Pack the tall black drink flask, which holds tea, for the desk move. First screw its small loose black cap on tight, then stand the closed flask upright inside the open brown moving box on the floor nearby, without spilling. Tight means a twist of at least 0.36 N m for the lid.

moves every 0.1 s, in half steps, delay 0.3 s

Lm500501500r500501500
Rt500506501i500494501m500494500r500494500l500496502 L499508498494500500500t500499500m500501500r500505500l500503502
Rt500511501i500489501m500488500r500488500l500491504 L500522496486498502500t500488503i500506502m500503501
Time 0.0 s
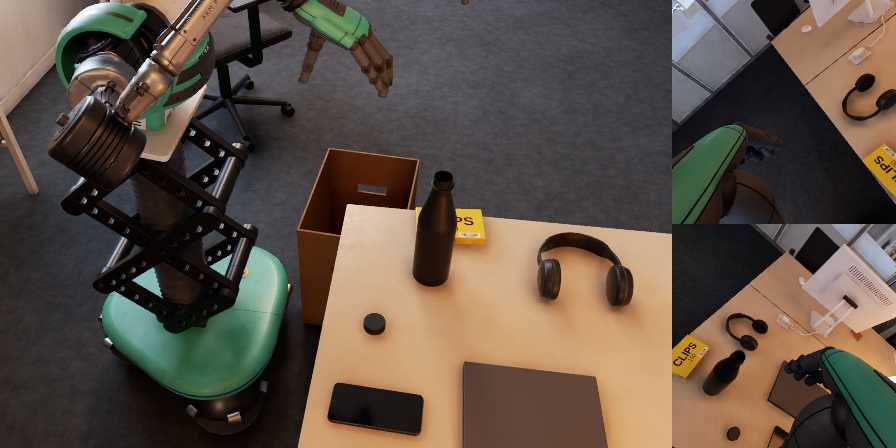C543 R501621456500600501599500485096t515488623i521606624m504606625r487607622l472604602e421622419 L541622533500600500401500514096t515512623i521394624m504394625r487393622l472396602e489611609

Rt500511501i500488501m500488500r500488500 L501540493477498501500t500498501i500502501m500503500r500502500l500501501
Rt500512500i500488500m500488500r500488500 L502554488468498502500t500490502i500504501l500501500
R503512497500498500500t500503500i500499500m500499500r500494500l501495503 L501562487464496502500t500481503i500508502m500505500
R509532485500496500500t500513500i500495500m500497500r500495500l501494503 L501566487462496503500t500498501i500499500m500501500
R515558472500494500500t500503500i500498500m500497500r500498500l500493503 L503566486462498503500t500509498
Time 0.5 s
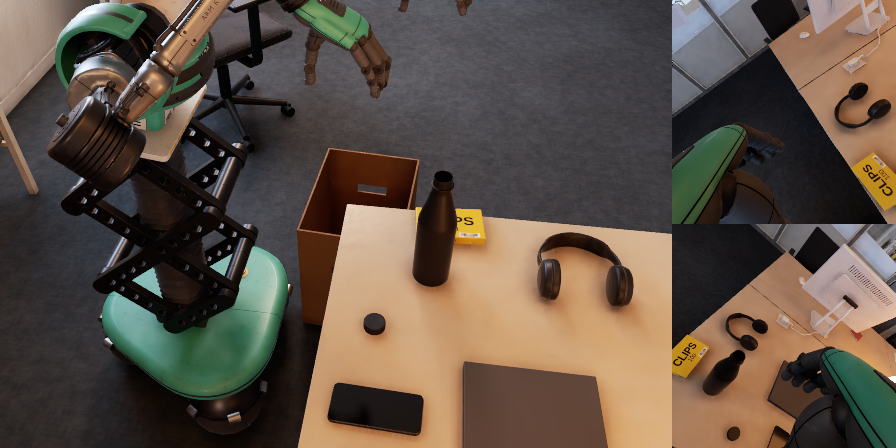C543 R501621456500600501599500485080t515499624i521593626m504594625r488594622l472596606e421622419 L542629531500599488401502513094t515506625i521398625m504397626r488398622l472398604e490616612

R522580463500492500500t500504500i500496500m500495500r500496500l500495501 L502566484462498503500e490560543
R523594460500490500500i500497500m500495500 L502566484460496503500e485558543
R522596463500488500500t500513499i500494500m500497500r500498500 L501566487460496503500
R521598466500488500500t501527496i500487499m500494499 L501568487462496503500
R521598468499490498500t500503500i500498500m500498500 L503568486462496503500
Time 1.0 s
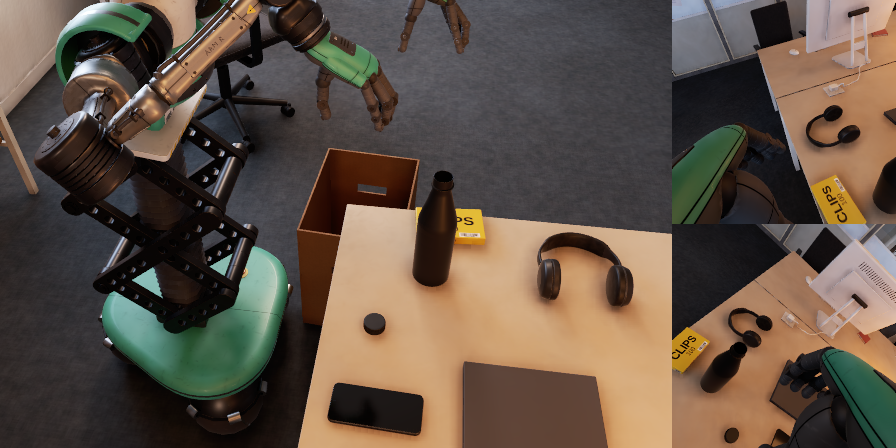C543 R505635450499600500600501490065t515508624i521587626m504588625r488587622l472587609e416626417 L542646526499589455401503510093t515507625i521399626m504399625r488397622l473402606e489633624

R518600471499490498500t500488501i500504500m500501500 L502568484462496503500
R515602474502490499500 L502568484462496503500
R514600477502490499500m500501500 L502568484462496503500
R512602478499490498500 L501568482462496503500
R510604483499488498500i500501500 L501568482462496503500
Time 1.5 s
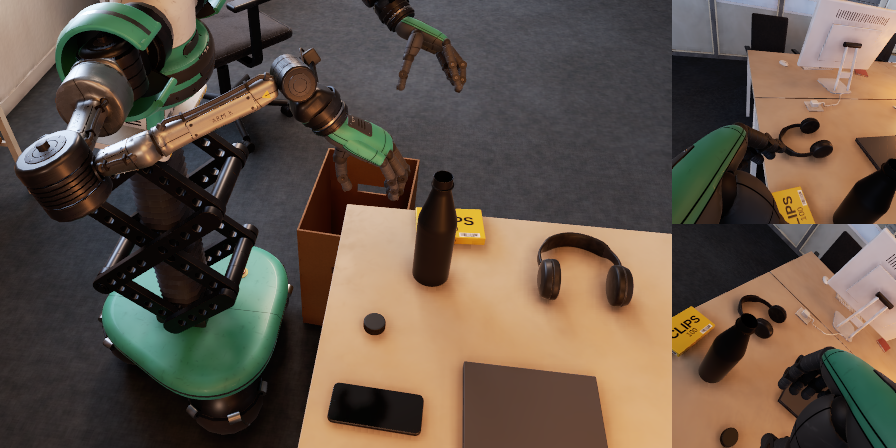C543 R510662442499600500600501501055t515514625i521583626m504585625r488586622l472588609e408633416 L543663521498568427400503505094t515508624i521399626m504398625r488397622l473402606e484650632

R509604485500488500500 L499568483462498503500
R508604488500490500500 L501570482460496503500
R506604489499490498500 L501570482460496503500
R507596491499490498500 L500566485464496502500
R505584491499492498500 L501556487470496501500
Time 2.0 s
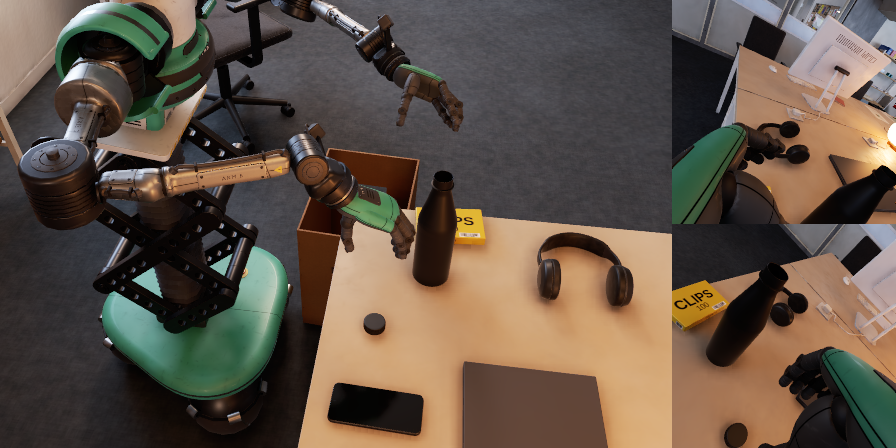C543 R512687437499600500599501510062t515508625i521585626m504585625r488586622l472588609e407636415 L543678516499542409400502502094t515508624i521399626m504398625r488397622l473402606e476668633

R502566495500494500500 L502544488477496501500
R502548495500496500500e513504501 L501532491481498501500
R501528497e509500501 L500520494
R502508499e504498500 L499508498496498502500
hold
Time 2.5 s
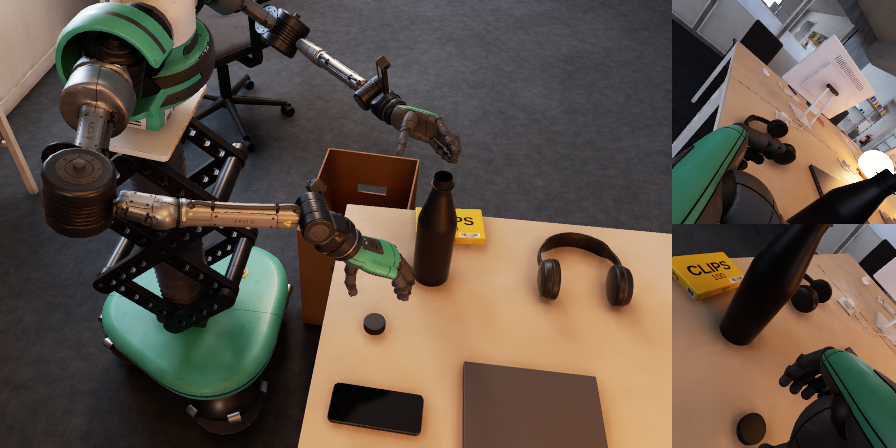C543 R514712434500600500598500519062t515508625i521585625m504585625r488586622l472588609e411640416 L543694511501512401400501499094t515508624i521399626m504398625r488397622l473402606e465687624

hold
R498502501
R499516498
R500532494
R500548494
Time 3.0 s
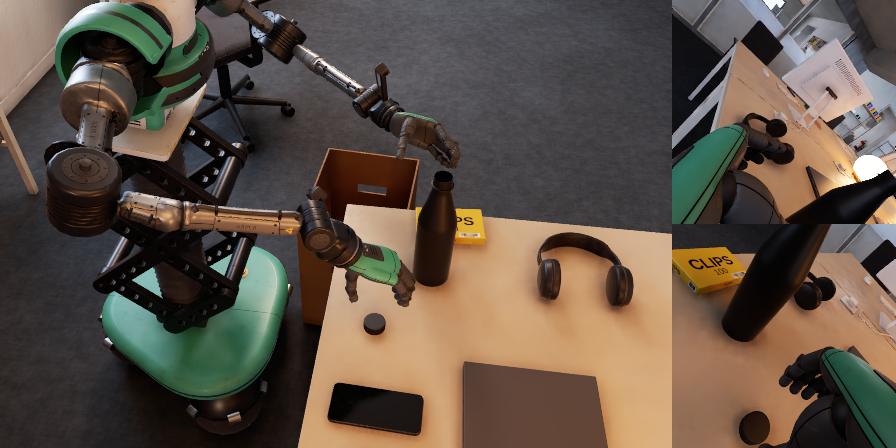C543 R514715434500600500598500519062t515508625i521585625m504585625r488586622l472588609e412640416 L543696511502509400400500498094t515508624i521399626m504398625r488397622l473402606e463690622

R500558494
R498556496
R499544498
R499530498
R500520500
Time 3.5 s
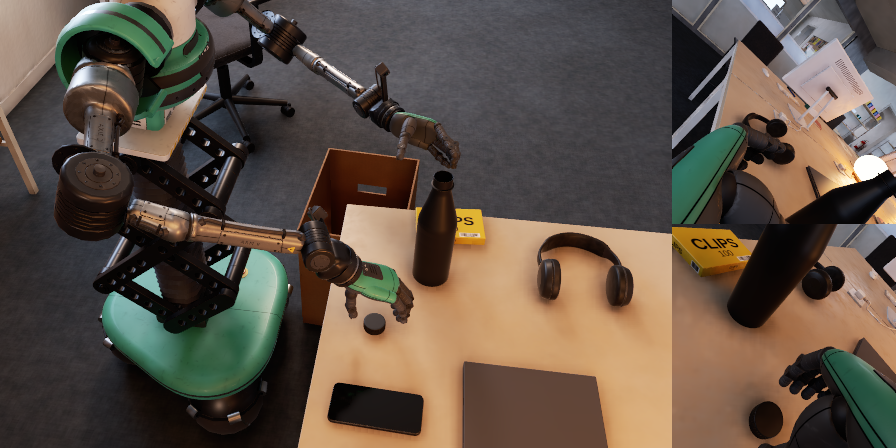C543 R514726433500600500598500519062t515508625i521585625m504585625r488586622l472588609e415642416 L543696511502509400400500498094t515508624i521399626m504398625r488397622l473402606e463690622

hold
hold
Rt500502500i500498500m500497500r500497500l500496500
Rt500508500i500492500m500492500r500492500l500491500
Rt500511500i500488500m500488500r500488500l500487500
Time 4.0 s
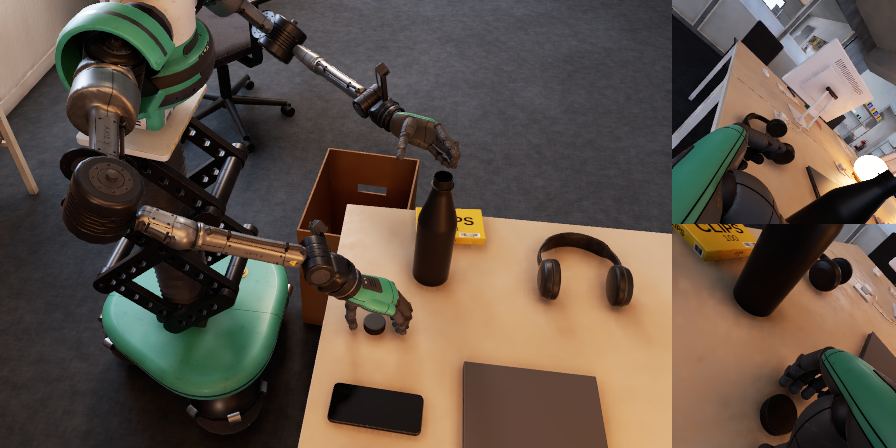C543 R514732432500600500598500519062t515508625i521585625m504585625r488586622l472588609e417645417 L543696511502509400400500498094t515508624i521399626m504398625r488397622l473402606e463690622

Rt500511500i500488500m500488500r500488500l500494500
Rt500508500i500495500m500495500r500495500l500494500
Rt500503500i500496500m500497500r500497500l500497500
Rt500499500i500499500r500497500l500496500
Rt501511497i500493498m500496499r500494500l500495500
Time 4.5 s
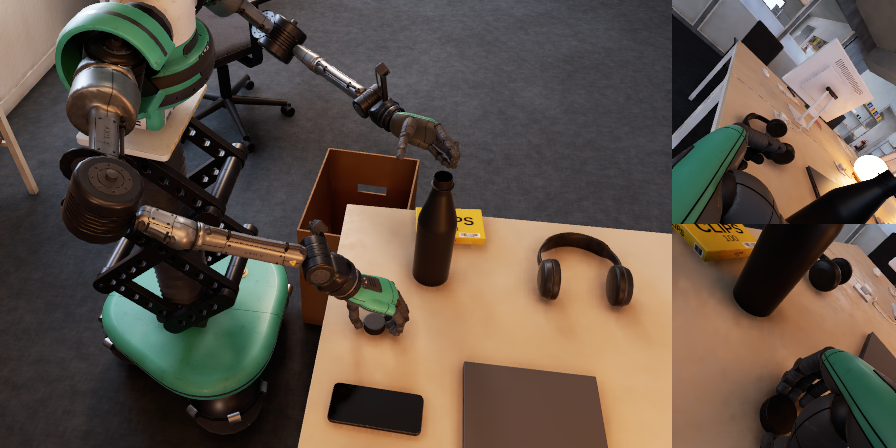C543 R514732432500600500598500519038t515520625i521573626m504572625r488573622l472576609e417645417 L543696511502509400400500498094t515508624i521399626m504398625r488397622l473402606e463690622

Rt502523494i500488497m500494498
Rt502524493i500488497m500494498
Rt501520495i499487497m500492498r500498500l500498500
Rt501516496i499488497r500498500l500498500
Rt500514497i499490498m501493498l500498500
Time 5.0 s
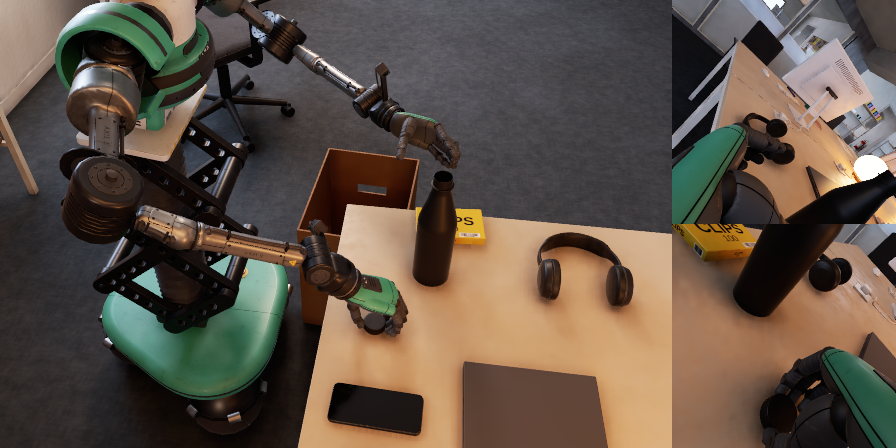C543 R514732432500600500598500519032t516524624i521570625m504571625r488567622l472569609e417645417 L543696511502509400400500498094t515508624i521399626m504398625r488397622l473402606e463690622

R500498500500498500500t500509498i500493499m501496499
R500486500500496500500t500507499i500494499
R501470502500492500500t500505499i500495499m500497499
R502444504500488500500t500504499i499496499
R503422503500482500500t500504499i499497499
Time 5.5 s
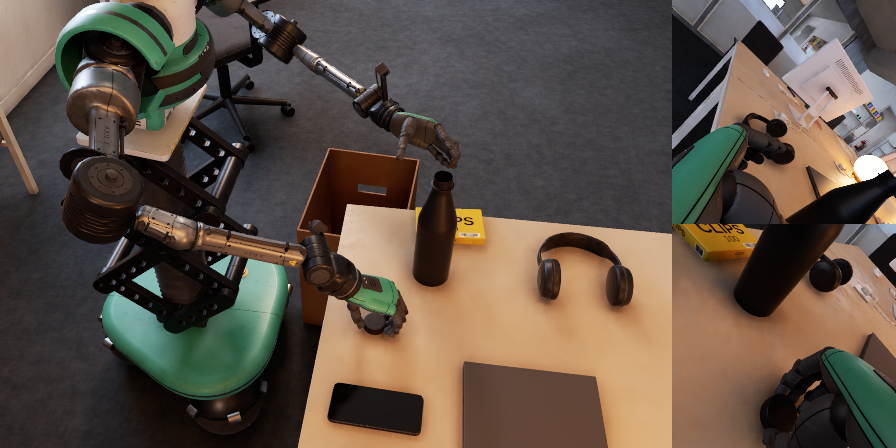C543 R514732432500600500598500520033t515523624i521570625m504571625r488565622l472567609e417645417 L543696511502509400400500498094t515508624i521399626m504398625r488397622l473402606e463690622

R502404504500478500500i499497500
R504392505500474500500t501508499i500496500
R505388507500474500500t501512498i500494499m500496499
R506386508500474500500t501511498
R509388511501474502500t500509499r500499500l500499500
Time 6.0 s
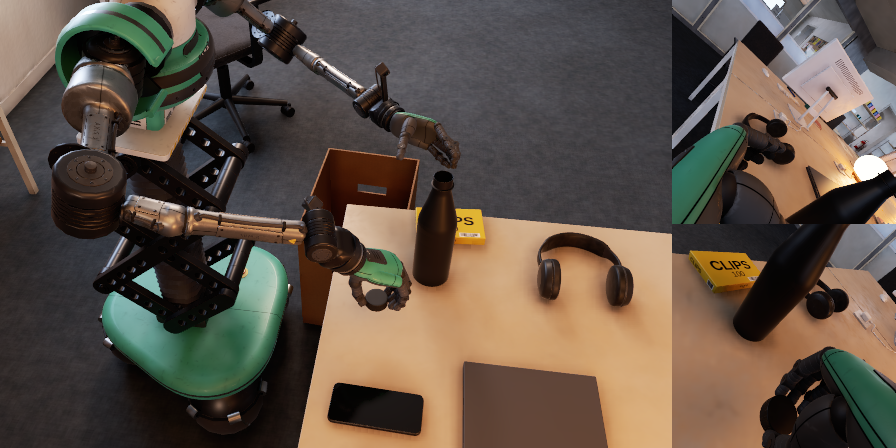C543 R515716433500600499595500532034t515521624i521570625m504570625r488565622l472567609e414641416 L543696511502509400400500498094t515508624i521399626m504398625r488397622l473402606e463690622

R515390515501472502500t500507499i500495499e527478502
R524396527500472500500t500506499i500496499e543476506
R535400538500474500500t500505500i500497500m500498500e557482511
R545414553501474502500t500504500i499498500
R556430563501474502500t500503500 L499500498
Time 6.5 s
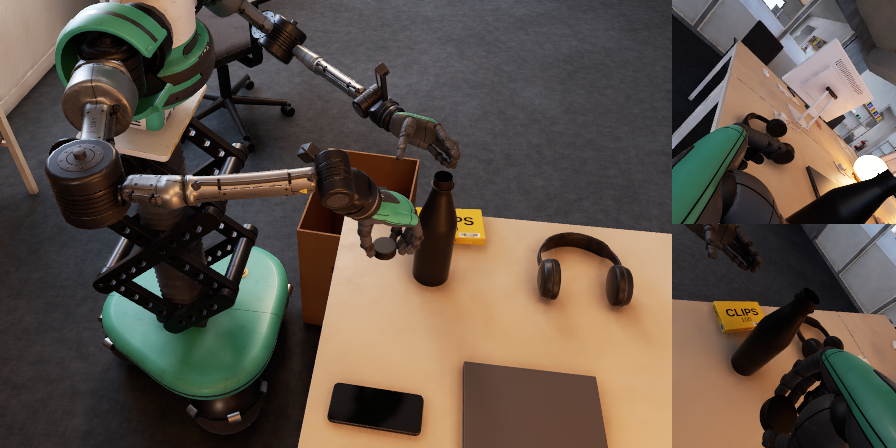C543 R517686436500600500584500554033t515522624i521569625m504570625r488564622l472566609e415637416 L543696511502509400400500498094t515508624i521399626m504398625r488397622l473402606e463690622

R564450573500474500500 L501508480
R568464576500476500500t500502499 L500514459
R561484570500478500500i500498499 L501520435
R551494557499482498500e567490542 L501524422
R538498541499486498500i500499500e549490534 L501522424
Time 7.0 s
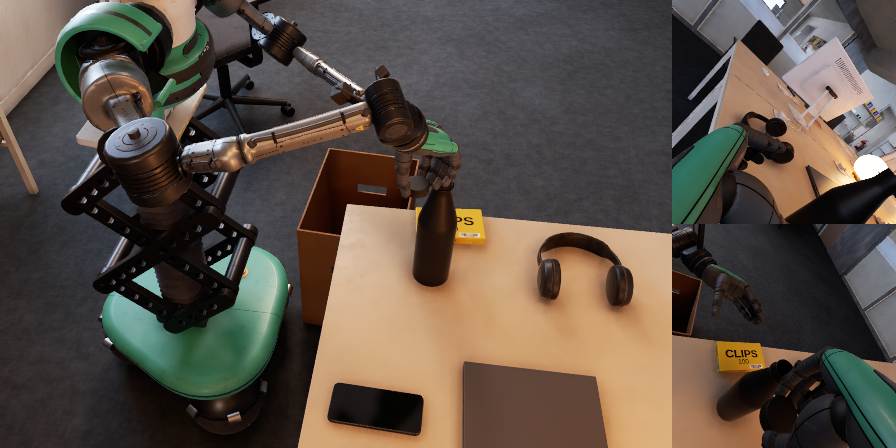C543 R532664452500600500567500575034t515521625i521570626m504570625r488564622l472566609e435632422 L543697508502509400400500498094t515508624i521399626m504398625r488397622l473402606e463690620

R525498529501492497500t501505500i500498500 L500518435500500500500
R511500517502496499500t501509499i500497500 L500512452
Rt501508499 L499510466
Rt500505499 L499506483
R499500498t500503499i500497499 L500502494
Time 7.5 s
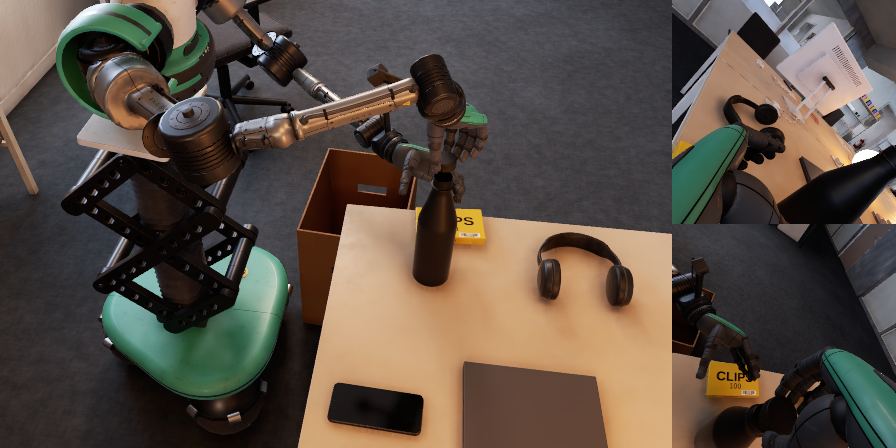C543 R543663464500600500556500583034t515520624i521569626m504570625r488564622l472566609e451630432 L544702490501509400400500499094t515508624i521399626m504398625r488397622l473402606e464694602

hold
Rt500502500i500498500
R498502501499500498500t500503500
R496508500502500484500t500506499i500497499
R493518499505500470500t500505499i500498499
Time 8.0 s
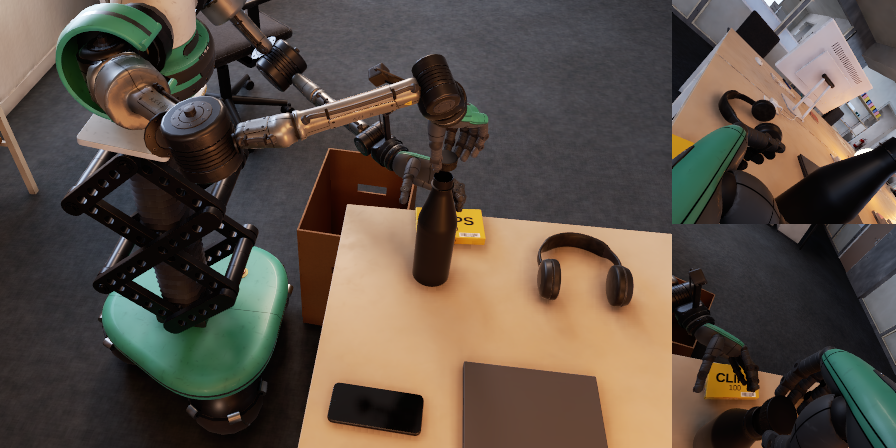C543 R543663464500600500556500583034t515521624i521569625m504570626r488564622l472566609e452630433 L544703486501509400400500499094t515508624i521399626m504398625r488397622l473402606e464695597

R488522496506500463500t500504499
R484522498507500465500t500503500 L499498498
R488520498504500479500t500505500 L499500492
R496516500t500507499i500497499 L501502480
R505508502 L501502470
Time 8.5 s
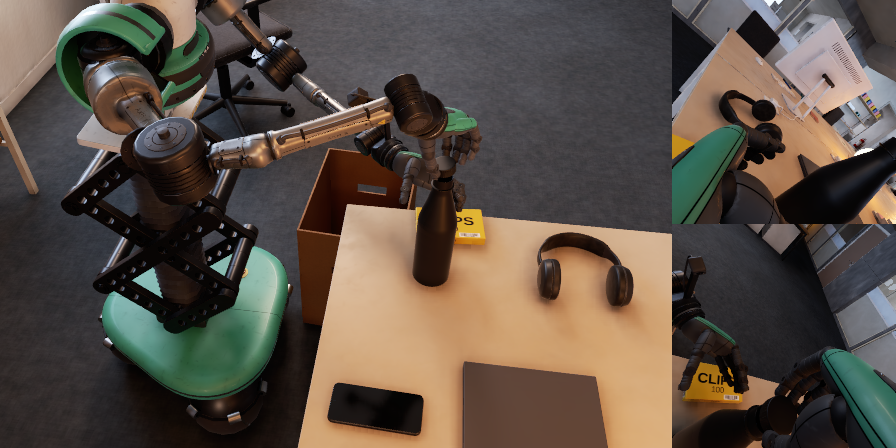C543 R542667464521598503554486583034t515520624i521569625m504570625r488564622l472566609e443635426 L544703486501509400400500499094t515508624i521399626m504398625r488397622l473402606e464695597

R510504503t500505499i500498500 L500504459
R510500503t500503500 L499504455
R507500501 L500504457
R507500501499500509500 L500504457
R507500501497500519500 L500504457
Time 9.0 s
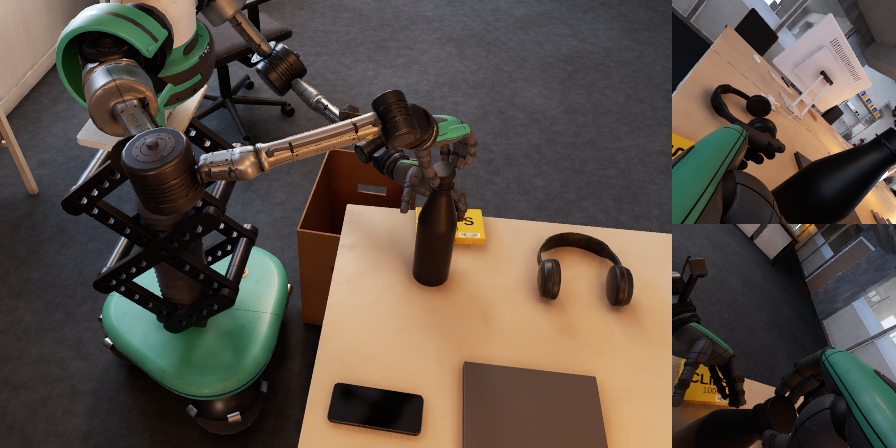C543 R543670464527596504553481583034t515521624i521570625m504570626r488564622l472566609e438637424 L544704479501509400400500499094t515508624i521399626m504398625r488397622l473402606e464694591

R505502502496500523500t500503500 L500504457
R505502502495500524500i500499500e536482524 L500504459
R504504500496500521500 L500502463
R503502501497500519500 L499502470t500496501i500499500m500502500r500503500l500502501
R501506502497500514500m500499500 L499502481t500494501i500505500m500505500r500505500
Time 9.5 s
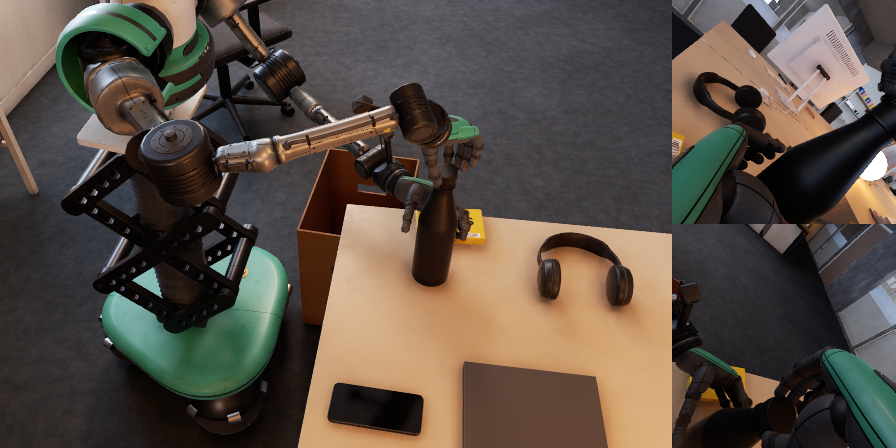C543 R544671465514599503555490583034t515520625i521569626m504570626r488564622l472566609e444636427 L544706467501509400400500499094t515508624i521399626m504398625r488397622l473402606e464691579

R501504502497500510500t500502500 L499500487t500495500i500507500r500505500
R500502500 Lt500497500i500503500m500505500r500505500
Rt500502499 L499500498m500500499
Lt500491501i500503500m500503500
Lt500499499i500500499m500501500
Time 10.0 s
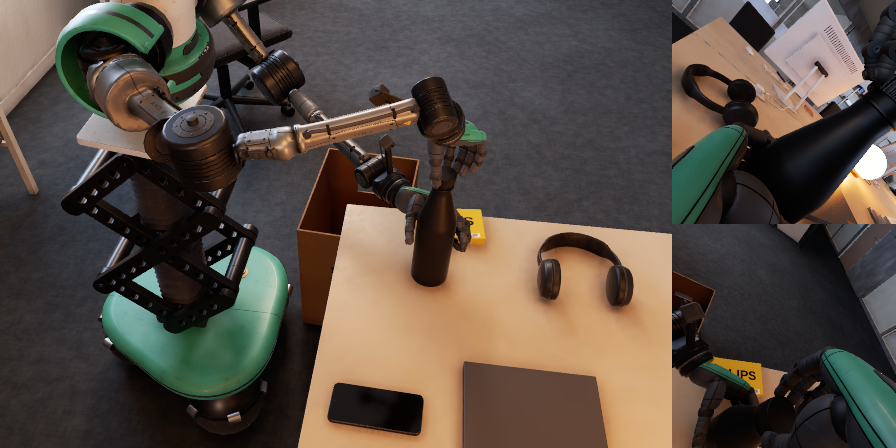C543 R544672465500600500556500583035t515520625i521569626m504570626r488564622l472566609e451634432 L544706461502509400400500498083t515502625i521405626m504403625r488402622l473405607e464687571

Lt500496500i500501500m500503500
R500500500 Lt500503499i500499499m500502500r500502500l500502501
R500504500 Lt500497500i500504500m500505500r500505500l500504502
R500510500 Lt500496500m500505500r500505500l500504502
Li500505500m500505500r500505500l500504501
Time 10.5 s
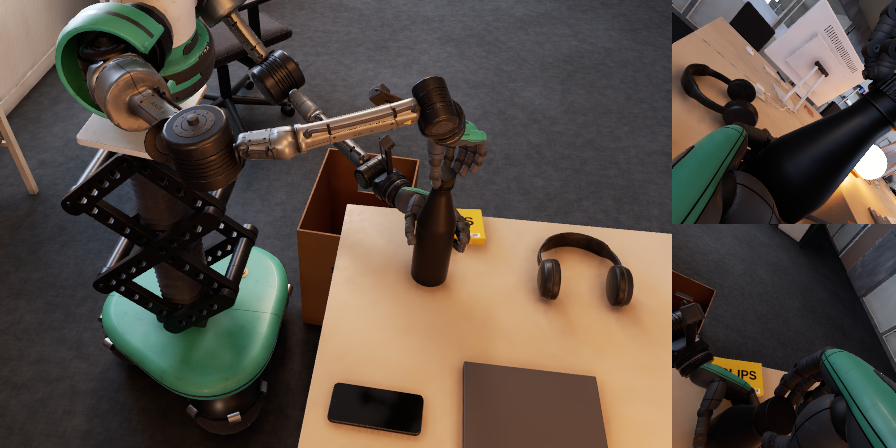C543 R544672465500600500556500583035t515519624i521569626m504570626r488564622l472566609e451634432 L544706461502509400400500498078t515498625i521405626m504406625r488405622l473405607e464687570

Lt500496500i500505500m500505500r500505500l500504501
Lt500496500i500505500m500505500r500505500l500499500
Lt500501500i500505500m500505500r500505500l499497499
Li500505500m500505500r500505500
Li500505500m500505500r500505500
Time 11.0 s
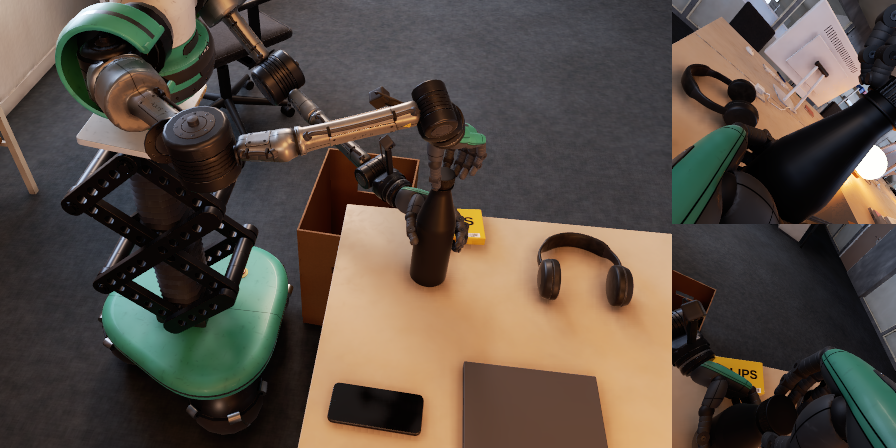C543 R544673464500600500556500583035t515519624i521569626m504569626r488564622l472566609e451634432 L544706461502509400400500498068t515495625i521411625m504413625r488412622l473411609e464687570

Li500505500m500505500r500505500
Li500505500m500505500r500505500
Li500505500m500505500r500499500
Li500505500m499500500
Lt499497500i500501500m500501500r500501500l500499500
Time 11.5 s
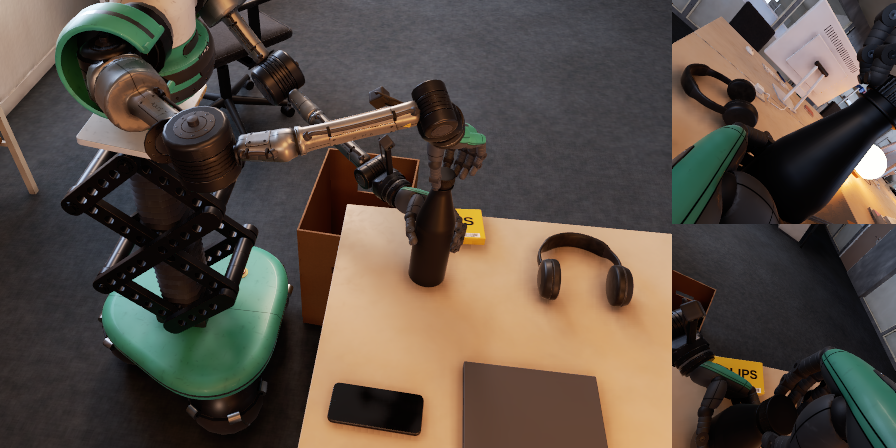C543 R544673464500600500556500583035t515519624i521570626m504569626r488564622l472566609e451634432 L544706461502509400400500498060t516496625i521420625m504421625r488419622l473410609e464687570

Lt500480499i500508499m500504499
Lt501465496i500516497m500509498r500504500l500501500
R500502500500504500500 Lt502458492i500521495m500512497r500506499l500502501
R500502500500522500500t501503500 L503504501i499521495r500507499l500503501
R500502500500546500500 L503506501t502461491i499524494m501516496r500507499
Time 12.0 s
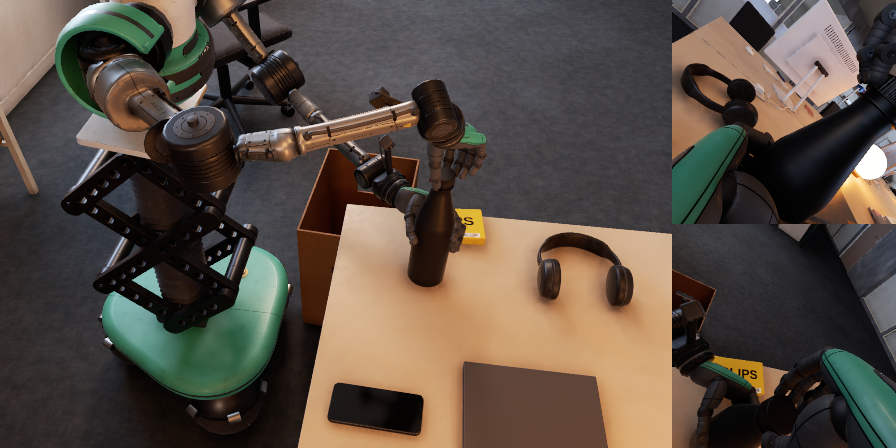C543 R544673464500600500556500583035t515520624i521570626m504569626r488564622l472566609e451634432 L544706461502509400400500498055t516493624i521423625m504423625r488420622l473410609e464687570

R501500497498572501500 Li499524494r500507499
R502500499498588501500e462474477 Ll500501500
R502500499500596500500 L502506504r500507499
R502500499502598499500
R502502499502600499500
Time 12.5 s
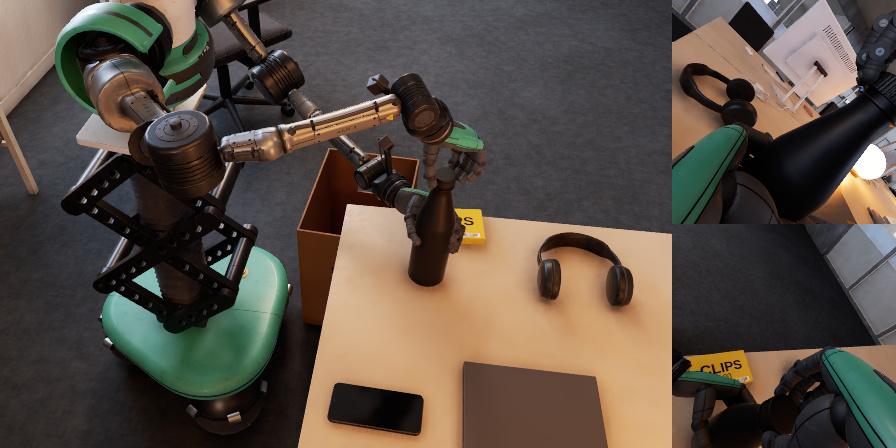C543 R544673464500600499584501555035t515520624i522570626m504570626r488564622l472566609e446633428 L544706461502508400400501498049t516488624i521424625m504425625r487421621l473412610e464687570

R504500498500602500500
R504500498500602500500e544476534 Lr501507499l500501500
R504500498500604500500t500502500
R501500497498604501500
R501502497499604503500
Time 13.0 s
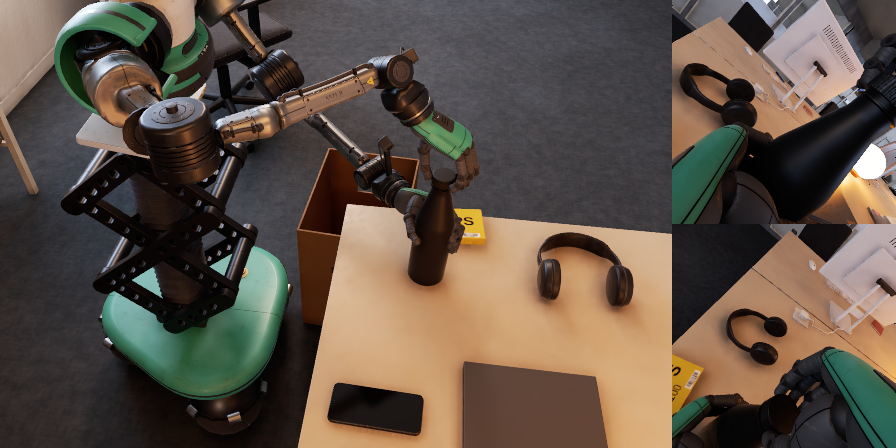C543 R544673464500600500595500469035t515520624i522570626m504570626r488564622l472566609e445628428 L543706461502509400400501499049t516488624i521424625m504425625r487422621l473413609e464686570

R499502498501604502500e564496571
R500502500501604502500 Ll500502500
R500500500499602503500e557496587
R498502501499602503500e552486595
R498502501498588501500e538482588
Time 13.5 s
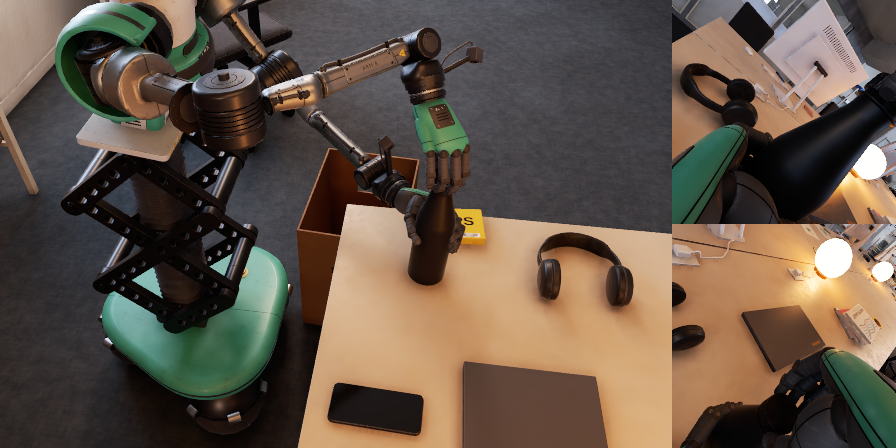C543 R544673463500600501539500408035t514520625i522570626m504570626r488564622l472566609e461625443 L544706461502508400400501498048t517488624i521424625m504425625r488422621l473414609e464687570

R498500501500568500500
R497498499500540500500t501501500i500499500
Rt500499500i500501500m500501500
Rt500499500m500502500r500501500l500501500
Rt500498500i500502500m500503500r500503500l500503500
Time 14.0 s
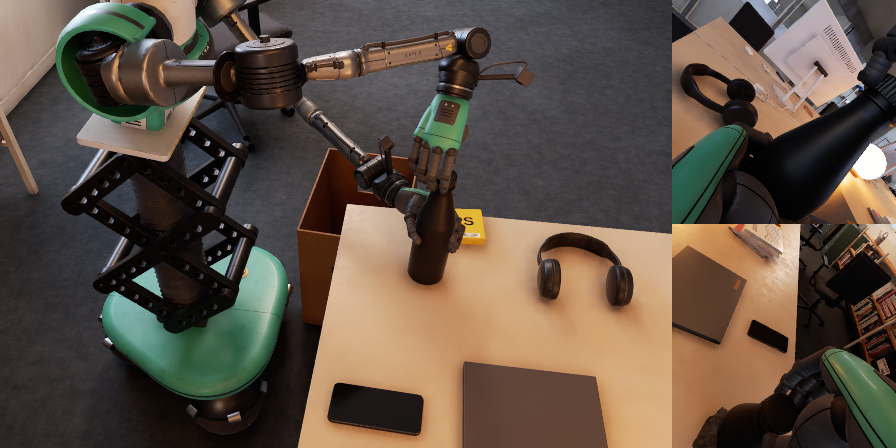C543 R544674463500600500456500410035t514520625i522570626m504569626r488564622l472566609e473623464 L544706461502508400400500499048t517488624i521424625m504425625r488422621l473415609e464687570

Rt500498500i500503500m500503500r500504500l500504500
Rt501496500i500505500m500505500r500506500l500506500 Lt500462491r500507499l500501500
Rt501495500i500507500m500507500r500511500l500512500
Rt501497500r500511500
Rt501500500r500508500l500508500
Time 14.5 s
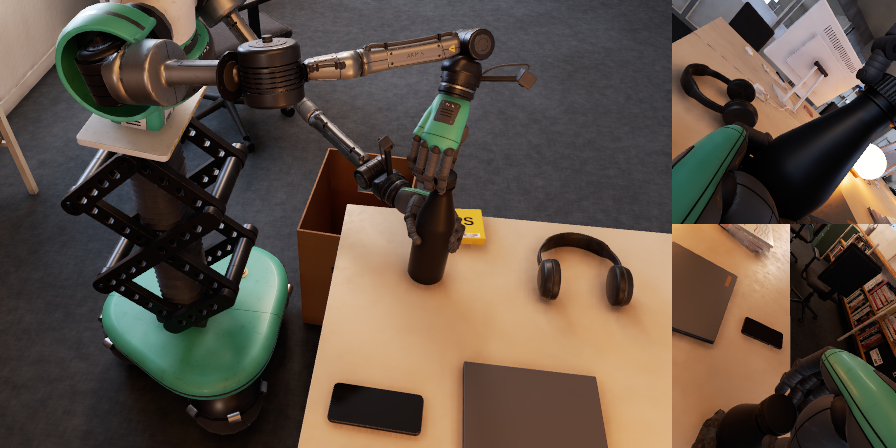C543 R544674463500600500453500412041t513517625i522573626m504572626r488567622l472569609e473624466 L544706461502508400400501498048t517488624i521424625m504425625r488422621l473415609e464687570

hold
hold
hold
R502500499500480500500e491486482
R502502499500454500500 Lt499462491m500515495
R502502499500426500500
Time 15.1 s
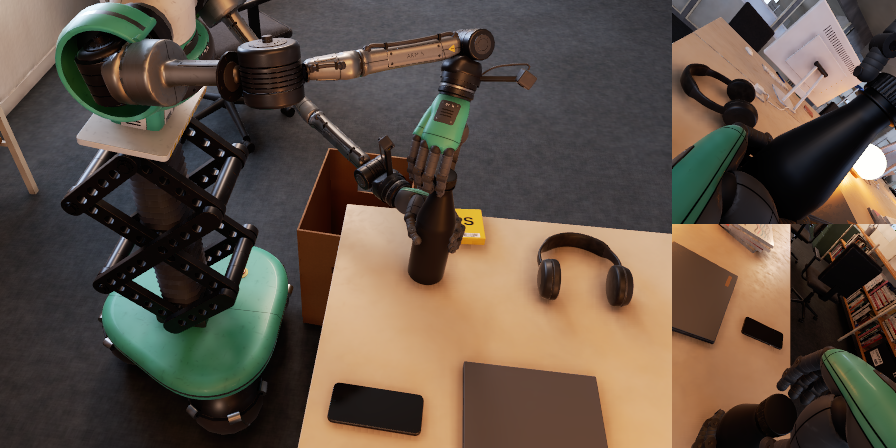C543 R544674463500600500453500411049t515514625i522579626m504579626r488579622l472581609e473624466 L544706461502508400400501498048t517488624i521424625m504425625r488422621l473416609e464687570

R500502500500406500500e453476418
R500500500500396500500
R500500500503394501500e437484415
R500500500503394501500
R500500500500396500500
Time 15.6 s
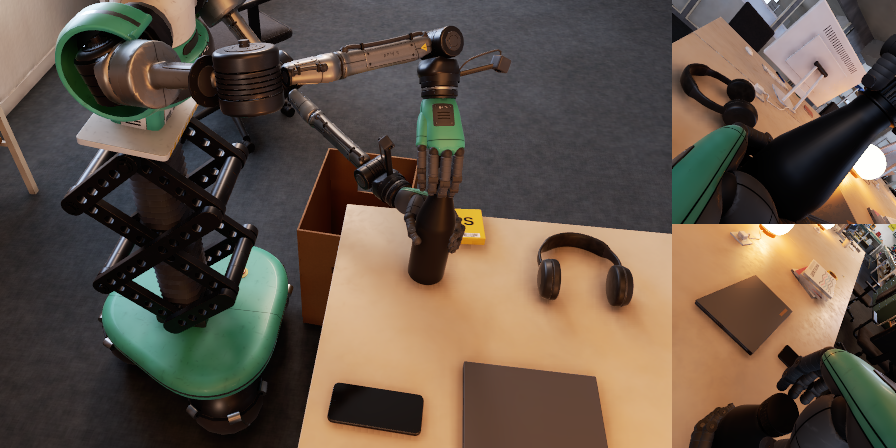C543 R544674463500600499501499400049t515514625i522579626m504579626r488579622l472581609e467619453 L544706461502508400400500498048t516488624i521425625m504425625r488422621l473416609e464687570

R500498500499396498500e437516435
R500498500502394499500
R502498499502398499500e450520458
R501500497502402499500
R502500499503404501500
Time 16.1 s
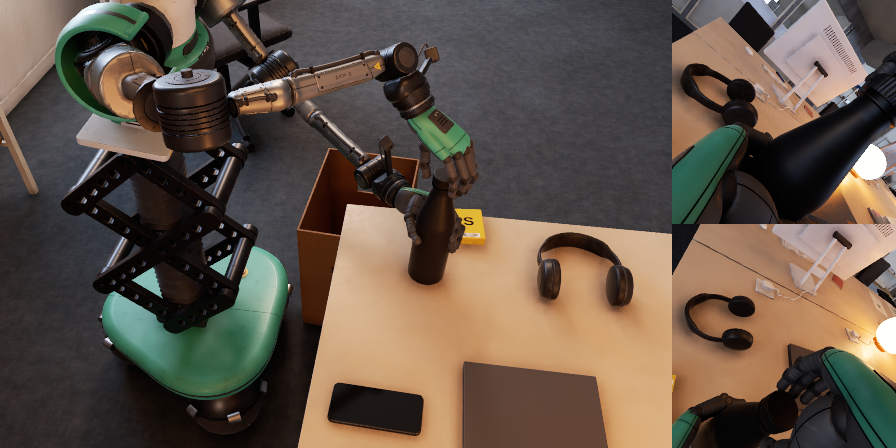C543 R544674463499600499583500445049t515514625i522579626m504579626r488579622l472581609e450619433 L544706461502508400400501498048t516488624i521425625m504425625r488422621l473416609e464687570

R504502498503406501500
R504500498502408499500
R502500499502406499500
R502500499502406499500
R503502501502418499500
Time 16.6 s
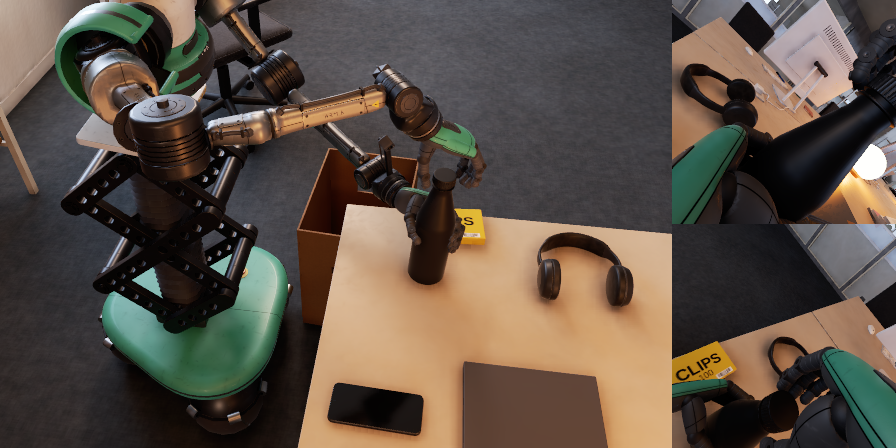C543 R544674463500600499592501539049t515514625i522579626m504579626r488579622l472581609e443625427 L544706461502508400400501498048t516488624i521425625m504425625r488422621l473416609e464687570

R503502501502436499500
R500500500500464500500
hold
R500500500500498500500
hold
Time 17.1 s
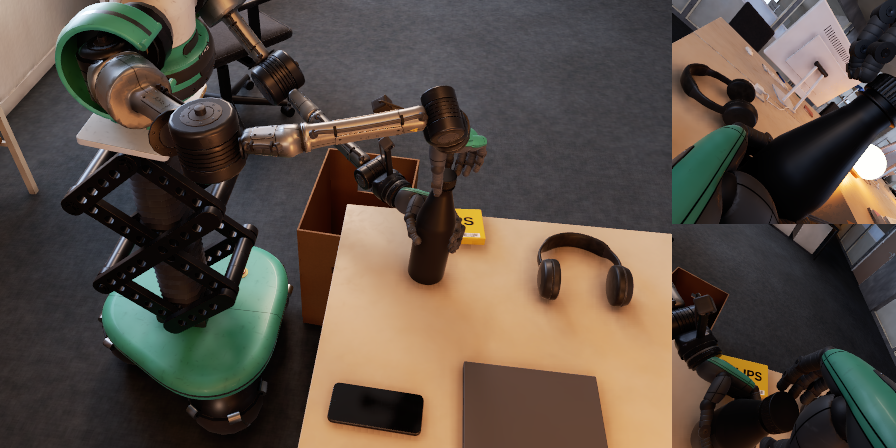C543 R544674464500600501544499590049t515514625i522579626m504579626r488579622l472581609e453632434 L544706461502508400400500498048t516488624i521425625m504425625r488422621l473416609e464687570

hold
Lt499462492i500523495r501507499
Rt500502500i499498500m500499500r500499500
R501500497t500504500r500496500l501496500
R502500495498500501500t501512498i499494499m501497499r500493500l501493500
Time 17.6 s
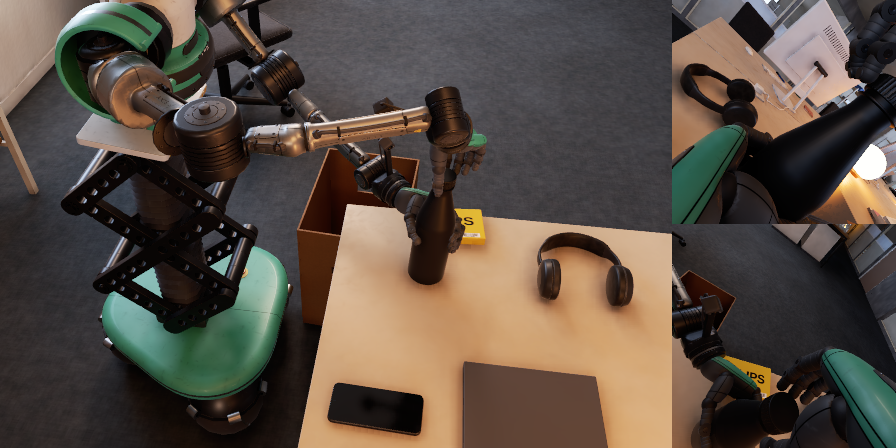C543 R544674464500600501542499591049t515514625i522579626m504579626r488579622l472581609e455632435 L544706461502508400400500498048t516488624i521425625m504425625r488422621l473416609e464687570

R503500497t500503500i500496500m500497500r500498500l500498500
Rt500504500i500494500m500495500r500495500l500496500
Rt500497500i501500500m500495500r500495500l500496500
Rm500495500
Ri500501500m500495500r500495500l500496500
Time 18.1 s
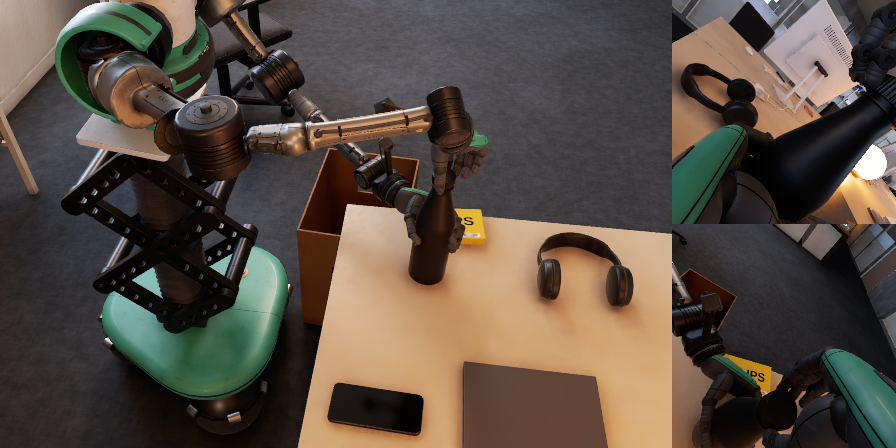C543 R544674463500600500542500591039t515521624i521574626m504576625r488574622l473577609e455632435 L544706461502508400400500498048t516488624i522425625m504425625r488422622l473416609e464687570

Rm500495500r500495500l500495500
Rm500495500r500495500l500495500
Rm500495500r500494500l500495500
Rt501512498i500492498m500497498r500500499l500499500
Rt502528493i499484496m500494497r500502500
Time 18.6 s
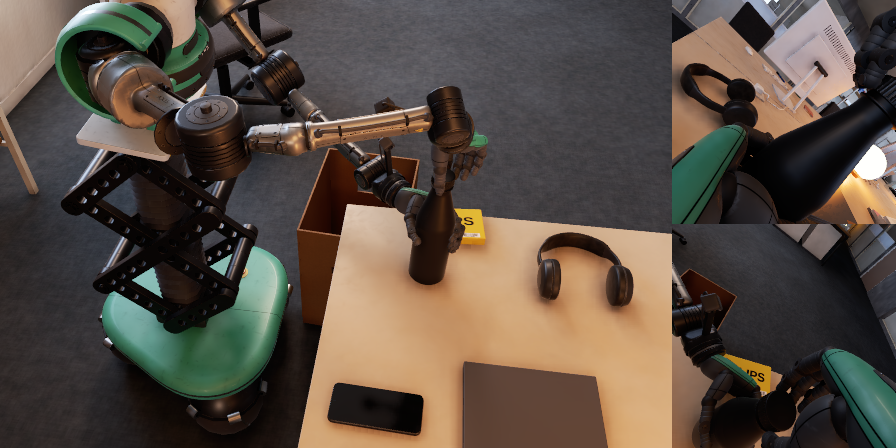C543 R544674463500600500542500591037t515519624i521574626m504569625r488567622l472570609e455632436 L544706461502508400400500498048t515488624i522425625m504425625r488422622l473415609e464687570

Rt502528492i499485496m501493497
Rt502525493
R500498500500514500500t503525492i500483496m501490497r500498500l500498500
R499498498500536500500 Lt501462492
R499500498500562500500
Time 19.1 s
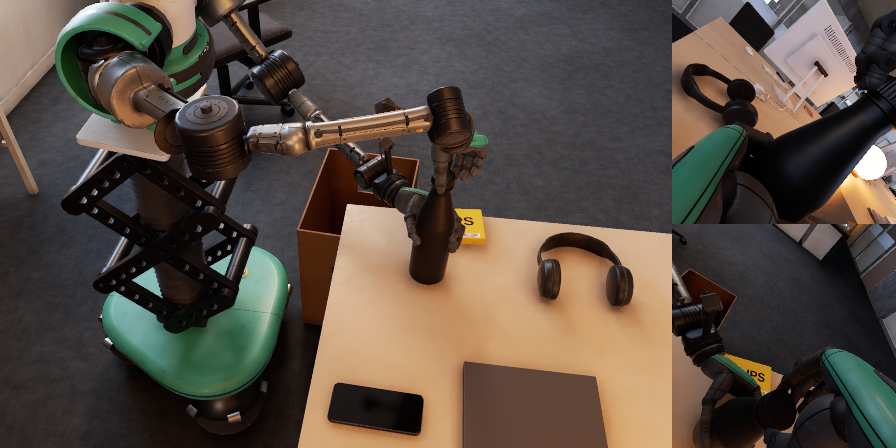C543 R544674463500600500542500591030t515524623i521572625m504567625r488565622l472567609e455632436 L544706461502508400400500498048t515488624i522425625m504425625r488422622l473415609e464687570

R499500498500584500500
R497500499500594500500t503527491i498482495e452476468
R498500501502596499500t504531489i498480495m500489496
R499500503502596499500t505536486i499477493m500487495
R501500502500596500500i499477493e502472506
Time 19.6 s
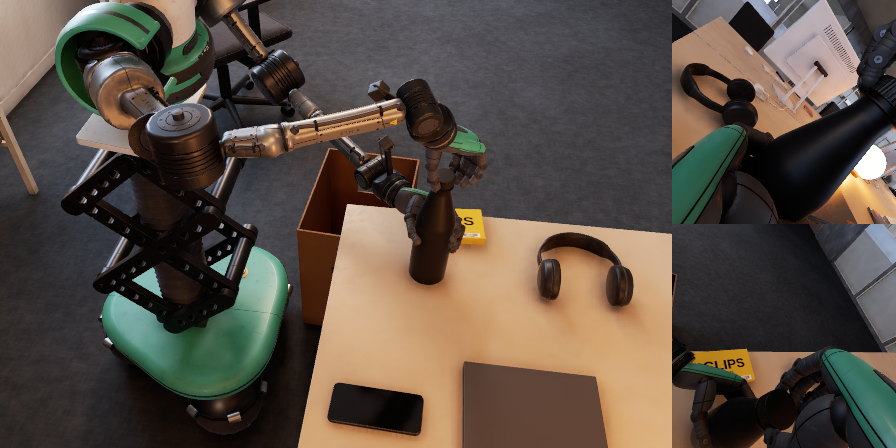C543 R544674463500600499581501559030t515524624i522571625m504567625r488563622l472566609e447631429 L544706461501508400400500499048t515488624i522425625m504425625r488422622l473415609e464687570

R500500500500598500500
R501500502500602500500
R503500501500598500500e546476538
R503500501497582499500
R502500499497560499500
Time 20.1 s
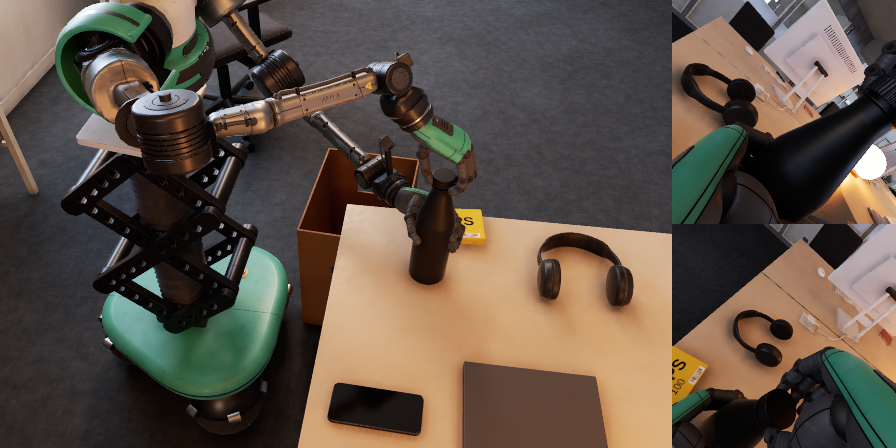C543 R543674463500600501597500476029t515525623i521572625m503566625r488563622l472566609e443624428 L544706461501508400400500499048t515488624i522425625m504425625r488422622l473415609e465687570

R502500499498532501500
hold
hold
R501500497500514500500
R502500499500528500500
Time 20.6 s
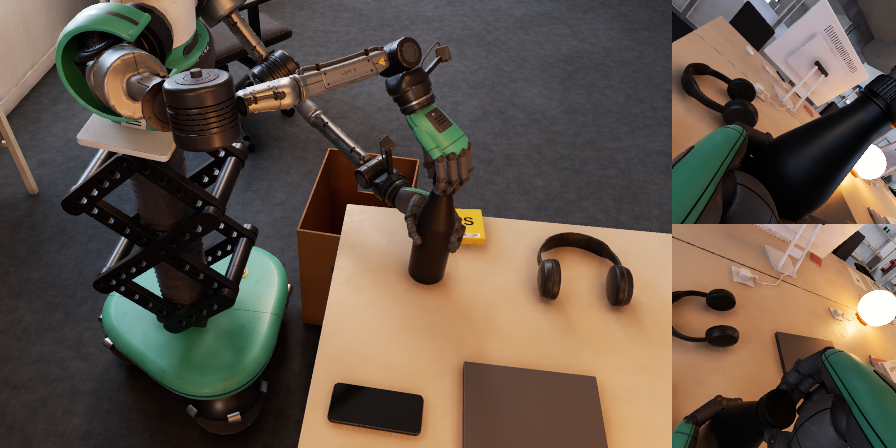C543 R543674463500600500572500430029t515525623i521572625m503566625r488563622l472566609e453620435 L544706461501508400400500499048t516488624i522425625m504425625r488422622l473415609e465687570

R502502499500540500500
R502502499498550501500e532494537
R502502499498556501500
R501502502499556503500
R501502502501548502500t512535486m501486494
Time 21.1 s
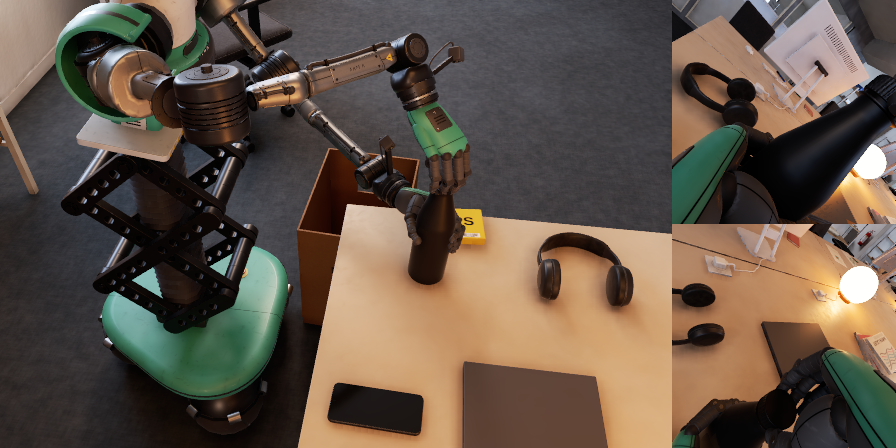C543 R543674463501600501558500419029t513525623i521572625m503566625r488563622l472566609e456620438 L544706461501508400400500499048t516488624i522425625m504425625r488422622l473415609e465687570

R500502500501536502500
R499502498500520500500t515535486
R500502500
Rt515535486i498477492m501489496
hold
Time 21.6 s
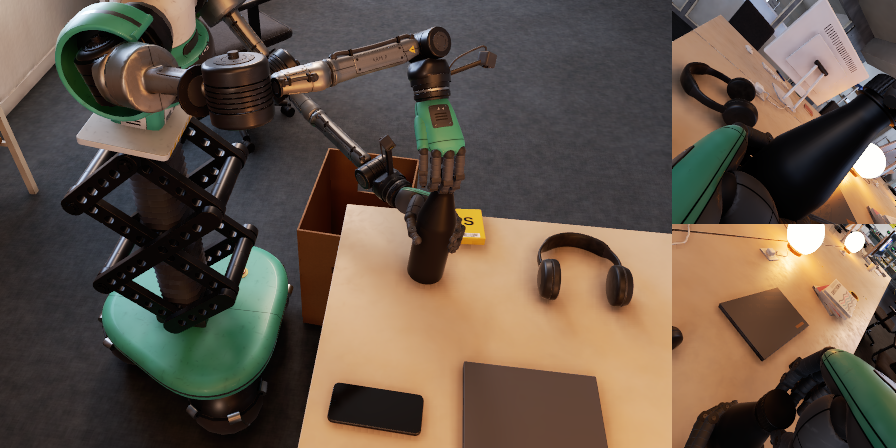C543 R544674464500600500520500402027t509526623i522571625m503565625r488563622l472566609e464620448 L544706461501508400400500499048t517488624i522425625m504426625r488423622l473416609e465686570

R502502499499506503500t516535486
R502502499501518502500 Ll499502500
R501502502501530502500t517535485
R501502502501524502500
Lr500507498l501502500
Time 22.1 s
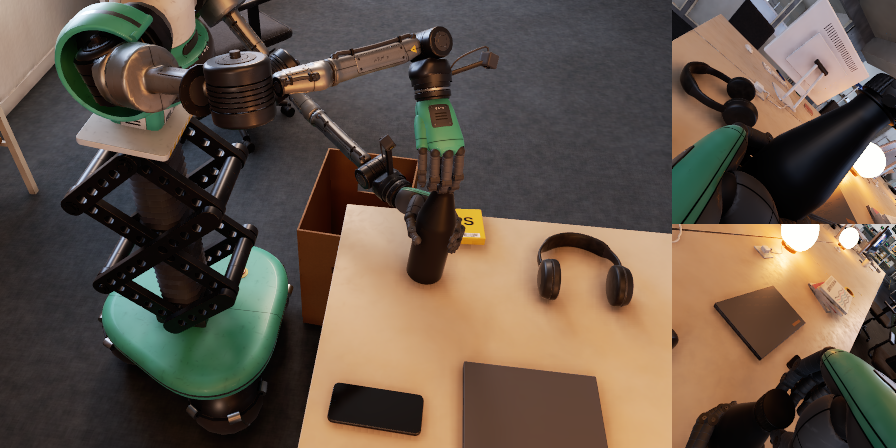C543 R544674463501600500515500401026t509527623i522571625m503564625r488563622l472566609e464620449 L544706461501508400400499499048t517488624i521425625m504426625r488423622l473416609e465686570

Rt518535485i498476492m501491497
hold
Rt511525491i499481494m500498499 Lt496463491i499525494m500515494
Rt501507498i500493499m500503501
Rt496497500i501499500m499505501r500501500l500501500 Lt494463492i500524495r501506499l499502500
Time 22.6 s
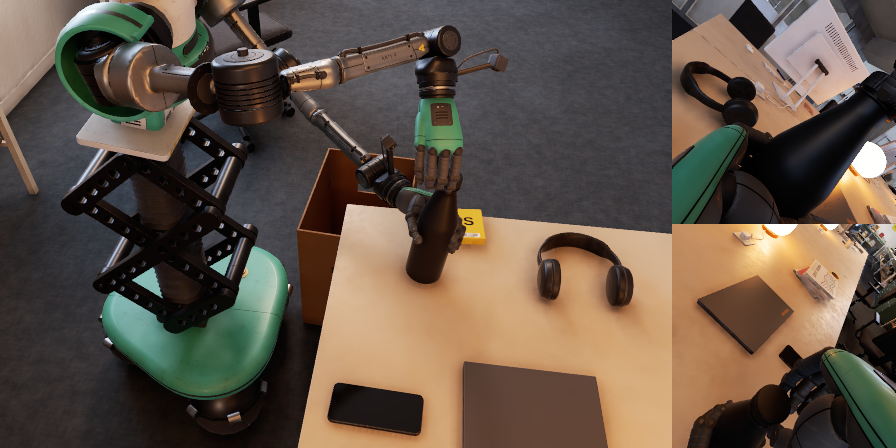C543 R543674464500600500503500400020t515530623i520571625m504557622r488563622l472566609e466621452 L544706461501509400400499499047t519487624i521424625m504426625r488424621l473418609e465686570

Rt496496500i501500500m500505501r500502500l500502500
Rt498497500i501500500m500505501r500503500l500503500
Rt500497500i500501500m500504501r500503500l500503500 Lt493463492l500502500
Rt501493501i500505500m500509501r500507500l500507500
Rt502486501i500512499m500517501r500514500l500514500
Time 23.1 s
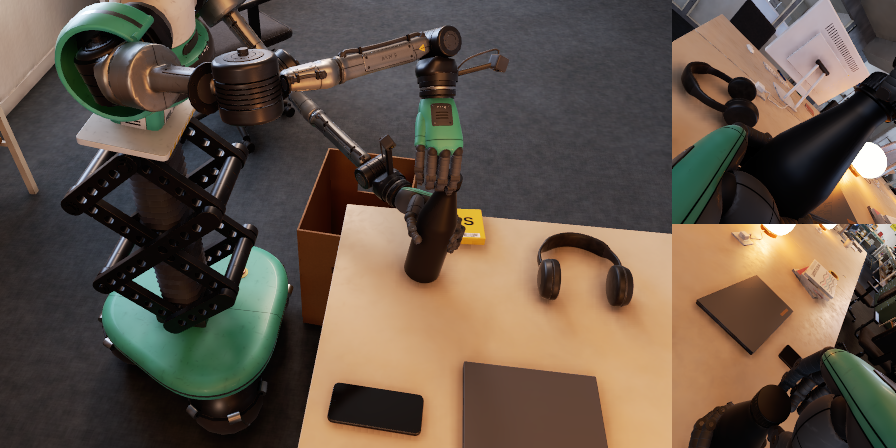C543 R544674463500600500502500400026t512526623i521574626m504562623r488564622l472567609e466621452 L544706461501509400400499499047t519488624i521424625m503426625r488424621l473419609e465686570

Rt502485501i500515499m500519500r500515500l500516500
Rt502491501i500508500m500514501r500512500 Lt495462491m501514495l501503500
Ri500501500m500505500r500506500
Ri500496500r500502500
R500502500500498500500i500496500m500499500e497492499
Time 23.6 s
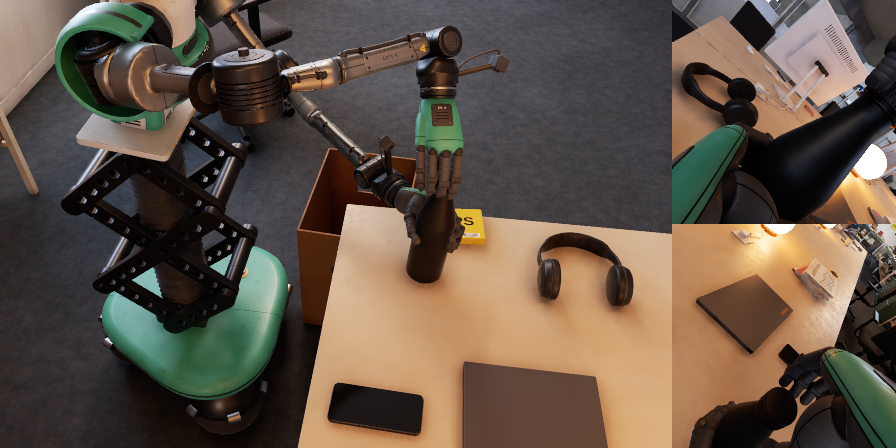C543 R544674464500600500502500400053t513514624i521585625m504579625r488578622l472581610e467621452 L544706461502508400400500498048t516489624i521425625m503426625r488424621l473419609e464687570

R502500499500478500500
R503498497500454500500
R501498497500430500500
R499500498500416500500e445494434
R499500498500408500500
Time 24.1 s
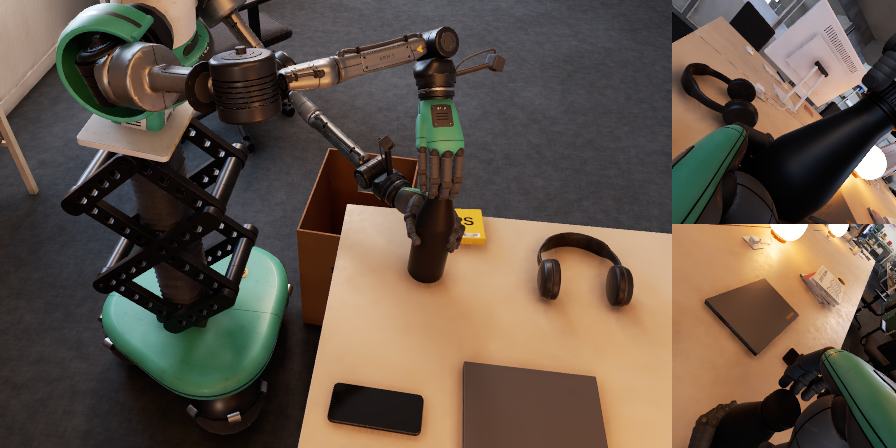C543 R544674464500600500513500401058t515510624i521584625m504584625r488584622l472586609e466620451 L544706461502508400400500498048t515489623i522426625m504427625r488424621l474419609e464687570

R500500500500410500500
R500500500502422499500 Lt499461492i499521495l499504501
R502500499502440499500e460506465
R502500499502466499500
R502500499499488498500
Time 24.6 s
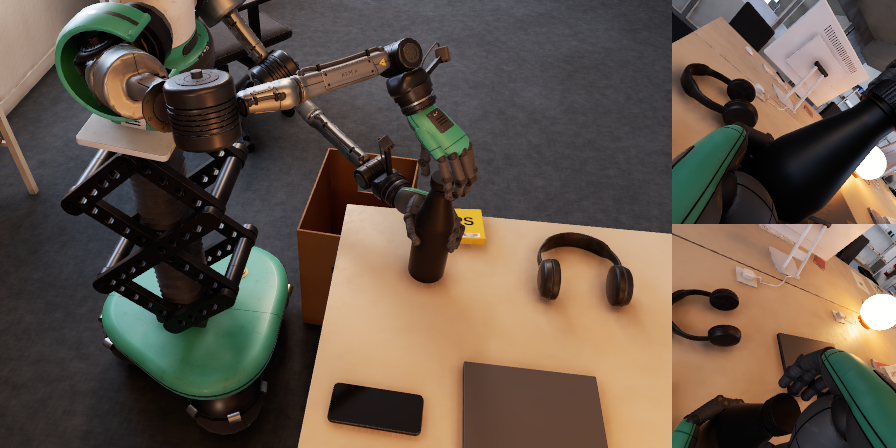C543 R544674464500600499578500438058t515510624i521583625m504584625r488584622l472586609e453620436 L544706461502508400400500498048t514489623i522426625m504427625r488424621l474418609e464687570

hold
Lt500461492l500503500
R500500500t500503500i500497500m500497500r500497500l500498500
R496498502501500502500t500505500i500495500m500495500r500495500l500496500
R495498504i500495500r500495500l500496500
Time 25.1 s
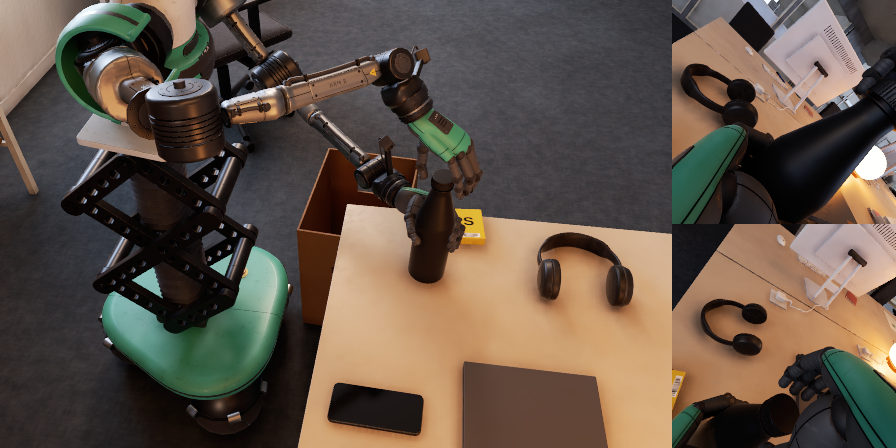C543 R544674463501600499590499456058t515510624i521583625m504584625r488584622l472586609e448621431 L544706461502508400400500498048t514489623i522426625m504427625r488424621l473418609e464687570

Rt500504500i500495500m500495500r500495500l500496500
Rt500504500i500495500m500495500r500495500l500496500 Lt501461492l499504501
Rt500504500i500495500m500495500r500495500l500496500
Rt500504500i500495500m500495500r500495500l500496500
Rt500504500i500495500m500495500r500495500l500496500
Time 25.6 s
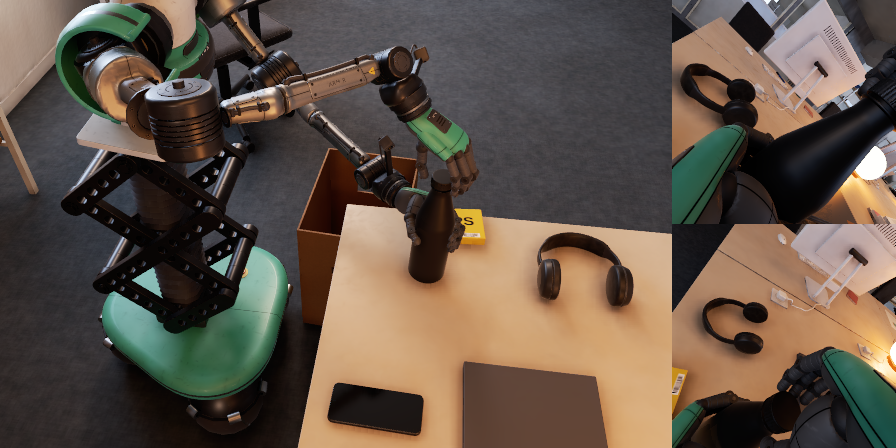C543 R543674464500600500590500456047t515515624i521577625m504578625r488577622l472581609e448621431 L544706461502508400400500498048t514489623i522426625m504427625r488424621l474418609e464687570

Rt500504500i500501500m500495500r500495500l500496500
Rt500504500m500501500r500495500l500496500 Lt502461492r500506499l500503500
Rt500504500r500495500l500496500
Rt500501500i500499500m500499500r500498500l500495500
Rt501511498i500492499m500494499
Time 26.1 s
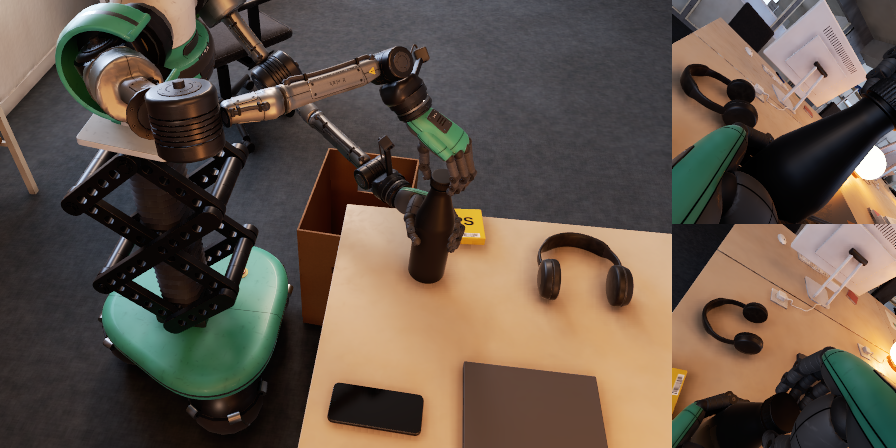C543 R543674464500600500590500456036t515521624i521573625m504572625r488569622l472574609e448621431 L544706461502508400400501498048t515489623i522426625m504427625r488424621l473418609e464687570

Rt502519495i500488498m500492498
R500500500500504500500t502524492i499487497m501492497
R500500500500524500500t502526491i499486496m501491497
R500500500500544500500t503527490i499484496m501489497
R500498500500554500500t505530488i499482495m500487496
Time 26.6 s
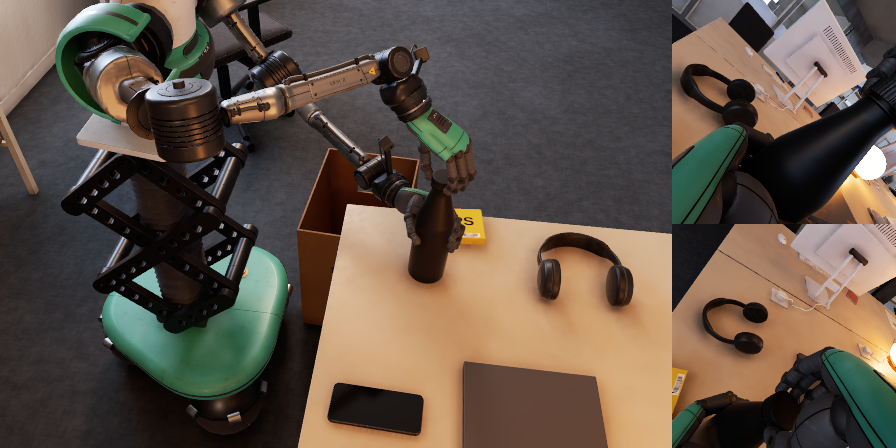C543 R543674464500600500590500456032t515525624i522573625m503572625r488567622l472569609e448621431 L544706461502508400400501498048t515489623i522426625m504427625r488424621l474418609e464687570

R500498500500554500500t509534487i498480495m500485496 L503504501501500502500
R500500500500536500500t511535486m500484495
R499500498t511534486m500482494
Rt512534486r500495498
Lt504461492i498520495l499504501
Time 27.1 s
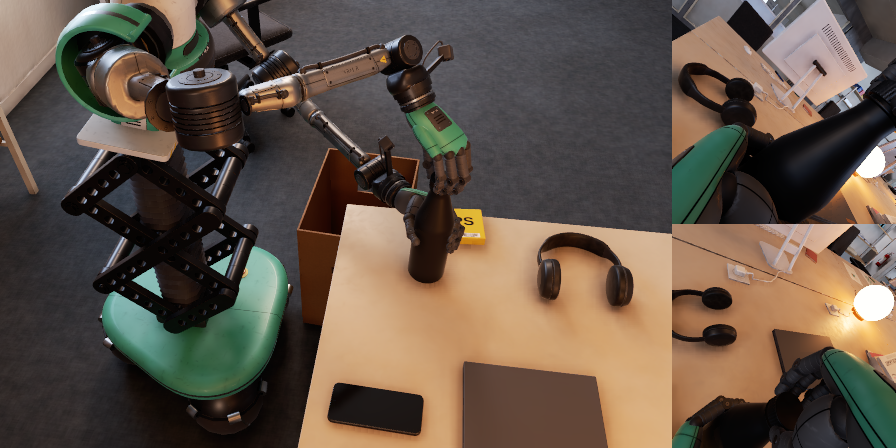C543 R543674464500600500569500427030t510527623i522571625m504575626r488567622l472569609e454620436 L543706461501509400400501499048t515489623i522426625m504427625r488424621l474418609e465687570

R499500498500504500500t513534485e502492504
R500500500500522500500
R499500498500536500500t514535485
R500500500500528500500
hold
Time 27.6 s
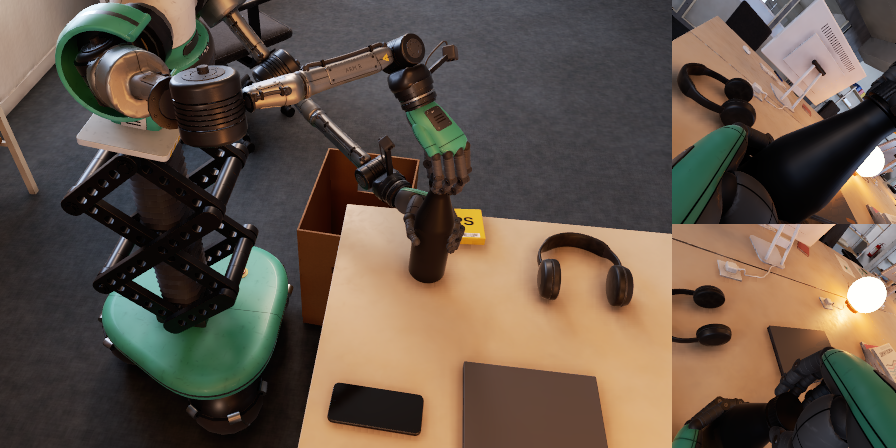C543 R543674464500600500563500422030t511527623i522570625m504575626r487566621l472569609e455620437 L543706461500509400400501500048t514489623i521426625m504427625r488424621l474418609e465686570

hold
R497500497499502503500t504532486i499481494m501479493r501495499 L503506503
Rt495526488i499481494m501482496l500495500 Lt506460492m500513496l499503500
Rt493510496m501487497l500494500
Rt496508497i500486495r500499500l500494500 Lt509459492i499518496l498504501
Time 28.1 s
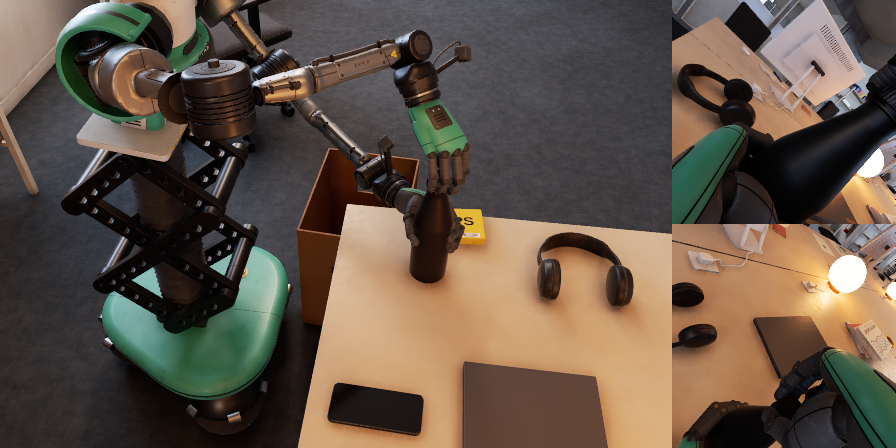C543 R544674464501600500550500414016t526538620i521566624m503572625r487566621l472569609e458619441 L543706461500509400400502500048t514490623i521427625m504427624r488424621l474417609e465686570

Rt493496502i501495498m500498498r500505501l500503501
Rt490473508i501513502m500510500r500517502l500513501
Rt489462509i501522503m500517501r500523501l500524500
Rt488453509i500523502m500522501l501517499 L504506500t510459492r499506499l498504501
Rt488451504i500516500r500510500l502509499
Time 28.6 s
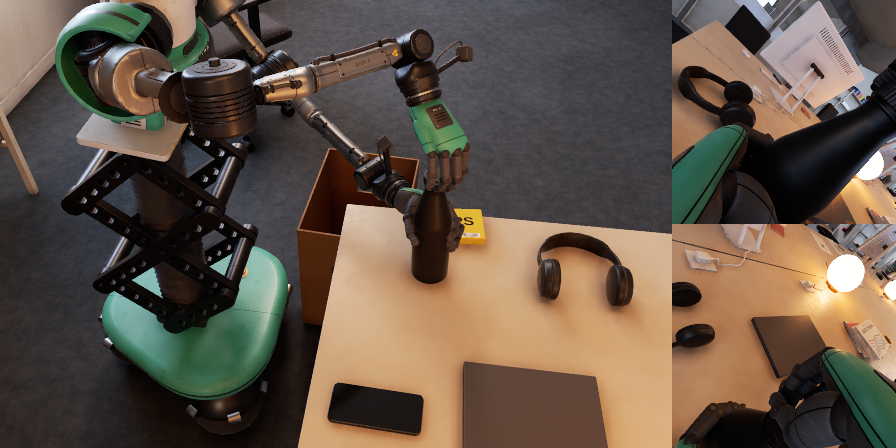C543 R544674464500600500550499413000t526553615i520560623m504563625r488564621l472565610e458619441 L543706461501508400400503499047t513490623i521428625m504427624r488424621l474416609e464687570

Rt486457499l501505499
Rt485460496r500502500 Lt504459491i499517495m500510497r500505499l499504501
Rt482468495
Rt481474494 Lr500505499l498506501
Rt484485494
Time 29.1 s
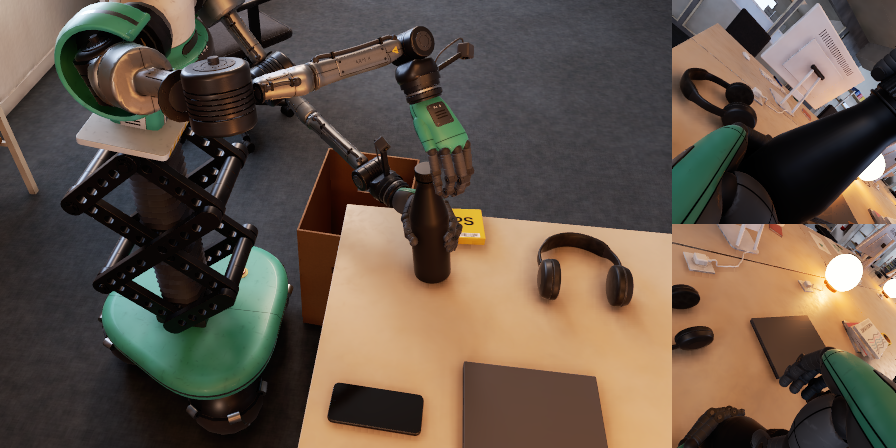C543 R544672464501600500549499413058t525513624i521586625m504586625r488586622l473588610e458619441 L543706462503508400400505498045t514490623i521431624m504429624r488422621l474413608e463688570

Rt501510503 Lt500465493i500520495l500506501
Rt507518506
Rt509519505 Lt498465493l501506501
R500500500t506513502
hold
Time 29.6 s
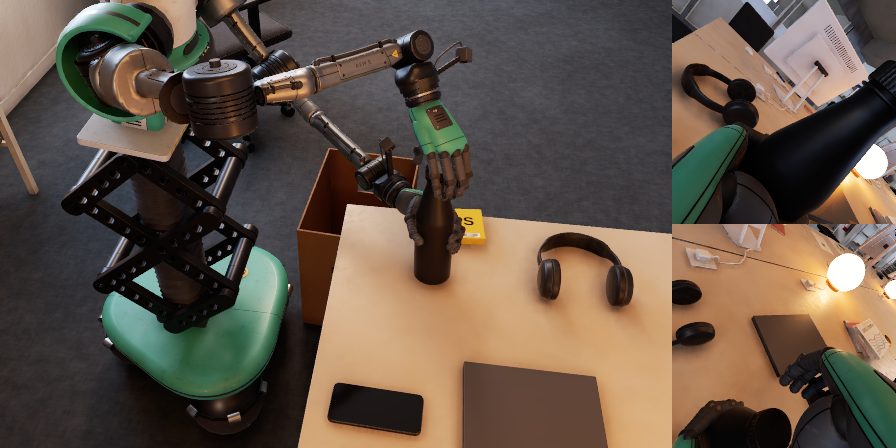C543 R543674464500600500550500413081t507490621i521586625m504586625r488587622l473589609e458619441 L544707461501509400400501499042t517486622i520428624m504429625r488422621l473413608e465687570

Rt502506500 Lt497465492
Rt502506500
R500496500 Lt496465492m501510497l502506501
R500478500t502506500
R500456500501500497500t503502501i500503500m500503500r500503500l500503499 Lt495465492
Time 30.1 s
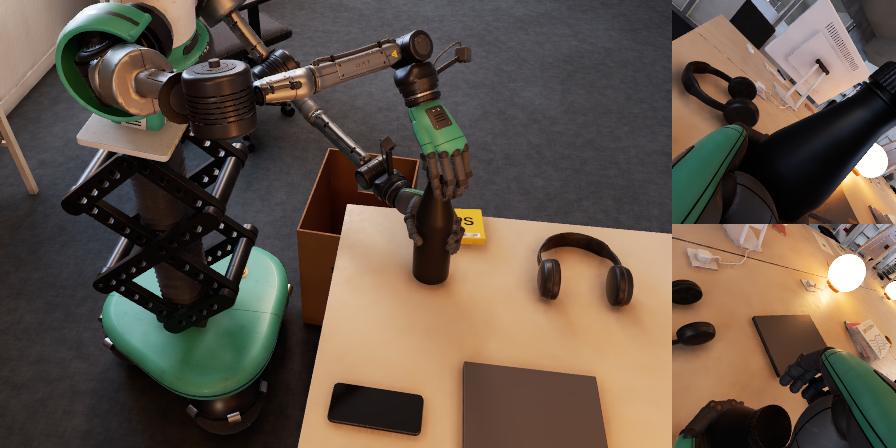C543 R543674464500600500550500413067t514505624i521586625m504586625r488587622l473589609e458619441 L544707461501509400400499499042t516486622i520428624m504429625r488422621l473413608e465686570

R497440497508500493500t503495501i500509500m500508500r500509500l499508497
R493436494514496486500t502487500i500514500m500513500r500514500l500508497e468482474 L497496503
R479446485520494479500t499486499m500512500r500512500l500508496e444490452 L492490506t495465492m500509497l502506501
R464458476524492473500t498491499i500506500l500506497 L484482509
R453478465525492470500 L470476517
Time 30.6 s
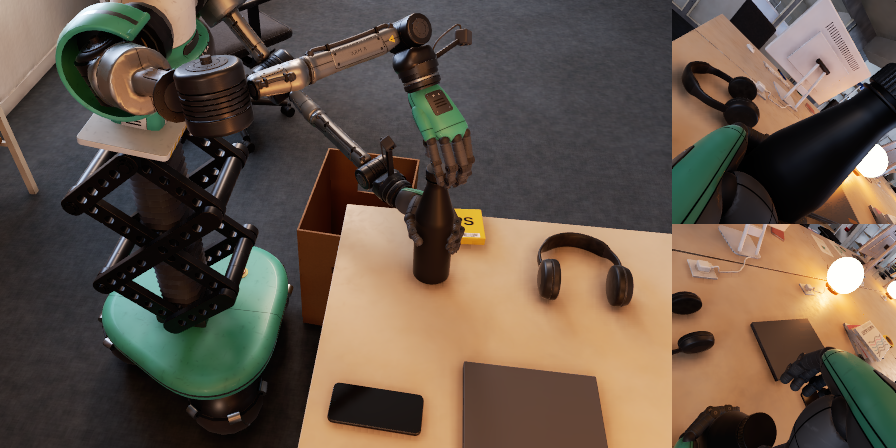C543 R543665464504600503550501414073t517504625i521593625m504592625r488593622l472594608e456617440 L544707461501509400400499499042t514486622i520428624m504429625r488422621l474413608e465686570

R445498462527492472500 L457474526
R443512461527492472500 L445482535
R443518461525492472500 L440486538e451546548
R444522463525492472500 L445496533e458536545
R447526465525492472500 L453506528e467526535
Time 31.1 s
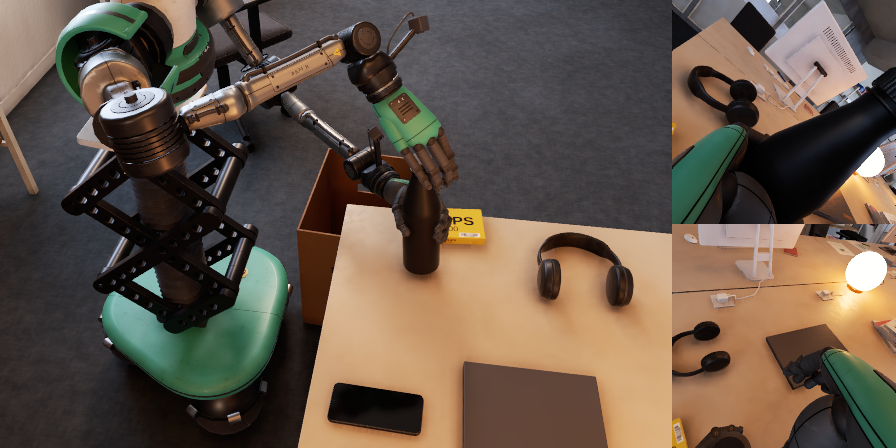C543 R535658458525594523557505418094t515492624i521602625m504602625r487602622l473599605e435621424 L538704465501509400400499499042t511486622i520429624m504429625r488421621l474411608e459694576

R449532469527492472500 L466514518e475514523
R450540473527492472500 L479516511t499474496i501515497m500507498r500504500l501504501e484508513
R452546478525492470500 L491510504t499491499i500505499m500502499r500502500l500502501e494504507
R456550483525492470500 L496502502t500501500i500499500m500499500r500499500l500499500e499502503
R461552488527490472500 Lt500501500m500499500r500499500e501500502
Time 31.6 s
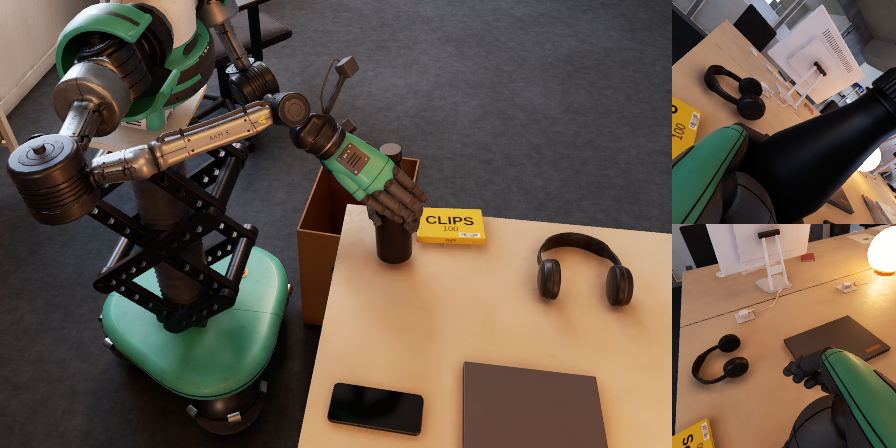C543 R520665449547574548565508425094t515492624i521602626m504602625r487602622l473600605e404634415 L525706473501509400400500499042t511486622i520429624m504429625r488421621l474411607e448702586

R464556491527490472500 Lt500502500i500499500m500499500r500498500l501499500
R467558492527492470500 Lt500502500i500499500m500498500r500498500l501499500
R468560496527492470500 Lt501505501i500495501m500493500r500495500l500495499
R472562501525492472500 Lt503511501i501486501m500485500r500490500l500494498
R476560504525492472500e527500491 Lt504517501i501480500m500480499r500486500l500493497
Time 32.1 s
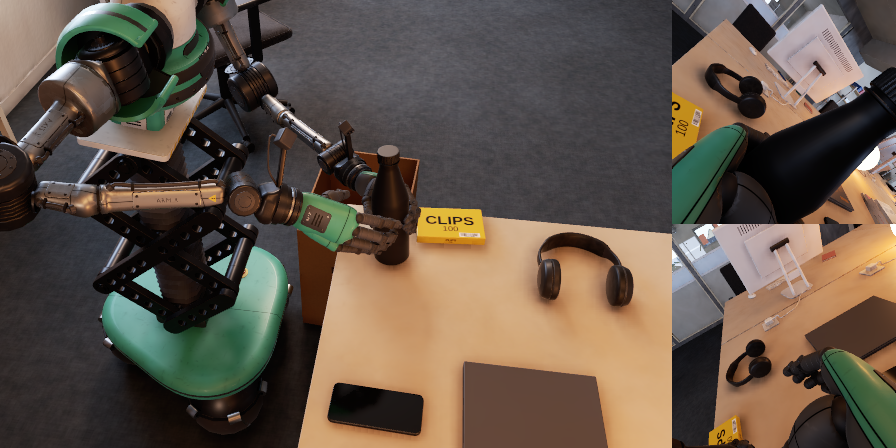C543 R510678446558547567573506432094t515492624i521602626m504602625r488602622l473600605e382640419 L524706473501508400400500499048t511489622i520425624m504427625r488419622l474408607e447703587

R479554502524494473500e544494486 Lt503516501i502473499m500480500r500484500l499492496
R481548501520494479500e552492485 Lt502511500i502478497m500484500r500486500
R484538502512496487500e545494488 Li501493499r500492500l499496498
R488528503508498493500 Lt501500500i500502501r500498500l500499500
R493516503 Lt500499500i499503501l500501501
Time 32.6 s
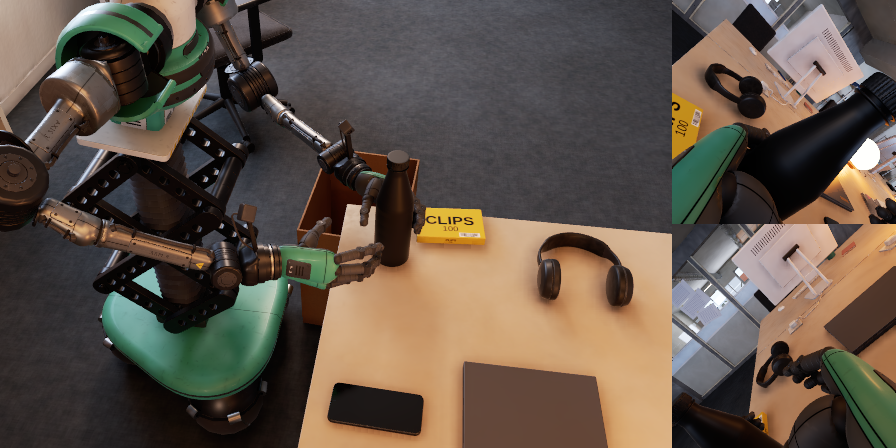C543 R503693446561515577578501438094t515492624i521602626m504602625r488602622l473600605e385640418 L524706473501509400400500499094t515508624i521396625m503403625r488401622l473398603e447703587

Li499501500
Ll500502501
hold
hold
Li500497499
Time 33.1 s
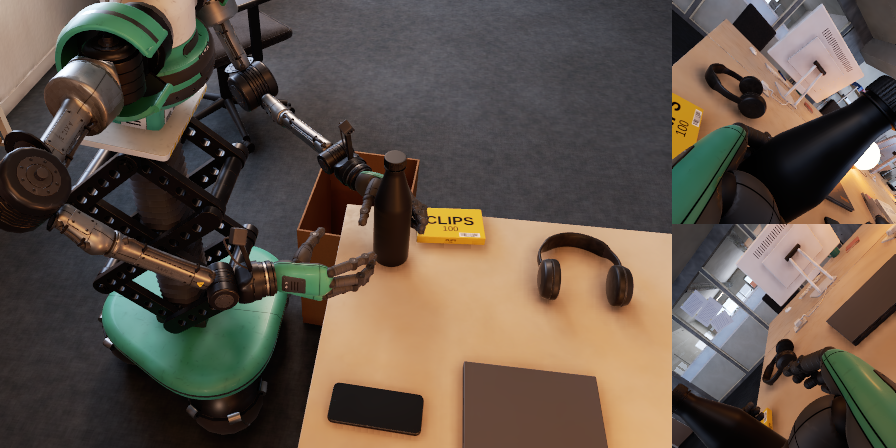C543 R500698446561509579579500439094t515492624i521602626m504602625r488602622l473600605e392640417 L524706474501509400400500499096t515509624i521396625m503397625r488396622l472397603e447703587

R500498500
Li500496499
R500498500
hold
hold
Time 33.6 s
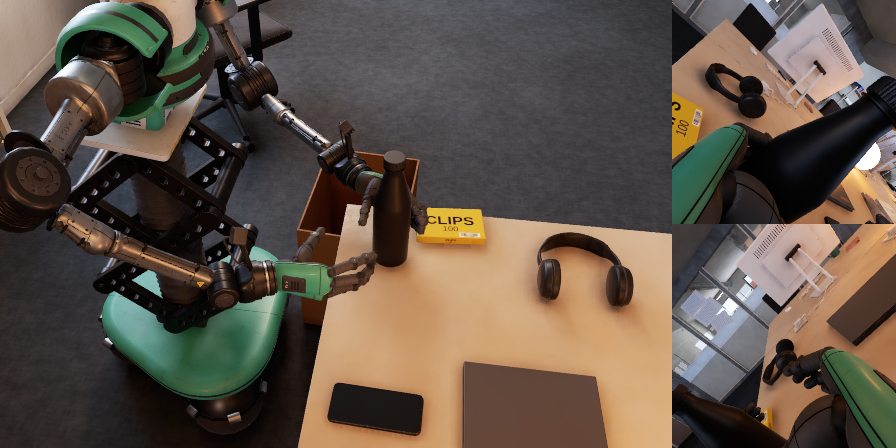C543 R501698446561509579579500439094t515492624i521602626m504602625r488602622l473600605e392640417 L524706474501509400400500499096t515509624i521398625m503397625r488396622l472398603e447703587

L499492520i500501500
R502500504 L501484539502500499500i500502501
R511502515 L501478549510502498500
R520506528 L500472548519506494500e543486573
R533512545 L501468545529508492500e563470580
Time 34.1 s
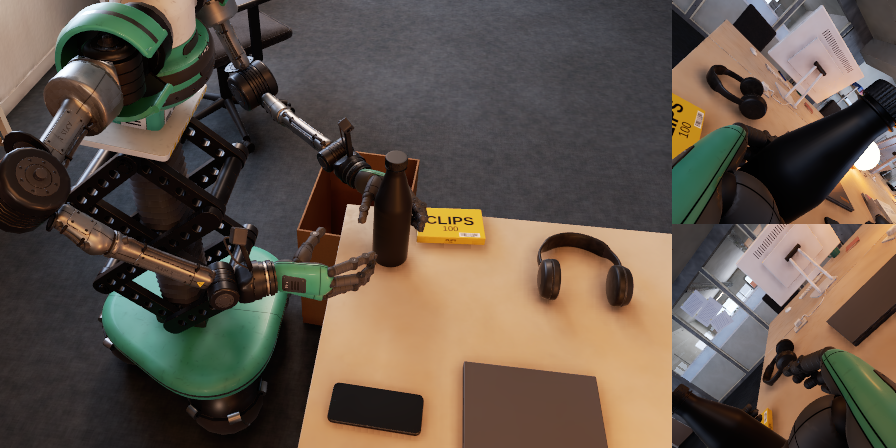C543 R501698446561509579579500439094t515492624i521602626m504602625r488602622l473600605e392640417 L524705476501509400400500499096t515509624i521396625m503397625r488396622l472398603e447703589

R541516557 L502464542534510493500
R545516562e565516501 L503458538536510492500
R542516561 L500454532536510492500
R542516561 L500448526536510492500
R544512560 L499446520536512492500t500494501i500503500m501503500r500502500
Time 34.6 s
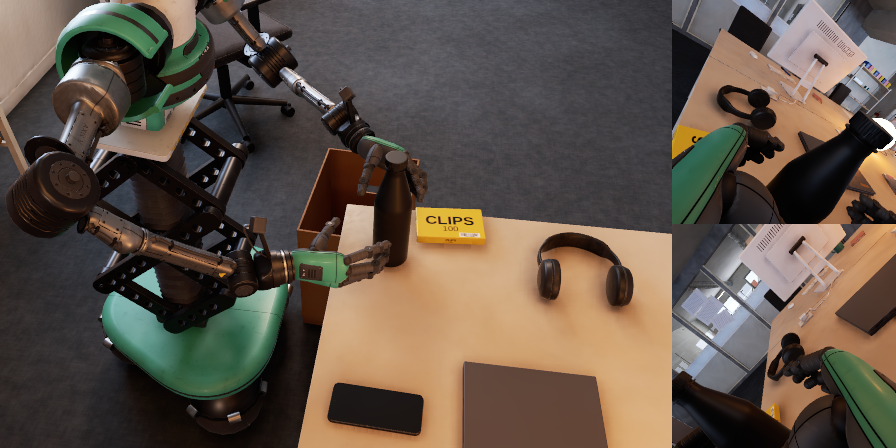C543 R508701457561509579579500439094t515492624i521602626m504602625r487602622l473600605e402641416 L524698488497531405400505505096t515509624i521397625m503397625r488396622l472398603e458698607

R545512562 L502444514536512492500t500489501i500509500m501508500r500508500l500504502
R544512560500498500500t500505500i500498500m500497500r500498500l500497501 L500444511536510492500t500486500i500512500m500512500r500511500l500506503e560426504
R538508551t500510500i500492500m500492500r500492500l500492503 L499442509536510492500t500489500i500511500m500512500r500511500e554426495
R529506540t500513500i500489500m500488500r500489500l500495502 L501442508537510491500t500496500i500505500m500510500r500510500l500504502
R520502527t500506500i500490499m500489500r500489500l499496502 L498442505536510492500t500497500i500505500m500505500r500504500l500507503
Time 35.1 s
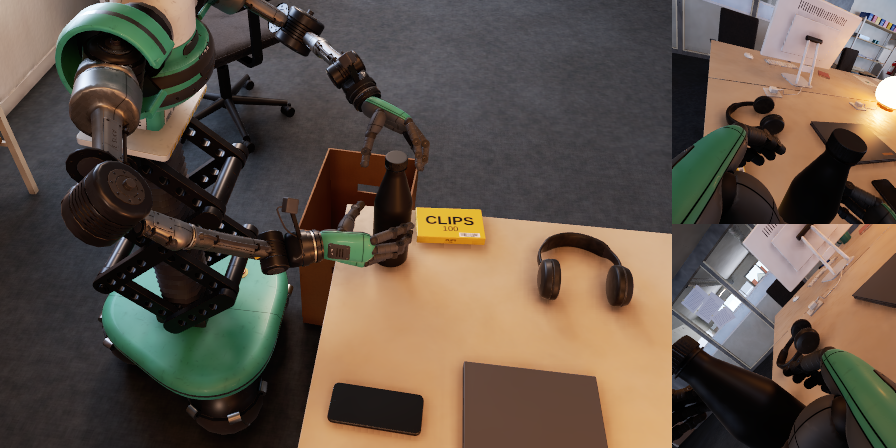C543 R520704473561508579579500439094t515492624i521601626m504602625r487602622l473600605e418647418 L524686495493560421402509516083t515501625i521404625m504402625r488402622l472400604e475681615

R511502517t500507500i500497500m500495500r500496500l499500500 L500442504536510492500t500495500i500501500m500499500r500504500l500508503
R505502511t500507500i500496500m500495500r500496500 L501442502536510492500t500487499i500504500m500500499
Ri500495500m500495500r500495500 L498442496536510494500t500498500i500501500m500501500
Rt500505500i500496500 L499446487536510494500t500503500m500503500
Rt500500501i500495500m500495500r500495500 L499450477536510492500
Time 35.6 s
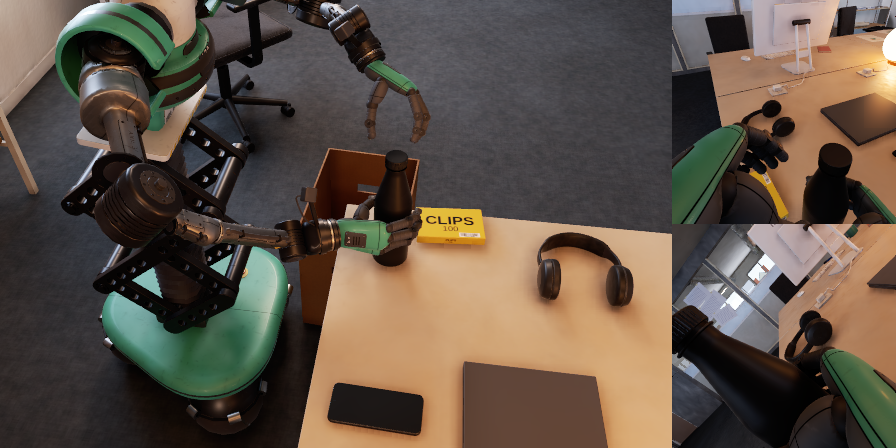C543 R527706480560508580580500440069t515505624i521589625m504589625r488590622l473591609e428650421 L524673497492581443404509526064t515492624i521413625m504413625r488412622l472409609e487663611

Rt500499500i500495500m500495500r500495500 L499460461536510492500
Rm500495500r500495500 L499472451536510492500
Rt500499500i500501500m500495500r500501500 L498486442536510492500e495438409
Rm500498500 L498500442533510491500e488444408
Rt501516499i500492499m500497499r500498499l500497501 L497524445525506492500e484456424
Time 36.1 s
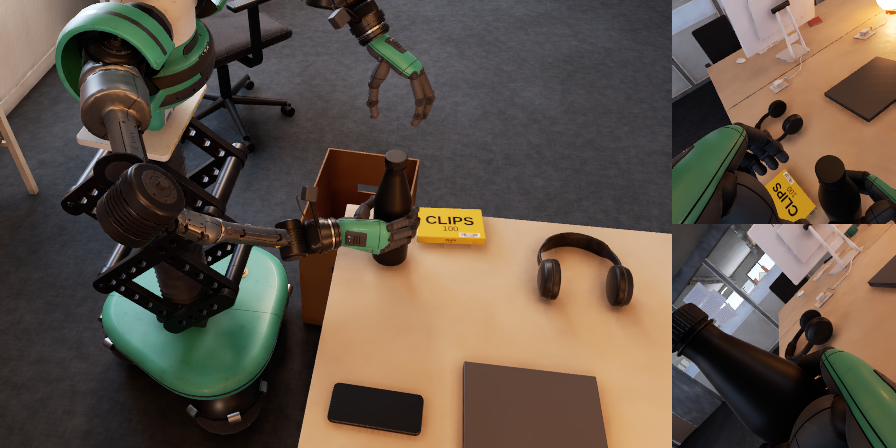C543 R527706481560509579580500440058t515508624i521582625m504581625r488583622l472591608e428651421 L524660493495597476408504538062t515491624i521414625m504415625r488414622l472412609e493646596

Rt502533495i500483498m500493498 L497548451517504493500e484470446
R500498500t503543489i500478496m500489497r500494499l500496501 L499554470507502497500e491482473
Rt502539490m500488497r500494500 L500550489e498492496
Rt502539489i500477496m500486497r500493500 L500538500e502496506
Rl501496501 L501526502e502496506
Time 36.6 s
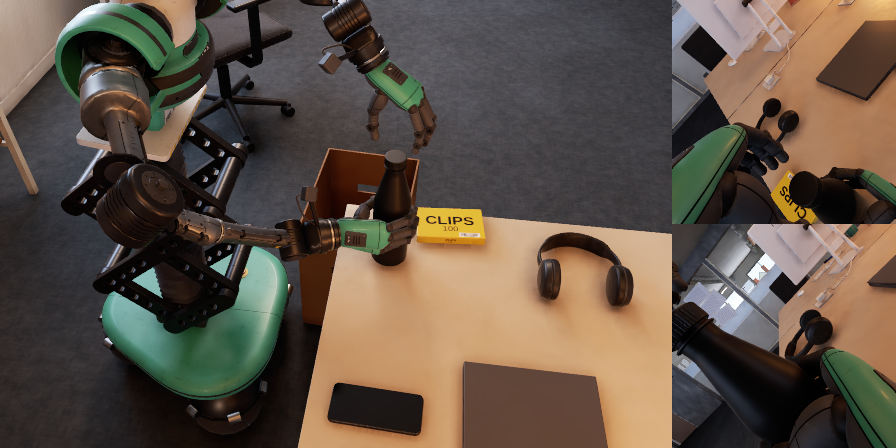C543 R527706481560509580580500440051t516513624i521580625m504579625r488583621l472590609e428651421 L524666480500600500410500544062t515491624i521414625m504415625r488414622l472412609e490633575

R500502500
R500504500 L498504501
hold
R500504500 L500500500
hold
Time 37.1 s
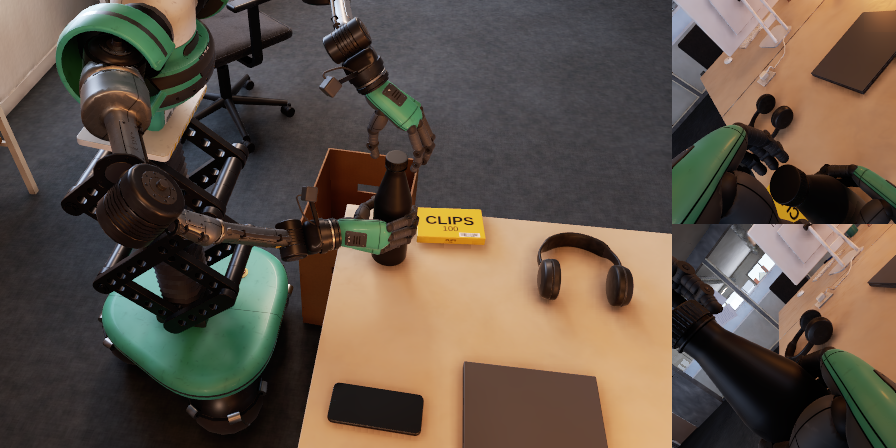C543 R527706481560508579580500440049t517514623i521579625m504577625r487582622l473588609e428651421 L524673479500600500410500544062t515491624i521414625m504415625r488414622l472412609e490631575

R499504498
Rt500539490i499478496r501493499l500498501 Lt500497500i500503500m500503500r500503500l500503500
L504500500t500492500i500508500m500508500r500508500l500508500
L506500500t500495500i500505500m500505500r500505500l500505500
Rt499539489r500494499l501498501 L506500500t500496500i500505500m500505500r500505500l500504500
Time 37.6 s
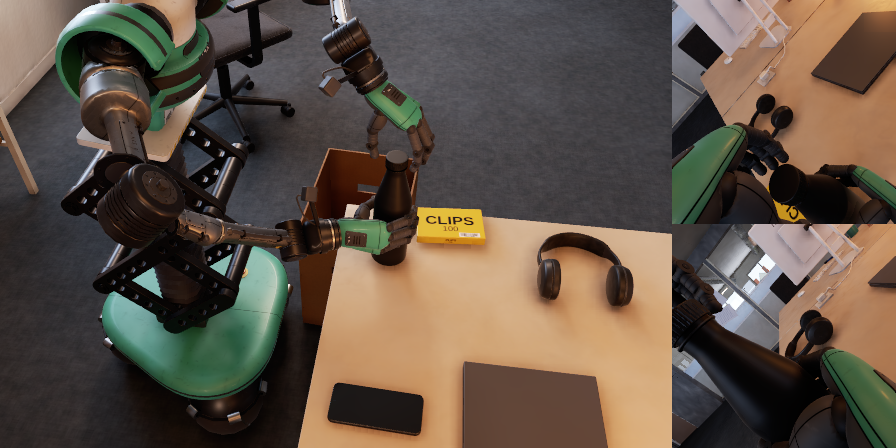C543 R527706481560508579580499440049t517514623i521579625m504577625r487582622l473588609e428651421 L524673479500600500410500544062t515491624i521414625m504415625r488414622l472412609e490631575

Lt500497500i500505500m500505500r500505500l500504500
Lt500496500r500505500
Lt500496500i500505500m500505500r500505500l500504500
Rt497540490m500489497 Lt500496500i500505500m500505500r500505500l500504500
Lt500496500i500505500m500505500r500506500l500504500
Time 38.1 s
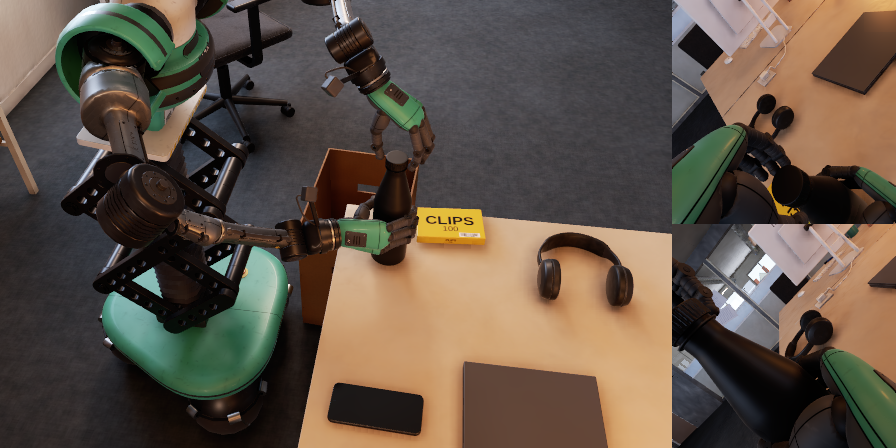C543 R527706481560509579580499440049t517513623i521579625m504577625r488582621l473590609e428651421 L525673479500600500410500544047t515485624i521423625m504423625r488422622l472420609e490632575

Lt500496500i501500500m500505500r500506500l500505500
Lt500496500m500505500r500506500l500505500
Lt500501500m500505500r500506500l500505500
Lt500494499i500505499m500501499r500502500l501505500
Lt501480495i499512498m500504498
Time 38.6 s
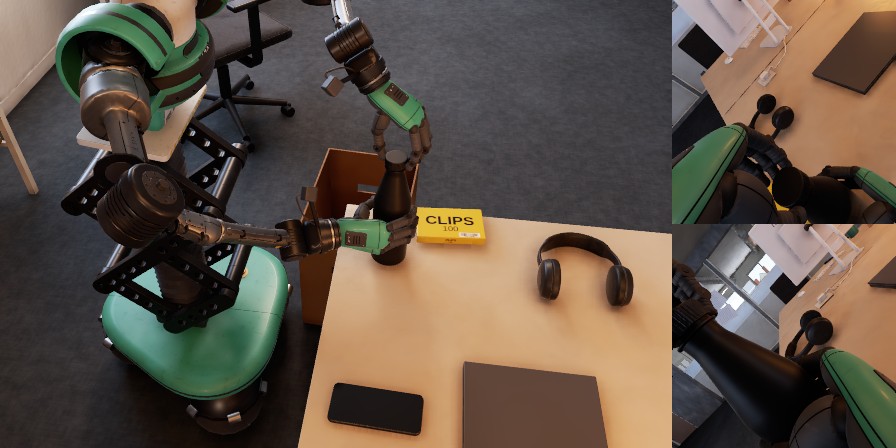C543 R527706481560509579580499440050t517513624i521578625m504577625r488581621l473590609e428651421 L525673479500600500410500544035t515479625i521427626m504431625r488432622l472427609e490632575

Lt503467490i499518496m500507497
Lt503472491i499516496
L500500500500504500500t503473491i499518495m500510497r500502500l500501500
Rt496540489i500479496 L502500499500524500500
L502500499500546500500m501510497e509502527
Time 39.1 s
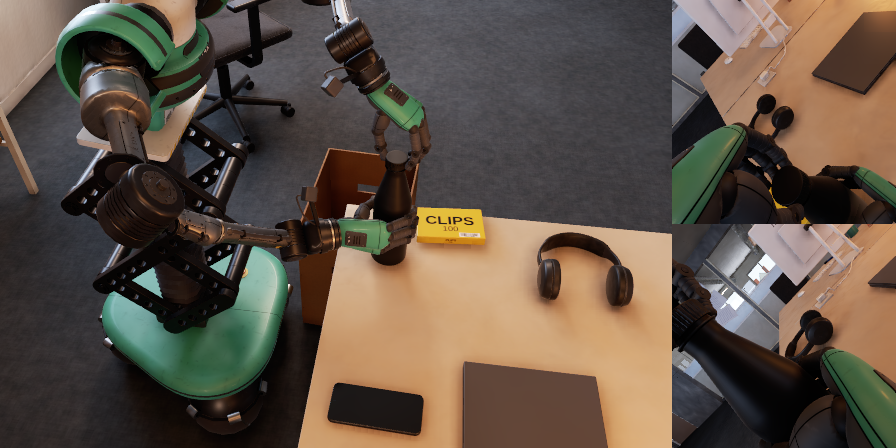C543 R527706481560508579580499440050t517513624i521578625m504577625r488581621l473590609e428651421 L525673479500600500410500544031t515475624i521428626m504432625r488435622l473433609e490632575

L504500500500556500500m501509497l500501500
L504500498500556500500t499470489i500521494m501509497
L501500497498536501500t497466487i500523493
Lt495463485i500526492m501509497
L500500500500504500500t494464485m501508497
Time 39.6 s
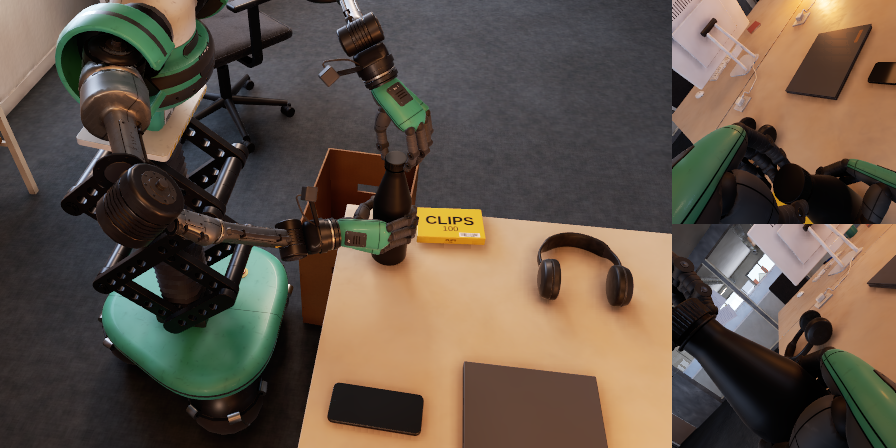C543 R527706481560509579580500439049t517513623i521578625m504577625r488582621l472590609e428651421 L525673479500600500426500567029t521475624i520427625m503434625r488437622l473434609e491632579

Lt493464485
Rt495539490i499481497m500489496r501494500l502498501
Lt494473490i501520495m501506498
Lt497490498i500507499m500502499
Lt500501500i500499500m500499500r500499500l500499500
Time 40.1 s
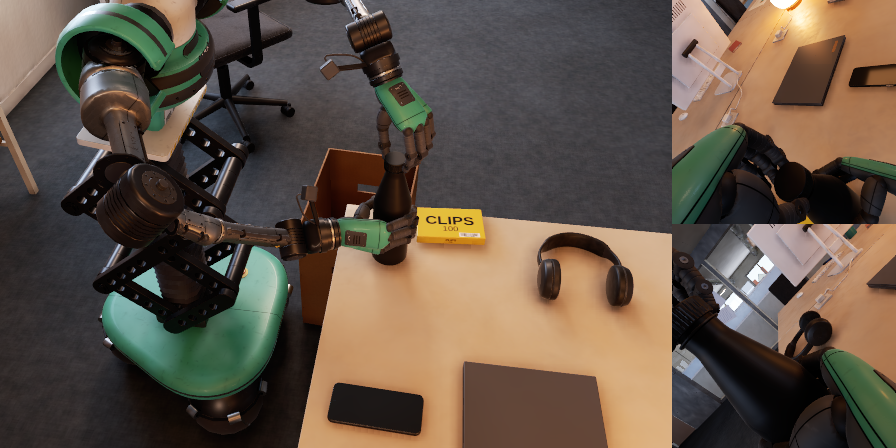C543 R527706481561509579579500439048t517514623i521577624m504576625r488581621l473590609e428651421 L526673479500600500437500577028t522474624i520427626m504435625r488437622l473435609e492634581

Lt500501500i500499500m500499500r500498500l500498500
Lt499501500i500498500m500498500r500497500l500497500
Rt496537490r500494499l500496501 Lt499501500i500498500m500497500r500497500l500497500
Lt498506500i500495500m500492500r500493500l500493500
Lt495512500i501490500m501486500r500489500l500487500
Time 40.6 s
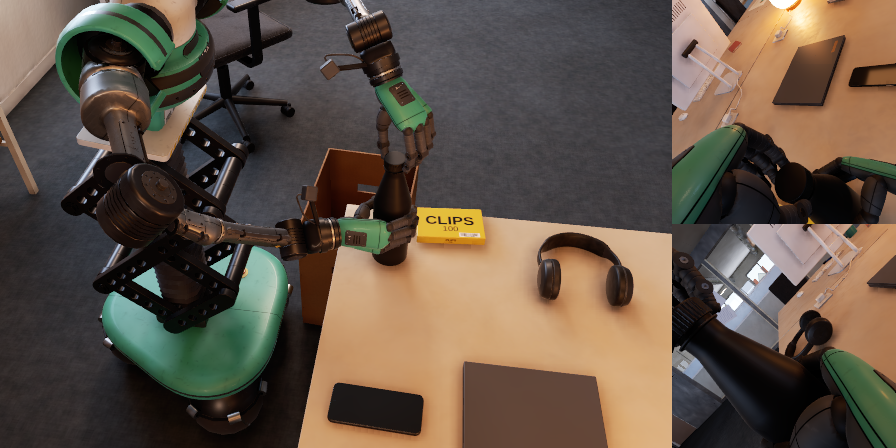C543 R527706481561508579579500439047t515515623i521577624m504576625r488581622l474590609e428651421 L526673479500600500437500578032t523477624i520425626m503434625r488436622l473434609e492634581

Lt493511499i501493499r500489500l500488500
Lt495505500i501498500m500494500r500491500l500491500
L499500498500494500500t497500500i501503500m500499500
L499500498500468500500e496482491
Rt498537491l499496501 L497500499500440500500t499499500i500502500
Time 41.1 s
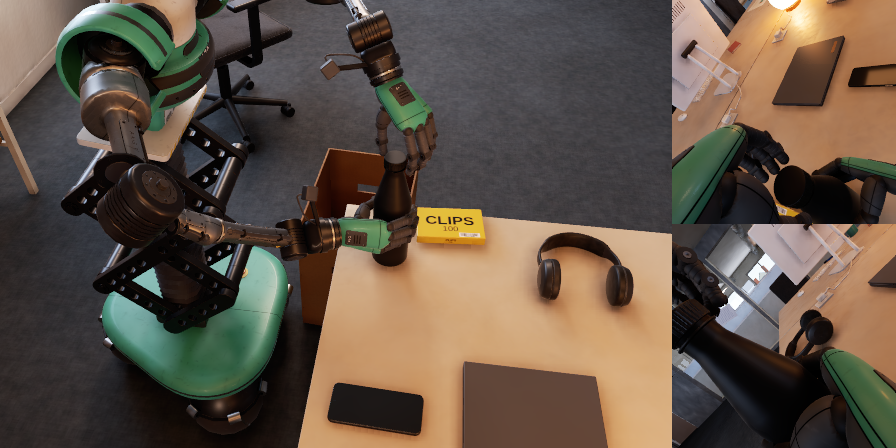C543 R527706481560509579580500440047t514515623i521577624m504576625r488581622l474590609e428651421 L526673479500600500437500578055t517488624i520416625m504420625r488423622l472419610e492634581

L499500498502424499500
L498500496502426499500
L499500498500452500500
hold
L500500500
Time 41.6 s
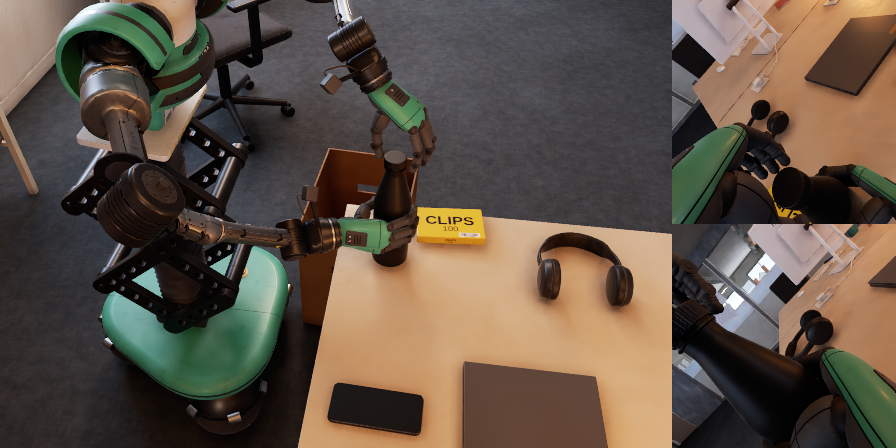C543 R527706481560509579580500440047t514515623i521577624m504576625r488581622l473589609e428651421 L525674479500600500410500544053t515487624i521419626m504420625r488419622l472417610e490631576

hold
Lt500497500i500503500m500502500r500503500l500501500
L497500497t500495500i500505500m500505500r500505500l500503500
Rt499537491i499480497m501488497r500493499l499497501 L494500496i500505500r500505500
Lt500496500i500505500m500505500r500506500l500503500
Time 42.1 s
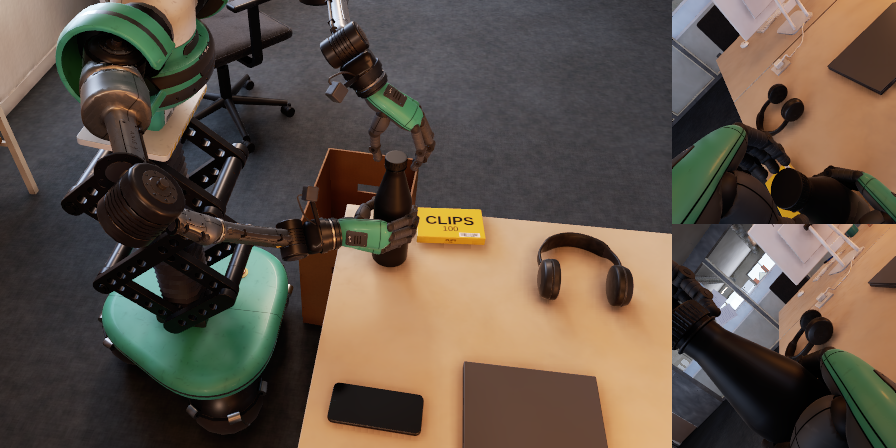C543 R527706481560509580580500440047t514515623i521577624m504576625r488581622l473589609e428651421 L525674479500600500405500531052t515487624i521419626m504420625r488419622l472417610e488630571

Lt500496500i500506500m500504500r500506500l500503500
Li500506500m500504500r500506500l500503500
Lt499496500i500501500m500504500r500506500l500503500
Lt499496500m500504500r500506500l500503500
Lt500496500m500505500r500506500l500503500
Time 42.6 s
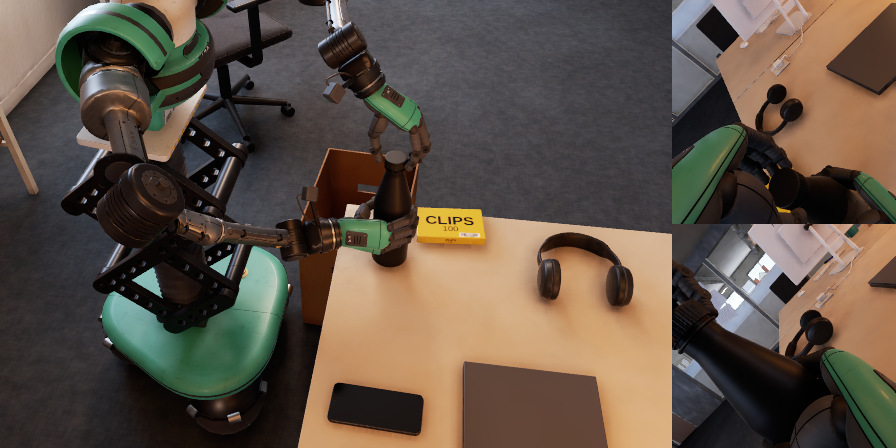C543 R527706481560509580580500440047t514515623i521578625m505576625r488581622l473589609e428651421 L524674478500600500405500531040t516481624i521427626m504427625r488427622l472421610e488630571

Lt501494499i500507499m500502500r500501500l500507500
Rt500537491l498497501 Lt502479494i500515496m500505498l500508500
Lt503465487i499522494m500509496
L500500500500504500500t503465487m500510496
L500498500500524500500t502475492i499516496m501508498
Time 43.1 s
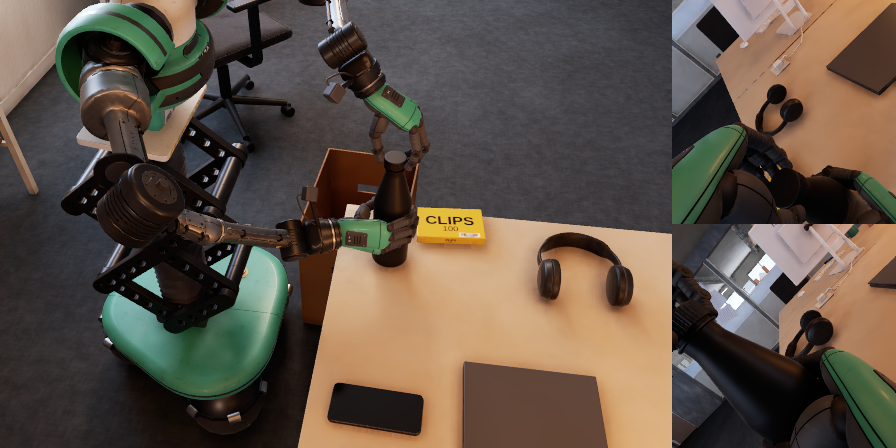C543 R527706481560509579580499440047t514515623i521578625m505576625r488581622l473589609e428651421 L524674478500600500405500531034t515478624i521429626m504429626r488435622l472428610e488630571

L500500500500546500500e512502534
L503500501500556500500t501474491i499518495m501508497
L502500499500556500500t499470489i499521494m501509497
L499500498500536500500t496467487i499523493m501509497
Lt493465486i500524492
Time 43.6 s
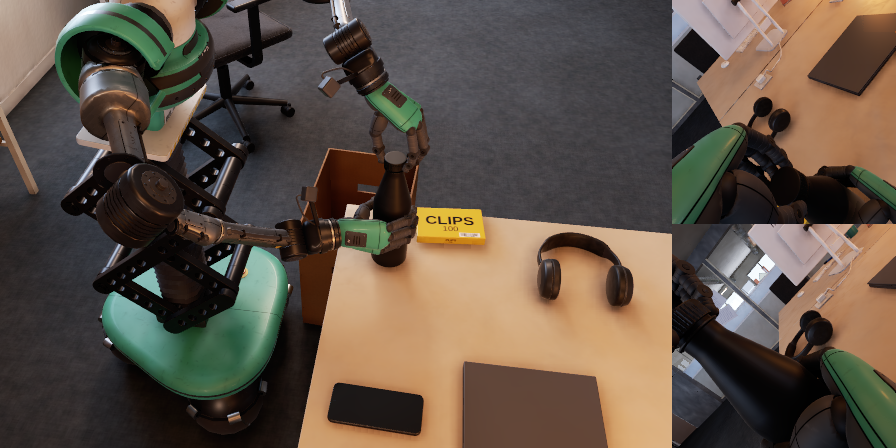C543 R527706481560509579580499439047t515515623i521577625m505576625r488580621l472589609e428651421 L524674478500600500414500551031t520475624i521428626m504431625r488434622l472433610e490630574

Rl501497501 Lt491466486m501508497
Lt490466486i501525492
L500500500
Lt488467486
L502500499500512500500
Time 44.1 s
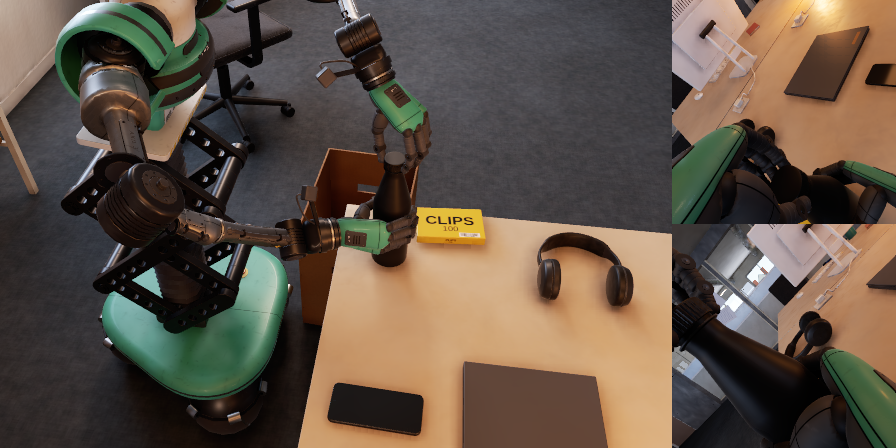C543 R527706481561508579579499439046t515515623i521577624m505575625r488580621l472590609e428651421 L524674478501600500426500567029t524474624i520428626m503432625r488434622l472433610e491632579

Ri500481497l501497501 L501500497500528500500t487466486
L500500500498530501500
L500500500t486466485m502509496
Rm500489496l501497501
Lt484467485
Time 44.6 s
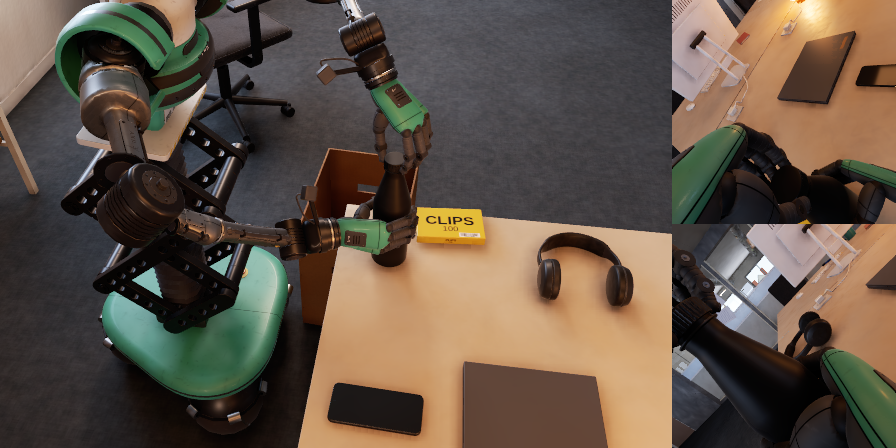C543 R527706481561509579579499438046t516515623i521577624m505575625r488580621l472591609e428651421 L524674478501600500434500575029t524474624i520428626m503432625r488434622l472433610e491633579

hold
Rt499519497i500491499m500495498r500497500l501498501 L500500500500500500500
Rt499500500i500500501m500500501r500501500l500499500 L500500500500494500500
Rt499499500i500501500m500501500l500501500 L500500500502488499500
Rt499500500i500501500m500502500r500502500 L500500500502480499500
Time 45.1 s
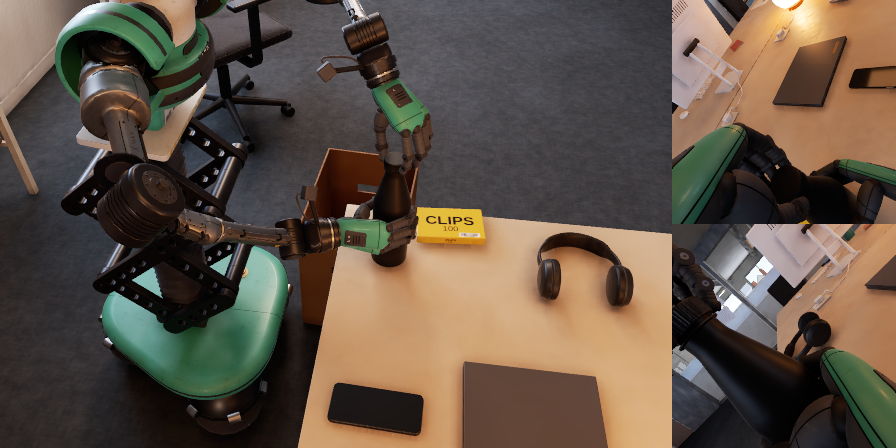C543 R527706481562509578579499438046t516515623i521577624m505575625r488580621l472592608e428651421 L524674478500600499435501576029t522474624i520428626m502431624r488434622l472433610e491634580

Rt499501500i500500499r500502500l499503499 L500500500500476500500t491467486i500524493m503513496
Rt500501500i500501500m500500499r500502500 L500498500500474500500t498467487i499521493e496486484
Rt499495500i500506500m500507499r500507500l499507497 L498498501500476500500t504467488i498519494
Rt499488501i499513501m499514500r500514500l500508496 L498498501500480500500t510467488i497516494
Rt499482500i499518500m499521499r500517500l500508496 L498498501501488502500t514467489
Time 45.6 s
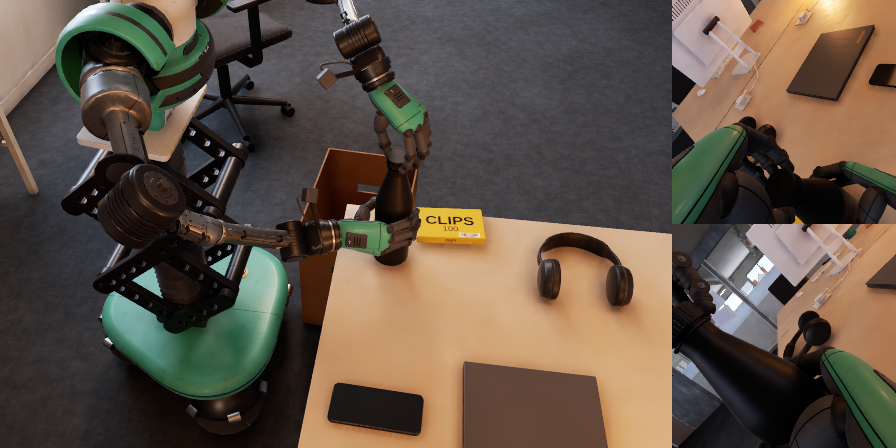C543 R527707481561509579579500439057t516510623i521582624m505581626r488584622l472593608e428651421 L524674478500600500422501563029t503474622i523432625m505428625r488434622l472433610e491633578

Rt500484499i500517499m499518500r500515500l500506496 Lt516467489m499515495
R495500493t500490499m499511500r500508500 L500492500t517467489i498516495
R485500478i500505499r500505500 L500484500502500499500
R467500455 L500470500t514465487i498518494
R447498433 L499456503
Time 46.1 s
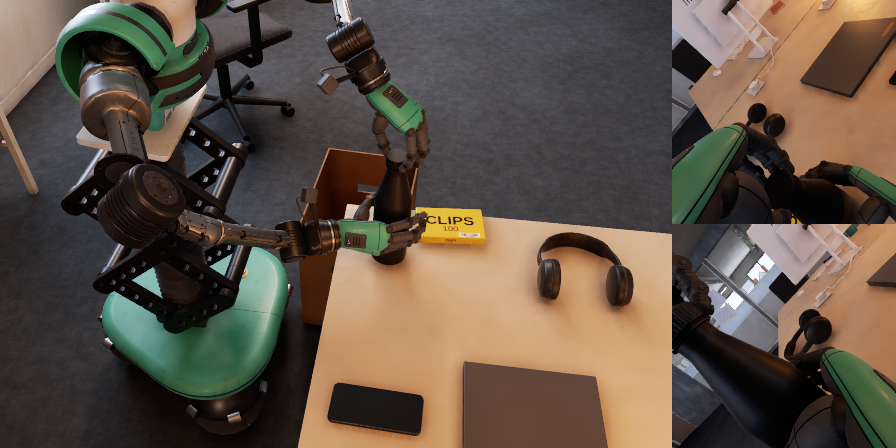C543 R527707481560508580580500440096t515491623i521603625m504604625r488604622l472602603e428651421 L524674478500600500415500553029t503474622i522433625m505428625r488434622l472433610e490631576

R440486417 L498444512e499464507
R447468412 L497440525e502462521
R465444426 L498448548500494500500t507465486i498521493e507470543
R490420444 L500466574500484500500e511480563
R511402459 L503482592500474500500e511486573
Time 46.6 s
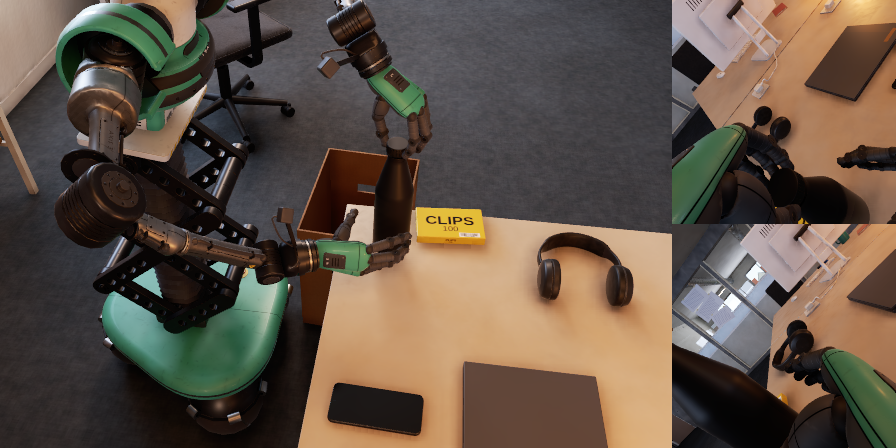C543 R516705465560509579580500440096t515488623i521606624m504606625r488607622l473601604e416647417 L525665480500600500415500553031t512475624i523430625m504429625r488434622l472433610e490627576

R521396468 L503492607501468502500t507465486m500513495e508490579
R525394472 L501496614501464502500e504490583
R524392473 L499496615502464499500e499496587
R524394473 L499496615502464499500e494496580
R524396473 L501500614503464501500e488494583
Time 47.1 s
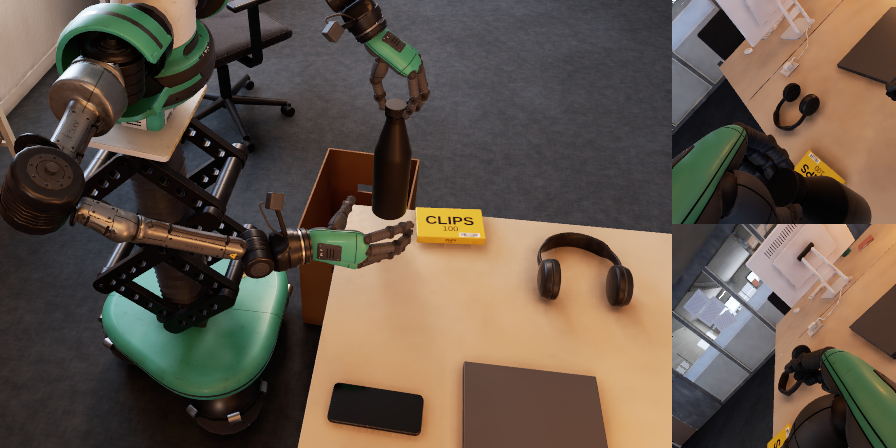C543 R515685453560509580580500440096t515488623i521606624m504606625r488607622l473601604e398639416 L525659499500600500407500538031t513475624i523430625m504429625r488434622l472433610e492622593

R524402475 L501506614501464502500e483492580
R521414478 L501514614501462502500t507465486i497522493e480496577
R517430482 L500520612503464501500e477504576
R512448487 L500528610502468499500e474512573
R505468491 L501536608502470499500e470520575
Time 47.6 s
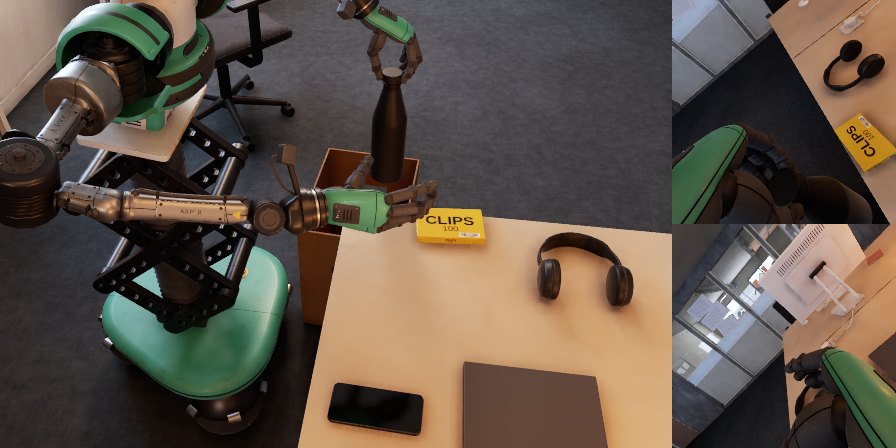C543 R522658445560509580580500440096t515488623i521606624m504606625r488607622l473601604e393636416 L525661529500600499400500506031t514475624i523430625m503430625r488434622l472433610e490620615

R503484497 L502540605503470501500t502464485e468522569
L501546603503470501500e464524566
L500550600500470500500e461528563
L498556596500470500500t501465486m502511496e460524555
L499562593503472501500
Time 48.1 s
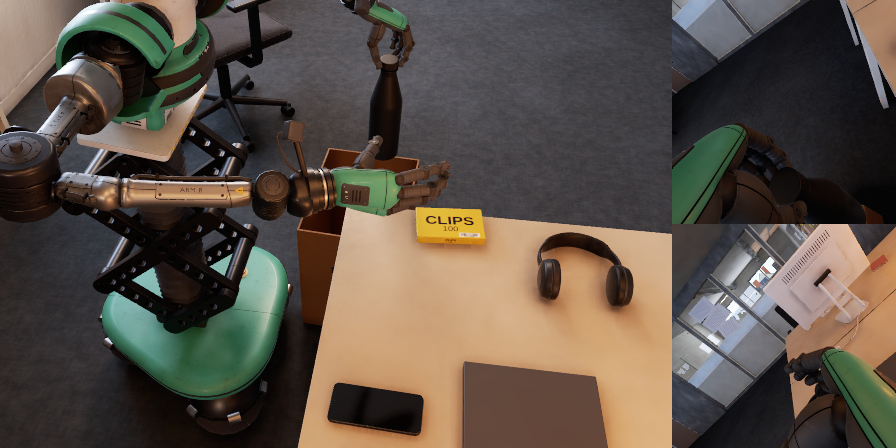C543 R525646442560509580580500440096t515488623i521606624m504606625r488607622l473601604e393634416 L525671560500600500404500474030t518475624i521429626m503431624r488434622l472433610e483624635

L500562591502472499500
R497500499 L499568587500472500500
L500570584500472500500
L500572584502472499500
L499574582502474499500
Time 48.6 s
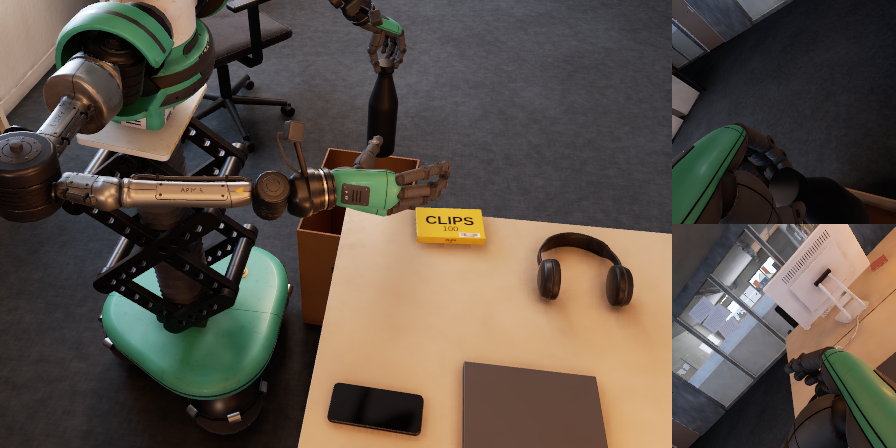C543 R525646442560509580580500440096t515488623i521606624m504606625r488607622l473601604e394634416 L525688586500600500414500449031t517475624i521429626m504430625r488434622l472433610e472632650

L499574578500480500500t501465486
L500578574500486500500
L499582572
L499582565
L499576556
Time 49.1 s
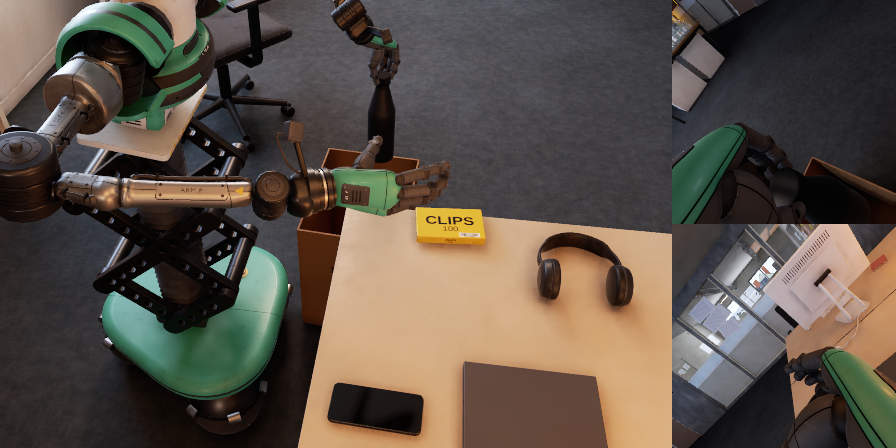C543 R525646442560509580580500440096t515488623i521606624m504606625r488607622l473601604e394634416 L526709607500600500427500431031t516475624i521429626m504430625r488434622l472433610e462639658

L498568544
L498558533
L499546524
L500534515e508506494
L499520509e506500498
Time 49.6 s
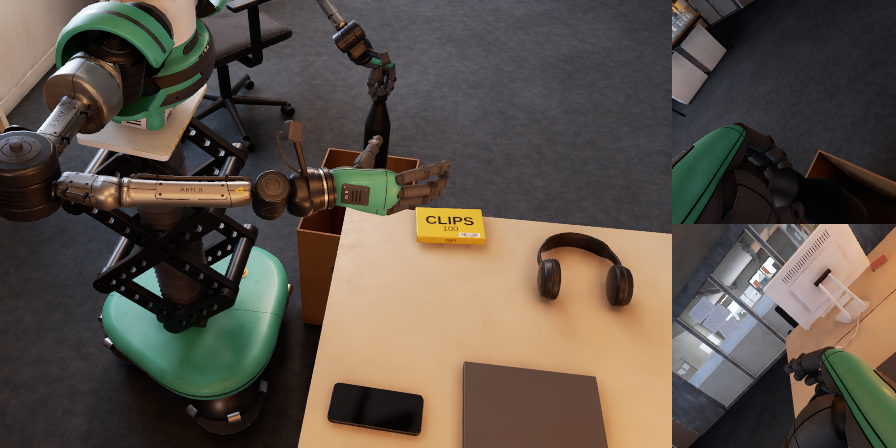C543 R525646443560509580580500440096t515488623i521606624m504606625r488607622l473601604e394634416 L526729622500600500428500430031t515475624i521429626m504429625r488434622l472433610e456644662

hold
hold
hold
hold
hold
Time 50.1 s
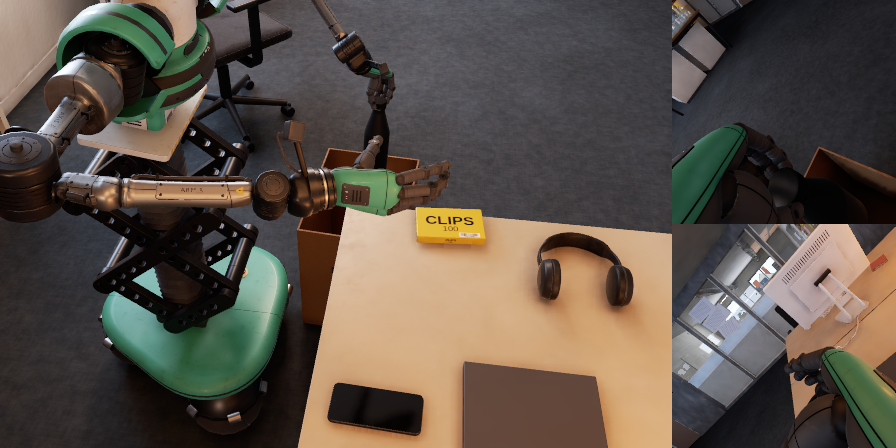C543 R525646442560509580580500440096t515488623i521606624m504606625r488607622l473601604e393634416 L526738626500600500428500430031t515475624i521429626m504429625r488434622l472433610e457646661

R497500499 L499494498
hold
hold
hold
R499502498 L500498500
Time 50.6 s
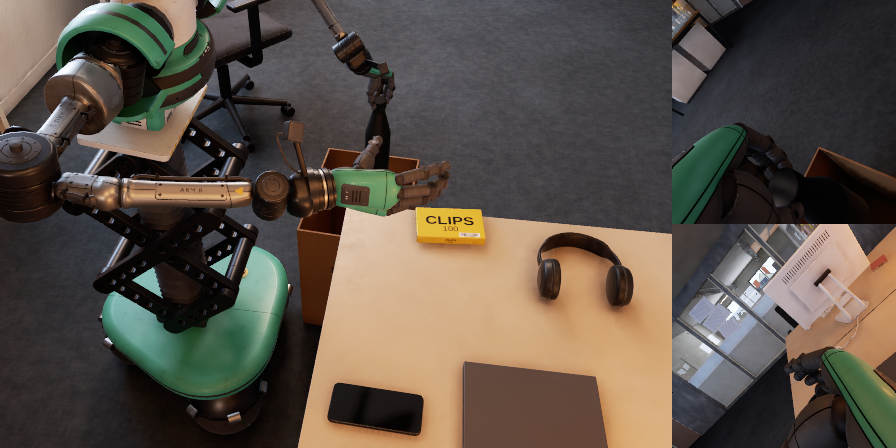C543 R525646442560509580580500440096t515488623i521606624m504606625r488607622l473601604e393634416 L526738626500600500428500430031t515475624i521429626m504429625r488434622l472433610e457646661

R499512498e502504499 L500506500e494520502
R500526500e503512501 L497520499501500502500e490540506
R500540500501500502500e503524501 L496534500e490554508
R502544499e503532501 L498540501e492558507
R502552499e503536501 L500548500e496560506
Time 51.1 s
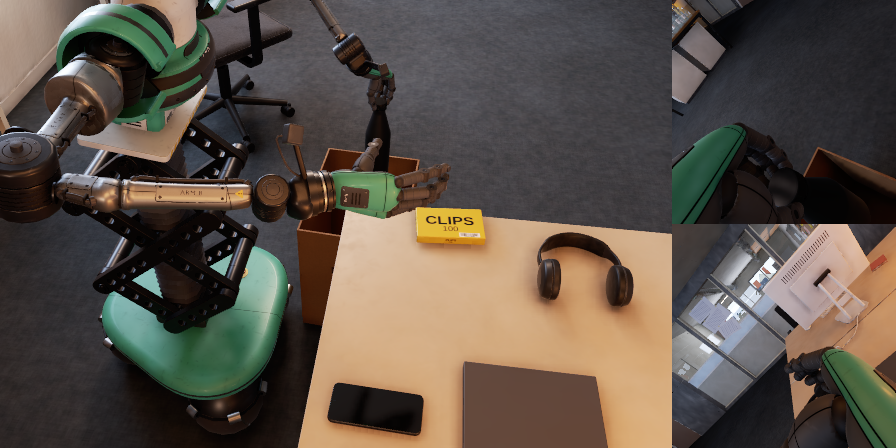C543 R525648442560509580580500440096t515488623i521606624m504606625r488607622l473601604e394634416 L526739626500600500428500430031t515475624i521429626m504429625r488434622l472433610e457647661

R500556500500500500500e504538500 L500550500500500500500e498560505
R497552499e503536501 L498546501e498556505
R499542498e501532502 L498538501e498548505
R498538501e503530503 L500532500e500542506
R497540499500500500500e502532504 L499536498e500546506
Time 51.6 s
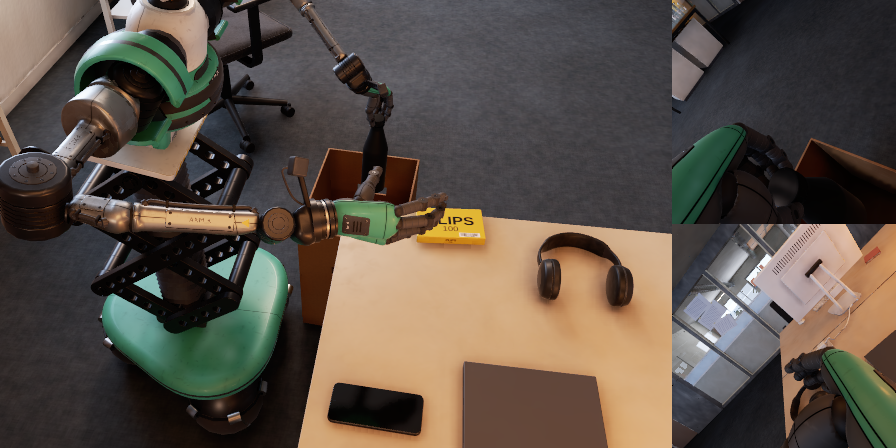C543 R525662442560509580580501440096t515488623i521606624m504606625r488607622l473601604e395642416 L525753626499600500428499430031t515475624i521429626m504429625r488434622l472433610e456663662

R499544498e502534504 L499540498e500548506
R500538500e502532506 L498538501e500544506
R500544500e504532505 L500538500e502546506
R498542501e502530506 L500536500e502544506
R497540499e503530507 L497536499e502542506
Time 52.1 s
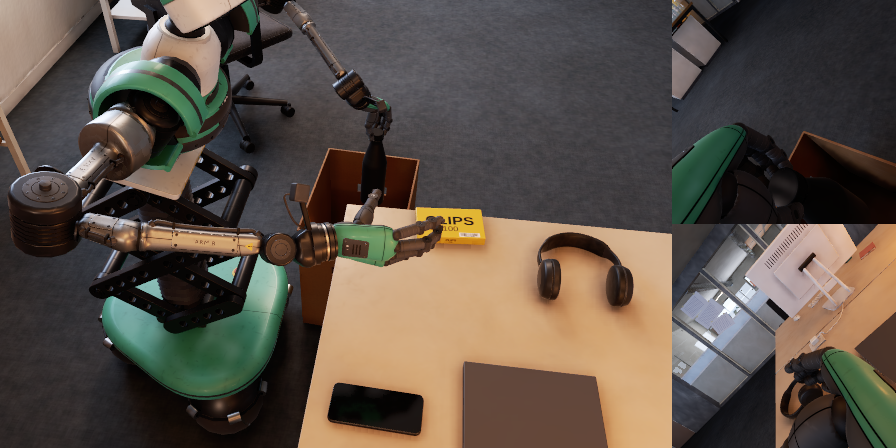C543 R525673442560510579580501440096t515488623i521606624m504606625r488607622l473601604e395651417 L525764626499600500428499430031t515475624i521429626m504429625r488434622l472433610e456676664

R497542499e503530507 L498538501e502542506
R499542498e504528509 L500538500e504542505
R499538498e505526511 L502536499e504540505
R498540501e505526511 L500534500e504538505
R496536502e503524514 L500534500e504534505
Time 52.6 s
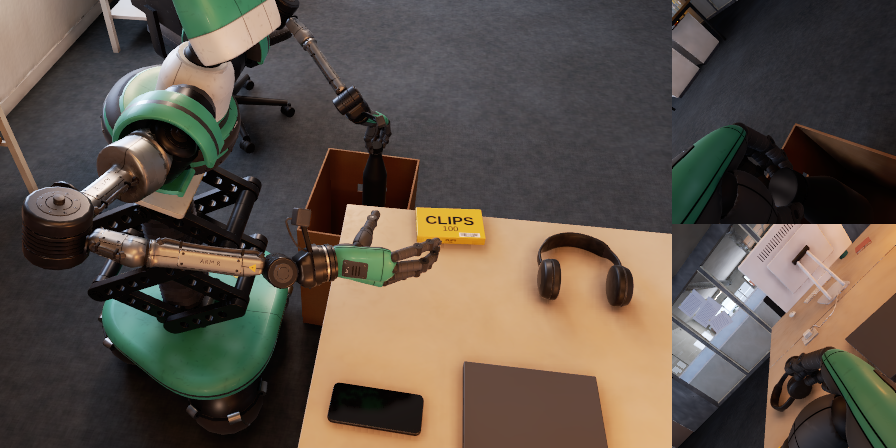C543 R525684442560510579580501440096t515488623i521606624m504606625r488607622l473601604e396660419 L525775626499600500428499430031t515475624i521429626m504429625r488434622l472433610e457688665

R496534500e504520516 L500530500e506532504
R497528499e504516520 L500526500e506526504
R496518500501500497500e504512524 L500516500499500498500e504518505
Re501502519
R496496500 L502492499
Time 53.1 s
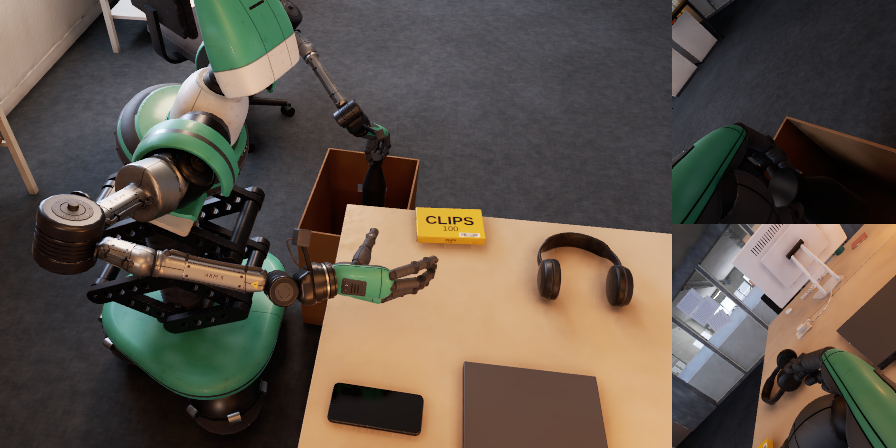C543 R525695442560510579580501440096t515488623i521606624m504606625r488607622l473601604e398666422 L525787626499600500428499430031t515475624i521429626m504429625r488434622l472433610e458699666

hold
hold
R500506500500500500500
hold
L498506501
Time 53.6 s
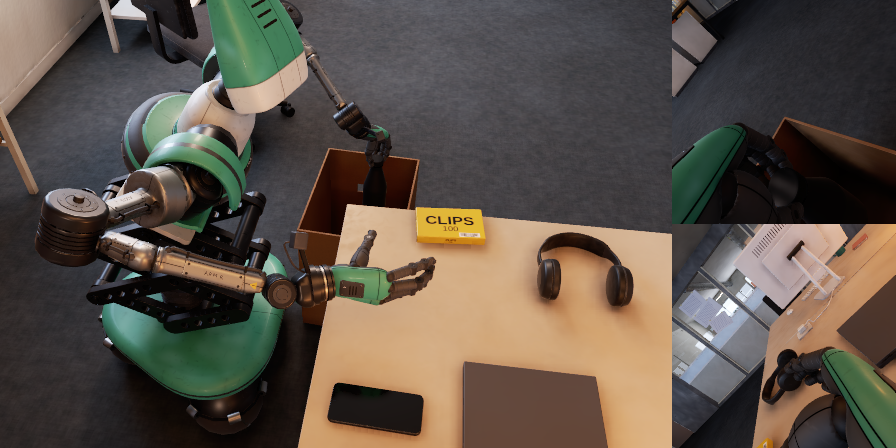C543 R524696442560509579580500440096t515488623i521606624m504606625r488607622l473601604e398666426 L526787626500600500428500430031t515475624i521429626m504429625r488434622l472433610e459701667

L495520504
L495542504
L496564506
L494580507
L495594504
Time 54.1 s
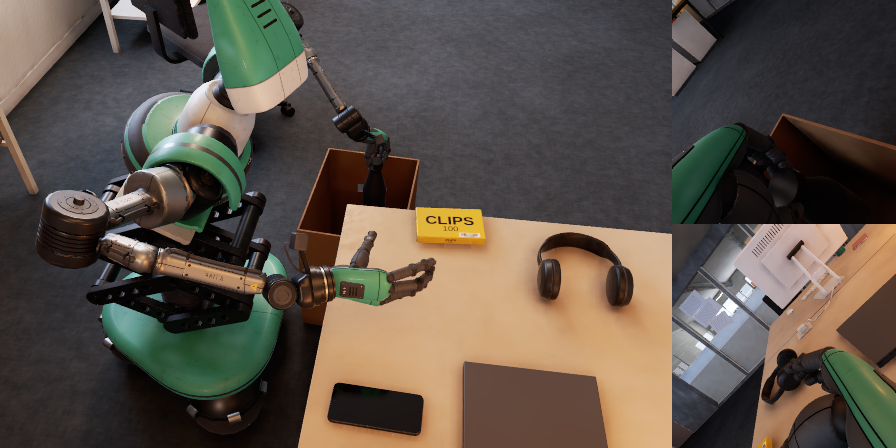C543 R524696442560509579580500440096t515488623i521606624m504606625r488607622l473601604e398667426 L525790626500600500428500430031t515475624i521429626m504429625r488434622l472433610e459702666

L496600502
L498600501
R499500498 L498600501t503466487m501513495
L497600499
L497596499e514562466
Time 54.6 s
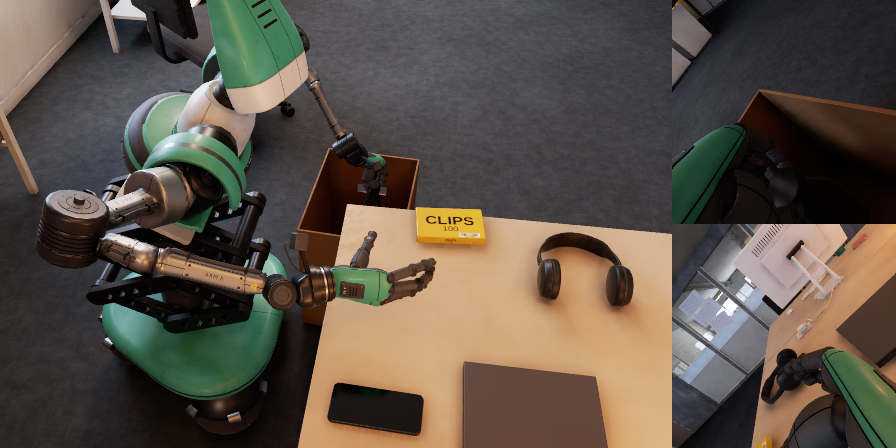C543 R525697442560509579580500439096t515488623i521606624m504606625r488607622l473601604e398667426 L525816627499600500428499430031t515475624i521429626m504429625r488434622l472433610e463715663

L499588498e514556466
L500574500e511550468
L498562501e505544470
L500548500e505534474
L497538499e504526479
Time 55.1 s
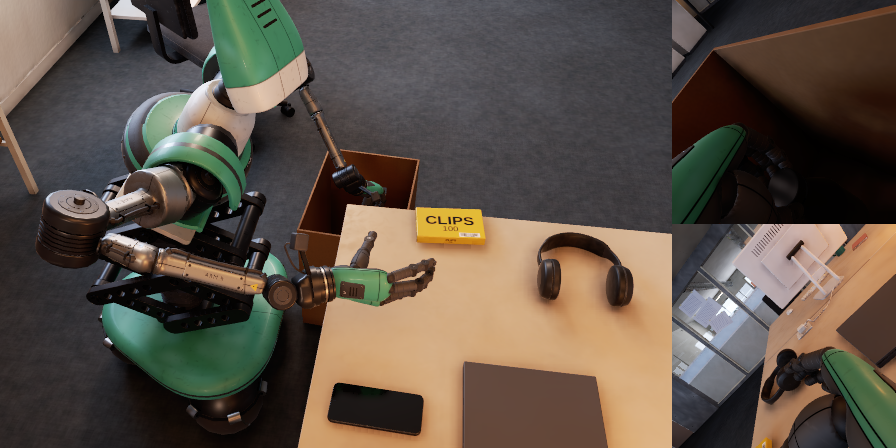C543 R525696442560509579580500439096t515488623i521606624m504606625r488607622l473601604e398667426 L525840627499600500428500431031t515475624i521429626m504429625r488434622l472433610e466732655

L498526501
L500518500
L500514500
L500510500
L500506500
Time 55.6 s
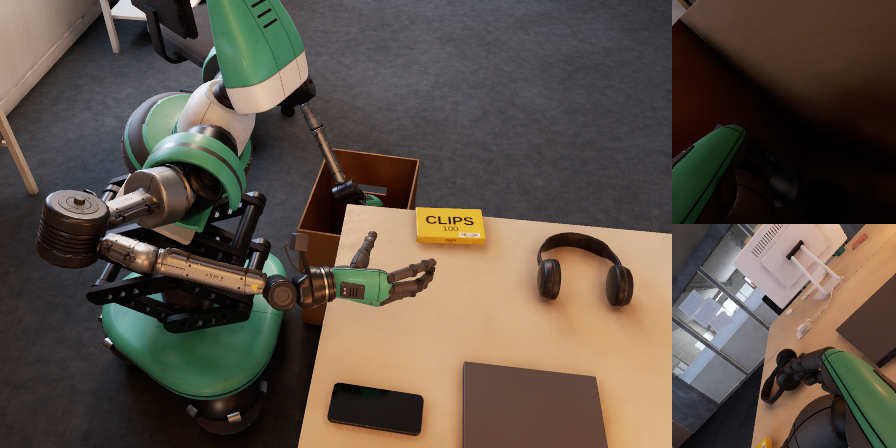C543 R525697442560509579580500439096t515488623i521606624m504606625r488607622l473601604e398667426 L524854627500600500428500430031t515475624i521429626m504429625r488434622l472433610e467741649

hold
hold
hold
L500502500
L500506500
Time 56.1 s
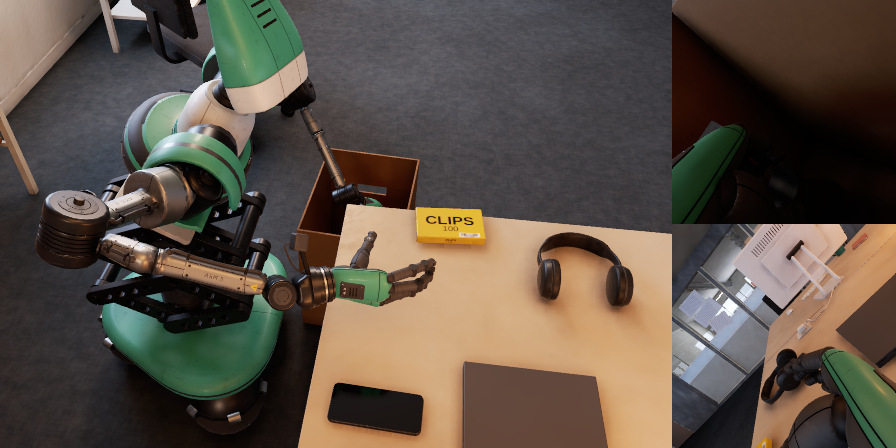C543 R525697442560509579580500439096t515488623i521606624m504606625r488607622l473601604e398667426 L525857627500600500428500430031t515475624i521429626m504429625r488434622l472433610e467743647

hold
hold
hold
hold
Lt502482495i500512497m501507498
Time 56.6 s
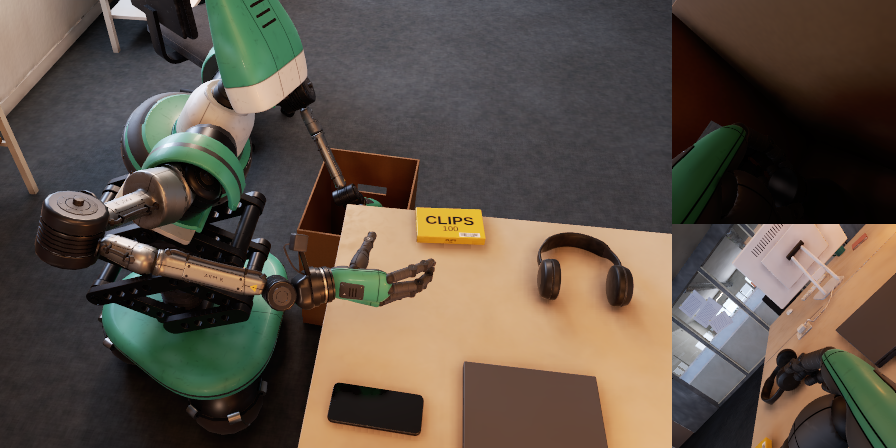C543 R524697442560509579580500439096t515488623i521606624m504606625r488607622l473601604e398667426 L525857627500600500428500430031t515475624i521429626m504429625r488434622l472433610e467744646

L497500499t501500500i500501500m500501500
Lt500501500i500499500m500499500r500499500l500499500
L497500499t500501500i499498500m500498500r500498500l500498500
L497500499t500501500i499497500m500497500r500497500l500497500
L497500499t500501500i500497500m500497500r500496500l500496500
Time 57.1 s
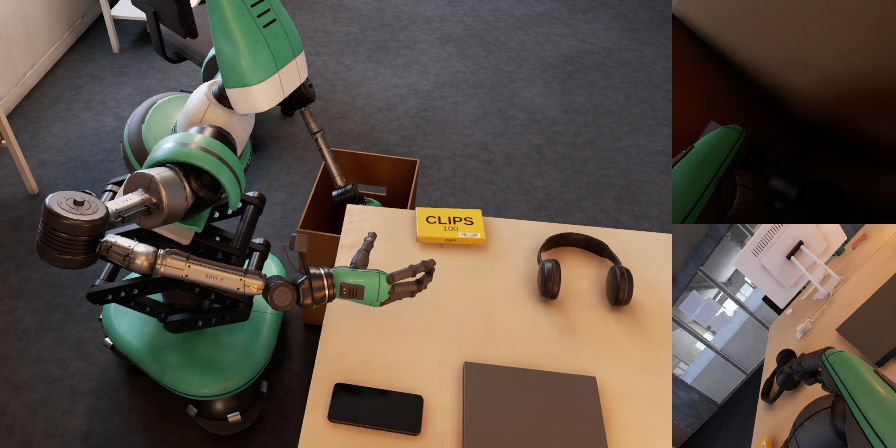C543 R524697442560509579580500439096t515488623i521606624m504606625r488607622l473601604e398667426 L524857627500600500428500430033t515477624i521429626m504429625r488434622l472433610e467744647

L497500497t501509500i500493500m500492500r500489500l500488500
Lt501515499i500488499m500487500r500488500l501485500
Lt501516499i500487499m500486500r500487500l501484499
L500496500t500509500i500493500m500492500r500489499
L500484500t500502501m500498500
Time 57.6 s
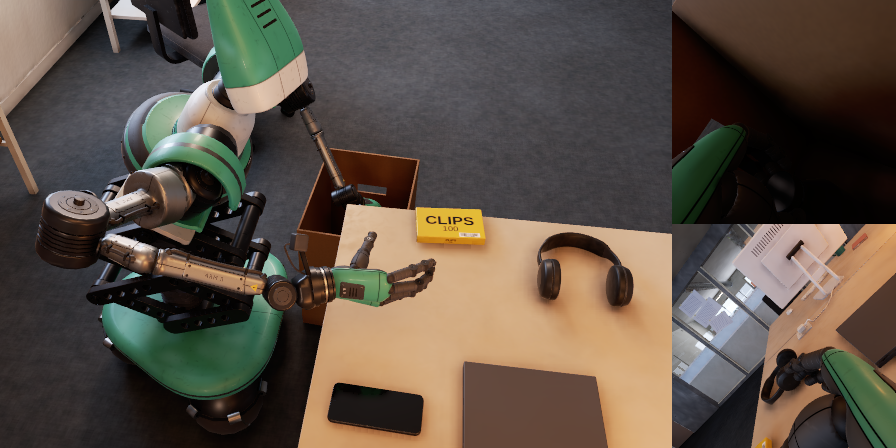C543 R525697442560509579580500440096t515488623i521606624m504606625r488607622l473601604e398667426 L524857627500600500428500430046t515483624i521422626m504422625r488425622l472423610e467744647

L500466500l500499500
L500442500r500499500
L501422502
L502406504e498438542
L503398501e498432542
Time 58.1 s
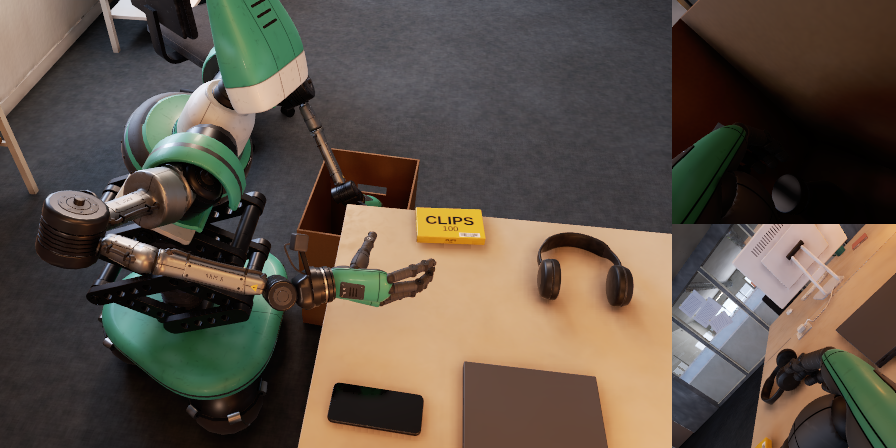C543 R525697442560509579580500440096t515488623i521606624m504606625r488607622l473601604e398667426 L524852626500600500428500430067t515494624i521413626m504412625r488412621l473410609e467742649

L503394501e492430538
L501392502e488430533
L501390502e486428529
L501392502
L503392501
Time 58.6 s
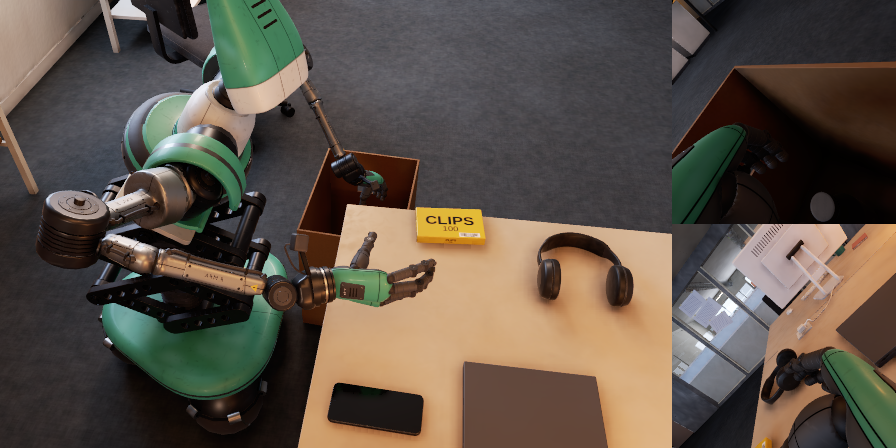C543 R525697442560509579580500440096t515488623i521606624m504606625r488607622l473601604e398667426 L524826627500600500428500430066t515494625i521413626m504412625r488412621l473410609e465726659

L503396501
L501410502
L501432502
L501462502
hold
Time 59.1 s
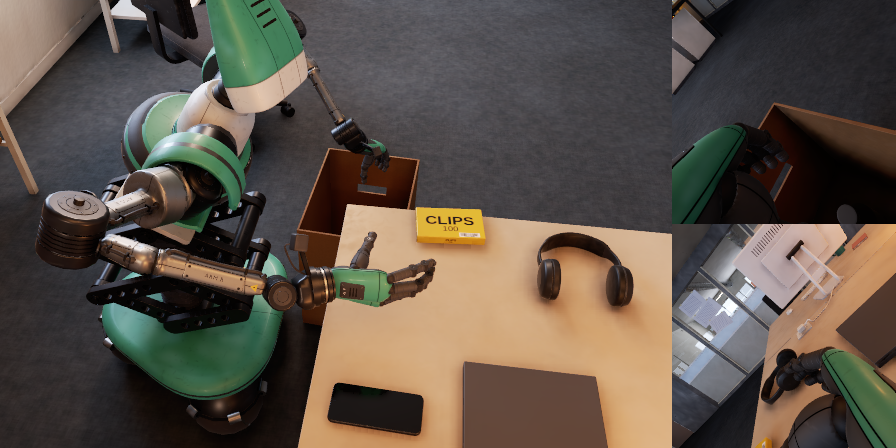C543 R525697442560509579580500440096t515488623i521606624m504606625r488607622l473601604e398667426 L524798627500600500428500430066t515494625i521413626m504412625r488412622l473410609e461707665

hold
L500500500
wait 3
L501500502
hold
L500500500
hold
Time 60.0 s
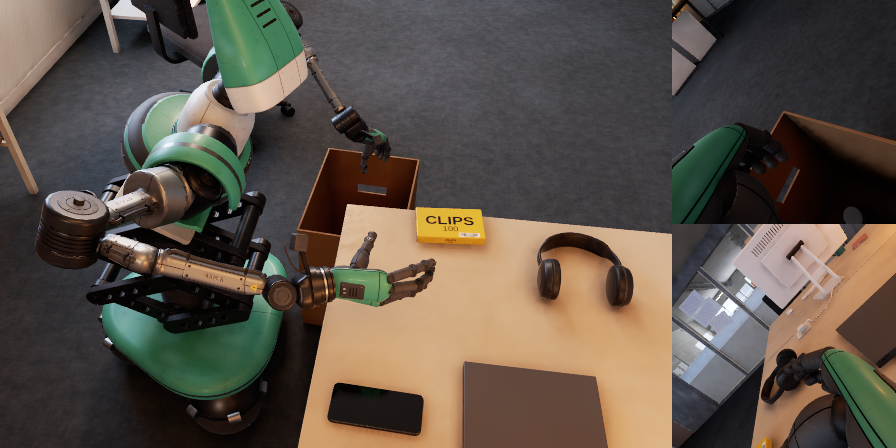C543 R525697442560509579580500440096t515488623i521606624m504606625r488607622l473601604e398667426 L524791627500600500428500430066t515494625i521413626m504412625r488412622l473410609e459701667

hold
hold
hold
hold
hold
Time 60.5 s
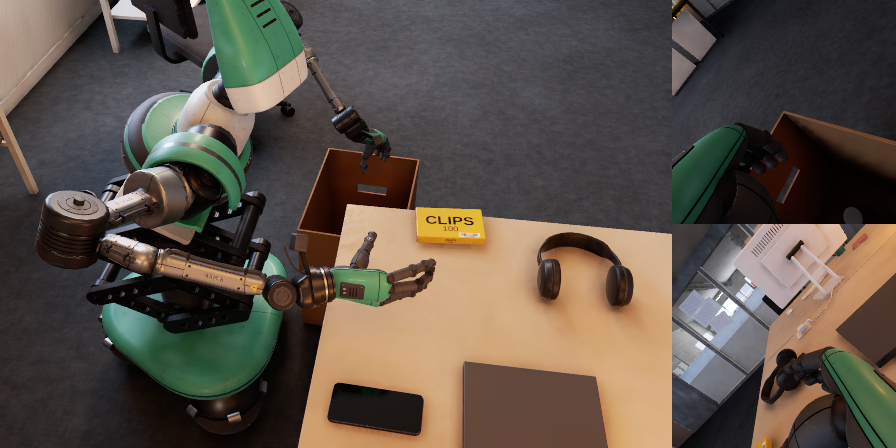C543 R525697442560509579580500439096t515488623i521606624m504606625r488607622l473601604e398667426 L524792627500600500428500430066t515494625i521413626m504412625r488412622l473410609e459701667

hold
hold
hold
hold
hold
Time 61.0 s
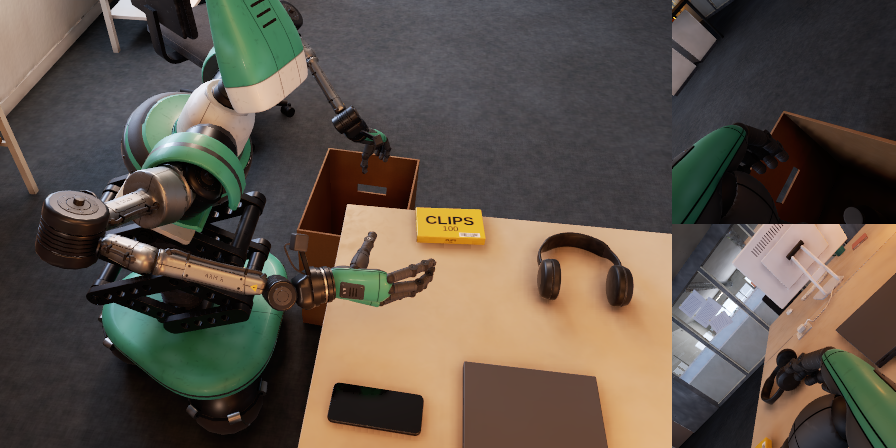C543 R525697442560509579580500439096t515488623i521606624m504606625r488607622l473601604e398667426 L524792627500600500428500430066t515494625i521413626m504412625r488412622l473410609e459701667

done
